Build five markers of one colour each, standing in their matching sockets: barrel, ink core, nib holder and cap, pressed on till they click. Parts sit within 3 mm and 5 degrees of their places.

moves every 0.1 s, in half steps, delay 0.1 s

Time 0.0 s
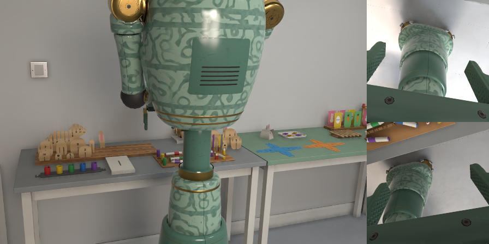C514 R553589699501600500596499529110e553553628 L481613644501600500595499530110e462564574

hold
R507498501500502500500 L495500506503514500500
R519494502500504500500 L489502517507534501500
R539488506500510500500 L480502528512556502500
R562484509500516500500 L478504534514570501500
R586480507500522500500 L477504538517576498500
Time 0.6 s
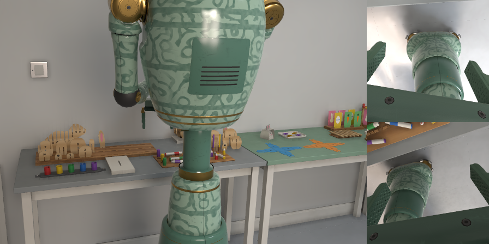C514 R559588700501600500597499523110e555553629 L478613649501600506600499499110e455563576

R606476505500526500500e560500517 L478504537517578495500
R618472500500530500500e572500516 L480502535515578494500
R626470493500532500500e549494519 L478502537515578491500
R624470486500532500500e508484525 L478502534513578487500
R619470480500532497500e484472533 L478504534511580486500
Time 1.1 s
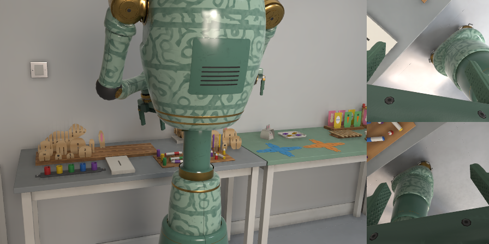C514 R590581700500600500600500497110e569552634 L472614659515598516574500432110e438559582

R601474476500526497500e478466537 L479504532510578485500
R587478475498522499500e486466537 L479502529507578485500
R566484478498518499500e491470531 L484502523506566487500
R545488485498512499500e491476524 L488500518503550490500
R523494490500506497500e492484514 L491500511502530494500
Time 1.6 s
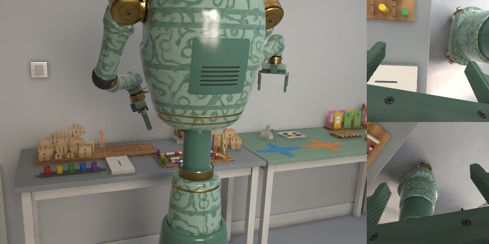C514 R613575694500600500597500475110e566544643 L467615667535593505515500401110e432551593

hold
L498498499
R498498499 L500498497500500500500
hold
hold
B501498498
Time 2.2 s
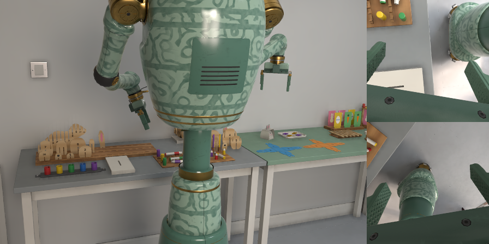C514 R615574693501600500596499473110e565542645 L466615668538593502506500400110e433549596

B505491494
B510482488
B515474483
R508506506499500502500 B519467478
B522462474
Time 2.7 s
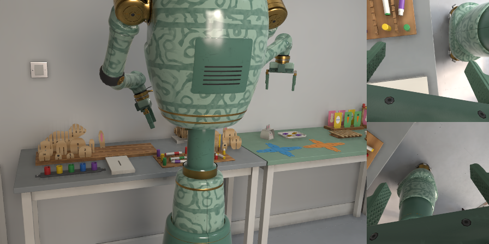C514 R624574696501600500596499470110e573542649 L474615675538593501503500400110e440549604

B523459471
R500498497 B524457470
B524457471
B523459472
B520464475
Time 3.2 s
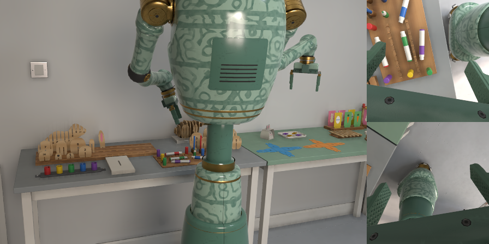C514 R656574702501600500592499460110e600542661 L505615697538593497492500400110e463549631

B517469479
B513476484
B509484489
hold
hold
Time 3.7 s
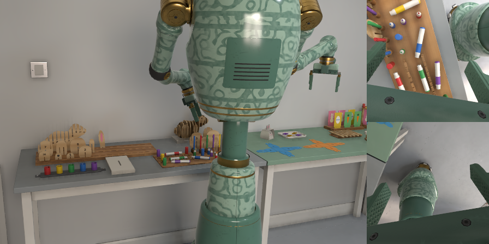C514 R678575704500600500589500454110e619542667 L527615710537593494485500401110e480549647

hold
hold
hold
hold
hold
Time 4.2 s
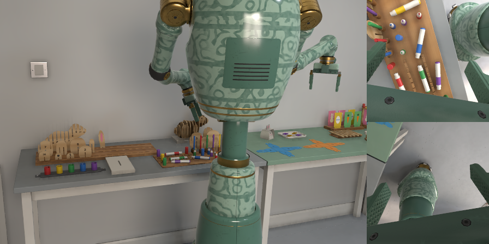C514 R678574704501600500589499454110e619542667 L527615710537593494485500401110e480549647

hold
hold
hold
R500504500
R500506500e499506502 Le497506500
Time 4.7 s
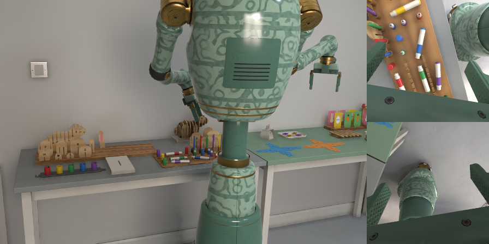C514 R678574704501600500589499454110e619542667 L527615710537593494485500401110e480549647

R500508500e496506505
R498510499e496508505 L498498499e493512499
R500512497e498512503 Le493512499
R501514498e499514502 Le494516501
R501516498e500516503 Le493516499
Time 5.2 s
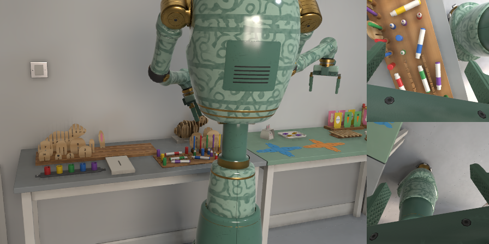C514 R678577704500600500589500454110e618544667 L527615710537593494485500401110e479551647

R500520500e498520503 L500498500e492518501
R500522500e498522503 Le490520503
R500524500e498524503 Le489522501
R501526498e498526503 Le490524503
R501530498e498530503 Le490526503
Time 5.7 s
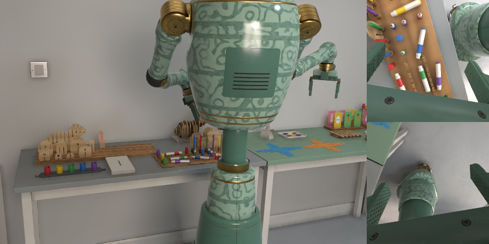C514 R678583704501600500589499454110e618550668 L527615711537593495485500401110e476556647

R500530500e498530503 Le489526504
R498532499e498532503 Le488528506
R498534499e498536503 Le488530506
R500536500e496536505 Le487530507
R500536500e498536506 Le485530509
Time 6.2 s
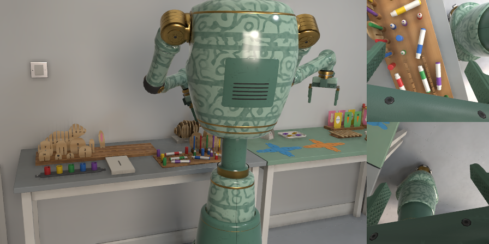C514 R678592704501600500589499454110e618559669 L527615710537593495485500401110e473564648

R500540500e496540505 Le487530510
R500540500e498540503 Le487530510
R498542499e498542503 Le487528513
R498542499e498542503 Le487528513
R501544498e498544503 Le487528513
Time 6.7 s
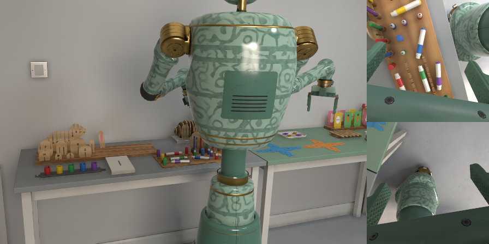C514 R678603704500600500589500454110e617570670 L527615710537593495485500401110e469572651

R501544498e499544504 Le489528514
R500546500e498546503 Le488528516
R500544500e498546503 Le486524517
R500544500e499544504 Le486524517
R500542500e498542506 Le489524517
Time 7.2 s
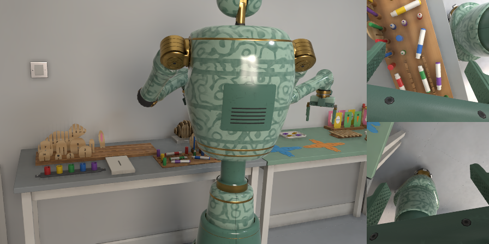C514 R678616704501600500589499454110e616582671 L527615710537593495485500401110e466580655

R500540497e497542507 Le488524518
R500542497e497544507 Le487522520
R500542500e497544507 Le487522520
R500540500e497544507 Le487520520
R500540500e497542507 Le488520521
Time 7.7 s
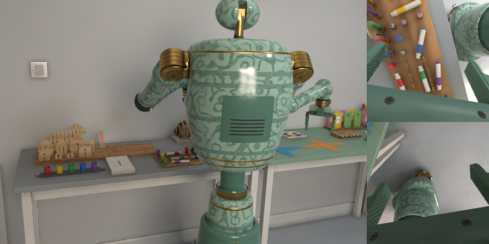C514 R678629704500600500589500454110e615596673 L527615710537593495485500401110e461587661

R500542500e497542507 Le489518520
R501538498e498540509 Le489518520
R501538498e497542510 Le488518521
R500540500e496542512 L500500500e488516521
R498542499e495544509 Le490516522
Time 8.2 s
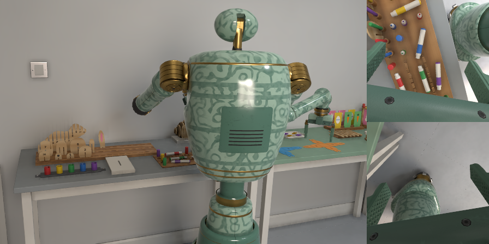C514 R678639704501600500589499454110e615605675 L527614710537593495485500401110e459591665

R498540499e495544509 Le490516522
R500538500e496542512 Le490514522
R500538500e497540513 L500500500e490514522
R500536500e496540515 Le491514521
R501534498e495538516 Le491514521
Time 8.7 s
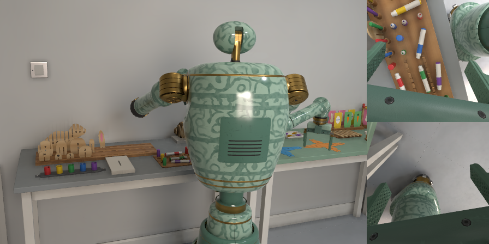C514 R678650704500600500589500454110e613617678 L527615710537593494485500401110e456595671

R501534498e495536516 Le491512521
R500532500e495536516 Le491512521
R500528497e496532515 Le493510518
R500526497e496530512 L500502500e495510516
R500524500e498526509 Le494508513
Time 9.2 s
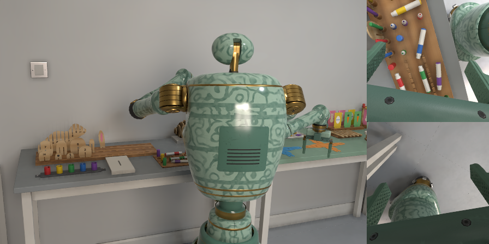C514 R678659704500600500589500454110e612627682 L527615710537593494485500401110e454599677

R500524500e498524506 Le496508512
R500520500e498522506 Le497506510
R500518500e498522506 Le497506510
R500516500e498518506 Le498506509
R500514497e498516506
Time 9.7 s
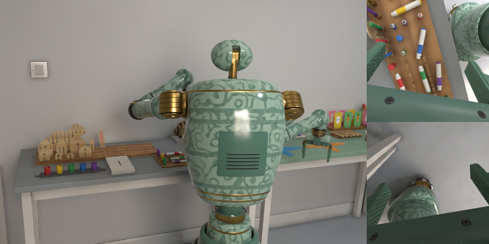C514 R678665704500600500589500454110e612633685 L527615710537593494485500401110e452600680

R500510497e498512503
R501508498e499510502
R500506500e500508500
Re499506502
hold
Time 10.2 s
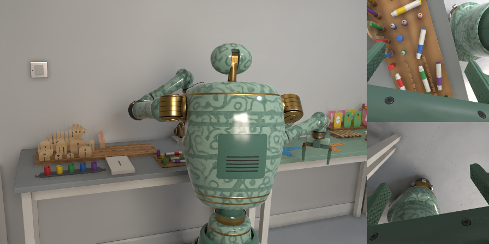C514 R678668704500600500589500454110e611636686 L527615710537593494484500401110e452601682

hold
L498534503500498497460
L497570507501498496460
L497598510501498496460
L499612507500498497461e514594460
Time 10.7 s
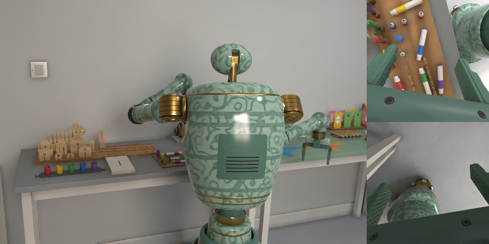C514 R678668704500600500589500454110e611636686 L526622711539592495485500401070e452608679

L499620502e519596454
L498614499e517584453
L498592499e517564460
L500562500
L501534498
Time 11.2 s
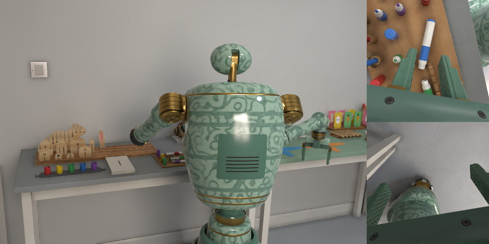C514 R678668704500600500589500454110e611636686 L526652713540591494486500401031e456630668

hold
hold
hold
hold
L506528499
L510556497500502500500
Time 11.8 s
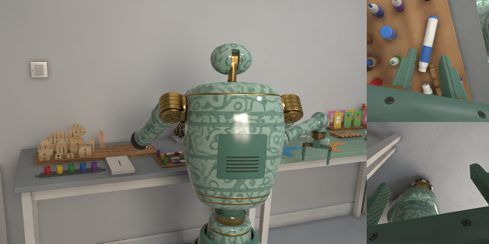C514 R678668704500600500589500454110e611636686 L526657713540591495486501401031e457633666

L510556497
L508540499
L506524499
L502510497
hold
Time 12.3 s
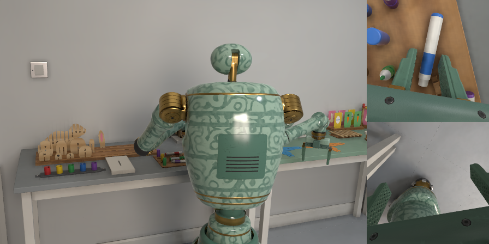C514 R678668704500600500589500454110e611636686 L528669712540591494485500401031e461639662

L500500500
L500500500500500500469
hold
hold
hold
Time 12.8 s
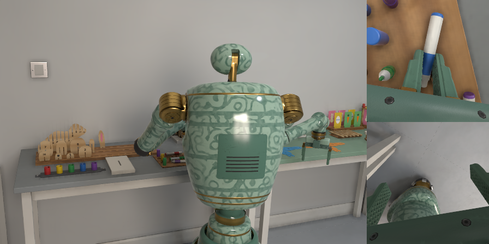C514 R678668704500600500589500454110e611636686 L528669712540591494485500401015e461639662

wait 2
L484472495502498504500e486488504
L466444488503494510500
L445434479502492517500
L424434473501490524500
L408436468501488531500
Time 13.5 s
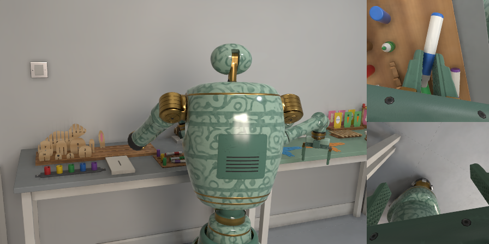C514 R678668704500600500589500454110e611636686 L519658709531595498490501400015e454633664

L396438463498486534500e424410498
L386442460498486537500e427406485
L380446458497484539500e430404475
L377452455497484539500e438408466
L375458454496484540500
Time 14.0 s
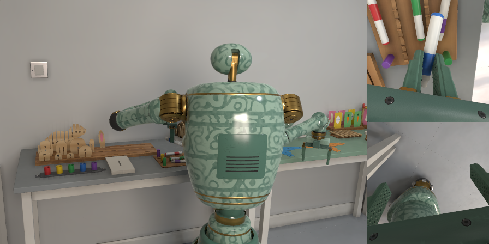C514 R678668704500600500589500454110e611636686 L490642699499600501504501400015e434609661

L374464453495482542500e452410448
L372470452493482543500e458408443
L371478450492482542500e466420440
L369486449490482541500e473440435
L369492449489482542500e479458437
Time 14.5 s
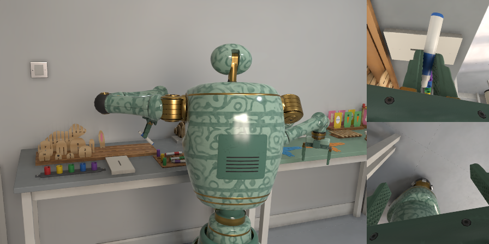C514 R678668704500600500589500454110e611637686 L456634687463593493519500402015e421586646

L370498448489482542500e483480441
L372506449488482541500
L376514450486482540500
L378520451486482540500
L378524448486482540500
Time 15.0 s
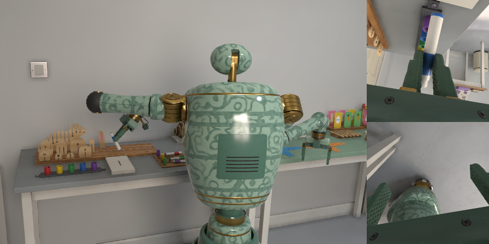C514 R678668704500600500589500454110e611637686 L421636673435571474536499407015e417582630

L379528449484484539500
L387530453481486536500
L410526462485488529500
L437518473491492521500
R501500498 L466508485496496512500
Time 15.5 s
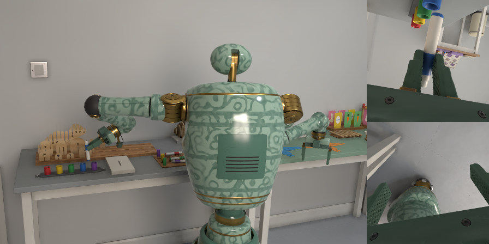C514 R678668704500600500589500454110e611637686 L393643662422544456549500413015e416585624

hold
hold
L501500498
hold
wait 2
L496504502
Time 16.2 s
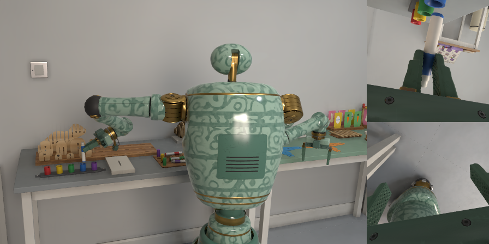C514 R678668704500600500589500454110e611637686 L390644660421541455550501413015e416586625

L493512505500500503500
L493518505
L496522502
L500530500
L501536498
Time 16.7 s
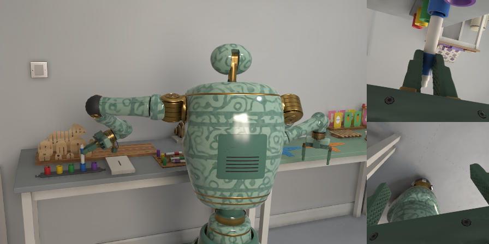C514 R678668704500600500589500454110e611637686 L389648661420540454550501413015e416586628

L500534500e503514512
L500526500
L501514498
hold
hold
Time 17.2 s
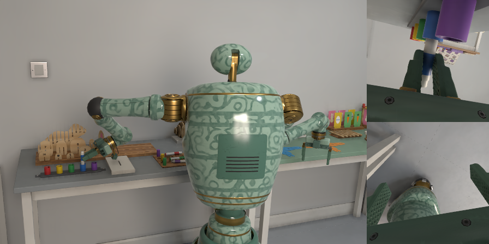C514 R678668704500600500589500454110e611637686 L389655661420540455550501413015e417589632

L500500500500500500500
hold
hold
hold
L498500499500500500517
hold
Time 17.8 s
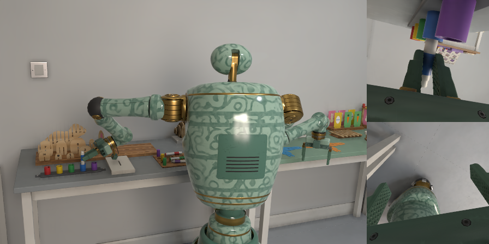C514 R678668704500600500589500454110e611637686 L389655662420539455550501413017e417589632

hold
hold
L501496498
L501472498501500498500
L503440500
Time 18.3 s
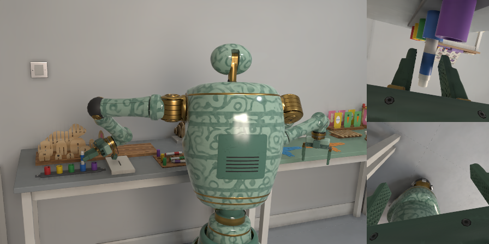C514 R678668704500600500589500454110e611637686 L389655661420539455550501413032e417589632

L504442501501502498500
L505464504501506498500
L505476507501508498500
L508478506501506498500
L509478505501506498500
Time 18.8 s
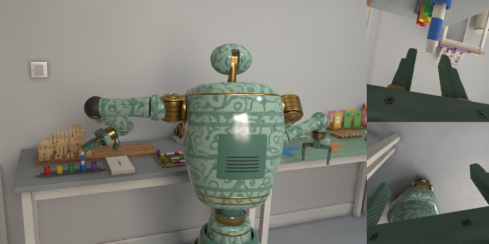C514 R678668704500600500589500454110e611637686 L390643662419542459546502411032e416587624

L506478505501506498500
L506478505501506498500
L508478506501508498500
L508480506501508496500
L523482519502520491500
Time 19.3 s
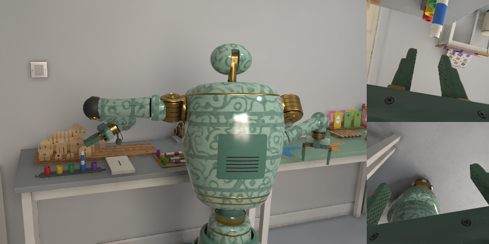C514 R678668704500600500589500454110e611637686 L393637664417544465540502408032e416586620

L550484540504544483500e502508471
Re498498506 L572488555504560475500e501514460
L579496558504566473500e503512461
L584502562501570470500e501506467
L588506560495574471500e503502474
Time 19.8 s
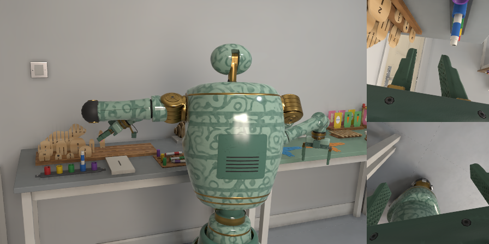C514 R678668704500600500589500454110e611636686 L408635677421561505494501400032e416588613

L592506561491574470500e502504481
L593504559488574470500
L595504558484574472500
L597504555480574477500
L597504552478576480500
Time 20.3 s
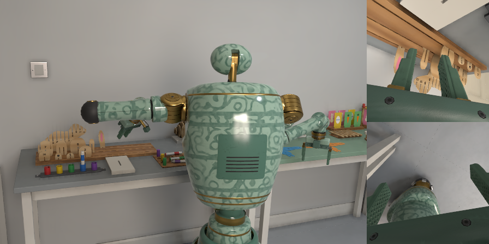C514 R678668704500600500589500454110e611636686 L436636694461582541427500431032e416587612

L597504549475576480500
L595504548471574485500
L592504545470572489500e506458592
L592504542469572493500e516450602
L588500540470574496500
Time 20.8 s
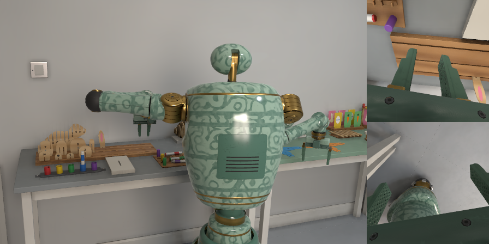C514 R678668704500600500589500454110e611636686 L461637707497595531400499493032e417577633

L587500542469574501500
L583502541469572506500
L581500539473572512500
L580500541474572513500
L577504541476570517500e593484608
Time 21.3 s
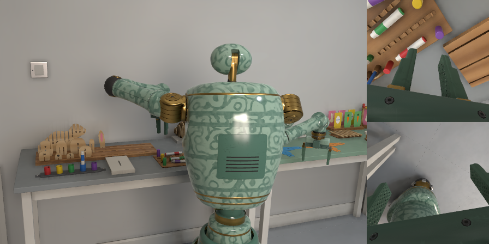C514 R678668704501600500589499454110e611636686 L482637717502600505415499553032e429569660

L573510543481570521500e605488599
L566532540485564522500e599514584
L553564532489552520500e586538566
L534580522494536513500
L512570510499516504500
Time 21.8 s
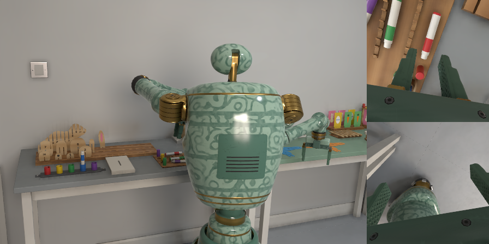C514 R678668704500600500589500454110e611637686 L500647728482598492458500591032e455571685

L500548500
L496520499
L498504499
hold
hold
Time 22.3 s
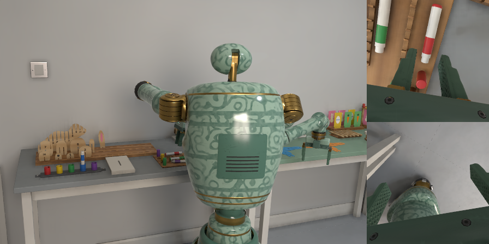C514 R678668704500600500589500454110e611636686 L501656728481598493462499592032e459578688

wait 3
L498498499
hold
hold
L501498498
hold
L500504500
L496530499
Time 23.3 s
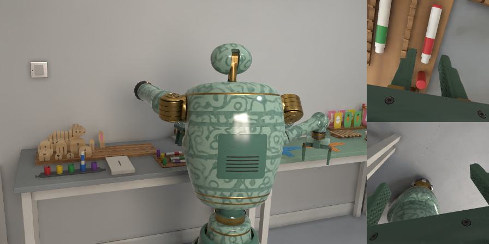C514 R678668704500600500589500454110e611636686 L501656728481598493462499592032e459578688

L493556497
L493556497
L495542496
L497522498
L498510499
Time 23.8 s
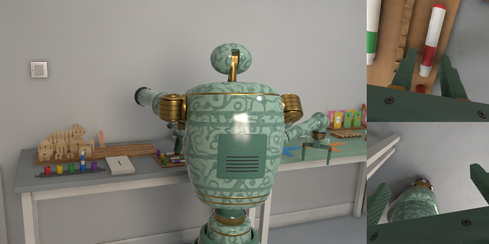C514 R678668704500600500589500454110e611636686 L499667728481598493462499592032e459586688

hold
hold
L501498498500500500469
hold
hold
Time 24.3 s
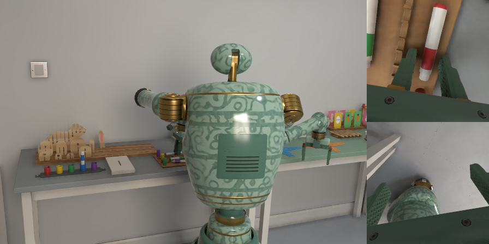C514 R678668704500600500589500454110e611636686 L499669728481598493461499592026e459587688

L498500499
hold
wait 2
L495466496501496498500e490472497
L486434492501490496500e473450486
L463420478506472489500
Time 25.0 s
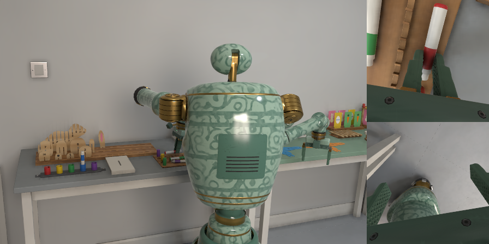C514 R678668704500600500589500454110e611636686 L498664728482598493460499591015e458584687

L441422465509454482500
L424430457515442478500
L414440454517436478500
L403444451522430479500
L399448450528428481500
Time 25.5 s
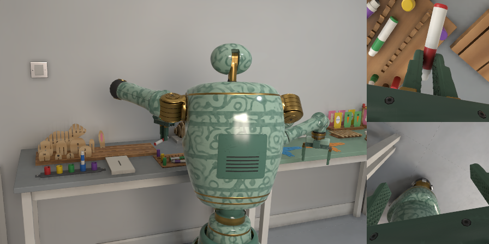C514 R678668704500600500589500454110e611636686 L479645718501600503422499562015e434574667

L396454450530426485500
L395460452532424489500
L391464454532424495500
L385468452534424499500
L383476450533426506500e502554369
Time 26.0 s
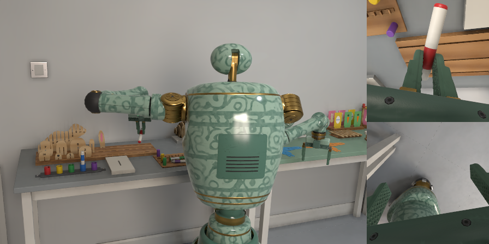C514 R678668704500600500589500454110e611636686 L450634705500594535400501497015e416581625

L382480449532424511500e512552386
L380486448532424515500e519548405
L378490444529424518500e523538423
L378494441525424523500e519528441
L376498437524422527500e516516461
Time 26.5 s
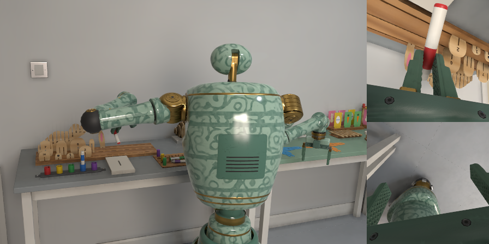C514 R678668704500600500589500454110e611636686 L418630690460579547425501433015e419594596

L378504435519424531500e507502482
L378506431515424532500e499492502
L378512428511422534500e492494519
L382516426505422535500
L385520426500424536500
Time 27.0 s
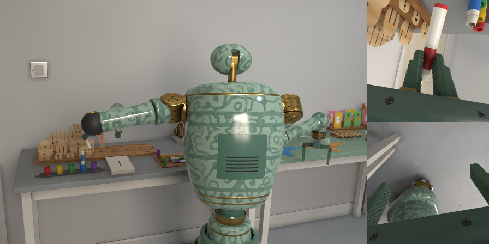C514 R678668704500600500589500454110e611636686 L386633672418556512486501401015e421595592

L388522423494424536500e474458584
L392524424490424535500e478458605
L401526428487428533500
L423522443487442526500
L447516460491460518500e505510581
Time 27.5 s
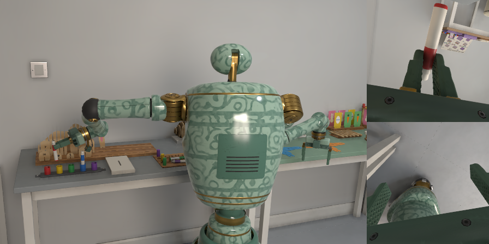C514 R678668704500600500589500454110e611636686 L357640652418528450552500415015e416587616

L473508479495478509500e505514542
hold
hold
hold
hold
L498514499499500502500
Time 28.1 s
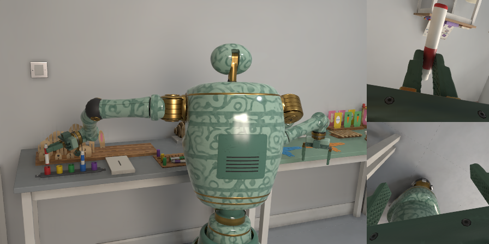C514 R678668704500600500589500454110e611636686 L352642648425522438564501423015e416589626

L500528497500500503500
L498536499
L500538500
L500538500
L500532500
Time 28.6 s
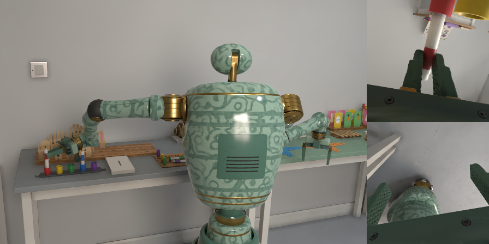C514 R678668704500600500589500454110e611636686 L352649648425521438564502423015e417591631

L500516500
L500504500
hold
hold
L500500500500500500512
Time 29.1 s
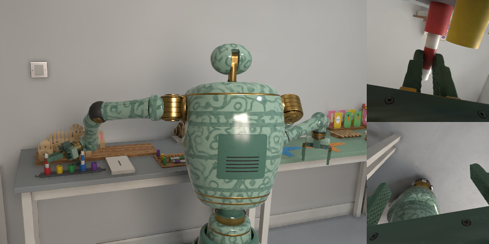C514 R678668704500600500589500454110e611636686 L352653648425521438564502423015e418593634

hold
hold
L500498500
L500480500
L500446500
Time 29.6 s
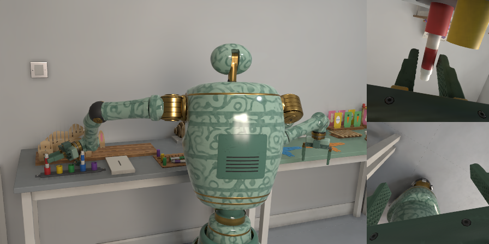C514 R678668704500600500589500454110e611636686 L352653648424521438564502423027e418593634

L509418502501502498500
L523404506505504494500
L548416513511506486500
L580444525517508478500
L605472535521510471500
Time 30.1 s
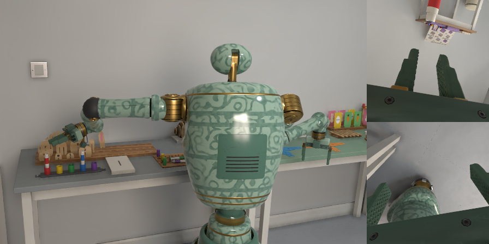C514 R678668704500600500589500454110e611636686 L360632651424531442561502421027e416587619

L618490541523512465500
L624500540524514463500
L628506541524514460500
L628510541522512459500
L632514544521514458500
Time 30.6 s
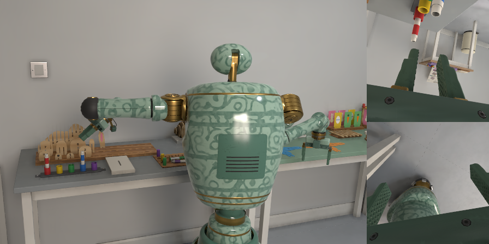C514 R678668704500600500589500454110e611636686 L396631663436568465549502413027e416584612

L633518542521514458500
L634522541519512457500
L636524542518514455500
L636526542517514457500
L636528542515514456500
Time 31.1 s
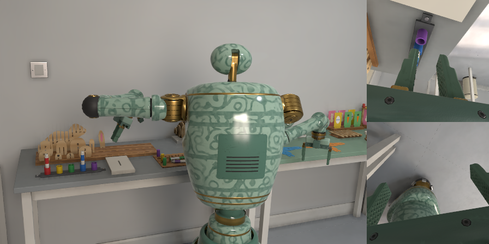C514 R678668704500600500589500454110e611636686 L428636674460591485538501408027e416584617

L634530541513514454500
L637532540515514453500e501496544
L635534539513514454500
L634534538513514454500
L632536537511516455500
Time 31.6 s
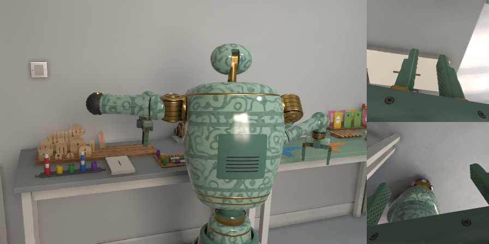C514 R678668704500600500589500454110e611636686 L464645685497600500526501403027e416583629

L631536535509514453500
L631538535509514453500
L612534530508512461500e519524553
L588526522505510468500
L556516514503506480500
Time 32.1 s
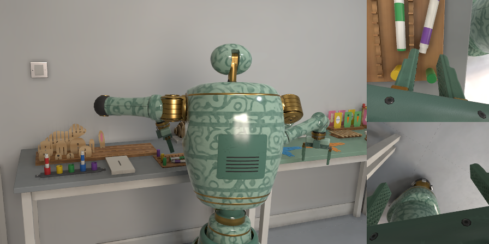C514 R678668704500600500589499454110e611637686 L496654694534594505514501401027e421589645

L525506504
L507502501
hold
hold
hold
L503524500
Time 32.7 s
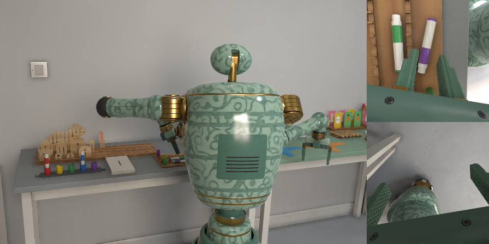C514 R678668704500600500589500454110e611637686 L501656695540591506512501401027e422591649

L507546501
L509550502
L507542501
L507526498
L502512497
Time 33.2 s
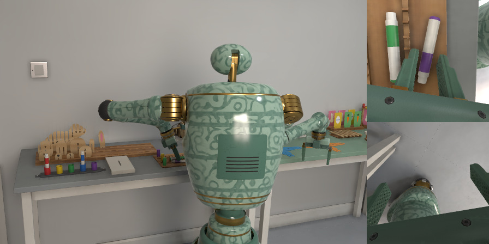C514 R678668704500600500589500454110e611637686 L502666696540591505512501401027e424596651

hold
L501500496
L502500494
hold
L500504497
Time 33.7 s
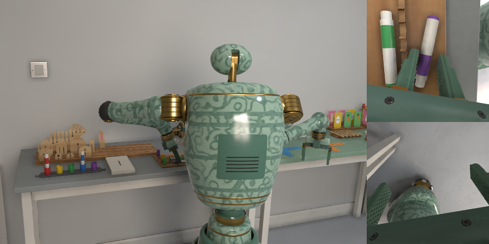C514 R678668704500600500589500454110e611637686 L503668695540591506512501401027e424597651

L501508498500500500474
L501508498
hold
hold
hold
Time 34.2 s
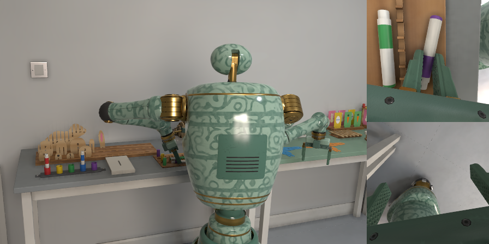C514 R678668704500600500589500454110e611637686 L503669695540591506512501401015e424597651

hold
L498466499
L493432497500498503500
L462426490498490516500
L424438483493482531500
L398458477489476542500
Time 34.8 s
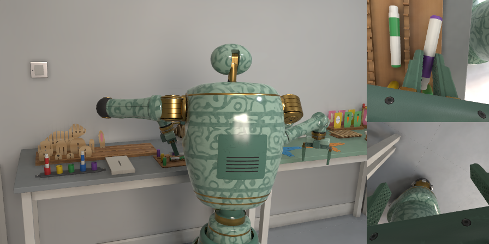C514 R678668704500600500589500454110e611637686 L497656693533594507517501402015e422592648

L385474474487472548500
L374484471483468553500e494468482
L368486466479466555500e497472488
L362484464473466556500e497482490
L358484460468464556500
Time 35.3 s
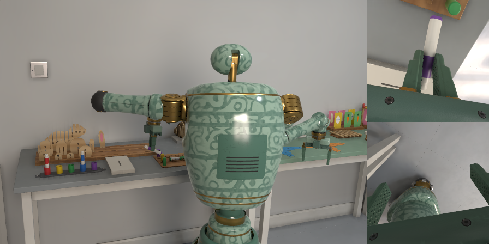C514 R678668704500600500589500454110e611637686 L465650685488599494544500410015e419583641

L357482458465464557500
L362480458463466552500
L372480459463468547500
L386482463465470541500
L404484469467474535500
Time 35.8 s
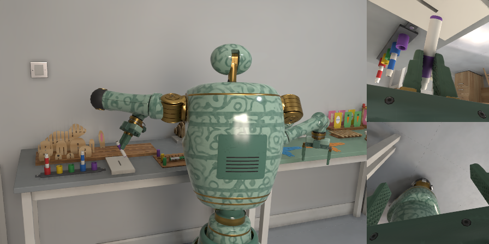C514 R678668704500600500589500454110e611637686 L429645674455577455571500429015e419581639

L416486474469478529500
L420488475470480525500
L423494474470480522500
L437506480475482518500
L451514484480486515500
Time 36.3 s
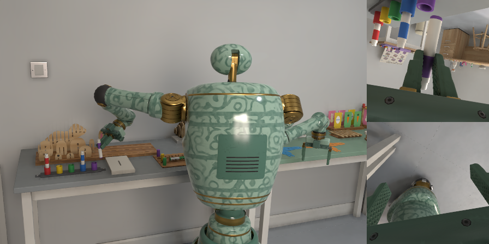C514 R678668704500600500589500454110e611637686 L407643667453549427584500446015e421578646

L473510489488494508500
hold
hold
L500500500
hold
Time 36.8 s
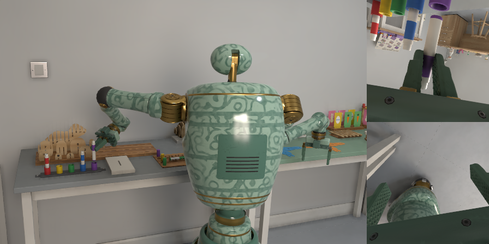C514 R678668704500600500589500454110e611637686 L402645666454541422586501449015e422580650

hold
hold
L500512497
L501526496
L500536497
L500538500
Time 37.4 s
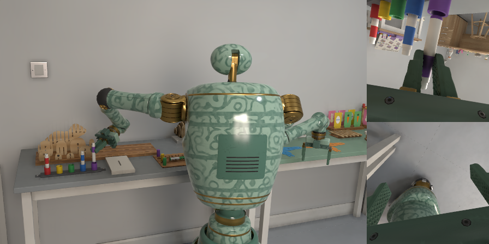C514 R678668704500600500589500454110e611637686 L402648666454541421586501450015e423582651

L500536497
L500530497
L500516500
hold
L500502500502500501500
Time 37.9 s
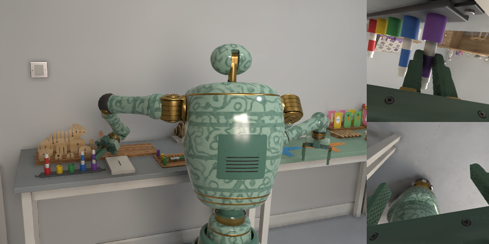C514 R678668704500600500589500454110e611637686 L402656666454541421586501450015e424588653

hold
hold
L500500500500500500500
hold
hold
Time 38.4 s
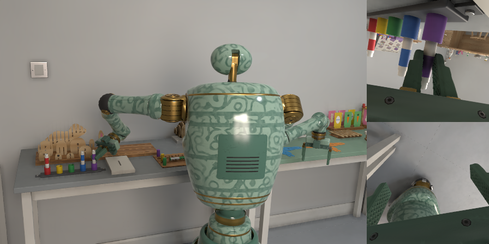C514 R678668704500600500589500454110e611637686 L402656666453540421586501450015e424588653

hold
L500500500500500500500
hold
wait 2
L500500500500500500510
L500500500500500500508
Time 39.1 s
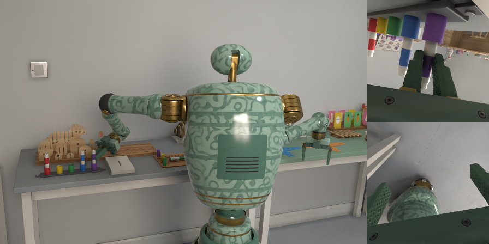C514 R678668704500600500589500454110e611637686 L402656666453540421586501450015e424588653

hold
L500476497503500500500
L500442497
L510418503505506497500
L526406513511518493500
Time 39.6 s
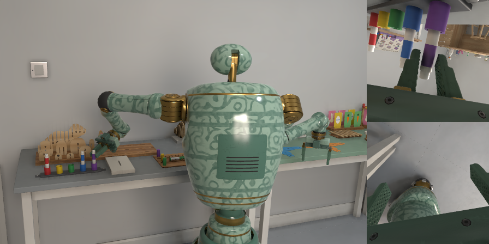C514 R678668704500600500589500454110e611637686 L402650666453541421586501450023e423584651

L547420525517534485500
L567450538523550478500
L583476546525560472500e492490468
L591492550523564468500
L600498554520566462500
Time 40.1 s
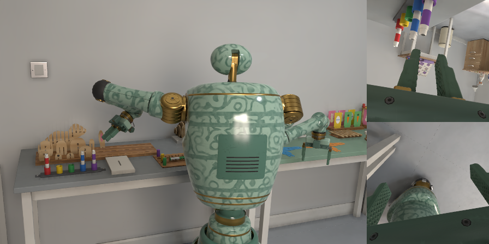C514 R678668704500600500589500454110e611637686 L416634674438561451563501422023e420572641

L607500555517566460500
L614500556511566458500
L623502555507566457500
L630504555502566456500
L631506554497564456500
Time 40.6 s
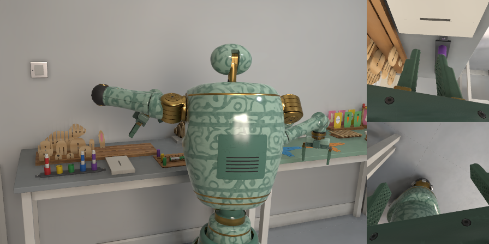C514 R678668704500600500589500454110e611637686 L446634689450587497506500400023e420576642

L631508551493560461500
L634510551489556463500
L632512549488552467500
L630512545485548470500
L627514543486544473500
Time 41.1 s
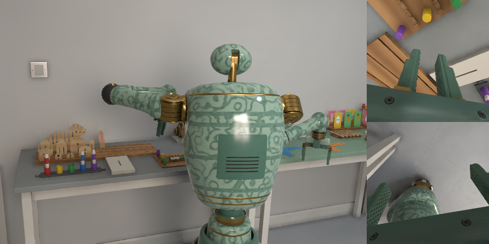C514 R678668704500600500589499454110e611637686 L484636704487599507449499414023e431579665

L626518542486540476500
L626520542485536480500
L624522543485532483500
L624524543488528486500
L623528542489526488500
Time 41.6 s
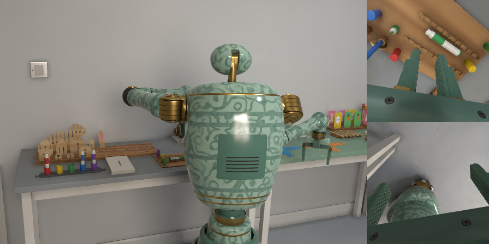C514 R678668704500600500589499454110e611637686 L514641714504600495425499434023e448585682

L617528540492520491500
L605528535493516492500
L592528532495512493500
L582530529497510495500
L565536521498508496500
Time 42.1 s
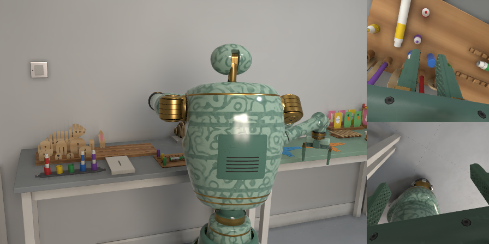C514 R678668704500600500589499454110e611637686 L543648725509598484414500448023e477592694

L547540515498506499500
L527532508
L512514504501500498500
hold
L501500498
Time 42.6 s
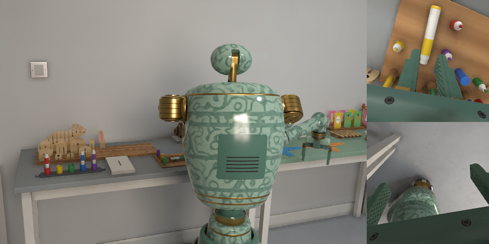C514 R678668704500600500589500454110e611637686 L554656729510598482412500452023e491598695

hold
hold
L498504499
L500530497
L501556496
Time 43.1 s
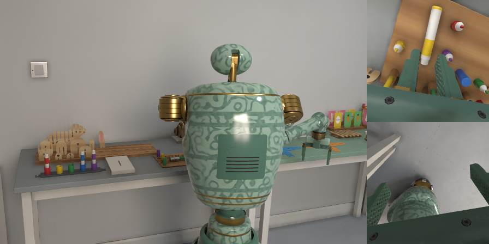C514 R678668704500600500589500454110e611637686 L554657729510598482412500452023e490598695

L502556494
L502542494
L501524496
L500510497
L500502500
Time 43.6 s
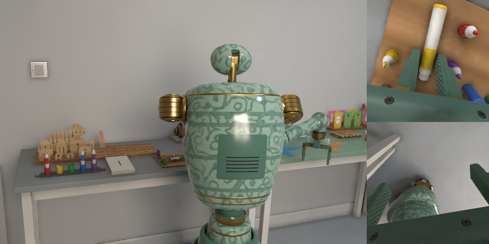C514 R678668704500600500589500454110e611637686 L554669728510598482412500452023e492606693

hold
hold
L500498500500502500478
hold
L501500498
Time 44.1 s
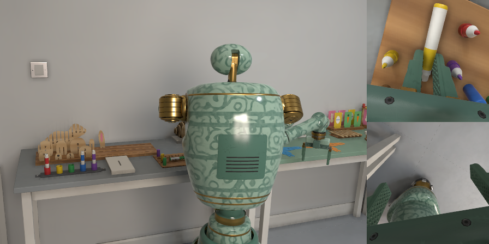C514 R678668704500600500589500454110e611637686 L554669728510598482412500453015e492606693

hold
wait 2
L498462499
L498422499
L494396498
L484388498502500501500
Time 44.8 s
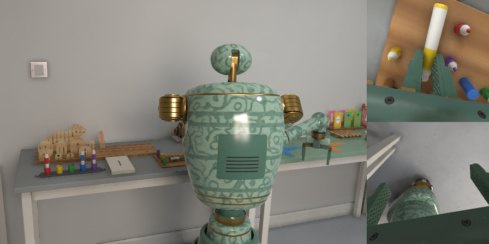C514 R678668704500600500589500454110e611637686 L554661728510598483412501453015e490602694

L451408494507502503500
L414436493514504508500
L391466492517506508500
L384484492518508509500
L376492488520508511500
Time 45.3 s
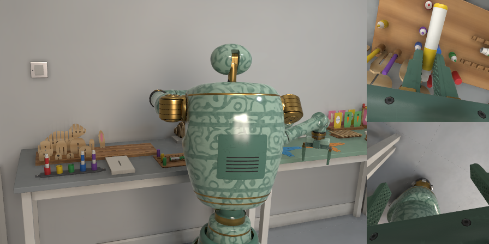C514 R678668704500600500589500454110e611637686 L538641727505600492411502455015e473589693

L369496485521508512500
L366498482523508513500
L364498481524508512500
L368496479524508512500
L368496476525508510500
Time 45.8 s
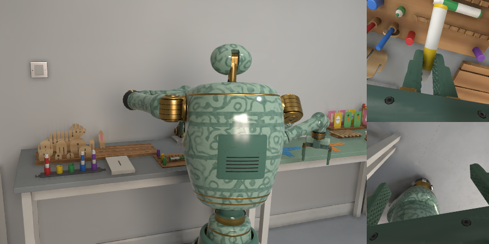C514 R678668704500600500589500454110e611637686 L500639722495599516407502463015e438589673

L368496473525510510500
L371494469525510510500
L372494464527508511500
L376494463528508510500
L378492461527508508500
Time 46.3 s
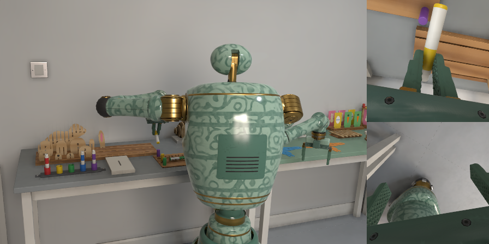C514 R678668704500600500589500454110e611637686 L468638715489592538404501471015e420590645

L377492458527508508500
L381492453528510507500
L382492449529510505500e517454347
L383488445529510505500e532462361
L387490443529508505500e538468382
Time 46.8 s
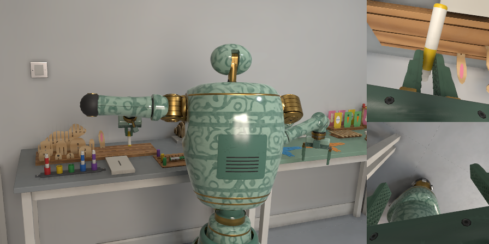C514 R678668704500600500589500454110e611637686 L434637704487578562402500479015e417579603

L398492444527508504500e537466412
L408492445526510503500e533452442
L427492454522506502500e523420488
L454492474513502503500e511396537
L476494488507502503500e505408561
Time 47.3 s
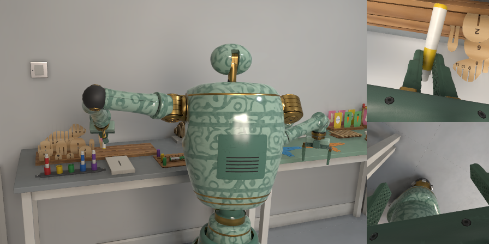C514 R678668704500600500589500454110e611637686 L408635689490560579401501486015e426565583

L479494494506502502500e503446544
L483496489506502499500e502476520
L484498485506502499500
L483498486504502501500
L483500486504502501500
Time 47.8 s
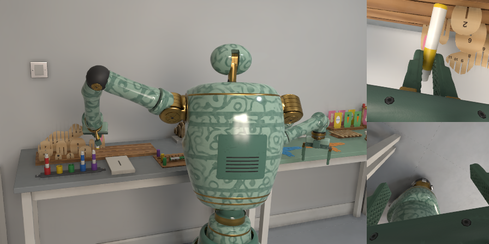C514 R678668704500600500589500454110e611637686 L401633685490555583401500488015e427551593

L482498488504502501500
L483498486506502499500
L483498486507500501500
L477498484507502501500
L447494460516504502500
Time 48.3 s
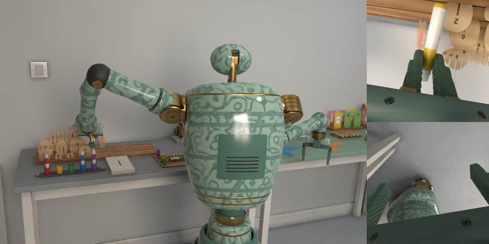C514 R678668704500600500589500454110e611637686 L396633682491550586401500490015e427551594

L417492434524508502500
L404490418529510502500
L408494416527508501500
L414510421528506500500
L424528429526506500500
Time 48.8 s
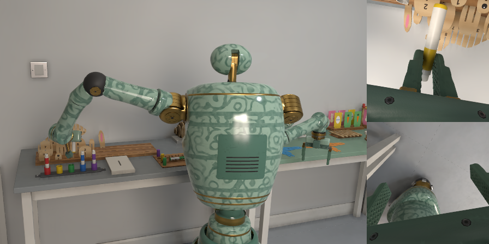C514 R678668704500600500589500454110e611637686 L377632665497533594400500497015e423560594

L448542453517504501500
L473546479510502500500e483570547
L489528494e490540535
L497510500502498501500
hold
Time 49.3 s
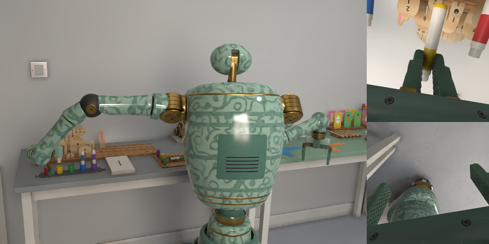C514 R678668704500600500589500454110e611637686 L365641654502520598400500502015e417580603

hold
hold
hold
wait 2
Le503500490
Le503506477
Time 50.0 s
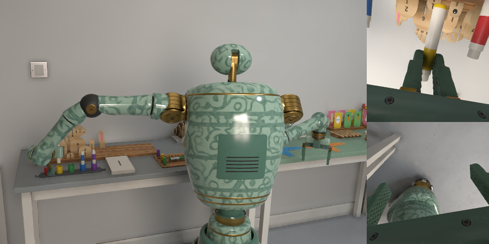C514 R678668704500600500589500454110e611637686 L365641654501520598400500501015e417580603

Le506506474
Le508506471
Le508508471
L501500498e507512472
Le507516472
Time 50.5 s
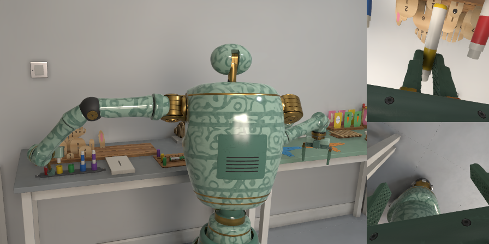C514 R678668704500600500589500454110e611637686 L365641654501519598400500501015e419582596

L500500500e509520469
Le509522469
Le512522469
L501498498e514522470
Le514526473
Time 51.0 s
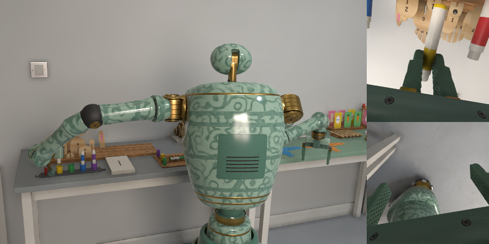C514 R678668704500600500589500454110e611637686 L365641654501520598400500501015e422587588

Le512530476
L500498500e512532479
Le512532484
Le514534486
L500498503e517538485
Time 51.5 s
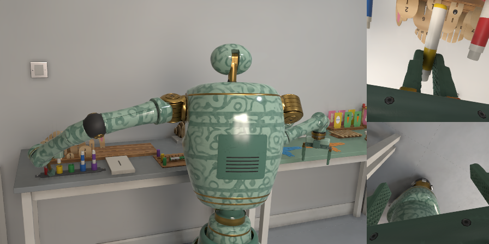C514 R678668704500600500589500454110e611637686 L365641654500520598400500501015e425594582

Le521552481
Le517544488
L502500501500502500500e512536497
L502498501e513536500
Le512536502
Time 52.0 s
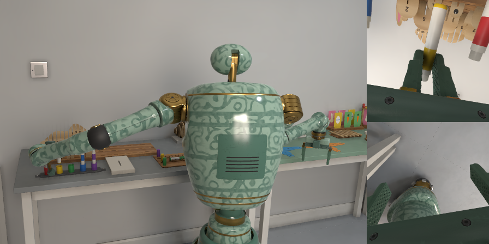C514 R678668704500600500589500454110e611637686 L365641654501519598400500501015e429604579

Le513538503
Le512534504
L500500500e512534507
L499510502e508526512
L500526503
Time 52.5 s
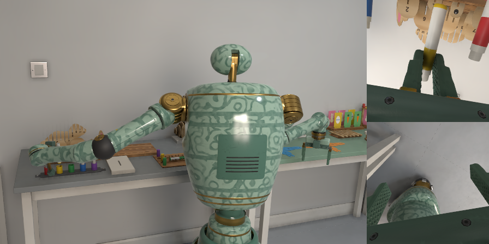C514 R678668704500600500589500454110e611637686 L365642654501519598400500501015e433614580

L502536501
L500540500
L502540501
L500532503500500500500
L502520501
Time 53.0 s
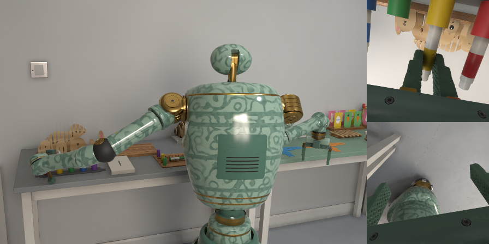C514 R678668704500600500589500454110e611637686 L365651654501519598400500501015e432619585

hold
hold
L500500500
hold
hold
hold
L500500500
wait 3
L500500500500500500510
L500500500500500500508
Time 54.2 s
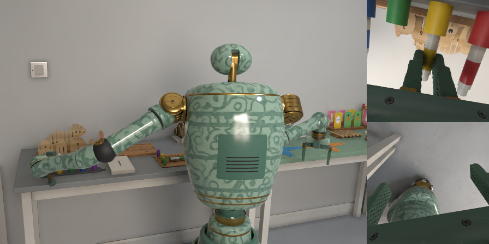C514 R678668704500600500589500454110e611637686 L365653654501519598400500501016e432620586

L500494500
L500466500
L502432501
L513410513494504501500
L527406527489508501500
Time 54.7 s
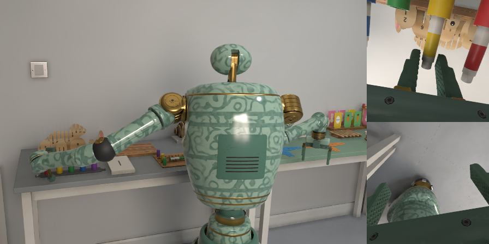C514 R678668704500600500589500454110e611637686 L365646654501520598400500501023e433617582

L548428552479514501500
L568460572469520503500
L582482586463526504500e477446510
L591494588461528507500
L597500583458530510500
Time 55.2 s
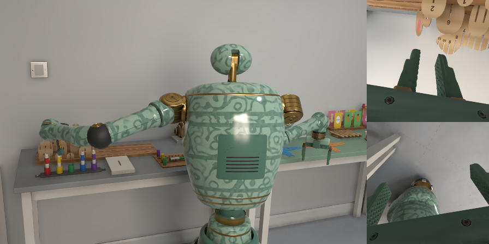C514 R678668704500600500589500454110e611637686 L380630670515542590401500516023e430601577

L604506575459530513500
L609508569460528514500e468454556
L611512563459528516500
L613514554462528518500
L615516548464528520500
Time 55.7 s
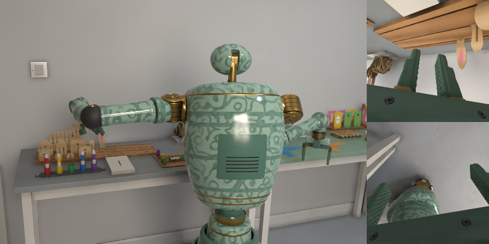C514 R678668704500600500589500454110e611637686 L408632691528575560409499543023e421587591

L617518542464528522500
L618522538466528524500
L616524534467528525500
L616524528469528526500
L618526522473526527500e515504635
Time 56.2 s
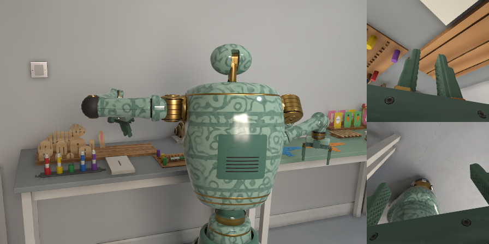C514 R678668704500600500589499454110e611637686 L441638703520595524424500565023e416584618

L617526520475526528500e532498643
L617526517476526530500e548496648
L618530512476526530500
L619530511479526529500
L621530509481526531500
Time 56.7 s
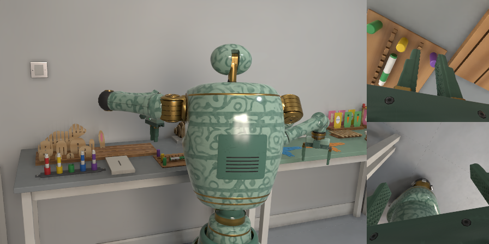C514 R678668704500600500589499454110e611637686 L473646708495600497442499582023e426584657

L619530505483524530500
L614530504486522530500
L596526502490520525500
L570518499492516517500
L537508499497508507500
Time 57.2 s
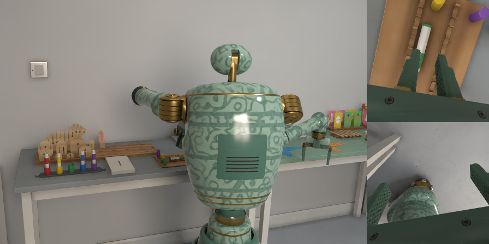C514 R678668704500600500589499454110e611637686 L503654710465593486461499592023e458584688

hold
L501500498
hold
hold
L497526498
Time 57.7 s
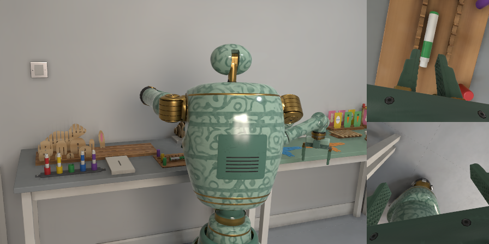C514 R678668704500600500589500454110e611637686 L508655710462591486464499593023e465585691

L493554497
L490556497
L493540497
L497520498
L497506500
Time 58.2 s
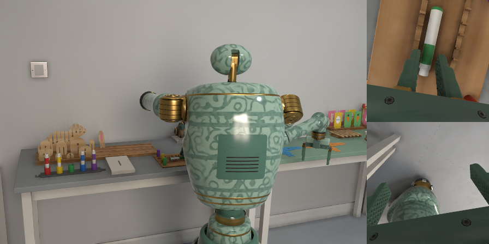C514 R678668704500600500589500454110e611637686 L506666710462591486464499593023e465591690

L495500506
L494500511
L494500511
L495502509
L495504506
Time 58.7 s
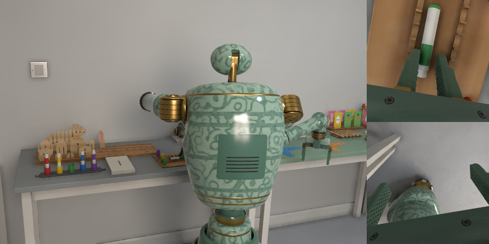C514 R678668704500600500589500454110e611637686 L506667711462591486464499593023e465592690

L498506503
L498506499
L500504497
hold
hold
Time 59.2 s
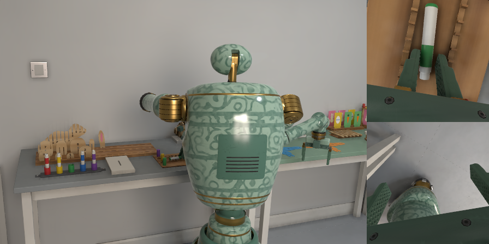C514 R678668704500600500589500454110e611637686 L505668712462591486464499593023e464592690

L500500500500500500478
hold
hold
L500500497
hold
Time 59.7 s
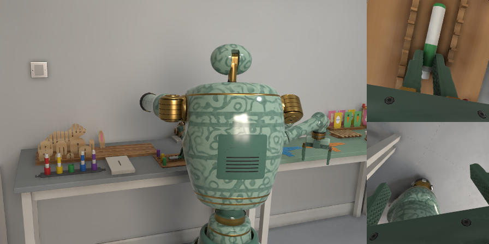C514 R678668704500600500589500454110e611637686 L505668712462591486464499593015e465592690

hold
hold
L500462500
L497424500
L483402499502496494500
L461406497503492490500
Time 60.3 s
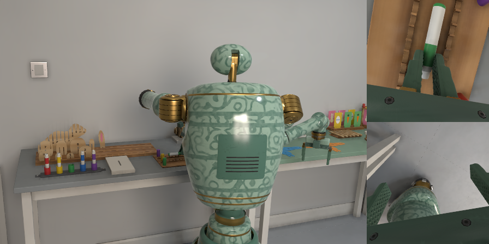C514 R678668704500600500589500454110e611637686 L505660712462592487464499593015e463587690

L430428498507486482500e406470445
L404456498510480478500
L386476496514474473500
L381482495515474471500
L379484491518472471500
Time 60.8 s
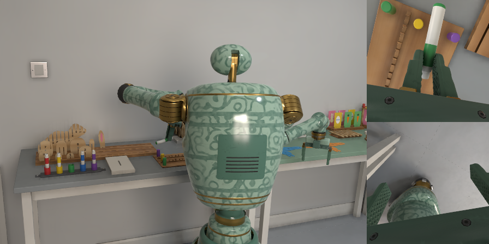C514 R678668704500600500589500454110e611637686 L484644712482598491451499587015e438580672

L379484488520472472500
L378484482522472472500
L379484478527470473500
L380482471528470474500
L381478463528470474500
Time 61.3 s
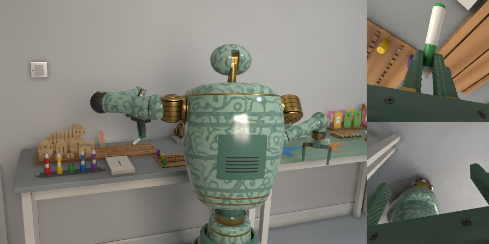C514 R678668704500600500589500454110e611637686 L451640708510599510429500571015e417584635

L383478458533468475500
L387478453533468478500
L389476447535468479500e520504383
L392476439536468480500e529516387
L394476431539468483500e537528393
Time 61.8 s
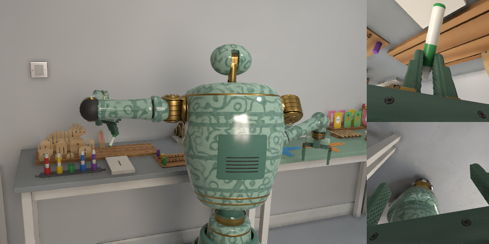C514 R678668704500600500589500454110e611637686 L419634696523587544412500547015e418584600

L399476424540468486500
L404476418538468487500
L409474412539468490500
L416478410539470493500e553562437
L425492412537472496500
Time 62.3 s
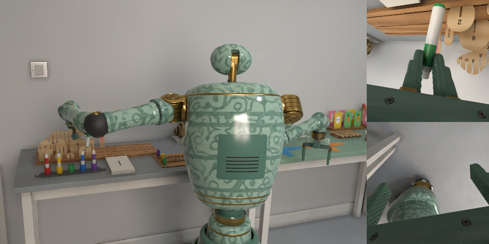C514 R678668704500600500589500454110e611637686 L389626672513557581401500515015e432597571

L441530430528478497500
L459564449520484498500
L477574474510492500500
L492562491
L500536500
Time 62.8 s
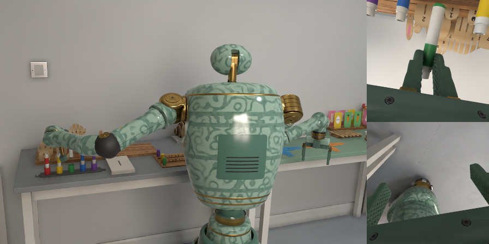C514 R678668704500600500589500454110e611637686 L377639657501539592400500501015e439611569

hold
L501500498
hold
hold
L500512500501500498500
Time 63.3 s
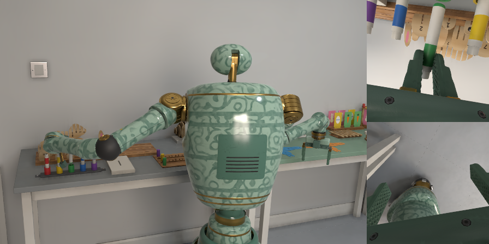C514 R678668704500600500589500454110e611637686 L377642657500540592400500501015e439611569

L500524500
L499534502
L500538500e504524511
L500534500
L500528500
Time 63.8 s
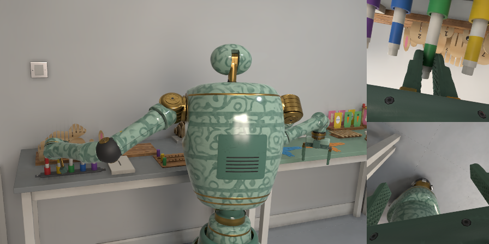C514 R678668704500600500589500454110e611637686 L377649658501539592400501501015e439615571

L500514500
hold
hold
L501500498500500500512
hold
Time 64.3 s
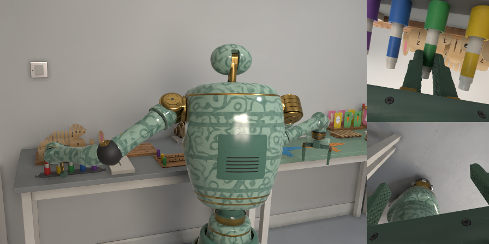C514 R678668704500600500589500454110e611637686 L377652658501539592400501500015e440617573

hold
hold
L500478500
L498444499
L508418506
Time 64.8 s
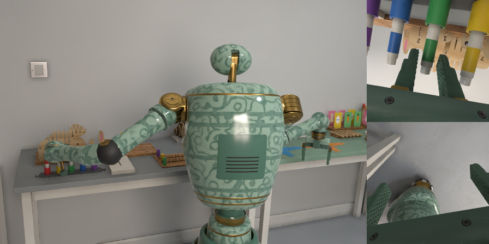C514 R678668704500600500589500454110e611637686 L377649658501539592400501500027e440616572

L521408519496502499500
L537422540490502500500e491452485
L558458562484504500500e489460494
L574484577480506502500e479460507
L586500584478508503500
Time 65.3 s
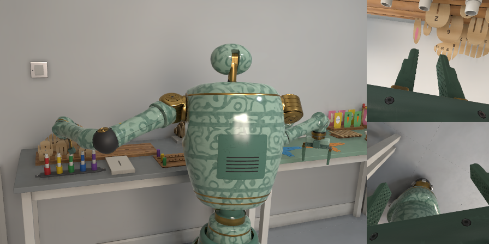C514 R678668704500600500589500454110e611637686 L387632668503548588400501503027e437604568

L592506584476508501500
L597508583476508501500e457444545
L600510580476508501500
L602508577476508501500
L606510572476508501500e457468583
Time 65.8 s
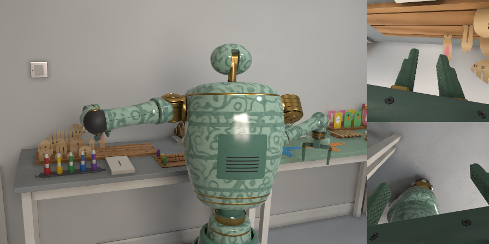C514 R678668704500600500589500454110e611637686 L413634691508567574401500510027e427589578

L607508568475506503500e460482598
L610506565475506503500e464492609
L612508562475506503500e472496621
L612508556476506504500
L614508553476508504500
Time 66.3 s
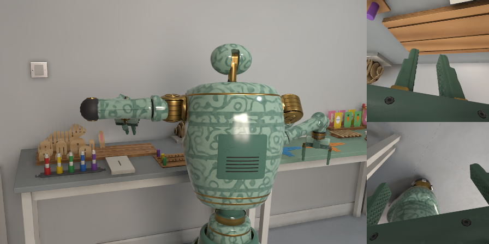C514 R678668704500600500589499454110e611637686 L443636709510583555401500517027e416584606

L618506551476508504500
L619506549478508505500
L617506545478508505500e542490649
L620504542478508505500
L620502539478506505500
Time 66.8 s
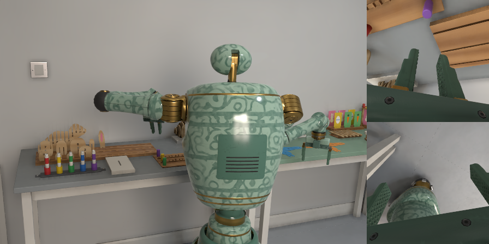C514 R678668704501600500589499454110e611637686 L475638723509593535403500524027e421584646

L622504536478508505500
L625504533479508507500
L626504532478508508500
L624504530479508507500
L622504526479508507500
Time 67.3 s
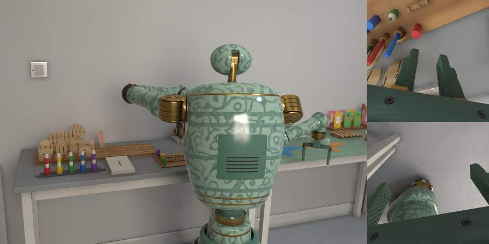C514 R678668704500600500589499454110e611637686 L509639733504599513405500530027e445581679

L609502521482506506500
L584500516489504504500
L549502509493504502500
L520500503
hold
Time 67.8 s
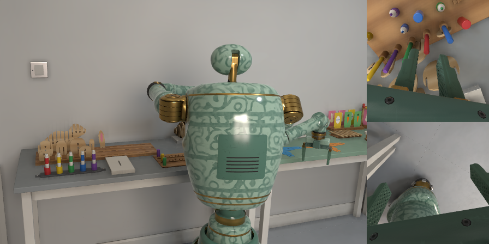C514 R678668704500600500589500454110e611637686 L531640737500600500406500534027e473579693

hold
L498500499
hold
hold
hold
L500520497
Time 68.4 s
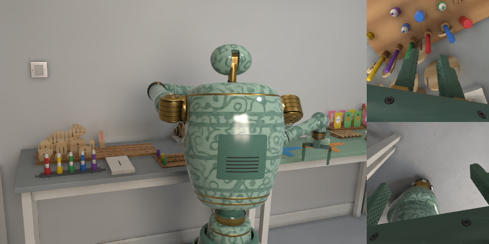C514 R678668704500600500589500454110e611637686 L531640738500600501406500534027e473580694

L498538499
L500532500
L500514500
hold
hold
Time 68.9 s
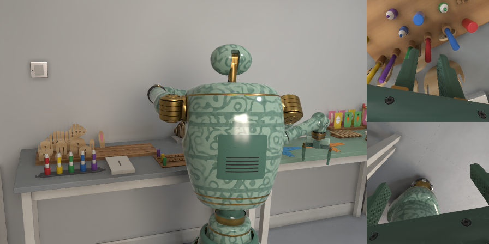C514 R678668704500600500589500454110e611637686 L531647738500600501406500534027e473583694

L500500500500500500481
hold
hold
hold
hold
L500498497500500500497
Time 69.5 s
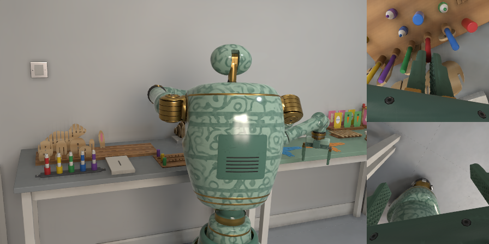C514 R678668704500600500589500454110e611637686 L531647738500600500406500534008e474583694

hold
hold
L500462500
L500420500
L501390498
L497378495500498500500
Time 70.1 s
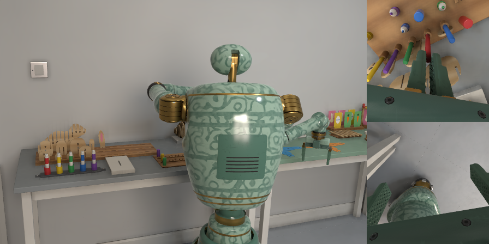C514 R678668704500600500589500454110e611637686 L531638738500600501406500534007e473578694

L477382487500492500500
L455404477500484500500
L426438464500476500500
L403468451500468500500
L390492443497464500500
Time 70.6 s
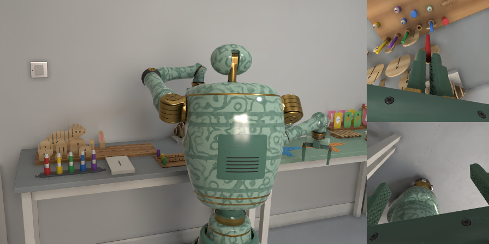C514 R678668704500600500589500454110e611637686 L522611733501600501403500524007e464562687

L385502442497462500500
L384506440499460502500
L381508438499458502500
L381508438497458500500
L378508438497460500500
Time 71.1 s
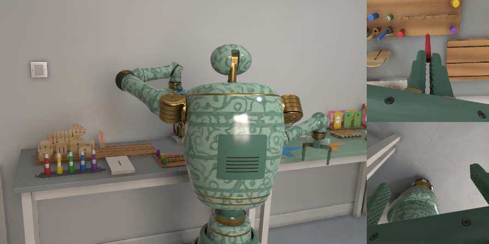C514 R678668704500600500589500454110e611637686 L491611717501600502401501488007e437565669

L378508438499460502500
L382508439499460502500
L379508439499458502500
L379508439499458502500
L381508438499460502500
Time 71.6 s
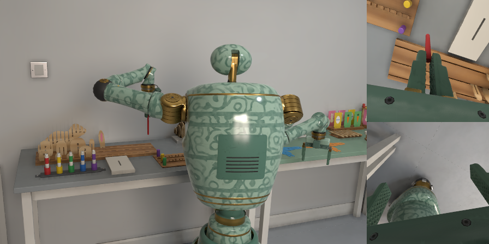C514 R678668704500600500589500454110e611637686 L459613701501600502412502452007e420572640

L379508439499460502500
L379508439499460502500
L379508439497460500500
L379506439499458502500
L379508439498458503500
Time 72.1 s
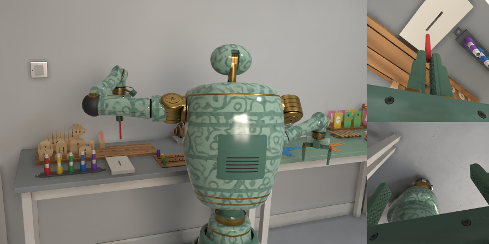C514 R678668704500600500589500454110e611637686 L427614685502600502436502423007e416583616

L378508438498460503500
Re500498500 L378508438499460502500e507500459
L378508438499458502500e506488467
Re502500491 L379506437498458503500e505478478
Re501504496 L376506437498460503500e502476491
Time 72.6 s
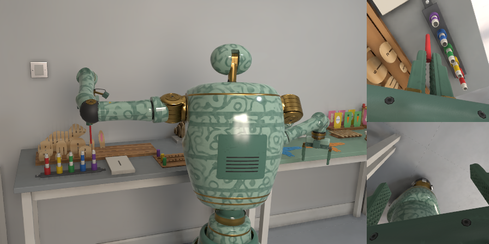C514 R678668704500600500589500454110e611636686 L394616669502600502470502405007e417585603

L379506439498460503500
L377506440498460503500
L381506441499460504500
L405504449500468503500
L432502463499478502500
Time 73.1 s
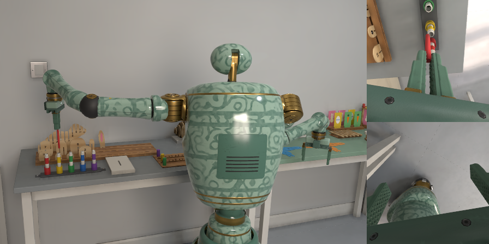C514 R678668704500600500589500454110e612637685 L362618653502600502507502400007e416581608

L464502481498488503500
L488502493
hold
hold
L498500499
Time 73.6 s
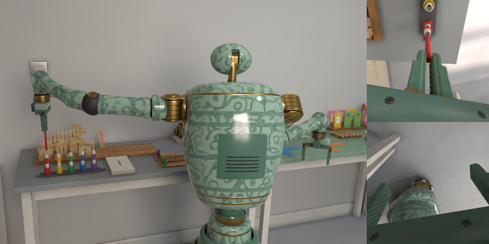C514 R678668704500600500589500454110e612637685 L354619648501600502517502402007e416580614

hold
hold
L500512500499500502500
L500528500498500503500
L498534499
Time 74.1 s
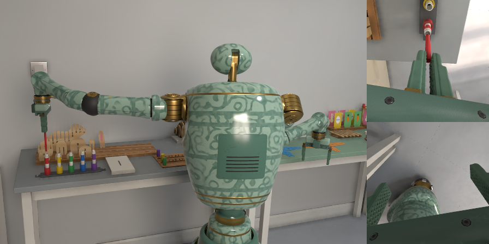C514 R678668704500600500589500454110e612637685 L353621648500600501517501402007e416581614

L498538499
L501554498
L501568498
L501572498
L500568500
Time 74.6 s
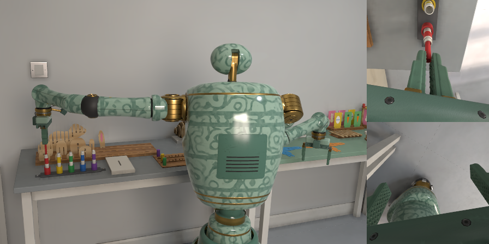C514 R678668704500600500589500454110e612637685 L353636648499600500517500402007e416582611

L500552500
L500530500
L501512498
hold
hold
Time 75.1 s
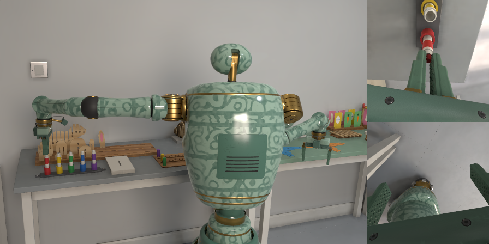C514 R678668704500600500589500454110e612637685 L353646648499600500517501402007e416584611

hold
L500500500500500500511
hold
hold
hold
L503492500
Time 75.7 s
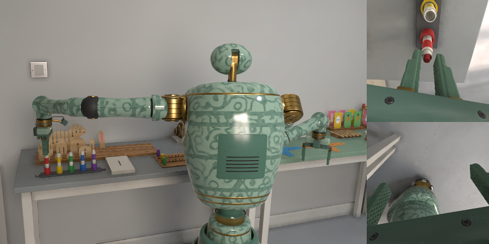C514 R678668704500600500589500454110e612637685 L353646648499600500517501402018e416584611

L507468503
L518448509e502498478
L547450522e504500463
L572466532500502500500
L584482539
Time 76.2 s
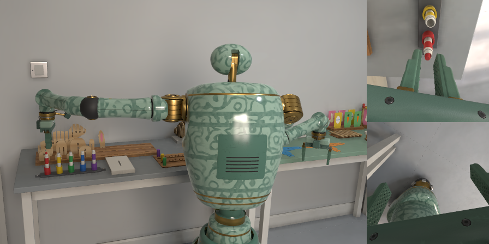C514 R678668704500600500589500454110e611637686 L358638651499600501517501402018e416583606

L590494541498502499500
L599500546
L607502549501502498500e502508488
L614502553501504498500
L617504555
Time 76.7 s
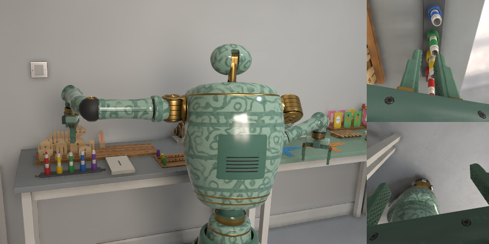C514 R678668704500600500589500454110e611637686 L383635663498600500515500401018e418583598

L622506556500502497500
L623504557500504497500
L623504557
L622504556500504497500
L622504556
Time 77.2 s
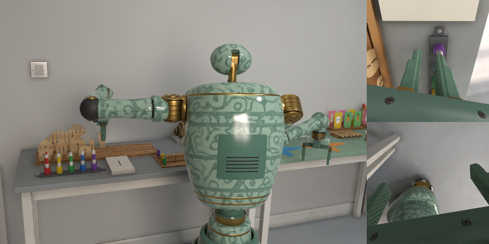C514 R678668704500600500589500454110e611637686 L415636678498600500513500401018e417583606

L620504555502502497508
L620504555502502497500
L622504556500504497500e505500599
L620504558e515496609
L620502558501504498500e525496612
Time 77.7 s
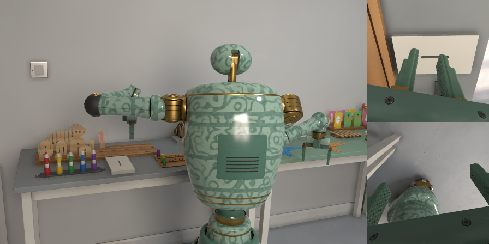C514 R678668704500600500589499454110e611637686 L447637694499600500510500400026e416584628

L620504555e535500613
L622504556501502498500
L620504555500502497500
L622504556500504497500
L622504556
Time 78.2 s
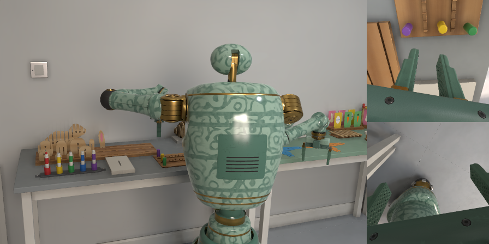C514 R678668704500600500589499454110e611637686 L482638711499600500507500400026e431584665

L619502557501504498500
L620502558
L622504556501502498500
L622504556501502498500
L619504557501504498500
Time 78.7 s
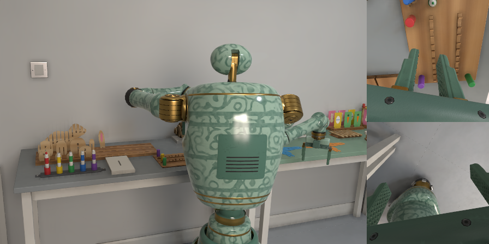C514 R678668704501600500589499454110e611637686 L511639725500600500504500400026e451586684

L622504556
L620504555503504500500
L619502557
L614502556
L593502544501502498500
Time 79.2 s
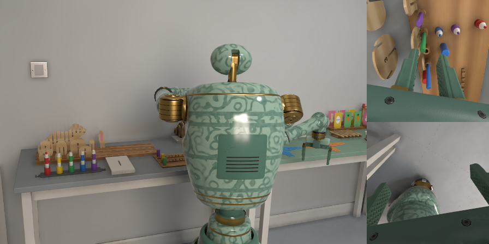C514 R678668704500600500589499454110e611637686 L543640740500600500501500400026e485586696

L564502528
L533502516503502500500
L511500506
hold
hold
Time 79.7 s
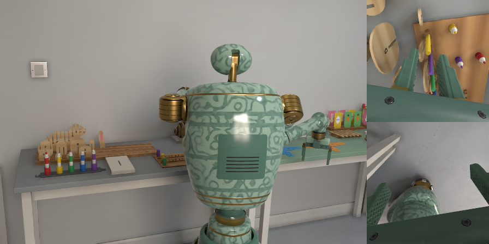C514 R678668704500600500589500454110e611637686 L558641747500600500500500400026e507585695

hold
L501520498
L500540497
L498532499
L498514499
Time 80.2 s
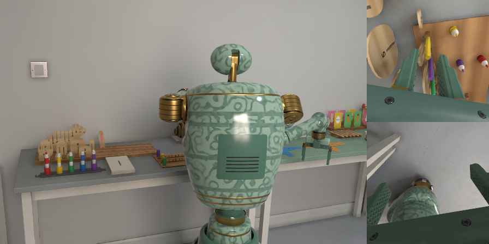C514 R678668704500600500589500454110e612637686 L558646747500600500500500400026e507589695

hold
hold
hold
L500498500500500500481
hold
hold
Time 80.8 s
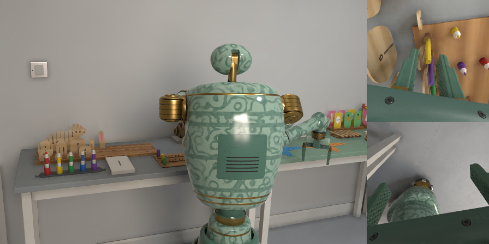C514 R678668704500600500589500454110e612637686 L558647747500600500500500400014e507589695

hold
hold
L498500499500500500497
hold
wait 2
L501462498
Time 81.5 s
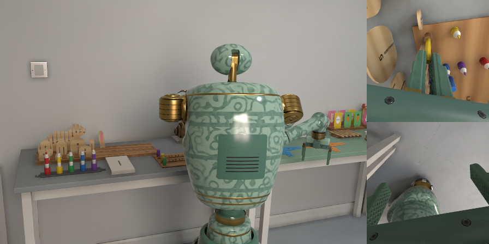C514 R678668704500600500589500454110e612637686 L558647747500600500500500400007e507589695

L500420500
L498388499
L495376496
L477382487500498500500
L453404475500494500500
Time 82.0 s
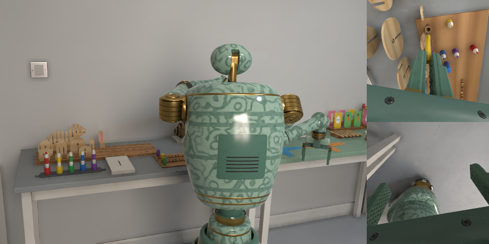C514 R678668704500600500589500454110e612637686 L558625747500600501500501400007e506576695

L423440462498490499500
L402468453498486499500
L387490446500484500500
L384502443499486502500
L382506439497486500500
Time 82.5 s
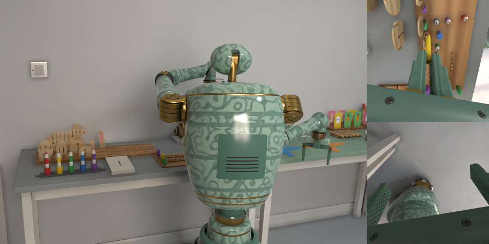C514 R678668704500600500589500454110e612637686 L537610737501600502510502400007e478567693

L379508439497484500500
L379508439499484502500
L379508439499484502500
L379508439497484500500
L378508438497484500500
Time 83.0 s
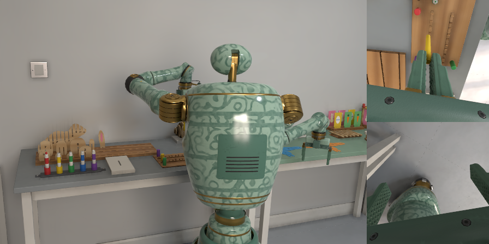C514 R678668704500600500589500454110e612637686 L505612721500600502524502403007e446570679

L376508437499484502500
L378506438499484502500
L378506438499484502500
L378508438497484500500
L379508439497484500500
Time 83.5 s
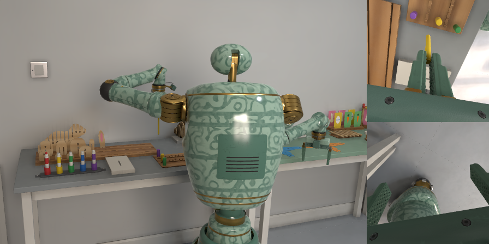C514 R678668704500600500589500454110e612637686 L472613705501600502538501407007e424574651

L379508439499484502500
L378508438498484503500
L379508439498484503500
L378506441499484502500
L378506441499484502500
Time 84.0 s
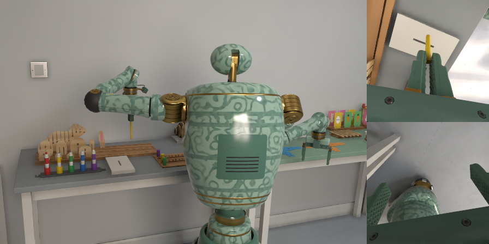C514 R678668704500600500589500454110e612637686 L439615689501600501551500414007e416580622

L376508437499482502500
L378508438500484503500
L377506440499484504500e506512451
L378506438498484503500e509502463
L376508437499484502500e508488468
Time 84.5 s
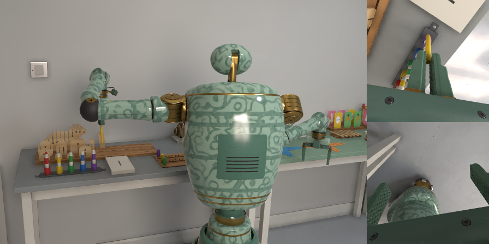C514 R678668704500600500589500454110e612637686 L407617673501600501563501422007e417585604

L378508438499484502500e504486483
L377506440498484503500
L381506441499484504500
L402504450499486504500
L432502463499490502500
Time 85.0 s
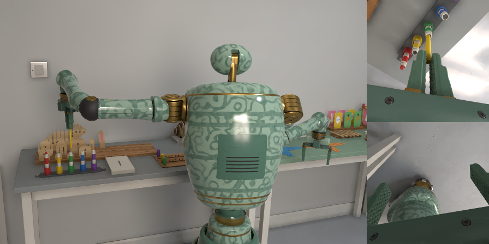C514 R678668704500600500589500454110e612637686 L375619657501600501574500432007e417582601

L464502481
L486502492
hold
hold
L498500499499500502500
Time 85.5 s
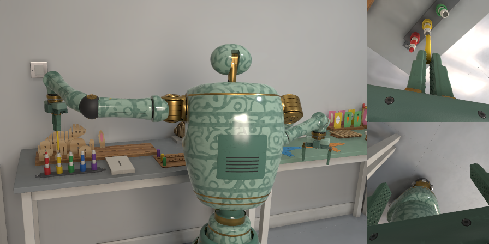C514 R678668704500600500589500454110e612637686 L366619652501600501577500436007e417581604

hold
L500498500
hold
L501502498
L502516501
L502532501499500502500
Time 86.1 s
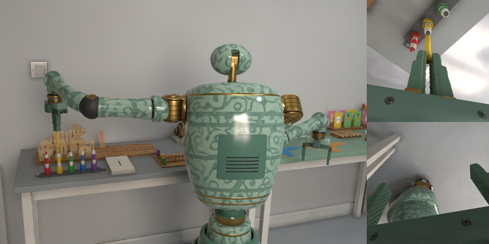C514 R678668704500600500589500454110e611637686 L366620652500600500577500436007e417582603

L500550500
L501564498
L501578498e502520488
L501586498e501524493
L500570500
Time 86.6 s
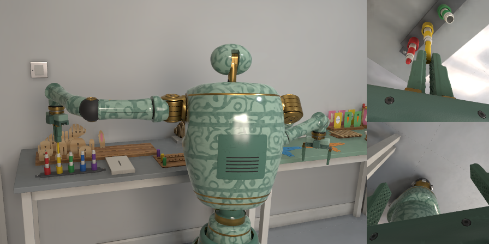C514 R678668704500600500589500454110e612637686 L366635653499600499577500436007e417584602

L500544500
L501520498
hold
hold
hold
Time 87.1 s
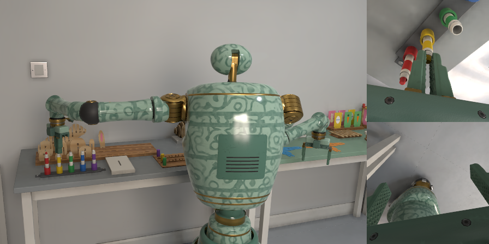C514 R678668704500600500589500454110e612637686 L366646653499600500577500436007e417587602

L498500499500500500511
hold
L500500500
hold
L504482501
L509454505500502500500
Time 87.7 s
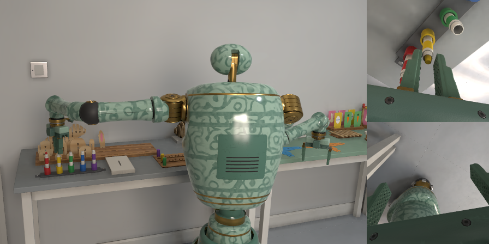C514 R678668704500600500589500454110e612637686 L366646653499600500577500436018e417586601

L528440512500510500500
L556448527500518500500
L577462536500524500500
L586476540500526500500
L596482546501530498500e501504496
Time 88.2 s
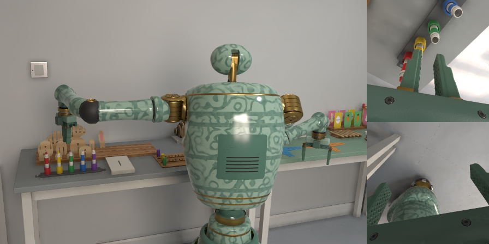C514 R678668704500600500589500454110e612637686 L376634658499600500568501427018e418585598

L607486552500534497500e497508510
L612488556500536497500
L617490558500536497500
L619492557500536497500
L616494557501536498500
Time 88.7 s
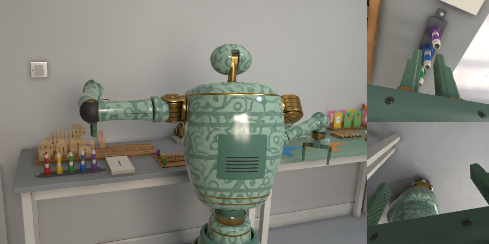C514 R678668704500600500589500454110e612637686 L405630672499600500543501410018e417585601

L617496558501538498500
L617498558500538497500
L619500557500538497508
L619502557501536498500
L616502557501536498500
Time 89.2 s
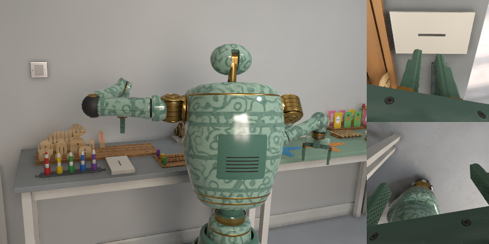C514 R678668704500600500589499454110e612637686 L436629688499600501509501400021e416583619

L617504558500538497500e518486609
L617506558500536497500
L617506558501536498500
L617508558501536498500
L616510557501536498500
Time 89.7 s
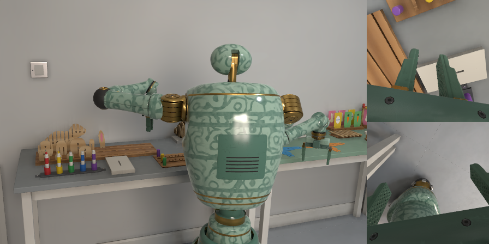C514 R678668704500600500589499454110e611637686 L471630705499600501472500404026e424580654

L616510557501536498500
L617512555500538497500
L616514557500536497500
L616516557501536498500
L616518557501536498500
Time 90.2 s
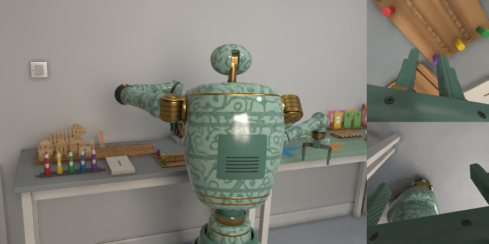C514 R678668704500600500589499454110e611637686 L499633719500600500445500417026e440581675

L614518556501536498500
L616520557503536500500
L616520557503536500500
L601518550501532498500
L575514537501524498500
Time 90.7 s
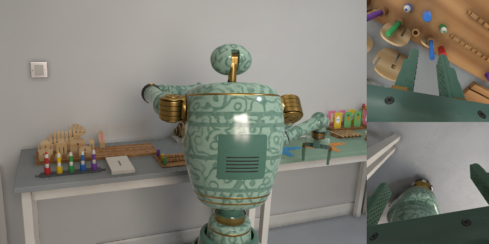C514 R678668704500600500589499454110e611637686 L530638734500600500420500440026e470582693

L545508523503514500500
L520504511503506500500
hold
hold
hold
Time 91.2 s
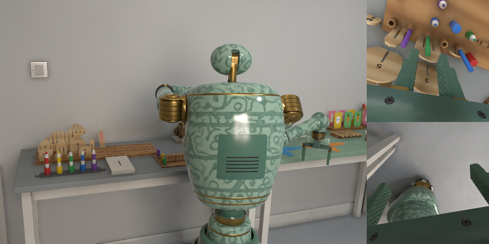C514 R678668704500600500589500454110e611637686 L541640740500600500413500450026e483583696

hold
L498520499
L498538499
L498530499
L500512500
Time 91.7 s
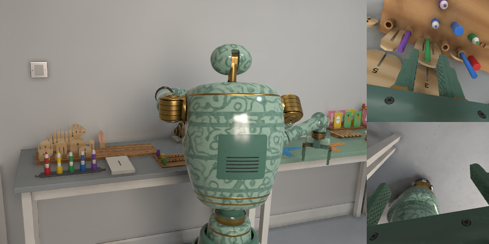C514 R678668704500600500589500454110e612637686 L541646740500600501413500450026e483585696

hold
L501500498
L501500498500500500481
hold
hold
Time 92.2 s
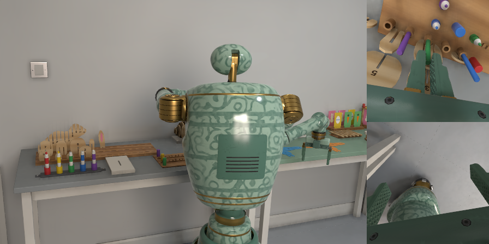C514 R678668704500600500589500454110e612637686 L541647740500600501413501450008e483586696

hold
L498500499500500500497
hold
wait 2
L500464500
L498424499
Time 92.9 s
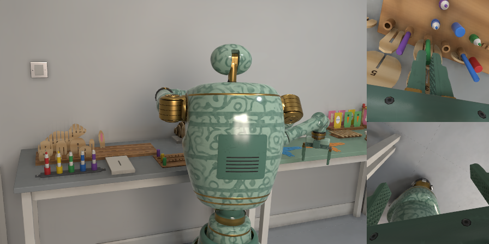C514 R678668704500600500589500454110e612637686 L541647740500600501413501450007e483586696

L497396498
L489390491500498500500
L459410478500494500500
L429438464499488502500
L408464455499486502500
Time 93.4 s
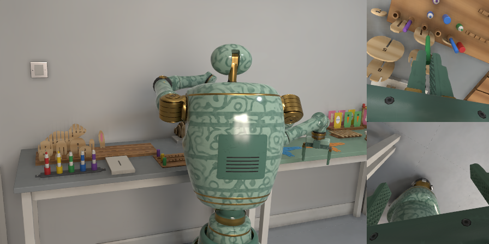C514 R678668704500600500589500454110e612637686 L537622738500600501414501448007e478572694

L400480448500486500500
L396492445498484499500
L388496441497482500500
L385498442499482502500
L385498442499482502500
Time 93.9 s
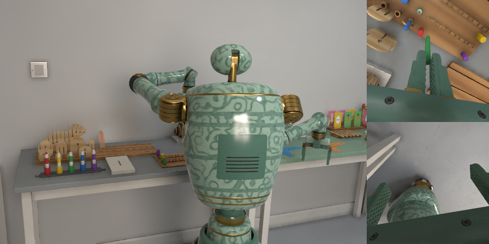C514 R678668704500600500589500454110e612637686 L510617724501600501423501436007e450569682

L383498438499482502500
L383498438499482502500
L382496439499482502500
L382498439497482500500
L384498440497482500500
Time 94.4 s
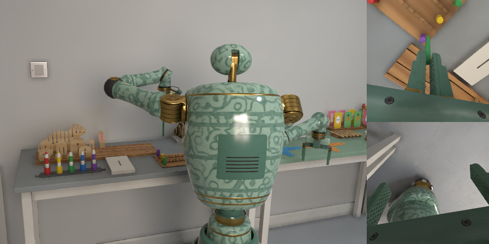C514 R678668704500600500589500454110e612637686 L479616708500600502434501425007e427571657

L385498442499482502500
L384498440499482502500
L384498440499482502500
L382498439499482502500
L382496439499482502500
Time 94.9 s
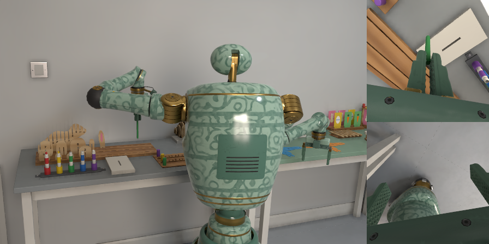C514 R678668704500600500589500454110e612637686 L447615692501600501448502415007e416578628

L382496439499482502500
L384498440498480503500
L382498439498480503500
L385498442499482502500
L393498445500484503500e509496456
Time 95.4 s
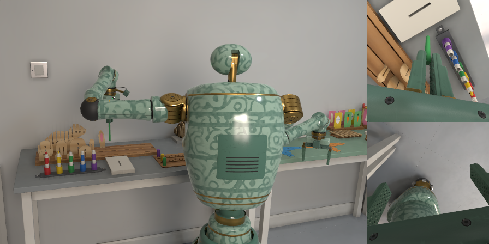C514 R678668704500600500589500454110e612637686 L416614676501600501463501407007e416585608

Re498498499 L403498448499486504500e507484465
L415498455498488503500e506480477
L425502463499488502500e504480485
L426504464499488502500e505480484
L430508462500490503500
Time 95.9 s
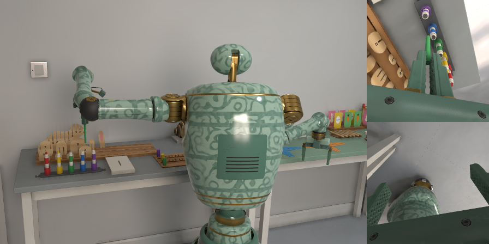C514 R678668704500600500589500454110e611637686 L392614664501600501476501403007e418582599

L443518469500492503500
L456524478499494502500
L477516487499496502500
hold
L500500497
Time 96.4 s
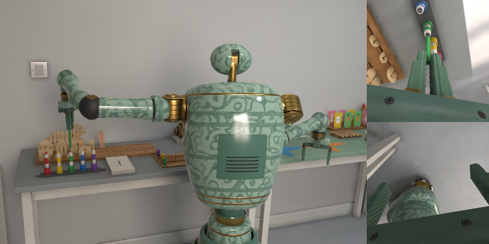C514 R678668704500600500589500454110e611637686 L379618657500600501482501402007e418581598

hold
hold
L500498500
hold
hold
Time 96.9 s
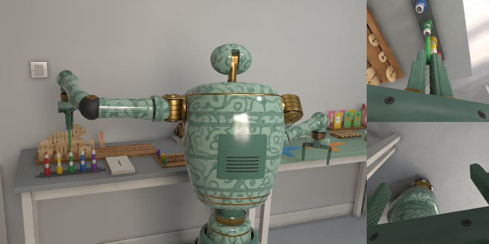C514 R678668704500600500589500454110e611637686 L378618657500600501483501402007e418581598

L500514500
L500528500
L500534500500500503500
L500538500
L501552498
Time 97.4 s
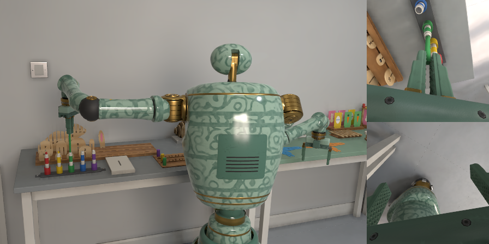C514 R678668704500600500589500454110e611637686 L378626657498600501483501402007e419582596

L501568498
L500572500
L500568500
L501552498501500498500e500516500
L501532498
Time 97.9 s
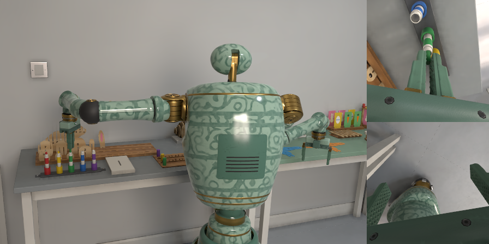C514 R678668704500600500589500454110e611637686 L378642657499600501483500402007e419584596

L500514500
hold
hold
hold
L500498500500500500511
hold
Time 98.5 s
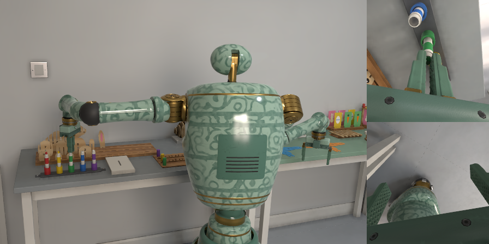C514 R678668704500600500589500454110e611637686 L378645657499600501483501402007e419586596

hold
hold
L504482501
L510452503500498500500
L530438514500494500500
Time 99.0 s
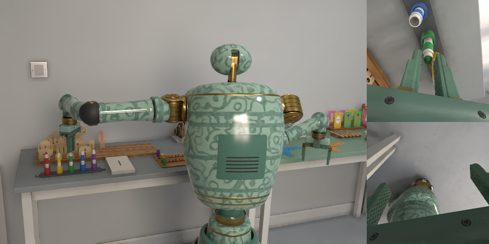C514 R678668704500600500589500454110e611637686 L379644658499600501483501402018e419586596

L559444529500490500500
L582462542500486500500
L597474552500484500500e495506516
L607482558498482499500e492508529
L615486561500480497500
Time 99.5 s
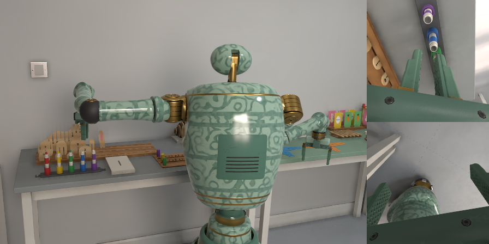C514 R678668704500600500589500454110e611637686 L395631666498600501493501400018e419584597

L618490561501480498500
L621492563501480498500
L622494565500478497508
L621498563500478497500
L621500563501480498500
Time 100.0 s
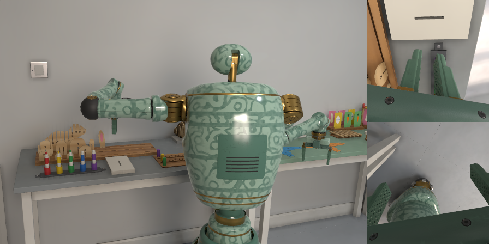C514 R678668704500600500589500454110e611637686 L427629683499600500512501401026e416583612

L621502563501480498500
L621506563501480498500e517486613
L621510563501480498500
L622510565501478498500
L621512563500478497500
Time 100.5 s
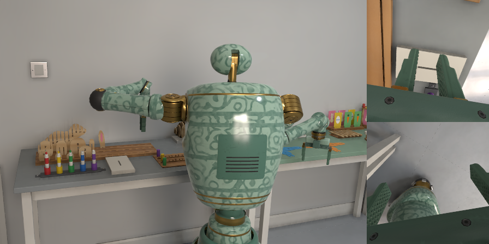C514 R678668704500600500589499454110e611637686 L459630700498600500531501405026e419580641

L621514563500480497500
L619518562501480498500
L621520563504480498500
L622522565502480497500
L620524565501480498500
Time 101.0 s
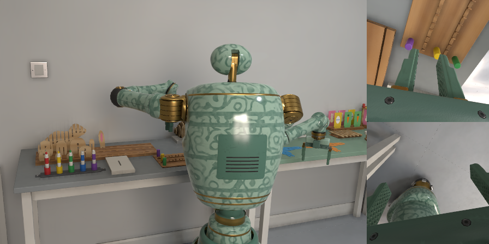C514 R678668704500600500589499454110e611637686 L495634719499600500550500414026e441584676

L618526564501480498500
L603522554503482500500
L580518541503486500500
L551512526501492498500
L521506512501496498500
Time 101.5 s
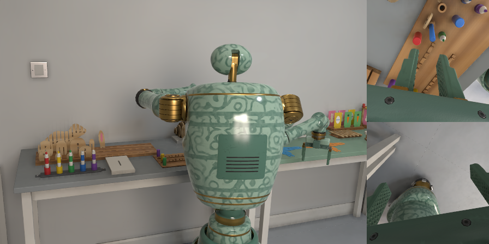C514 R678668704500600500589500454110e611637686 L521640733500600500563500423026e464588690

hold
hold
hold
hold
L500520500
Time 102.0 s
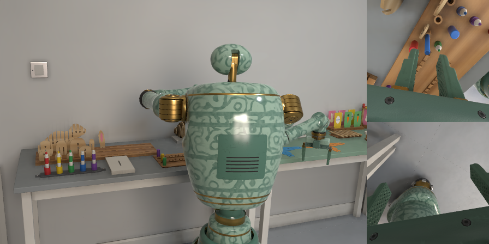C514 R678668704500600500589500454110e611637686 L523641734500600500564500423026e464589690

L498538499
L498532499
L500512500
hold
hold
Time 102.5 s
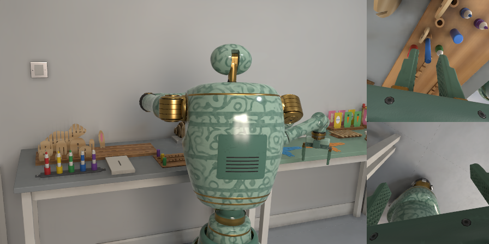C514 R678668704500600500589500454110e611637686 L522647734500600500564500423026e464592690

L498500499500500500481
hold
hold
hold
L501500498502500501497
hold
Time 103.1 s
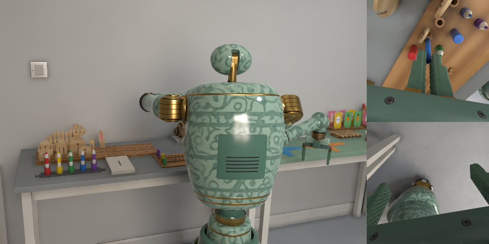C514 R678668704500600500589500454110e611637686 L522647734500600500564500423008e464592690

hold
hold
L495468496
L486438492500498500500
L462430480500494500500
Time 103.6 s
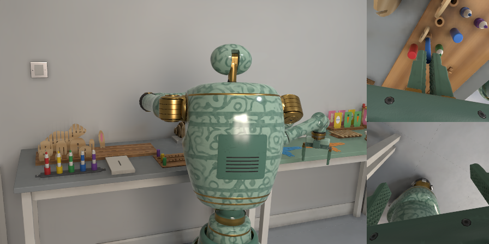C514 R678668704500600500589500454110e611637686 L522642734500600501564501423007e463588690

L438436466498490499500
L418446455498488499500
L408456449500486500500
L400462443500484500500
L397464440499484502500
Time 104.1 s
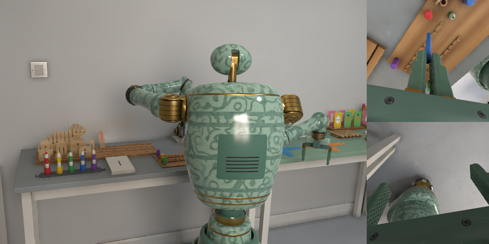C514 R678668704500600500589500454110e611637686 L505628724500600501571501430007e447582681

L392466439499484502500e422476415
L389468440497484500500
L391474438497484500500
L391478438499484502500
L389480440499482502500
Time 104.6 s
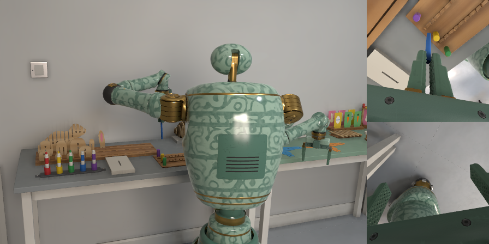C514 R678668704500600500589500454110e612637686 L476620709500600501581500441007e426578656

L388484438497482500500
L388488438497484500500
L388490438499484502500
L391492438499482502500
L389496437499482502500
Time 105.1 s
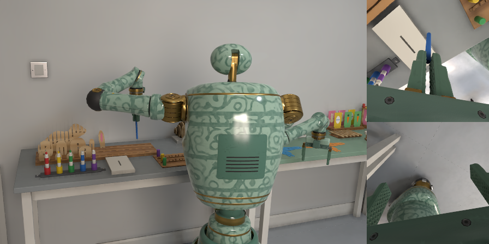C514 R678668704500600500589500454110e611637686 L446616692501600501589500454007e416580628

L386500437499482502500
L388502438499484502500
L388504438499484502500e506514435
L386506437499482502500e508514445
L386510437499482502500
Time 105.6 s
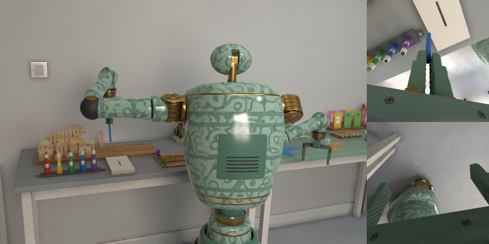C514 R678668704500600500589500454110e611637686 L416616676501600501595499469007e416584606

L391512441499484502500
L415510453499488502500
L438506466500490503500
L467504481
hold
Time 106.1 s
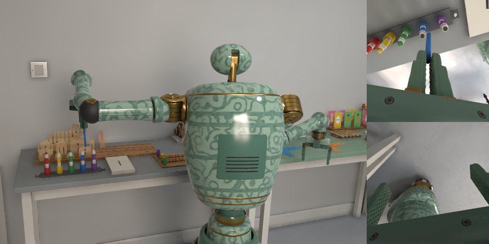C514 R678668704500600500589500454110e611637686 L391619662501600501598499482007e418584598

L498500499499500502500
hold
hold
hold
L501510498496500502500
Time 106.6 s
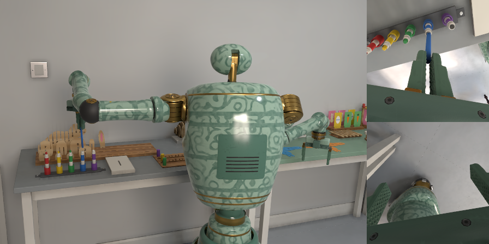C514 R678668704500600500589500454110e611637686 L390619662500600500598500482007e418584597

L501520498492500504500
L500528500
L500536500
L501554498
L500568500
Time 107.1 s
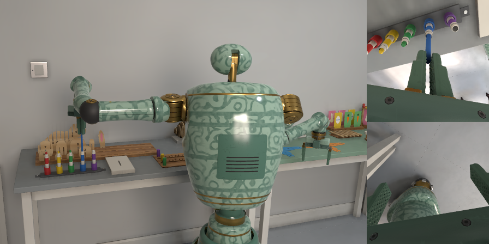C514 R678668704500600500589500454110e611637686 L390627662498600497598501482007e418585598

L500576500
L500572500
L501552498
L501532498
L501514498
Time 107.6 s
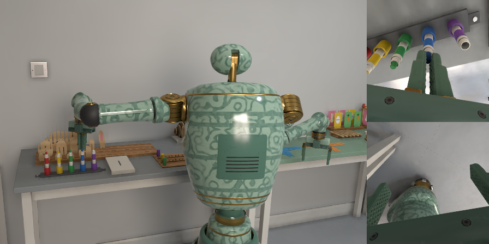C514 R678668704500600500589500454110e611637686 L390644662498600496598501482007e419588596

hold
L500500500
hold
L500500500500500500511
hold
hold
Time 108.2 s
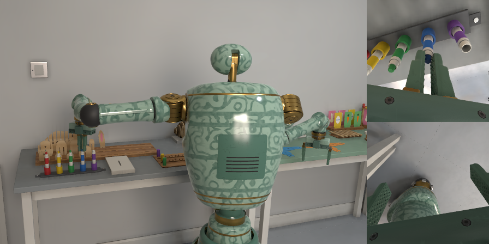C514 R678668704500600500589500454110e611637686 L390646662498600496598501482018e419588596

hold
L501494498
L504468501
L515442507
L541440520500504500500e498496506
L565450534500510500500e496500515
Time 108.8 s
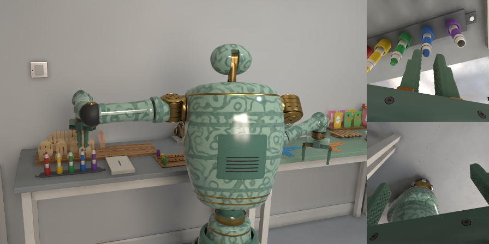C514 R678668704500600500589500454110e611637686 L391639662498600497598501483018e419587596

L580464544498512499500
L591474547500512497500
L601482550501512498500
L608482553501512498500
L612486556501514498500
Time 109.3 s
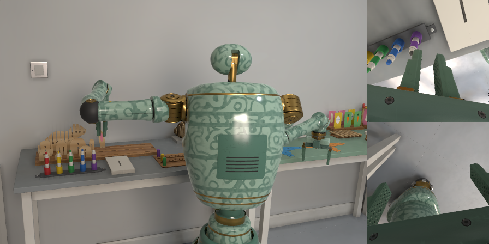C514 R678668704500600500589500454110e611637686 L413630674498600497596501472018e417585604

L615488558501514498500
L613492557501514498500
L613494557500514497508
L615496558501514496500e510480600
L616498560502516497500e520478606
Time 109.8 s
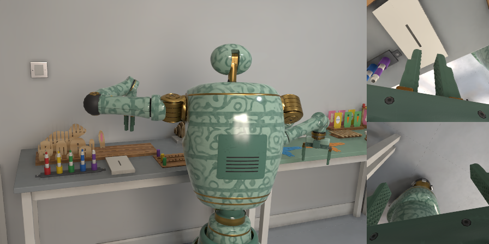C514 R678668704500600500589499454110e611637686 L444627690498600497592501460026e416582625

L613500560501514498500
L612504559501514498500
L613506557502514497500
L615508558502514497500
L615510558501514498500
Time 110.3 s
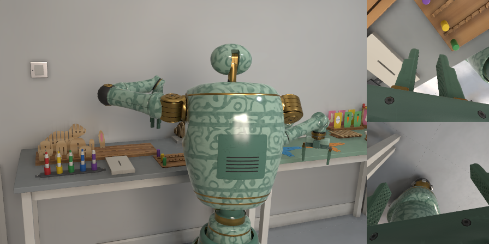C514 R678668704500600500589499454110e611637686 L474627706498600499585501448026e425578654

L615514558501514498500
L615516558502514497500e584500587
L613516557502514497500e590502580
L615518558502514497500
L612522559502514497500
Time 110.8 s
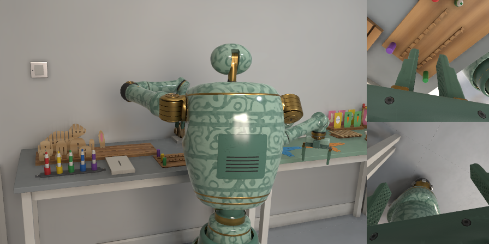C514 R678668704501600500589499454110e611637685 L505630721499600499578500437026e446578680

L612522559501514498500
L612522559503514500500
L613526557504514498500
L606528554502514497500
L585522545501512498500
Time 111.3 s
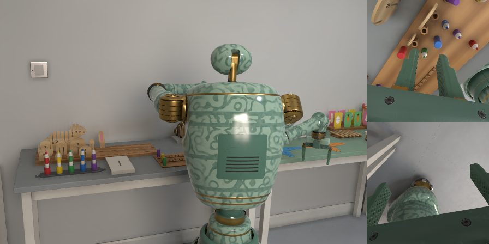C514 R678668704500600500589500454110e611637686 L536637737499600499569500428026e477581694

L561516533503508500500
L530508517
L509502505
hold
hold
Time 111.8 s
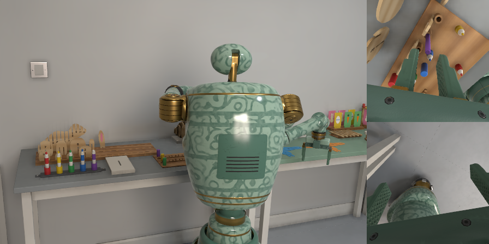C514 R678668704500600500589500454110e611637686 L549640744500600500564500424026e494583696

hold
L500520500
L498540499
L500532500
L500514500
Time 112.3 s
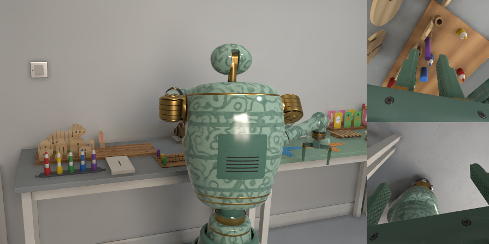C514 R678668704500600500589500454110e611637686 L549646744500600500564500424026e494586696

hold
hold
L498498499501500498481
hold
L500500500500500500500
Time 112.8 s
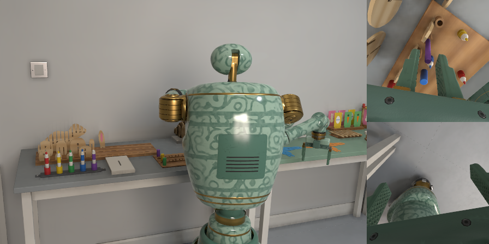C514 R678668704500600500589500454110e611637686 L549647744501600501564500424008e493587696

L500500500
hold
hold
L498466499
L494432495
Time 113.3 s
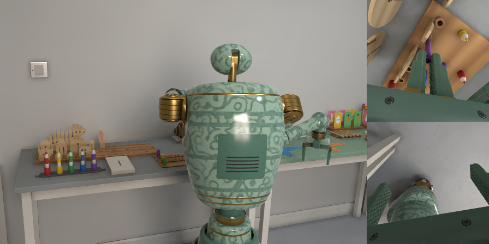C514 R678668704500600500589500454110e611637686 L549646744500600500564500424008e494587696

L468424482500496500500
L441436468500492500500
L420456459500490500500
L411474452497488500500
L403484445497486500500
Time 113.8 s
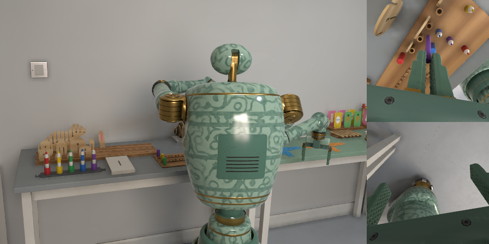C514 R678668704500600500589500454110e611637686 L536630737500600501569501427008e479578695

L395488442500486500500
L388490441499484502500
L387490440497484500500
L386490437497484500500
L383490435497484500500
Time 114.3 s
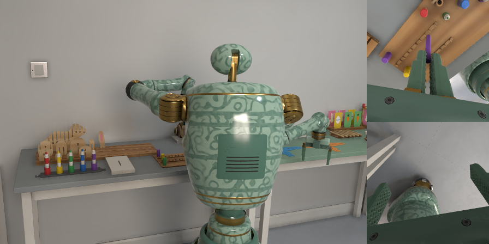C514 R678668704500600500589500454110e611637686 L507627722501600501578500438008e449577682

L385492436499484502500
L383492438499484502500
L385490439497484500500
L383490438497484500500
L386492437499486502500
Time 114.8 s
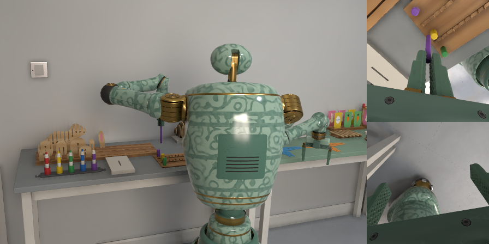C514 R678668704500600500589500454110e611637686 L475624705501600501587500450008e426577656

L386492437499486502500
L383490438499484502500
L383490438499484502500
L383490438499484502500
L383492438499484502500
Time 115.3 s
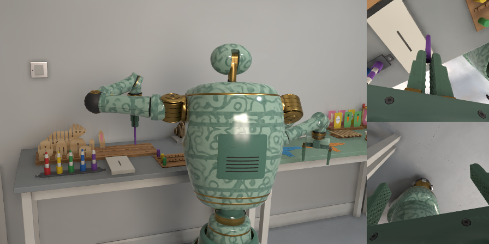C514 R678668704500600500589500454110e612637686 L444622689501600501593500463008e416581625

L382492436499484502500
L383490438499484502500e506518428
L385490439499484502500e508518442
L390492443499484502500e510510452
L411494452499488502500e507502469
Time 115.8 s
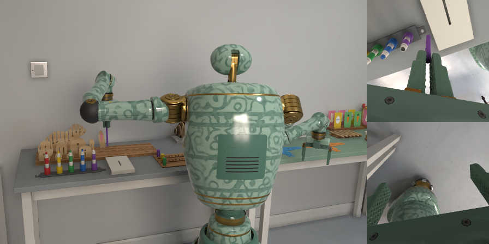C514 R678668704500600500589500454110e611637686 L413620672501600502597499477008e417586603

L436496464498492503500
L467496481498494503500
L488498493
hold
hold
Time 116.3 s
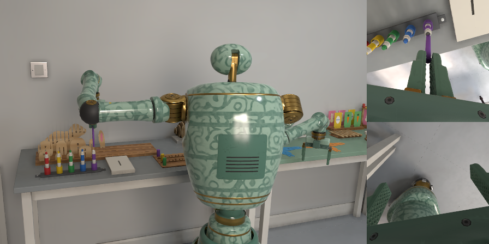C514 R678668704500600500589500454110e611637686 L402619666500600501599500483008e418586598

hold
L500516500
L501534498499500502500
L501552498
L500566500
L500580500
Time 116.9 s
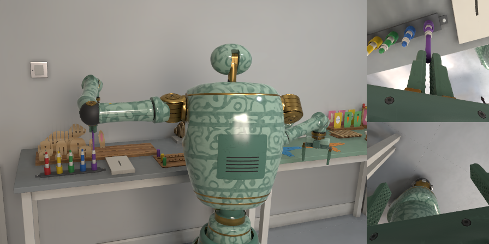C514 R678668704500600500589500454110e611637686 L402626666499600500599501483008e419587597

L501586498e503520493
Re498500509 L501568498e504518495
Re499498504 L500544500e501512498
L500522500
hold
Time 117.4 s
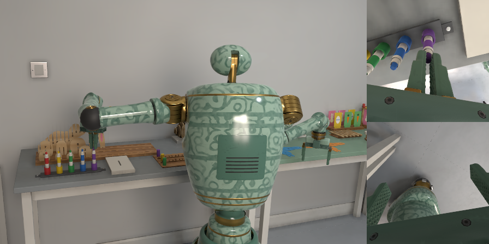C514 R678668704500600500589500454110e611637687 L402645666499600500599501483008e419591596

L501500498
hold
L500500500500502500511
hold
hold
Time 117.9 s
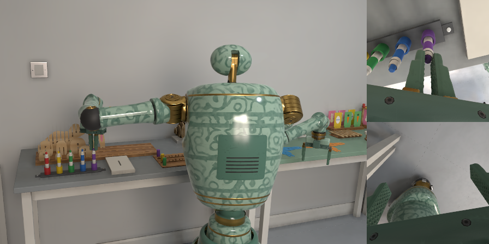C514 R678668704500600500589500454110e611637687 L402646666499600500598501483019e419591595

hold
L501494498
L506468502500502500500
L515440507500506500500
L541438522500516500500
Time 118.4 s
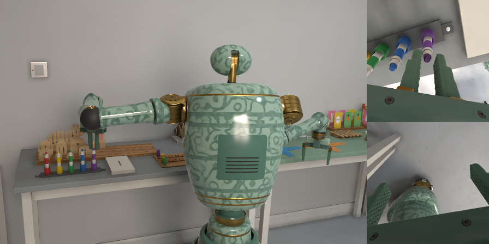C514 R678668704500600500589500454110e611637687 L402643667499600500598501482019e419590596

L567448538498526499500
L587462549498534499500
L598474553501540498500
L609482556501544498500
L613488557500544500500
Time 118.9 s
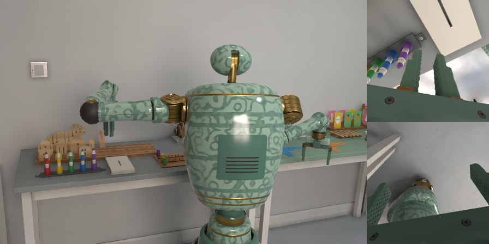C514 R678668704500600500589500454110e611637687 L421630677499600500590501457019e417586605

L617492558500546500500
L620496558500548497512e501474598
L621502553500548497500e508470602
L620506552501546498500e521470609
L622514552501546498500e531478615
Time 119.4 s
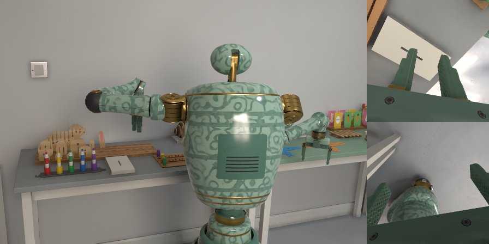C514 R678668704501600500589499454110e611636686 L453628692499600500564501423031e417580630

L622518552501548498500e541484615
L621522548502546497500
L620524545501546496500
L620530545500546497500
L622534543501546498500
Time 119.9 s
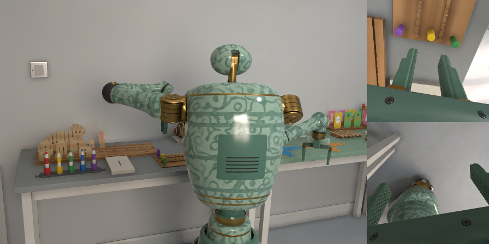C514 R678668704500600500589500454110e611637686 L486634706499600500525500403031e429576661

L621538541501544498500
L620540539501544498500
L620544539502544497500
L618546538502544497500
L618550535501544498500
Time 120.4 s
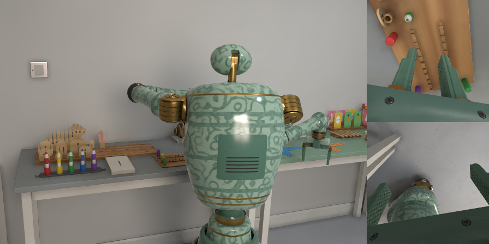C514 R678668704500600500589499454110e611637686 L518644717499600500483500401031e453581685

L612550533501542498500
L588542527503532500500
L563530520503522500500
L532514511502512497500
L509504505
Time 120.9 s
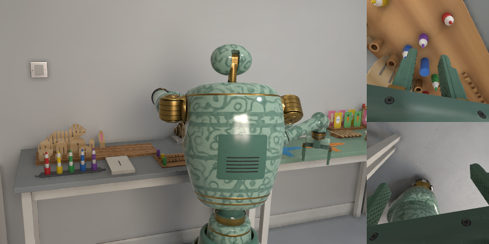C514 R678668704500600500589500454110e611637686 L545656724499600500452499413031e480588695

hold
L499500502
hold
hold
hold
L498522499
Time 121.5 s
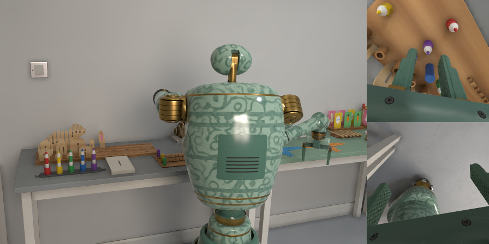C514 R678668704500600500589500454110e611637686 L546656725501600500450501413031e480588695

L498546499
L498546499
L500532500502500501500
L501518498
L501508498
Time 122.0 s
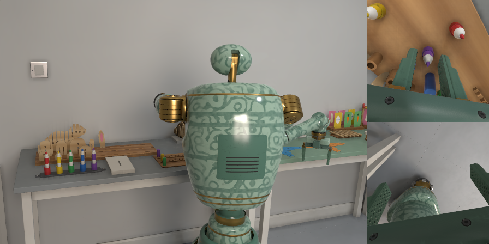C514 R678668704500600500589500454110e611637686 L546665725500600501450501413031e481594695

hold
L498500499
L498500499500500500470
hold
hold
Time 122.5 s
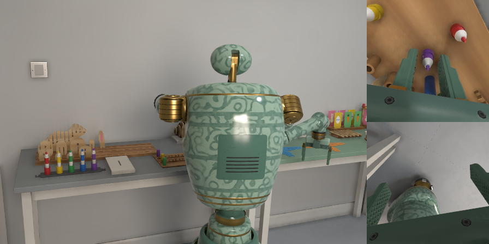C514 R678668704500600500589500454110e611637686 L545667725500600501450501413012e481594695

L501500498
hold
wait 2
L494468498e490472500
L484436495500498500500
L456426488500492500500
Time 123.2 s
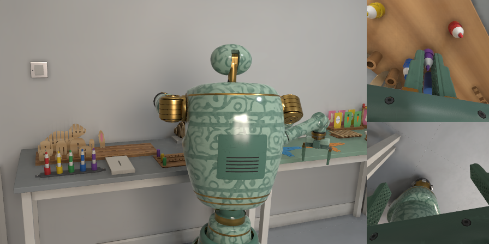C514 R678668704500600500589500454110e611637686 L544660725500600501451501413012e479589695

L428436481497488500500
L406446476497484500500
L394454472499482502500
L388460467500482500500
L383462463499480502500
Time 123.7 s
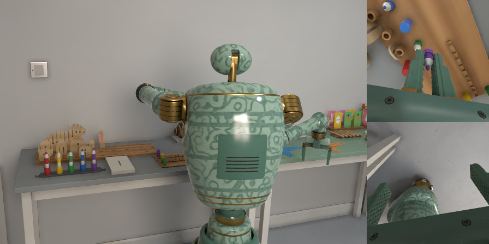C514 R678668704500600500589500454110e611637686 L522647719500600501462501407012e460581689

L380466461499480502500
L377468458499480502500
L378472457499478502500
L377474455499478502500
L379478452499480502500
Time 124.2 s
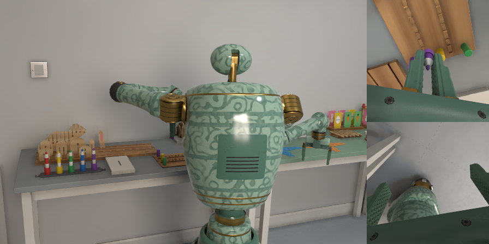C514 R678668704500600500589500454110e611637686 L490638708500600502480502402012e433577667

L378482451497478500500
L379486449499478502500
L380488448499480502500
L380490445499480502500
L380494445499478502500
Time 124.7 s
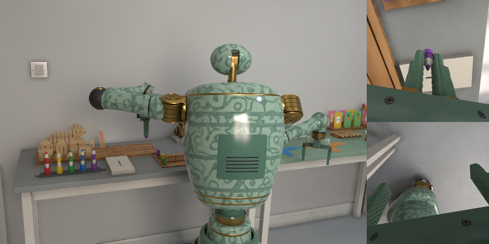C514 R678668704500600500589500454110e611637686 L458634695501600501499501400012e418579636

L380498442499478502500
L380500442499478502500
L379502439499478502500e507528411
L381504438498478503500e513528423
L385508439498478503500e514526437
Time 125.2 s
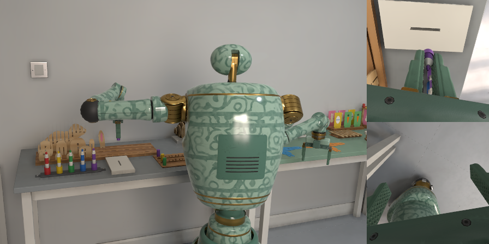C514 R678668704500600500589500454110e611637686 L426634679501600501520501402012e416586609

L389510440499480502500e512518446
L409510448500484503500e510508459
L433508462500488503500
L465502480
L488500493499498502500
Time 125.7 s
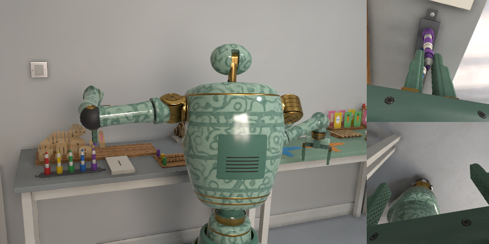C514 R678668704500600500589500454110e611637686 L403636666500600501534501406012e419590596

hold
hold
hold
L500516500
L500532500501500498500
L501538498
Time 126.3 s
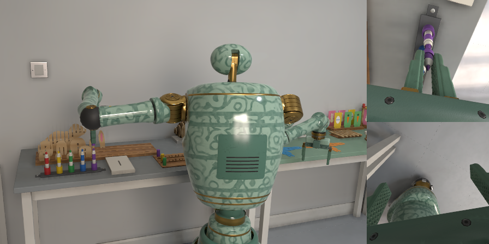C514 R678668704500600500589500454110e611637686 L402638666500600501534501406012e419590595

L501536498
L501532498
L500530497
L500528497
hold
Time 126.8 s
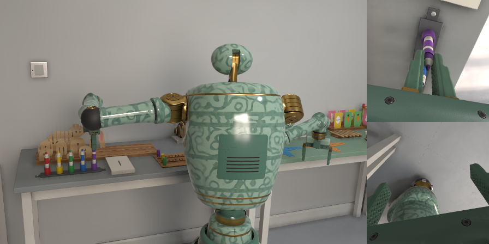C514 R678668704500600500589500454110e611637686 L402645666500600502534502406012e419591595

hold
L497510498
L497502498498500499518
L498500499
hold
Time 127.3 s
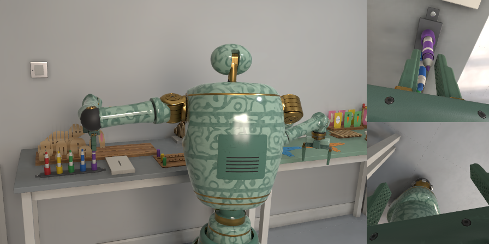C514 R678668704500600500589500454110e611637686 L402646666500600501534500406030e419591595

hold
L501492498
L506466502500502500500e500500500
L515440507500506500500e497496507
L541438522500518500500
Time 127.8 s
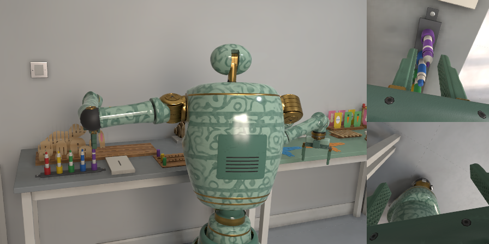C514 R678668704500600500589500454110e611637686 L403641666500600501533501406030e419591595

L568450537500530500500
L588464547500538500500
L598474553500544500500
L609482556498548499500
L615488558498550499500
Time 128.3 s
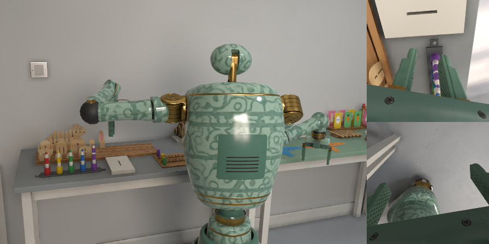C514 R678668704500600500589500454110e611637686 L424629678500600501501501400030e417587604

L618492561501550498500
L619496559501550498500
L617502558501552498500e509470604
L619508557500552497500e521468612
L617512555500550497500
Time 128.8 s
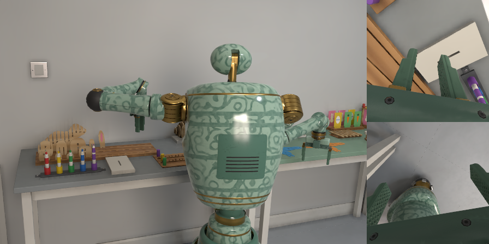C514 R678668704500600500589500454110e611637686 L456629694499600500454500411030e417580630

L619518557501550498500
L617524555501550498500
L620526555501550498500
L617530555501548498500
L616534554501550498500e581504598
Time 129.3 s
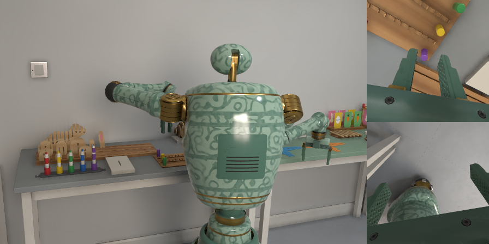C514 R678668704500600500589499454110e611637686 L488634709499600500419499442030e429576662

L615538551502550497500e588508588
L615540551502548497500
L615544551501548498500
L612546549501546498500
L612550549501546498500
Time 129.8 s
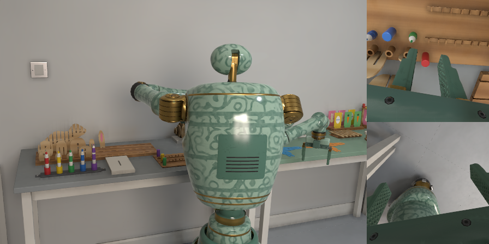C514 R678668704500600500589499454110e611637686 L523647724500600500401500488030e460580689

L606550547501544498500
L587542539503538500500
L560530527504526498500
L532516515504514498500
hold
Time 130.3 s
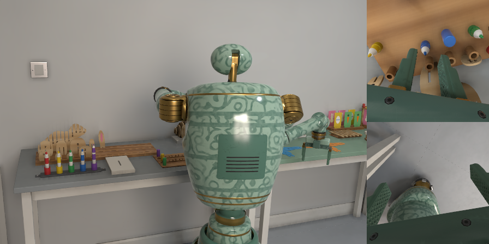C514 R678668704500600500589500454110e611637686 L543656733500600500402500517030e482586695

hold
hold
hold
L500500500
L500504500
L498524499
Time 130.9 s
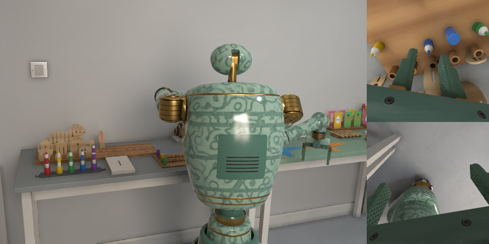C514 R678668704500600500589500454110e611637686 L543657733500600501402500518030e482586695

L498544499
L498544499
L501532498
L501518498500500500500
L500510500
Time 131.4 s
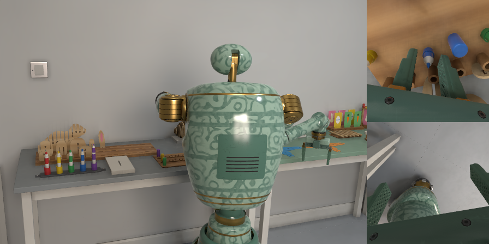C514 R678668704500600500589500454110e611637686 L543666733500600501402500518030e483592695

hold
hold
L500498497500500500470
hold
hold
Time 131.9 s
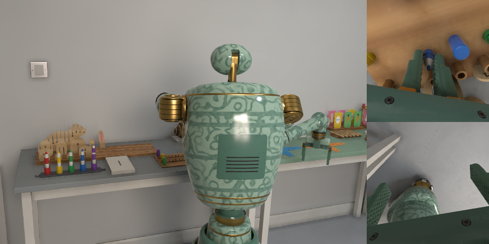C514 R678668704500600500589500454110e611637686 L543666733500600501402500518012e483592695

hold
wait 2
L498464499
L494428498500498500500
L472414488500494500500
L443420475500492500500
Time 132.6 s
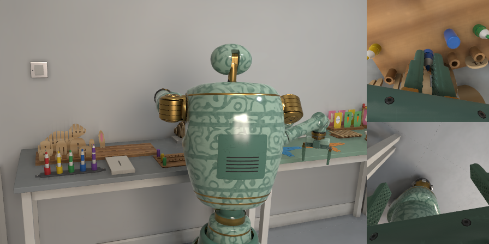C514 R678668704500600500589500454110e611637686 L541657733500600501401500516012e481588695

L418432465498488499500
L404448459497484500500
L395458455499482502500
L388460451499482502500
L383464448497482500500
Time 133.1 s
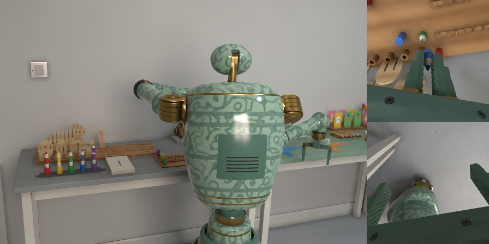C514 R678668704500600500589500454110e611637686 L517641723500600502400500503012e458577687

L383468448497482500500
L382470446499480502500
L382472446499480502500
L383476445497480500500
L383478445497480500500
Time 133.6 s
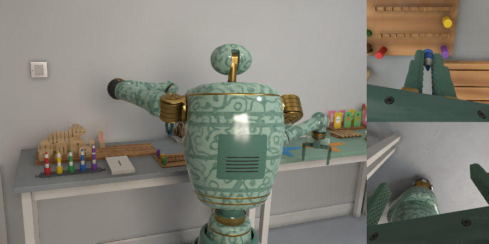C514 R678668704500600500589500454110e611637686 L483632707501600501401501484012e428573659

L382480446499480502500
L383484445499482502500
L383488445499482502500
L381490443499480502500
L381494443498480503500
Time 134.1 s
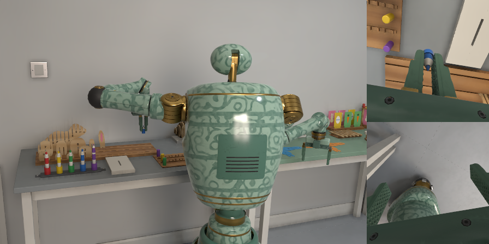C514 R678668704500600500589500454110e611637686 L454628694501600501405502468012e417577634

L381496441498480503500
L383498442499480502500
L383502442499480502500e508536422
L381506441499480502500e510532433
L384508440499480502500e511524445
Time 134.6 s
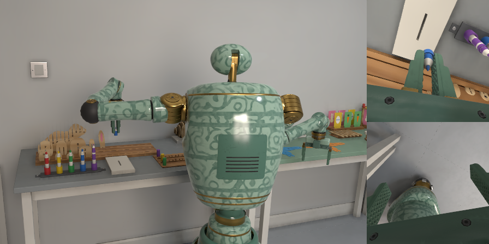C514 R678668704500600500589500454110e611637686 L423628678501600501413502451012e416587608

L394510443499482502500e509514456
L406512451498484503500e508508468
L416514458498486503500e506506479
L428518463499488502500
L443528469500492503500
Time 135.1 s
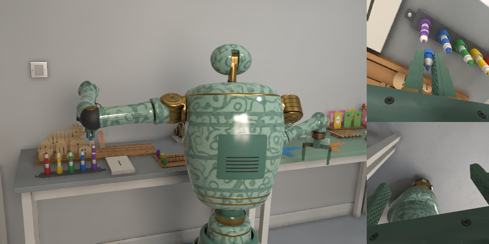C514 R678668704500600500589500454110e611637686 L397631665501600501421501439012e419591598

L459532478500494503500
L479520488
hold
hold
hold
hold
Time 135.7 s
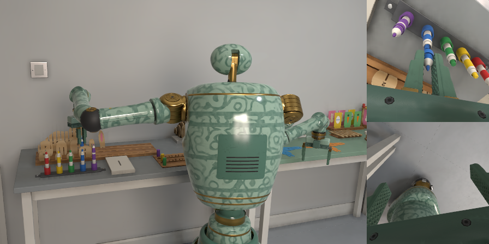C514 R678668704500600500589500454110e611637686 L390636661500600501423500436012e419592595

L500516500
L500532500498500499500
L500538500
L500538500e503516500
L501532498
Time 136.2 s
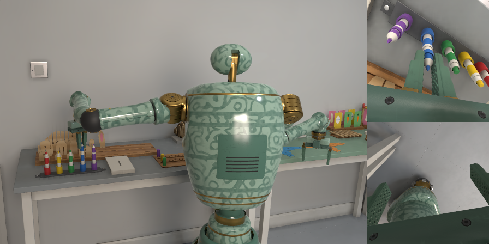C514 R678668704500600500589500454110e611637686 L390643662500600500423500436012e419593596

L501530498
hold
L498520499
hold
hold
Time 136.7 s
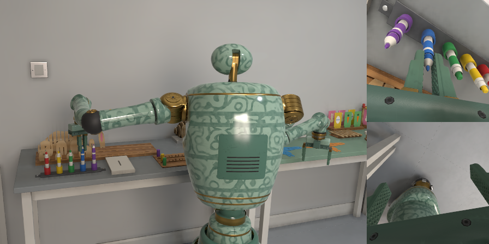C514 R678668704500600500589500454110e611637686 L390645662500600500423500436012e420595596

L500510497
L500502497500500497518
L498500499
hold
hold
L501492498
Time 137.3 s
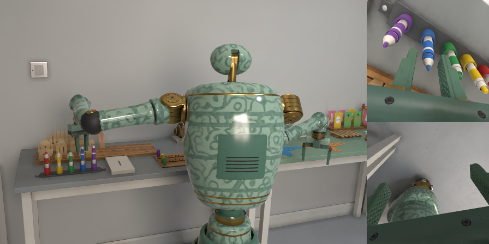C514 R678668704500600500589500454110e611637686 L390646662501600500423501436030e420595596

L501464498
L504434501500502500500
L528420512500518500500
L556424527500536500500e493482515
L580442541500550500500e493488525
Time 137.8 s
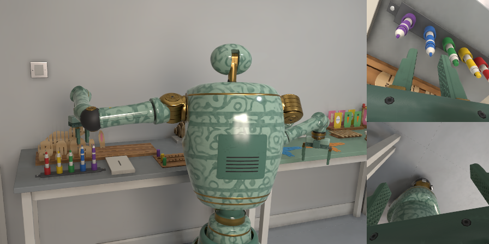C514 R678668704500600500589500454110e611637686 L394632664501600501418501443030e419590597

L595462548500560500500
L607476552500570500500
L613484554498574499500
L617490558500576497500
L617498558501576498500
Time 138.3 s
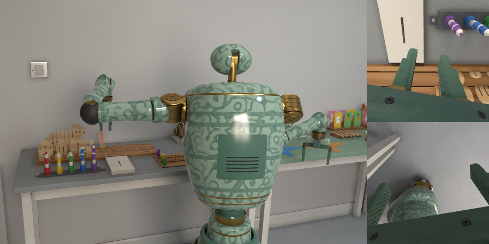C514 R678668704500600500589500454110e611637686 L418623676499600500400499494030e417586605

L619504557501576498500
L619510557500576497500
L619516557500576497500
L617522555501574498500e513470600
L616526554501572498500e524474604
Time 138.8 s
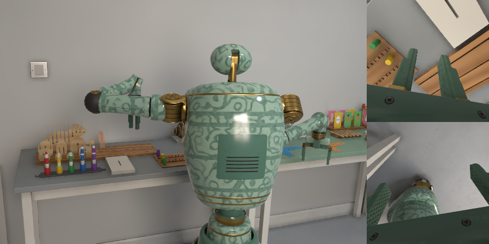C514 R678668704500600500589499454110e611637686 L450625691499600500421500561030e416580628

L616530554501574498500e533482609
L617538552500574497500
L612540552501572496500
L612544552502570497500
L611548550501570498500
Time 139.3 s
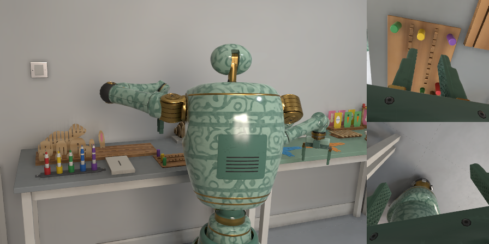C514 R678668704500600500589499454110e611637686 L484635707500600500483500599030e430576663

L609552549501570498500
L608556548501568498500
L607560549502568497500
L602558546502564497500
L581548537501550498500
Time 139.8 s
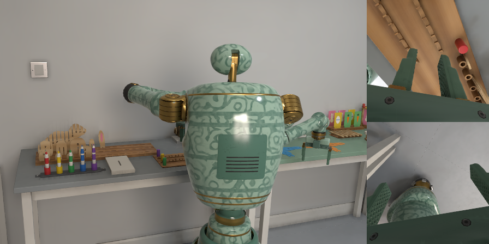C514 R678668704500600500589499454110e611637686 L510648720500600500540500592030e449581682

L557534525503536500500
L530518514503520500500
hold
hold
hold
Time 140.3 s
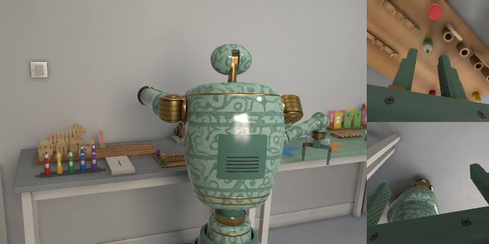C514 R678668704500600500589500454110e611637686 L523656725500600500564500577030e462584690

L500500500
hold
hold
L498524499
L498546499
L498546499
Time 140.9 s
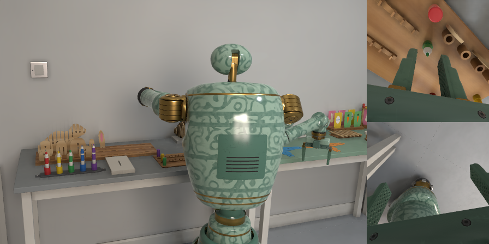C514 R678668704500600500589500454110e611637686 L523661725500600501564500577030e462588690

L500532500
L501518498
L501510498
hold
hold
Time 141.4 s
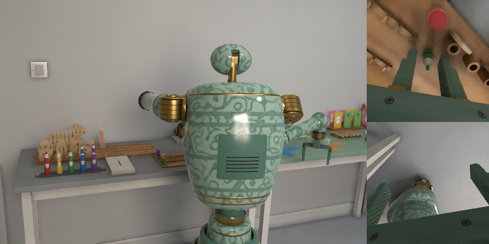C514 R678668704500600500589500454110e611637686 L523667726500600501564500577030e463591690

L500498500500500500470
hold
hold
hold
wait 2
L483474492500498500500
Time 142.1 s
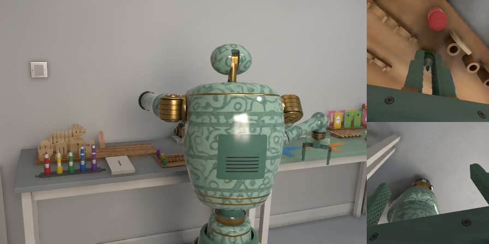C514 R678668704500600500589500454110e611637686 L523667726500600501564500577012e463591690

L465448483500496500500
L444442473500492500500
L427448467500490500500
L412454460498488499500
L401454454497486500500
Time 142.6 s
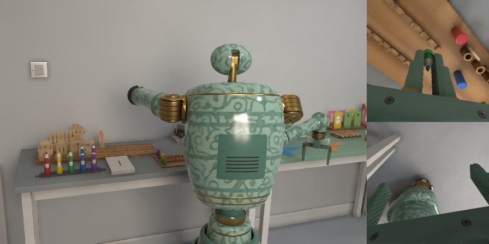C514 R678668704500600500589500454110e611637686 L509654720500600502559498580012e451583684

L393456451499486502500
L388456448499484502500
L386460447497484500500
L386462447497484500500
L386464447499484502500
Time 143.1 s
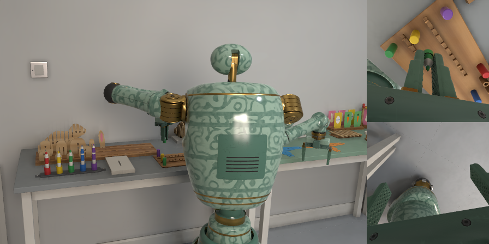C514 R678668704500600500589500454110e611637686 L477642705501600501546498589012e425577654

L384466446499484502500
L383470445499484502500
L383474445499484502500
L383478445499484502500
L383480445499484502500
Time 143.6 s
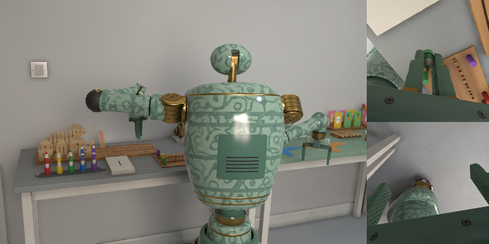C514 R678668704500600500589500454110e611637686 L449635692501600502534498594012e416580628

L381482443498482503500
L380486442498482503500
L380490442499484502500e510526436
L381492441499484502500e510524446
L383496442499484502500e509514456
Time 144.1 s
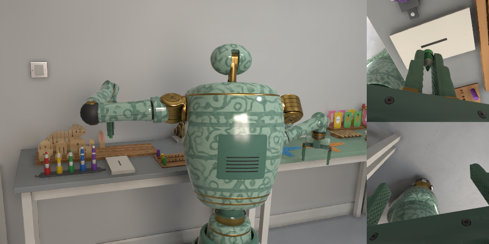C514 R678668704500600500589500454110e611637686 L417631677501600502519498598012e417588606

L383500442499484502500e507504469
L390502445499484502500e504496475
Re500502497 L402504450499486502500e502486484
L414508457499488502500e502482494
L426514464499490502500
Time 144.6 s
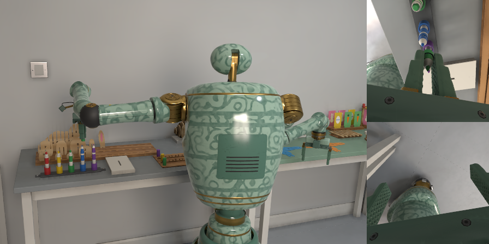C514 R678668704500600500589500454110e611637686 L387632662502600501505498600012e419588597

L441524471499492502500
L458530479499494502500
L479520488
hold
hold
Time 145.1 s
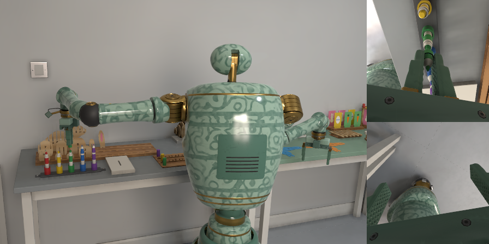C514 R678668704500600500589500454110e611637686 L377637657501600501500499600012e418587597

hold
L498500499
hold
hold
hold
L503514500500500503500
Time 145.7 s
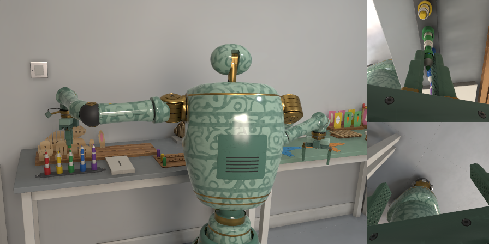C514 R678668704500600500589500454110e611637686 L377637657501600501500499600012e418587597

L503530500
L503538500
L500536500
L500532500
L501530498e498510499
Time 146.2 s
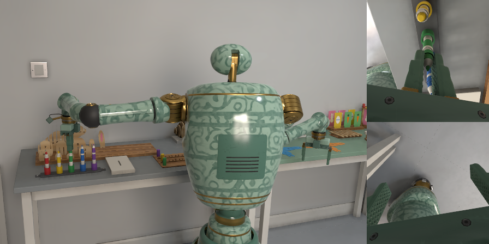C514 R678668704500600500589500454110e611637686 L377644657500600501500499600012e419588597

L500528497e498510499
Le500506500
hold
hold
L497512498
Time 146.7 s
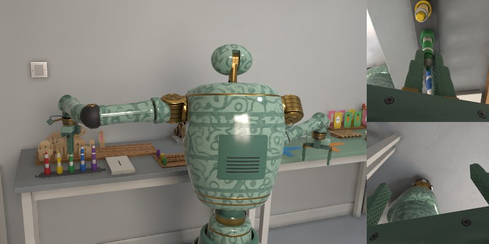C514 R678668704500600500589500454110e611637686 L378645657499600501500499600012e419589597

L497504498498500499518
L497502498
hold
hold
L501492498
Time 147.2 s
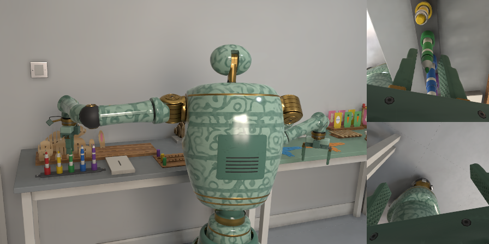C514 R678668704500600500589500454110e611637686 L377646657500600500500500600030e419589597

L500462500
L506432502
L536424516500506500500e500492497
L565434531500510500500e499496504
L584454542500514500500e498496506
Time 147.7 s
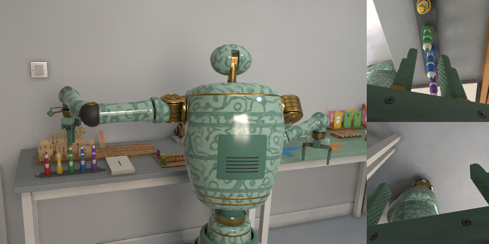C514 R678668704500600500589500454110e611637686 L381634659500600501502499600030e419587596

L597476549500516500500e496498515
L610486555501518498500e495498519
L620490558500520497500e492496532
L623494557500520497500e489492545
L626498557500520497500e489490555
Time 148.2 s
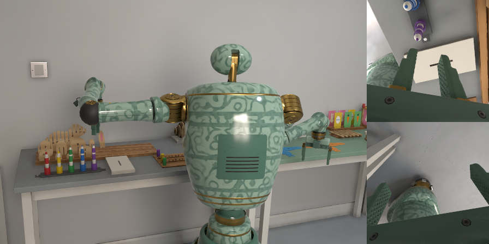C514 R678668704500600500589500454110e611637686 L407627672499600501517499599030e418586601

L626500557500522497500
L626502557501522498500
L626506554501520498500
L627510553500520497500
L627512553500520497500e512476607
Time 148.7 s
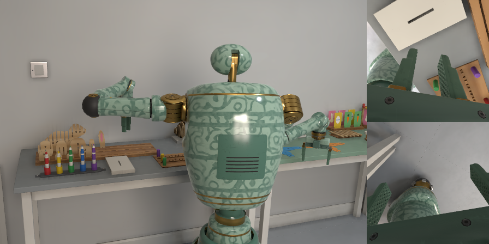C514 R678668704500600500589500454110e611637686 L441627688499600501535500593030e416582620

L625514552501520498500
L627514553501522498500
L625518552501522498500
L627522550501520498500
L628524548500520497500
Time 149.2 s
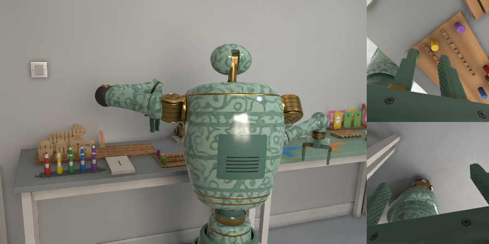C514 R678668704500600500589499454110e611637686 L474631702499600501553500585030e423578651

L628526548500520497500
L628528548501520498500
L626532547501520498500
L626534547502520497500
L627534546502520497500
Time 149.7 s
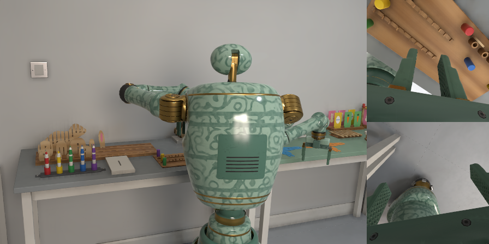C514 R678668704500600500589499454110e611637686 L508638715499600500567501574030e445580679

L627536546501520498500
L626538544501520498500
L624540543501520498500
L623542542503520500500
L617542540503520500500
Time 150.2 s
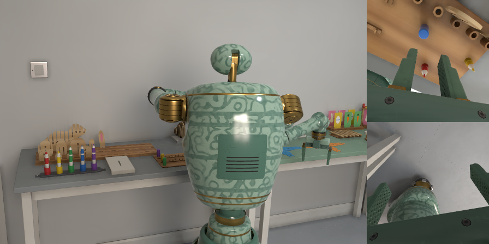C514 R678668704501600500589499454110e611637686 L542648728500600499580501560030e477586695

L597536532503516500500
L569524522502510497500
L537512512502506497500
L512504504
hold
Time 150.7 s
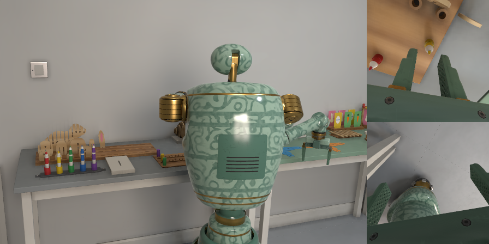C514 R678668704500600500589500454110e611637686 L564656735500600500587500550030e503591696

hold
hold
L500524500
L500546500
L500544500
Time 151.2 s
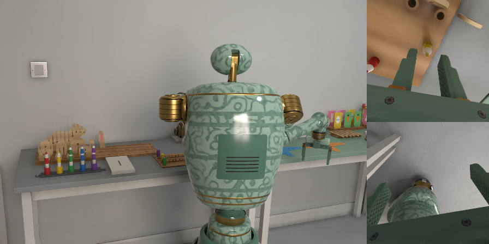C514 R678668704500600500589500454110e611637686 L564662735500600500587499550030e504594695

L498530499
L498518499
L501510498
hold
hold
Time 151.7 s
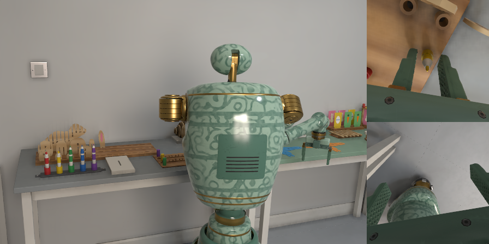C514 R678668704500600500589500454110e611637686 L564667735500600500587499550030e505597695

L498498499502500501470
hold
L500498500500500500500
hold
hold
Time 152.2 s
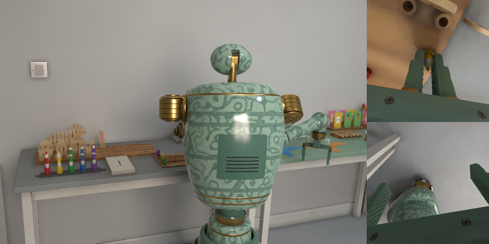C514 R678668704500600500589500454110e611637686 L564666735500600501587500550012e505597695

L498500499
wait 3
L482474493500496500500e471492505
L461452484500494500500
L438450478500490500500
L423456472499486502500
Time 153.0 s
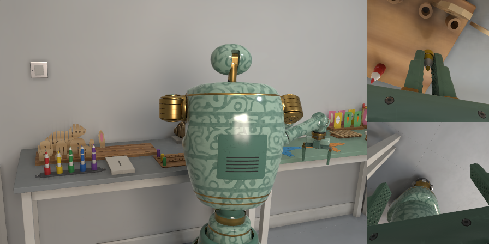C514 R678668704500600500589500454110e611637686 L558660733500600501585499553012e498595696

L413462468497484500500
L407464466497484500500
L395464462499482502500
L383464458499480502500e383482463
L380464455499478502500
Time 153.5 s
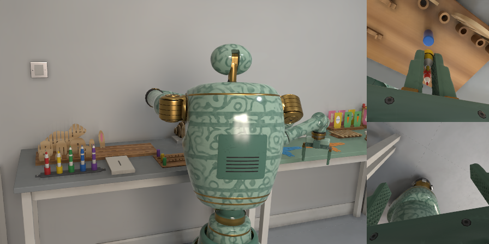C514 R678668704500600500589500454110e611637686 L533650725500600502576499565012e471587693

L380466455497478500500
L381468453497480500500
L379470452499480502500
L378472451499478502500
L379472452499478502500
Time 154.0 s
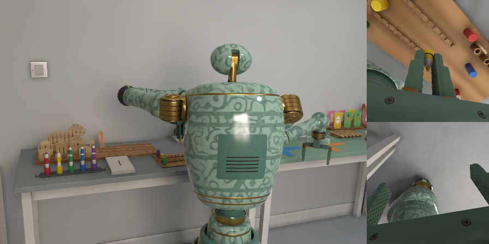C514 R678668704500600500589500454110e611637686 L500642713500600502562499579012e441582676

L379474452499478502500
L381476451499478502500
L378478448497478500500
L379480449497480500500
L379482449499478502500
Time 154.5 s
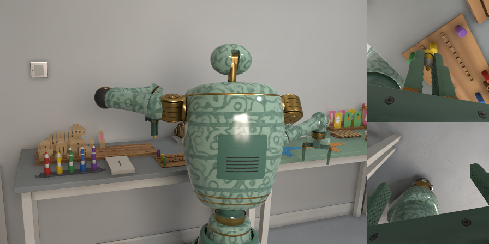C514 R678668704500600500589500454110e611637686 L464635698501600501543499590012e419580640

L379484447499478502500
L379486447499478502500
L379488447499478502500
L379490447499478502500
L380490445499478502500
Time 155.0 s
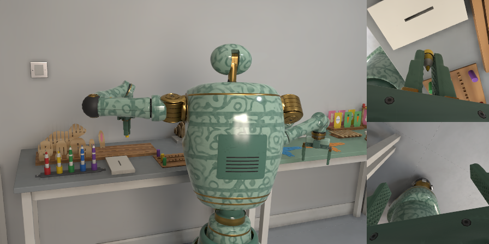C514 R678668704500600500589500454110e611637686 L435631686501600501526498597012e416583617

L378492444499478502500
L380496445499480502500e507512447
L378498444499478502500e509510456
L380498442499478502500e508504468
L384500443499480502500e506500477
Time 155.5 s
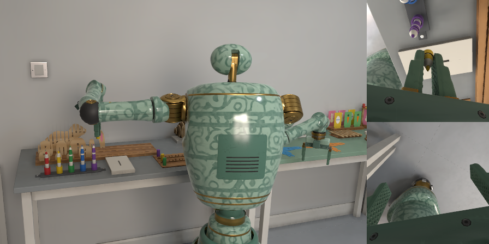C514 R678668704500600500589500454110e611637686 L403630671501600501506499600012e418586601

L387502446499480502500e503500490
L402504453499482502500
L417506459500484503500
L426508461500486503500
L430512462499488502500
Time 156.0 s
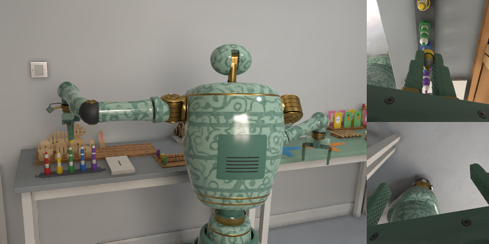C514 R678668704500600500589500454110e611637686 L375632657501600502488499599012e418585599

L441522471499490502500
L455528479499492502500
L476518488
hold
hold
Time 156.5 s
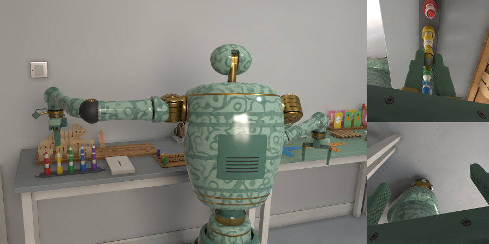C514 R678668704500600500589500454110e611637686 L365637652500600501483499599012e417585601

hold
hold
L500518500
Re500498500 L503534500500498503500e501512496
L500538500e499514494
L500536500
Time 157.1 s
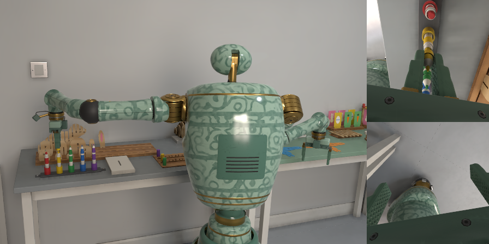C514 R678668704500600500589500454110e611637686 L365640653500600501482499598012e417586601

L501532498
L500530497
L498530496
hold
hold
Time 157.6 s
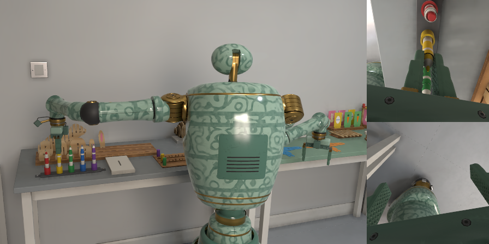C514 R678668704500600500589500454110e611637686 L366646653498600501482498598012e418587601

L497510498
L497502498498500499518
hold
L501498498
hold
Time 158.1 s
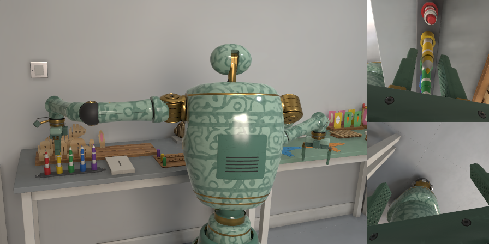C514 R678668704500600500589499454110e611637686 L365646653499600501482499598030e418587601

L500492500
L500464500
L506434502500502500500
L532428515500506500500
L559438532500510500500e501496493
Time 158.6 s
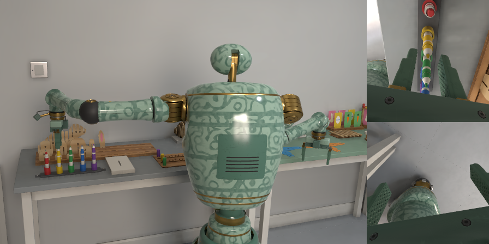C514 R678668704500600500589500454110e611637686 L367636653499600501483499599030e418586600

L579460542500514500500e501502493
L592480551498516499500e502504494
L604492555500518497500e498504506
L613498560501520498500
L619502559501520498500
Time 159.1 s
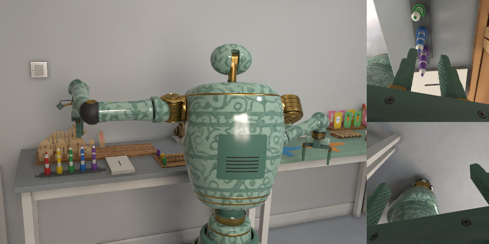C514 R678668704500600500589500454110e611637686 L393629668498600501500499600030e418586600

L622506556500520497500
L623508555500520497500
L624508556500520497500
L625510552500520497500
L623512547501520498500
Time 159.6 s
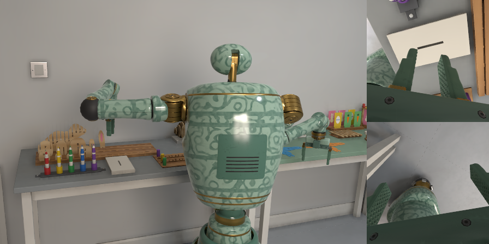C514 R678668704500600500589499454110e611637686 L422631682499600501516500599030e416584608

L626514544501522498500
L627514543500522497500
L627516543500520497500e508484599
L628518541501520498500e517484603
L628518538501520498500
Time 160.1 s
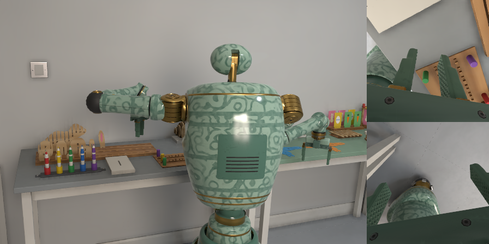C514 R678668704500600500589499454110e611637686 L456635694499600501535500594030e416582630

L629522534500520497500
L627524533501520498500
L629526531501522498500
L630526530500522497500
L631528528500520497500
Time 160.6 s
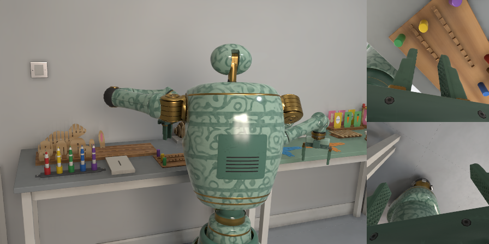C514 R678668704500600500589499454110e611637686 L494642704499600500554500584030e432582666

L631530525501520498500
L628530523501520498500
L629532521501520498500
L627532520501520498500
L629534518500520497500
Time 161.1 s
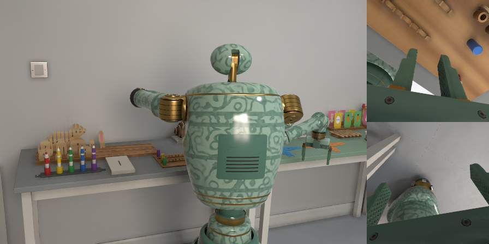C514 R678668704500600500589499454110e611637686 L525649710499600500567501575030e454586685

L626532516500518497500
L601528512501514498500
L573520507502512497500
L537510504
L513502500501502498500
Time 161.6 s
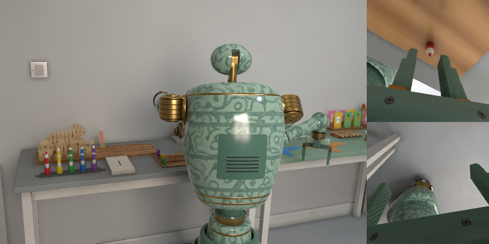C514 R678668704500600500589500454110e611637686 L551656714500600500576500565030e480591695

L501500498
hold
hold
hold
L500522500
L498546499
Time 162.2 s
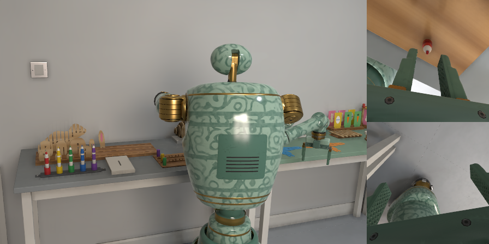C514 R678668704500600500589500454110e611637686 L551657714500600501576499564030e481591695

L498546499
L500532500
L501518498
L501508498
L500502500
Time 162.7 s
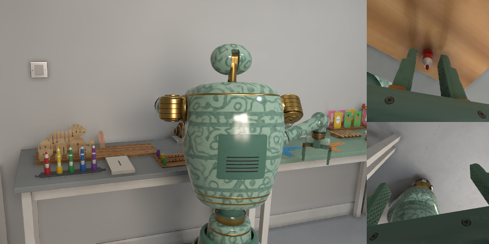C514 R678668704500600500589500454110e611637686 L551666714500600501576500565030e482597694

hold
L498498499500500500470
hold
hold
L501500498
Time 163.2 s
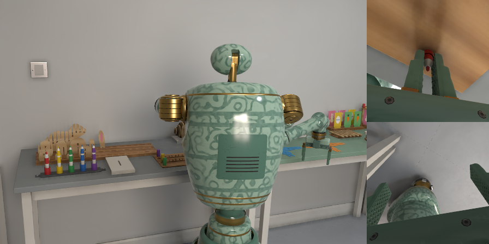C514 R678668704500600500589500454110e611637686 L551667714500600501576499565012e482597694

hold
hold
L481476498500498500500
L461454494500494500500
L438450491500490500500e436474490
L420456488499486502500e423478482
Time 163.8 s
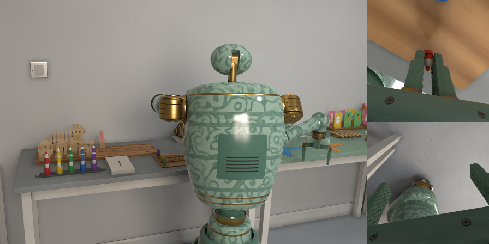C514 R678668704500600500589500454110e611637686 L546660713501600501574499567012e478594694

L410462487499484502500
L406464486499484502500
L396466483499482502500
L384466482499480502500
L375466480499480502500
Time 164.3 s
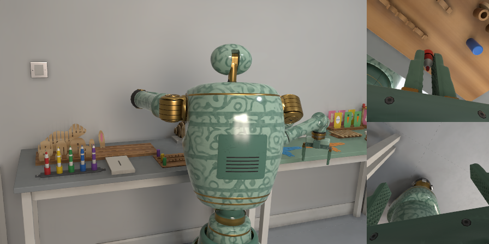C514 R678668704500600500589500454110e611637686 L516650709500600501562499579012e449586682

L375466477499480502500
L375468474499478502500
L377470471499478502500
L377470471499478502500
L376472470499478502500
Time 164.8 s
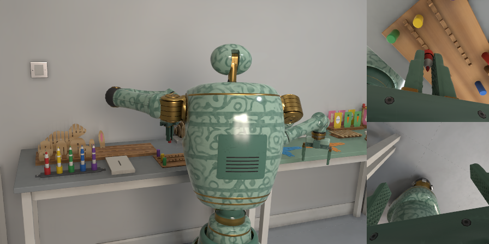C514 R678668704500600500589500454110e611637686 L486642703500600501547499588012e429582662

L375476467499480502500
L379476465499480502500
L381478463499478502500
L378480461499478502500
L376482460499478502500
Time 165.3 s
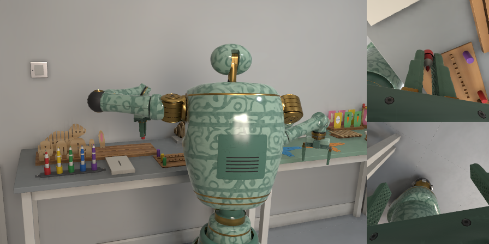C514 R678668704500600500589500454110e611637686 L453635694500600501529499596012e417581633

L377484458499478502500
L378486457499478502500
L380488455499478502500
L378490451499478502500
L378490448499478502500
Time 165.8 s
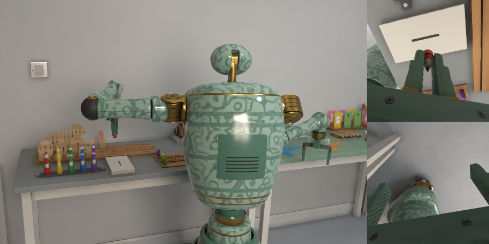C514 R678668704500600500589500454110e611637686 L421631682501600501509499600012e416584611

L380492445499478502500e504508460
L381496443499478502500e505508471
L383498445500478503500e504504483
L384498443500478503500e502498491
L387500443499480502500e500496500
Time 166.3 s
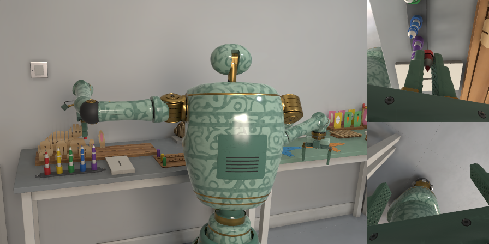C514 R678668704500600500589500454110e611637686 L389630668501600501488499599012e417586601

L393502442499480502500e498496509
L406504448499482502500
L423506456499486502500
L429508461500488503500
L432514463500488503500
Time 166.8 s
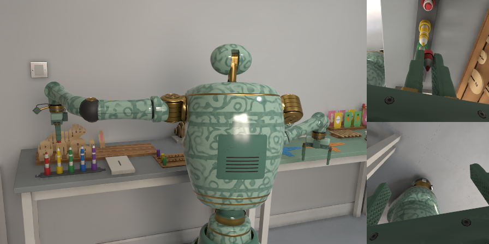C514 R678668704500600500589500454110e611637686 L362632653501600502472499596012e417584605

L444522468499488502500
L459528478499492502500
L477518487
hold
hold
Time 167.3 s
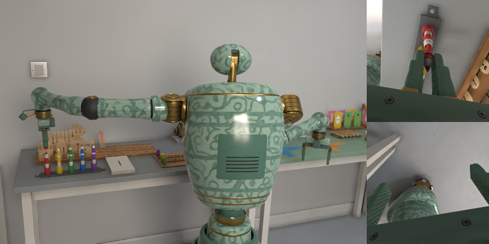C514 R678668704500600500589500454110e611637686 L353636648501600502466499594012e416584611

hold
hold
L500516500
L500532500
L500538500
L500536500
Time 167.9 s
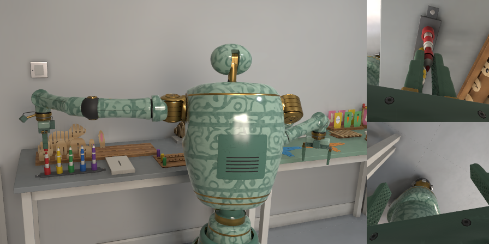C514 R678668704500600500589500454110e611637686 L353640648500600501466499594012e416584611

L500532500
L501528498
L500524497
hold
hold
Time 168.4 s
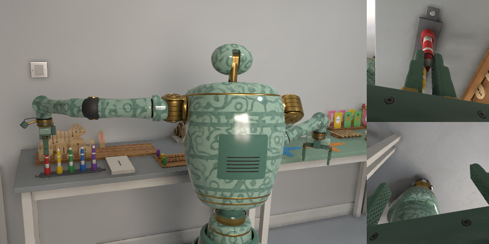C514 R678668704500600500589500454110e611637686 L353645648500600502466498594012e416585612

L497508498
L498500499497500500519
L498500499
hold
hold
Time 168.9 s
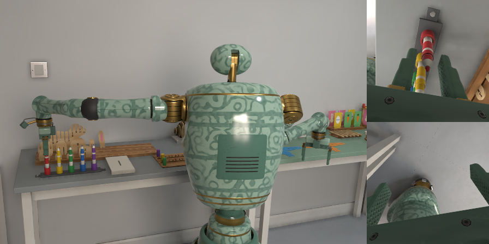C514 R678668704500600500589500454110e611637686 L353646648500600501466499594031e416585612

L500492500
L503466502
L515442507500504500500
L541442522500514500500e502500468
L567454538500522500500e504506460
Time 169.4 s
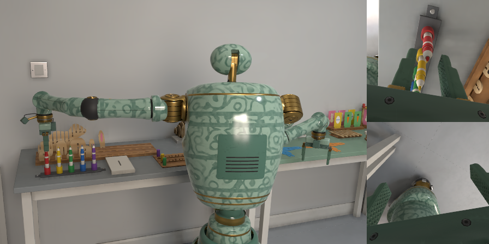C514 R678668704500600500589500454110e611637686 L354639649500600501467499594031e416584610

L588470550500528500500e506506464
L602482556501532498500e504504473
L608492561500536497500e504506483
L611498563500538497500
L617502565500538497500
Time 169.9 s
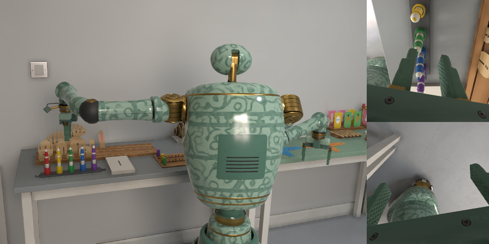C514 R678668704500600500589500454110e611637686 L377632662499600501493499600031e417585601

L617506565500538500500
L615512564501538498500
L617516565500538497500
L615520564500538497500
L615524564500538497500
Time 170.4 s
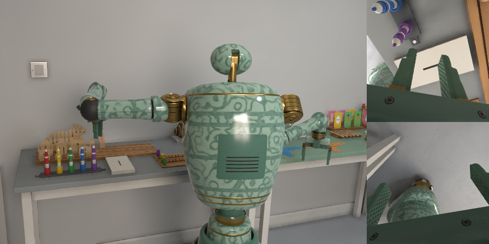C514 R678668704500600500589500454110e611637686 L408634680499600501528500596031e416584608

L615528564501536498500
L612530564501536498500
L611532563500536497500
L611536560500536497500e513496595
L611540560501536498500e521496599
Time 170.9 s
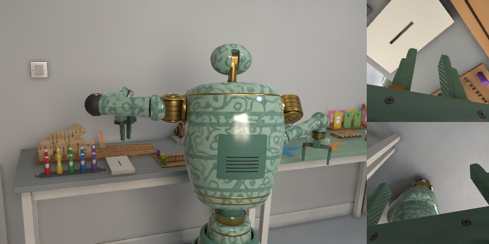C514 R678668704500600500589499454110e611637686 L438641698500600500558500581031e416584628

L609540562501536498500
L609544562500536500500
L603544557501534498500
L583536543501528498500
L557526531501520498500
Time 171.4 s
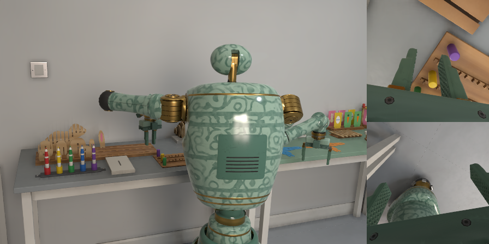C514 R678668704500600500589499454110e611637686 L467653715499600500582500558031e425585656

L533514516
hold
hold
hold
L500500500
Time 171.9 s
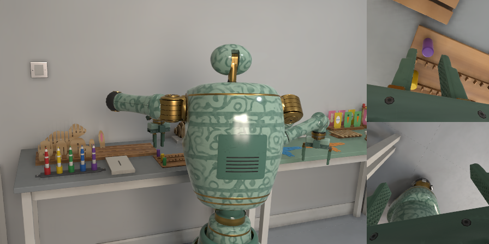C514 R678668704500600500589500454110e611637686 L475656719500600500586500551031e430587663

hold
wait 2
L498518499500502500500
L498536499
L498538499
L500526500
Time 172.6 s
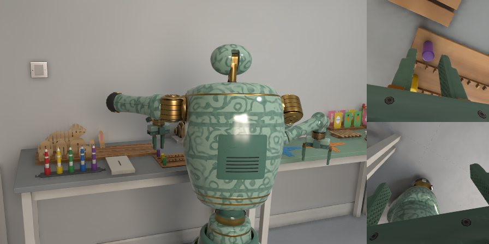C514 R678668704500600500589500454110e611637686 L475660719500600500587500550031e430589663

L501516498
L500508500
hold
hold
L501498498502500501469
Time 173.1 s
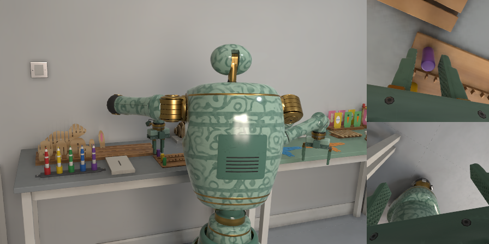C514 R678668704500600500589500454110e611637686 L474665719500600500587500550031e431591664

hold
hold
hold
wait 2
L483474486500494500500
L463452473500490500500
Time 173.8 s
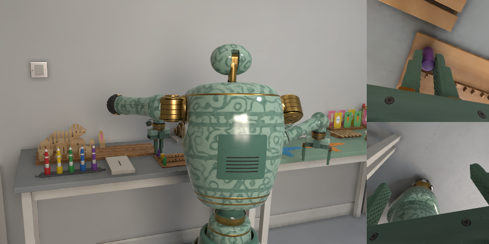C514 R678668704500600500589500454110e611637686 L475665719500600501587500550017e431591664

L444446458500484500500
L432454448498482499500
L424460444498480499500
L418462439499476502500
L410460433499474502500
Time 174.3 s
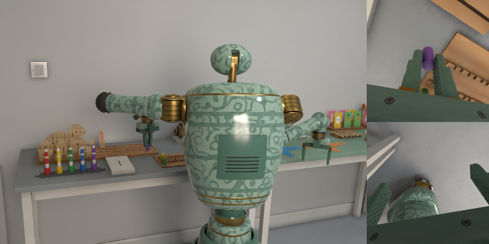C514 R678668704500600500589500454110e611637686 L459652708500600501578499562017e421585646

L399458427499472502500
L395456424499472502500
L393456422497470500500
L393456422497470500500
L393456422499470502500
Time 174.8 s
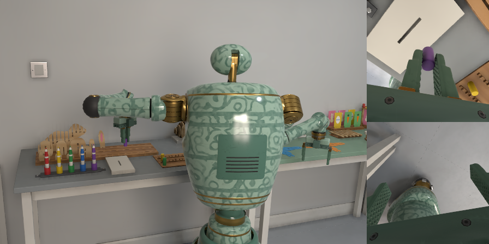C514 R678668704500600500589500454110e611637686 L433641688500600501560499580017e416584617

L393456422499470502500
L396458425499472502500e512508433
L415466440499478502500
L438476456499484502500
L466488475499490502500
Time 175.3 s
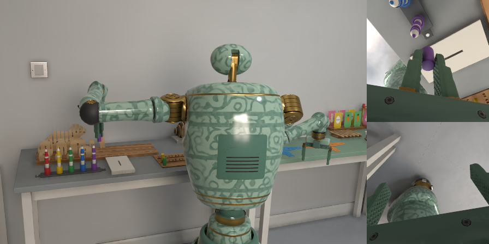C514 R678668704500600500589500454110e611637686 L406630669500600502538498592017e418586597

hold
L498498499
hold
hold
hold
L500514500
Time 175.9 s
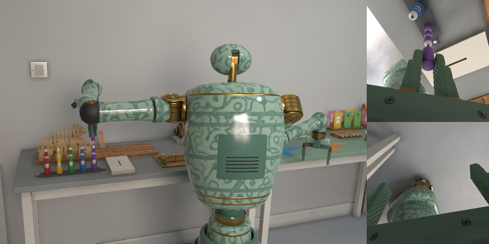C514 R678668704500600500589500454110e611637686 L402629666500600501534499594017e419585595

L501530498
L501538498
L501538498
L500536500
L500532500
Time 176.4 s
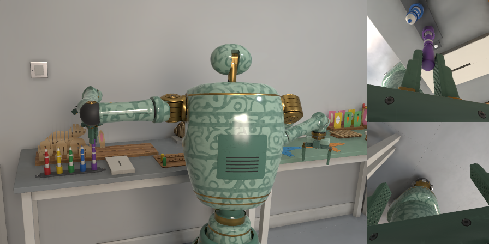C514 R678668704500600500589500454110e611637686 L402638666500600501534499594017e419586595

L500528500
L501522498e500510500
L501520498
L498520499
hold
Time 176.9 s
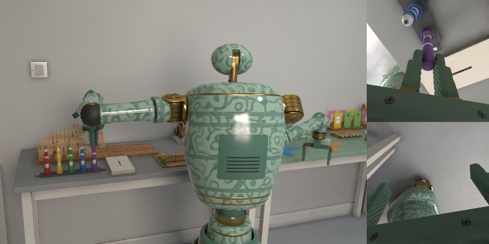C514 R678668704500600500589500454110e611637686 L402641666499600501534499594017e419587595

hold
L497510498
L497502498498500499515
L497500498
hold
hold
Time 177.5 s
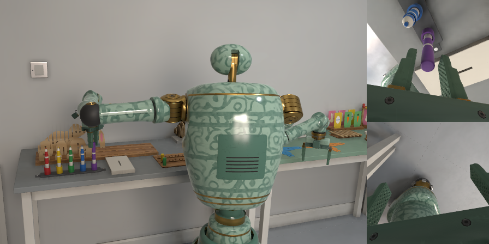C514 R678668704500600500589500454110e611637686 L402641666500600501534499594032e419587595

L501492498
L500464500
L506436502
L527424514500504500500
L553432530500508500500e492496527
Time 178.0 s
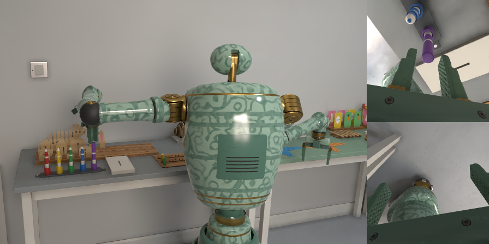C514 R678668704500600500589500454110e611637686 L402634666500600501534499594032e419586595

L576454543500512500500
L592474551500514500500
L603490554498516499500
L610496557498518499500
L615502558501518498500
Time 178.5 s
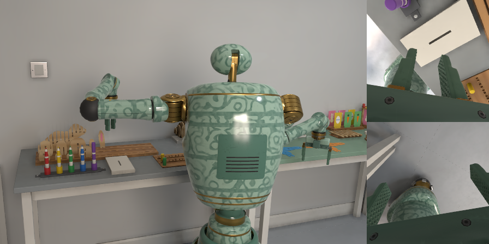C514 R678668704500600500589500454110e611637686 L426623679499600500546500589032e416583611

L615508558501518498500
L614514556501518498500
L614518556501518498500
L616522554500518497500e520492606
L614524553501516498500
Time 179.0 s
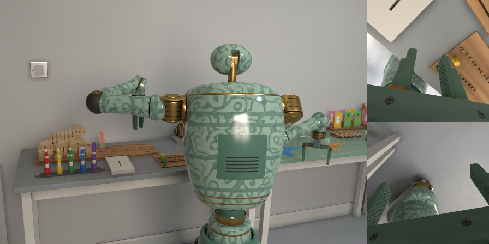C514 R678668704500600500589499454110e611637686 L454625693499600501559500581032e417582632

L614528553501516498500
L611534550501518498500
L612538549501518498500
L615540548501516498500
L612544549501516498500
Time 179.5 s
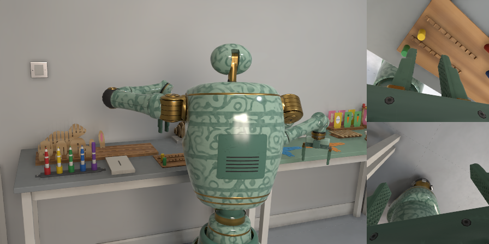C514 R678668704500600500589499454110e611637686 L485634707499600500571501570032e429583661

L611546547501516498500
L612550546501516498500
L610552545501518498500
L607554545501518498500
L600552542501514498500
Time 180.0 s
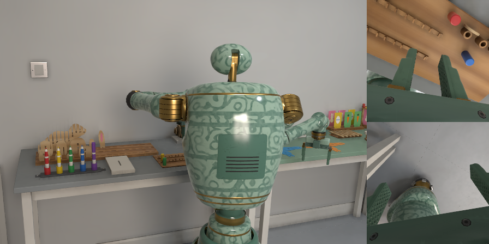C514 R678668704500600500589499454110e611637686 L515646720499600500581501558032e452589684

L582544532501512498500
L557532522501508498500
L528516512
L509506505503502500500
hold
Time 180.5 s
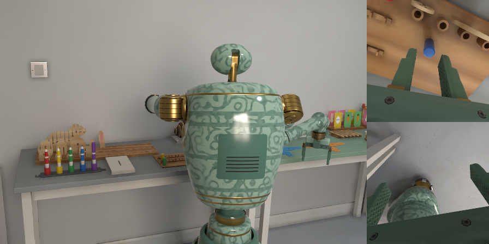C514 R678668704500600500589500454110e611637686 L534656728499600499586501551032e471595692

L498500499501500498500
hold
hold
hold
L500518500
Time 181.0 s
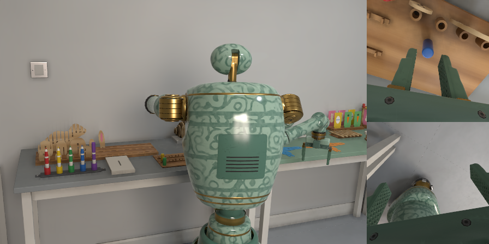C514 R678668704500600500589500454110e611637686 L534657728500600500586500550032e471595692

L500536500
L500536500
L498526499
L498516499
L500508500
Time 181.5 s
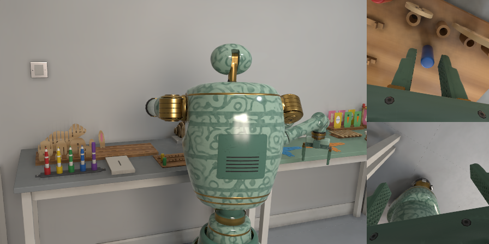C514 R678668704500600500589500454110e611637686 L534664728500600500586500550032e471599691

L501502498
hold
L500498497500500500469
hold
hold
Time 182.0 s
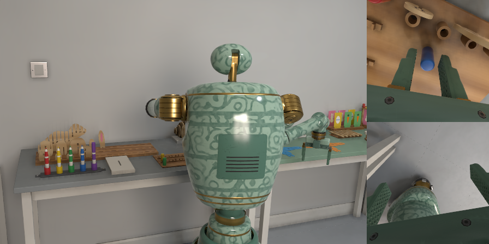C514 R678668704500600500589500454110e611637686 L534665728500600500586500550020e471600691

L500500500
hold
hold
L493468497e490488500
L483438492500498500500e476472498
L457434483500492500500
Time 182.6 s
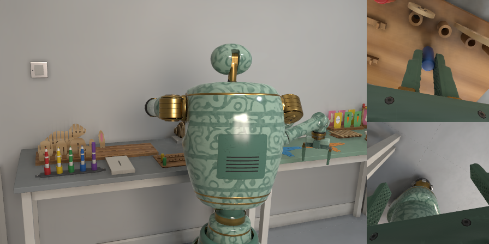C514 R678668704500600500589500454110e611637686 L533660727500600501586500550017e471599691

L430450472499488502500
L409462463500484500500
L396470458500482500500
L390476455499482502500
L385476452497480500500
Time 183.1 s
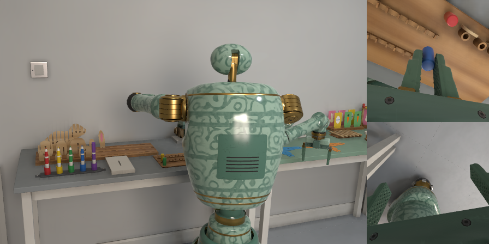C514 R678668704500600500589500454110e611637686 L511649719500600502579499561017e450591683

L382476449497478500500
L382476449499480502500
L380476448499480502500
L382476446499480502500
L383476448499480502500
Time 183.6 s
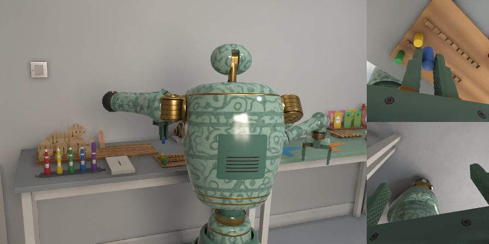C514 R678668704500600500589500454110e611637686 L479642705500600501566499575017e427586658

L383476448499480502500
L383476445499478502500
L383476445499478502500
L383474445500480500500
L381474443500480500500
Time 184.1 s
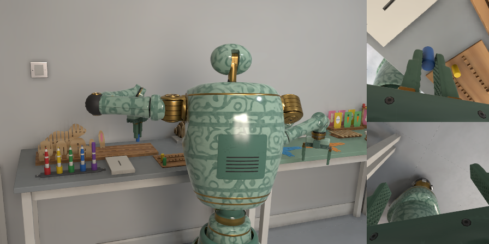C514 R678668704500600500589500454110e611637686 L444635689501600501549499587017e416583621

L383476445499480502500
L383476445499480502500
L383476442499478502500
L384476440499478502500
L394478446499482502500e508500461
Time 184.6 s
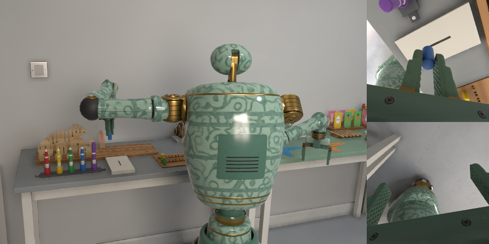C514 R678668704500600500589500454110e611637686 L416629675501600501533498594017e417583604

L405482452499484502500
L418488458499486502500
L430494462499488502500
L444508471499490502500
L458520479499492502500
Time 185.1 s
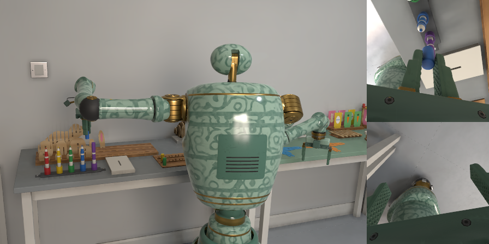C514 R678668704500600500589500454110e611637686 L394626664501600501520499598017e419581596

L477516487
L492504494502498501500
hold
hold
hold
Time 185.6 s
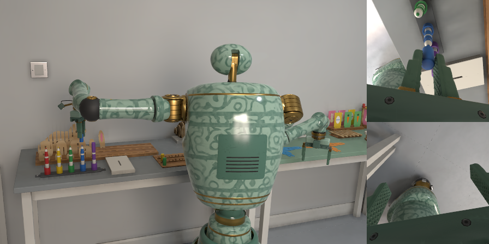C514 R678668704500600500589500454110e611637686 L390629661500600501517499599017e419581595

hold
hold
L502498501
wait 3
L500514500
L501530498498500499500e500512500
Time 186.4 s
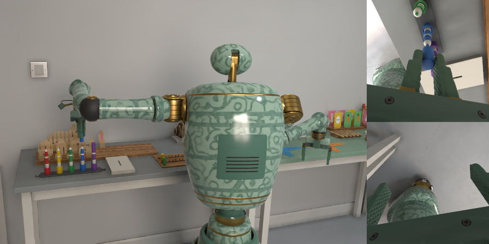C514 R678668704500600500589500454110e611637686 L390629662500600501517499598017e419581595

L501536498
L500538500
L500536500
L500532500
L500526497
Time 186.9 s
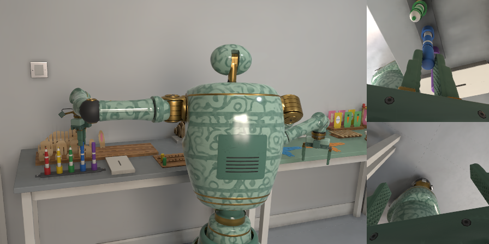C514 R678668704500600500589500454110e611637686 L390639662501600500517500598017e419584595

L500522497
L500524497
L498524499
L498522499500500497500
hold
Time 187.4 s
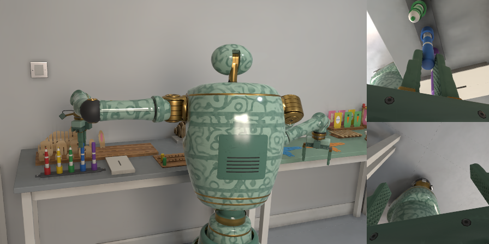C514 R678668704500600500589500454110e611637686 L390640662500600501517499599017e419584595

hold
L497510498
L497502498498500499515
L498500499
hold
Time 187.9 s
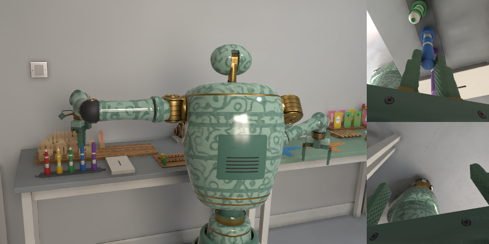C514 R678668704500600500589500454110e611637686 L390641662501600500517499599031e419584595

L501496498
L501492498
L503470500
L510444503500502500500e500498500
L538442510500506500500
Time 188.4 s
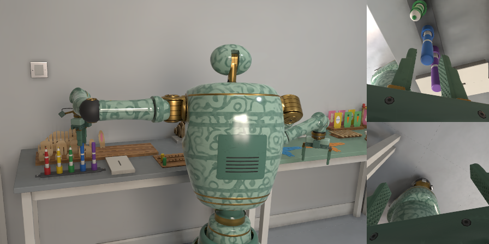C514 R678668704500600500589500454110e611637686 L390636662501600501517499598032e419583595

L567458518500512500500
L594476524500516500500
L610490529500516500500e497502510
L619502531498518499500e493508518
L620510532500520497500e491508534
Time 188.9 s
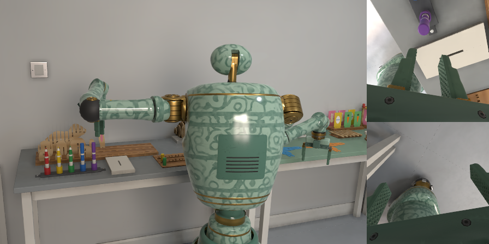C514 R678668704500600500589500454110e611637686 L413628668500600501529500596032e419582595

L620516532501520498500e490506541
L622520531501518498500
L620526529500518497500
L616532531501518498500
L614540530501518498500
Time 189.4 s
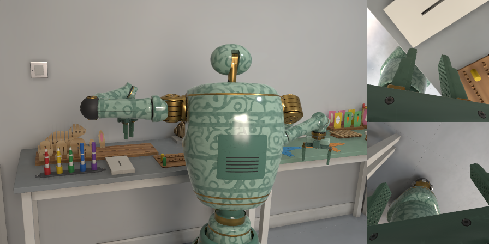C514 R678668704500600500589500454110e611637686 L445633677500600500546500589032e416583608

L614544530500518497500
L613548529500518497500
L608552528501518498500e520508616
L594552524501516498500e524514601
L576550520501512498500e528522584
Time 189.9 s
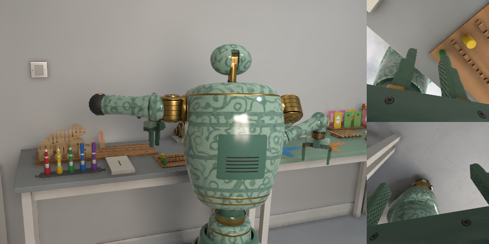C514 R678668704500600500589499454110e611637686 L474646685499600500560500580032e418585636

L554550512501508498500
L535546507
L516528502501502498500
L504510501
hold
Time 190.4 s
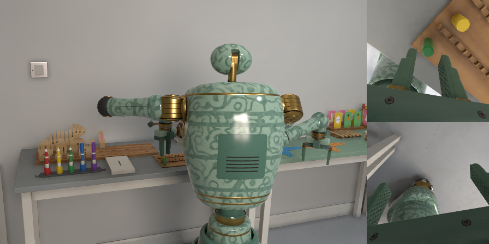C514 R678668704500600500589500454110e611637686 L485657688500600501564500577032e423591650

hold
hold
L498520499
L498538499
L500536500
L501526498
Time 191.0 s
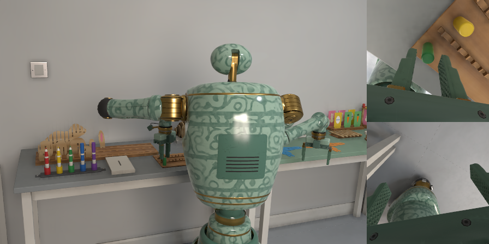C514 R678668704500600500589500454110e611637686 L484662688500600501564500577032e423593650

L501516498
L498508499
L500502500
hold
hold
L500498500500500500469
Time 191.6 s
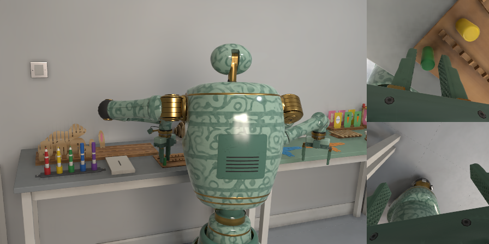C514 R678668704500600500589500454110e611637686 L484665688500600501564500577032e424594651

hold
hold
hold
L500500497
hold
hold
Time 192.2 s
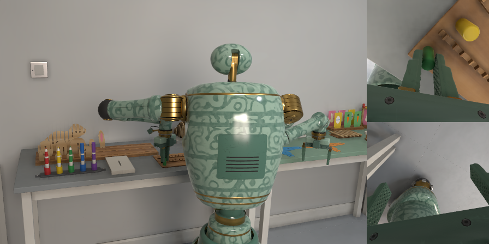C514 R678668704500600500589500454110e611637686 L484665688500600501564500577017e424594651

L500500500
hold
L500494500
L494470498
L484444495500498500500
L457436486500492500500
L431440481499486502500
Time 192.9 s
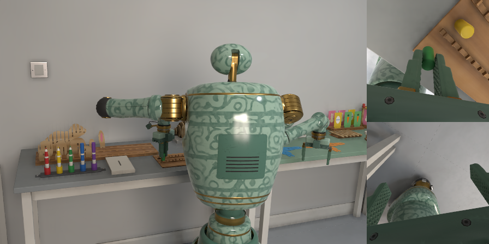C514 R678668704500600500589500454110e611637686 L482657687500600501563499577017e422591648

L415450475499484502500
L409458473500482500500
L401462470500480500500
L396464470499480502500
L390464468499480502500
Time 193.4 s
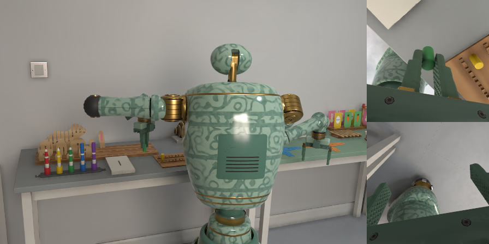C514 R678668704500600500589500454110e611637686 L457644680500600501549499587017e416585622

L387462468499480502500e506498415
L384462469499478502500
L384462469499478502500
L385462467499478502500
L384462466499478502500e510496462
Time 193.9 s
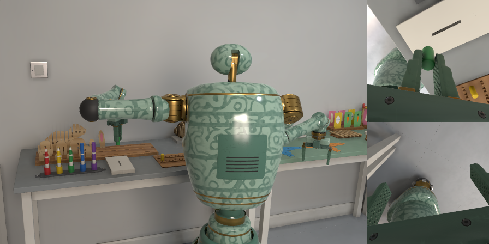C514 R678668704500600500589500454110e611637686 L426634671501600501532499595017e418583600

L383462468499478502500e507496475
L384462469499478502500e503494490
L388464470498480503500
L394472472499480504500
L396486473500480503500
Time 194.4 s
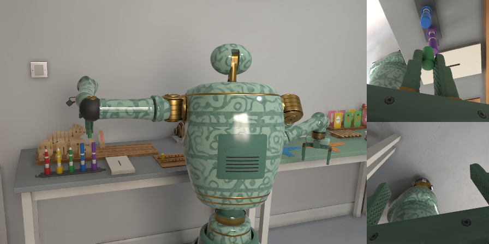C514 R678668704500600500589500454110e611637686 L393624662501600501510499599017e419580594

L405502475499482502500
L431524481499488502500e495508516
L460538489499492502500
L484528498
hold
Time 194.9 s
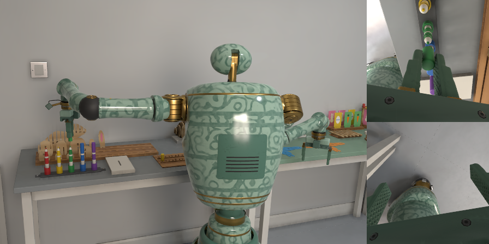C514 R678668704500600500589500454110e611637686 L378629657501600501500499600017e419581597

L500500500
hold
hold
L500516500
L501530498
L500536497502500501500
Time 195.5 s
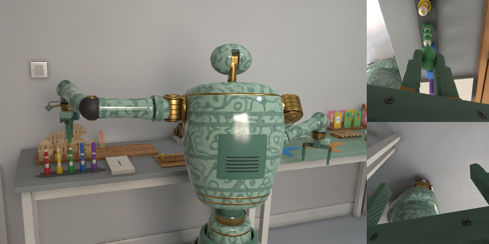C514 R678668704500600500589500454110e611637686 L378630657501600501500499600017e418581597

L498538499
L500536500
L500532500
L501528498
L501522498
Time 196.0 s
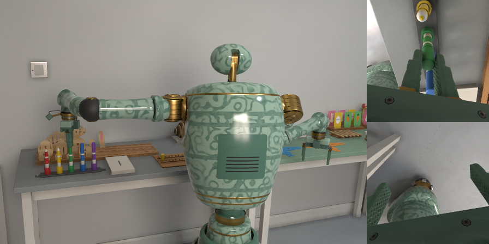C514 R678668704500600500589500454110e611637686 L377640657500600501500499600017e419583597

L501524498
hold
hold
L497510498
L497502498498500499515
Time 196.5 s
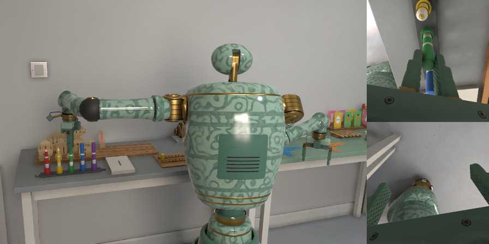C514 R678669704500600500589500454110e611637685 L378641657499600502500498600017e419583596

L498500499
L500498500
hold
L500492500
L500462500e500500500
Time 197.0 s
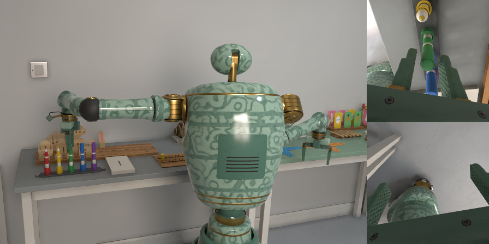C514 R678668704500600500589500454110e611637686 L378641657500600501500499600032e419582597

L506432502500502500500e500496500
L531428512500506500500e500492500
L562442524500510500500
L588472537500512500500
L607500545498514499500
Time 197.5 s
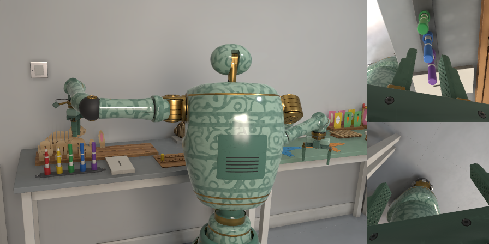C514 R678668704500600500589500454110e611637686 L387626661499600502505498600032e419581596

L619516549498518499500e495512516
L622524549498518499500
L625528552501518498500
L625532552501518498500
L624536550500518497500
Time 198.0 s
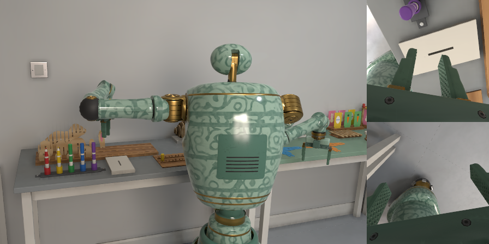C514 R678668704500600500589500454110e611637686 L419631675499600501521499598032e418582601

L621538551500518497500
L621542551501518498500
L619544549501516498500
L621548548500516497500
L618552548500518497500e517516613
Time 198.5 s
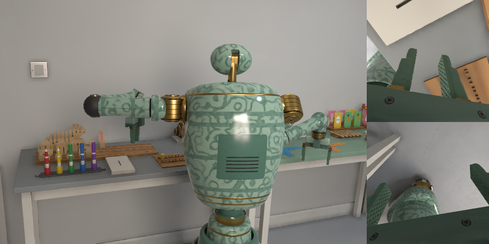C514 R678668704500600500589499454110e611637686 L451642689499600500536500593032e416584622

L618554548501518498500
L611550547501516498500
L591544537501512498500
L564532526501510498500
L534516512
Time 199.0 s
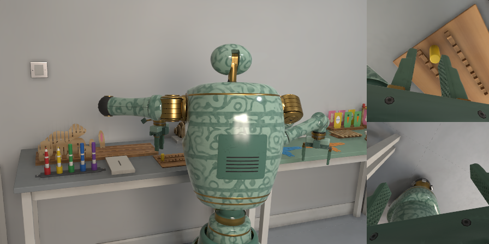C514 R678668704500600500589499454110e611637686 L478655701499600500549500587032e423590652

hold
L503500500
hold
hold
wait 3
L498520499
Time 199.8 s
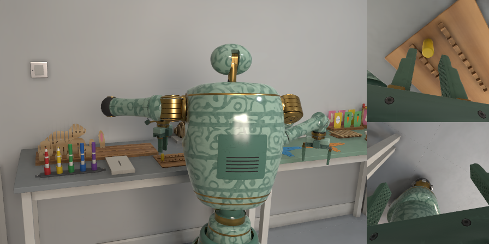C514 R678668704500600500589500454110e611637686 L481657702500600500550500587032e426592656

L498538499
L498538499
L500526500
L501514498
L501508498
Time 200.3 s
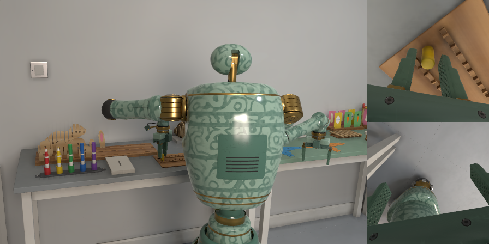C514 R678668704500600500589500454110e611637686 L481665702500600500550500587032e426595656

hold
hold
L498498499500500500469
hold
L500500500
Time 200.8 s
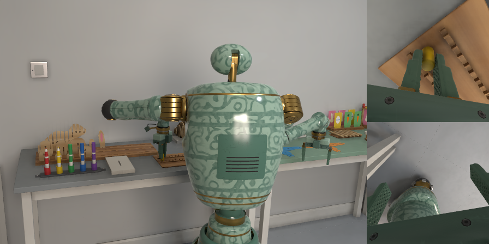C514 R678668704500600500589500454110e611637686 L481665702500600500550500587017e426595656

hold
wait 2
L485470493501496498500
L467440484501492498500
L443432472500488500500
L422434466499484502500
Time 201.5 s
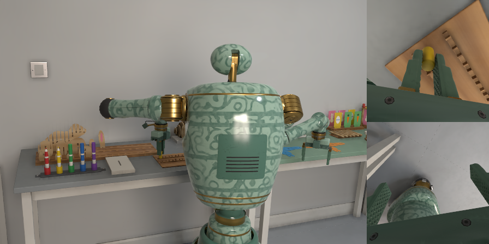C514 R678668704500600500589500454110e611637686 L477659701500600501547499588017e424592652

L406438461499480502500
L395438455499478502500
L388440451500476500500
L385444452500474500500
L385450452497474500500
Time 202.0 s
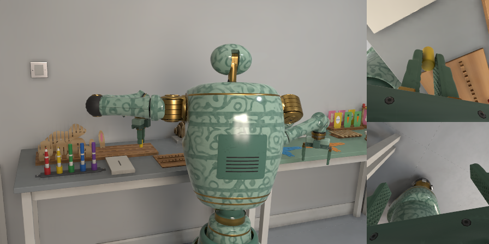C514 R678668704500600500589500454110e611637686 L452642689500600502530498595017e416584625

L381452451497474500500
L380458448499474502500
L379462447499474502500e509500438
L378468448499474502500e509504453
L375472448499472502500
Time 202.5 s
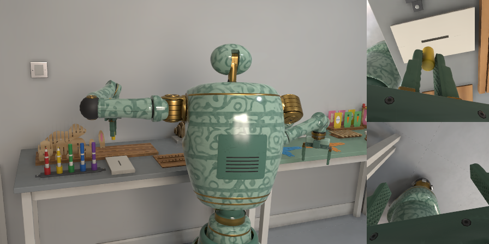C514 R678668704500600500589500454110e611637686 L420630676501600501507499600017e417583603

L376478447499472502500
L374484446499474502500
L373490447500474503500e500496500
L381494451499474504500e497500510
L398502457498478503500
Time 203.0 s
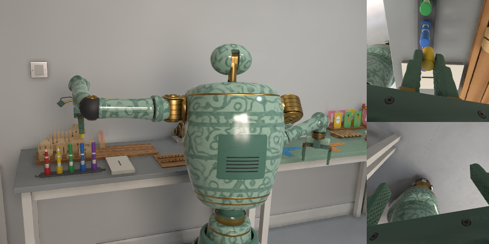C514 R678668704500600500589500454110e611637686 L387624662502600502482499598017e419581597

L415508463499482502500
L437522473500486503500
L455530482500490503500
L476522491
L493508497499498502500
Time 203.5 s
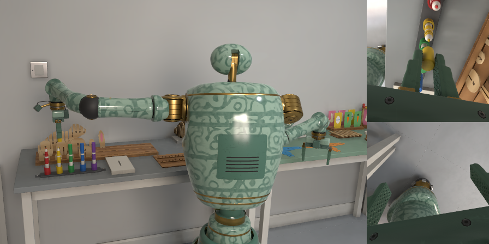C514 R678668704500600500589500454110e611637686 L366628653501600502466499594017e417581601

hold
hold
hold
L500514500
L503528500
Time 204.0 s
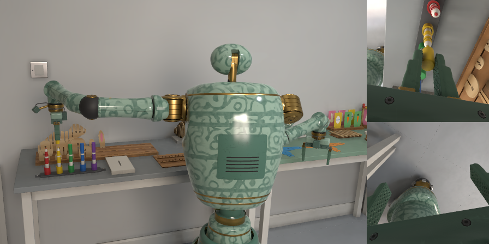C514 R678668704500600500589500454110e611637686 L365630653500600501466499594017e417581602

L503536500
L500538500
L500536500
L500532500
L501526498
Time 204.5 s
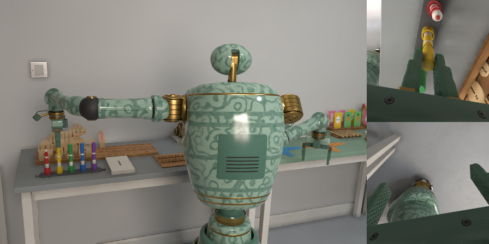C514 R678668704500600500589500454110e611637686 L365639653500600501466499594017e417582601

L500522497
L498522499
hold
hold
hold
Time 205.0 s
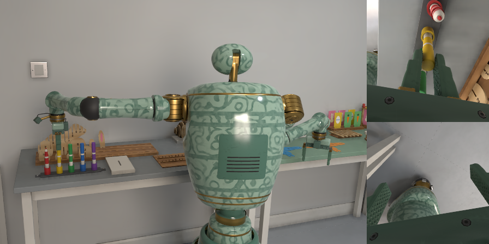C514 R678669704500600500589500454110e611637686 L366641653499600502465498594017e417583601

L497512498e499508502
L497502498498500499515e500506500
L497500498e500502500
hold
hold
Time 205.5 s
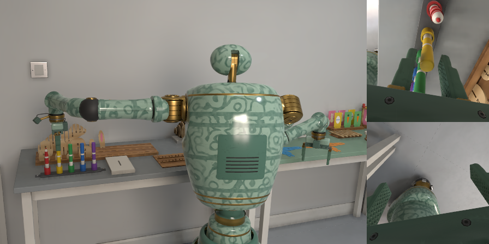C514 R678668704500600500589499454110e611637686 L365642653500600501465499594032e417584601

L503492500
L502464501
L506434502500502500500
L532428515500504500500
L560442530500508500500
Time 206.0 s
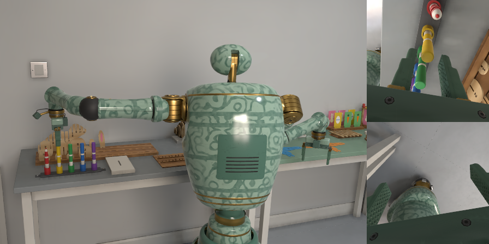C514 R678668704500600500589500454110e611637686 L366634653500600501466499594032e417582601

L584468542500510500500e502502488
L597492549500512500500e501506493
L609504556501514498500e499506502
L616508560500514497500e497508510
L622512562500516497500
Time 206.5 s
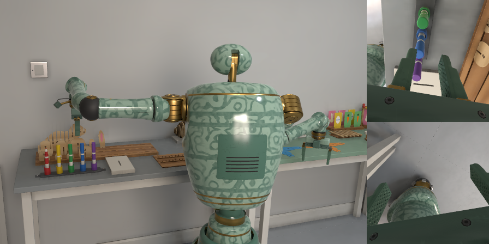C514 R678668704500600500589500454110e611637686 L388626665499600501475499597032e418582598

L621514563501516498500
L621516561501514498500
L621516561500514497500
L621518561500516497500
L621520561501516498500
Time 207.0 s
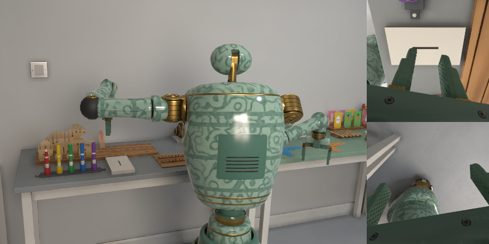C514 R678668704500600500589500454110e611637686 L423631683500600500491500600032e416583613

L621522561501514498500
L621522561501514498500
L619522562501516498500e516504608
L619524562501516498500e525504612
L618524561501516498500
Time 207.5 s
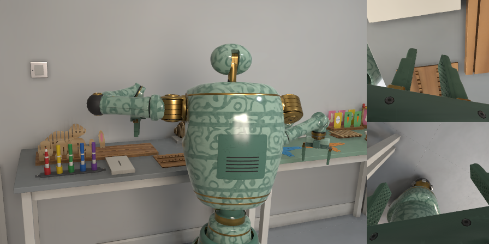C514 R678668704500600500589499454110e611637686 L452636698500600500503500600032e417584634

L618526561501514498500
L618526561501514498500
L619528559501516498500
L619530559501516498500
L613530557501514498500
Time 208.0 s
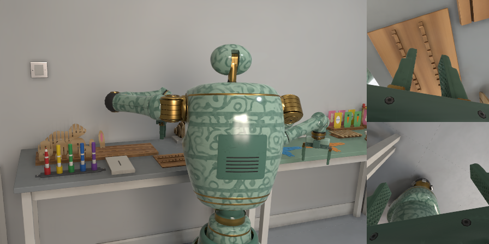C514 R678668704500600500589499454110e611637686 L484643715500600500517500599032e431588664

L593524547501512498500
L566516532501508498500
L535508517
hold
hold
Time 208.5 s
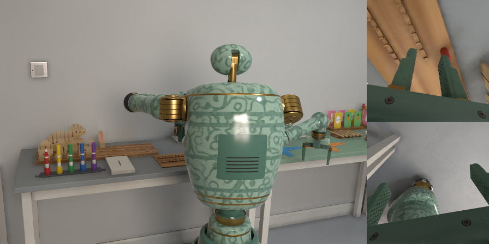C514 R678668704500600500589500454110e611637686 L505649726500600500526500597032e447591681

hold
hold
B500500499
B503502490
B508506476
B510508467
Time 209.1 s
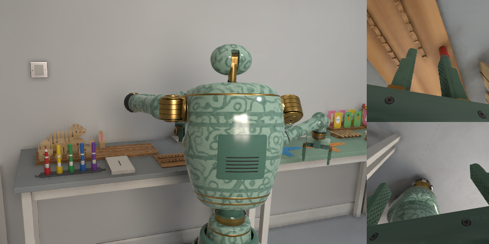C514 R679668703500600500588500453110e612637686 L506649726501600501527499596032e448591682

B509507472
B505504486
hold
hold
hold
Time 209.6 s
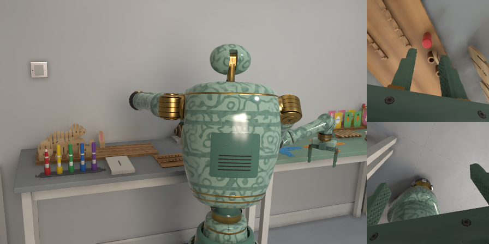C514 R683668697500600500584500446110e615637685 L513649733501600500534499594032e451591694

hold
hold
hold
L501516498
L503534500
L503536500
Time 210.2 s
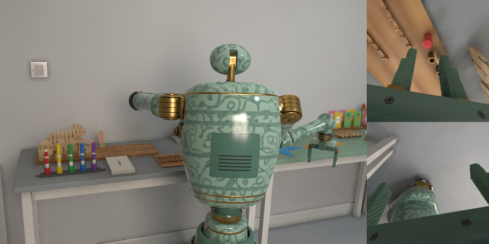C514 R683668697500600500584500446110e615637685 L513650733501600500534499594032e451592693

L502528501
L500516500502500501500
hold
hold
hold
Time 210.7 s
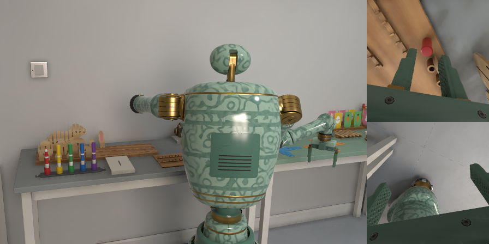C514 R683668697500600500584500446110e615637685 L513657734500600501534499594032e452595693

hold
L497514498
L494530498
L497536498
L498530499500500500500
L500520497
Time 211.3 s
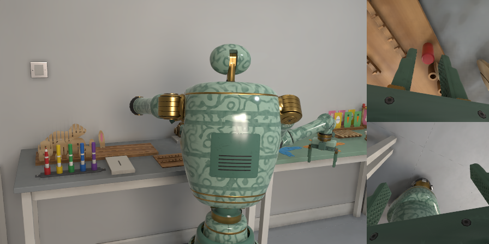C514 R683668697500600500584500446110e615637685 L512662734500600501534499594032e452598693

L500508500
hold
hold
L501500498500500500469
hold
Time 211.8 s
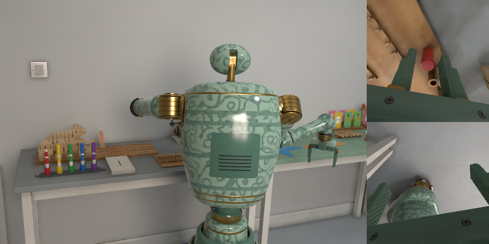C514 R683668697500600500584500446110e615637685 L512665734500600501534499594032e452600693

hold
hold
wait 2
L482472491500498500500
L462446480500494500500
L441442471500490500500
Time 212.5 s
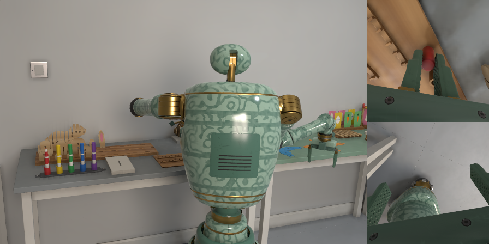C514 R683668697500600500584500446110e615637685 L511663733500600501533500594017e451598692

L426448461499488502500
L413452456497486500500
L402454450498484499500
L393456445500484500500
L388454441499482502500
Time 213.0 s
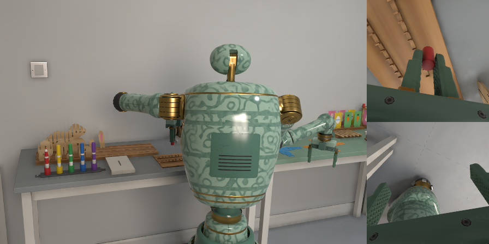C514 R683668697500600500584500446110e615637685 L490649723501600501522499597017e433590677

L385456439499482502500
L387460440497482500500
L385462439497482500500
L383462438499482502500
L383464438499482502500
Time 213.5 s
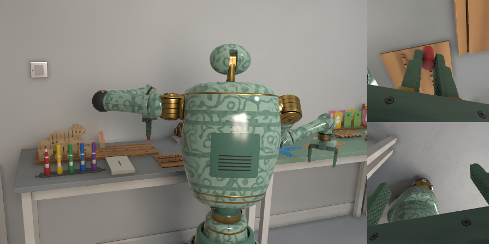C514 R683668697500600500584500446110e615637685 L460637707501600501506499600017e417584647

L382468436499482502500
L383472438499482502500
L383474438499480502500
L382476436499480502500e510498421
L380478435499480502500e512498430
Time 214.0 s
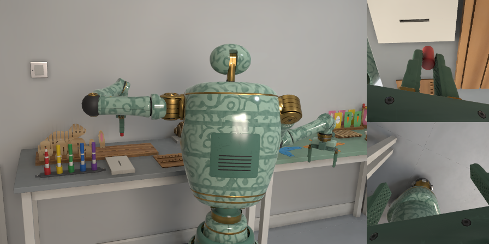C514 R683668697500600500584500446110e615637685 L428629690501600501489499599017e415583618

L379482434499482502500e512494446
L379484434499482502500e513488452
L379488434499480502500e510490465
L382490433499480502500e507490478
L378492431499480502500e504488488
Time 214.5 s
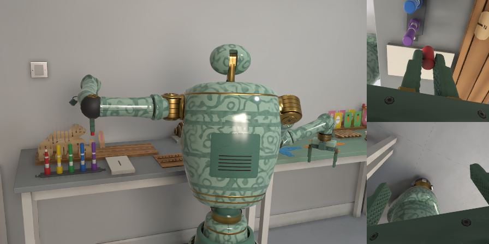C514 R683668697500600500584500446110e615637685 L396625673501600501472499596017e418581603

L382496433499482502500e501490498
L392498439499484502500e498492509
L404502447499486502500e497494520
L417506454499486504500e493496525
L426510458498488503500e495502529
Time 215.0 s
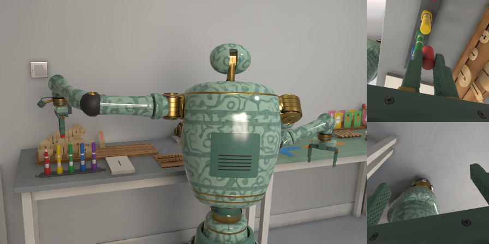C514 R683668697500600500584500446110e615637685 L365624655501600501456499590017e417578606

L441518465499492502500
L457528473499494502500
L477520487500496503500
hold
hold
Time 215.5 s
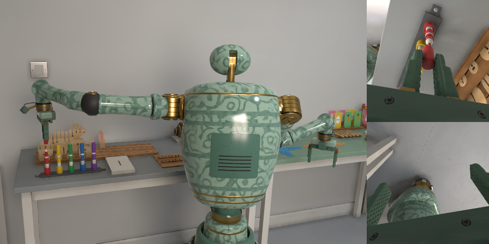C514 R683668697500600500584500446110e615637685 L354629648500600501450499587017e416580611

hold
hold
hold
L500514500500500497500
L499530502
L499536502
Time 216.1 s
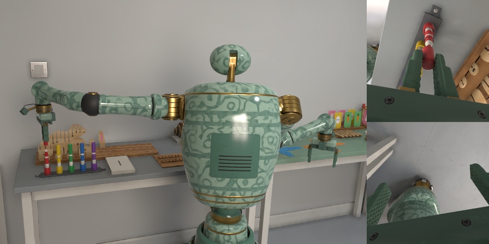C514 R683668697500600500584500446110e615637685 L354631648501600501450500587017e416580611

L500536500
L500534497
L498532499
L500528500
L500524500
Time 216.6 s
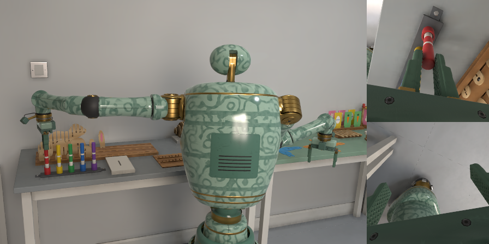C514 R683668697500600500584500446110e615637685 L353641649501600501450499587017e416583612

hold
L498518499
hold
hold
L498508499
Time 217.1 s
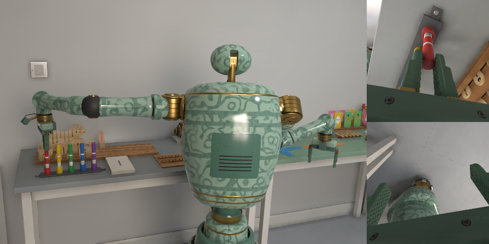C514 R684669697500600500584500446110e615637685 L354641649500600501450499587017e416583611

L497500498500500497511
L498498499
L500498500500500500500
hold
L501494498
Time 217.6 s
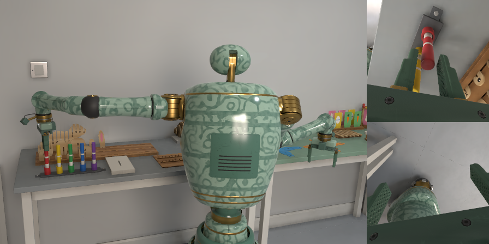C514 R683668697500600500584500446110e615637685 L353641649501600501450499587028e416583612

L504470501
L512442507500498500500e503490490
L534428522500492500500
L554428535500488500540
L567436544500486500540
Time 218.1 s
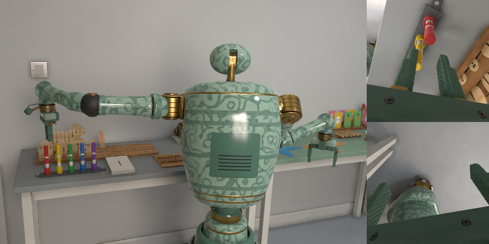C514 R683668697500600500584500446110e615637685 L358629652501600501447499585028e416580609

L575442547500486500540
L580444551500484500500e503492493
L584446555500482500500e499496504
L587446557500482497500e498488512
L586446553500484497500e498480516
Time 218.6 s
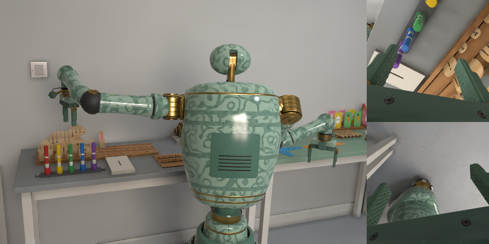C514 R683668697500600500584500446110e615637685 L382611667500600501433499575080e417576606

L569458542501488498500e499478514
L549472532501490498500e499482514
L525486517
hold
hold
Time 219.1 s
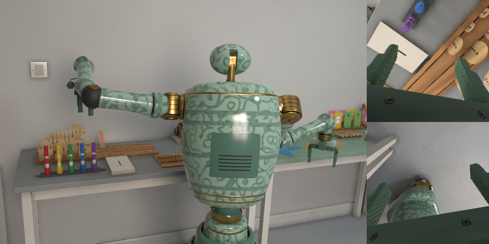C514 R683668697500600500584500446110e615637685 L392604674500600501428499570080e417572609

L501500498
hold
hold
hold
hold
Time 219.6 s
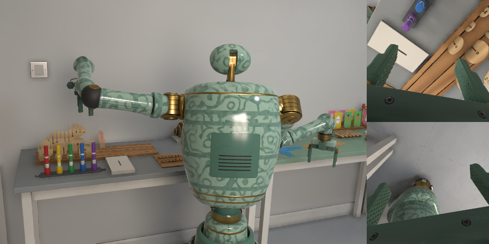C514 R683668697500600500584500446110e615637685 L393605674501600501428500570080e417572609

hold
hold
hold
hold
hold
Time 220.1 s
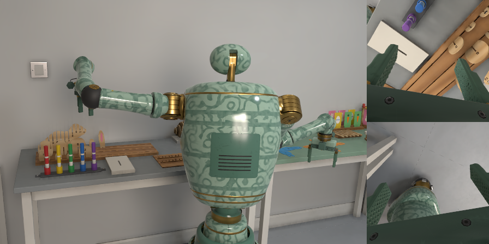C514 R683668697500600500584500446110e615637685 L393605674501600501428500570080e417572609

done
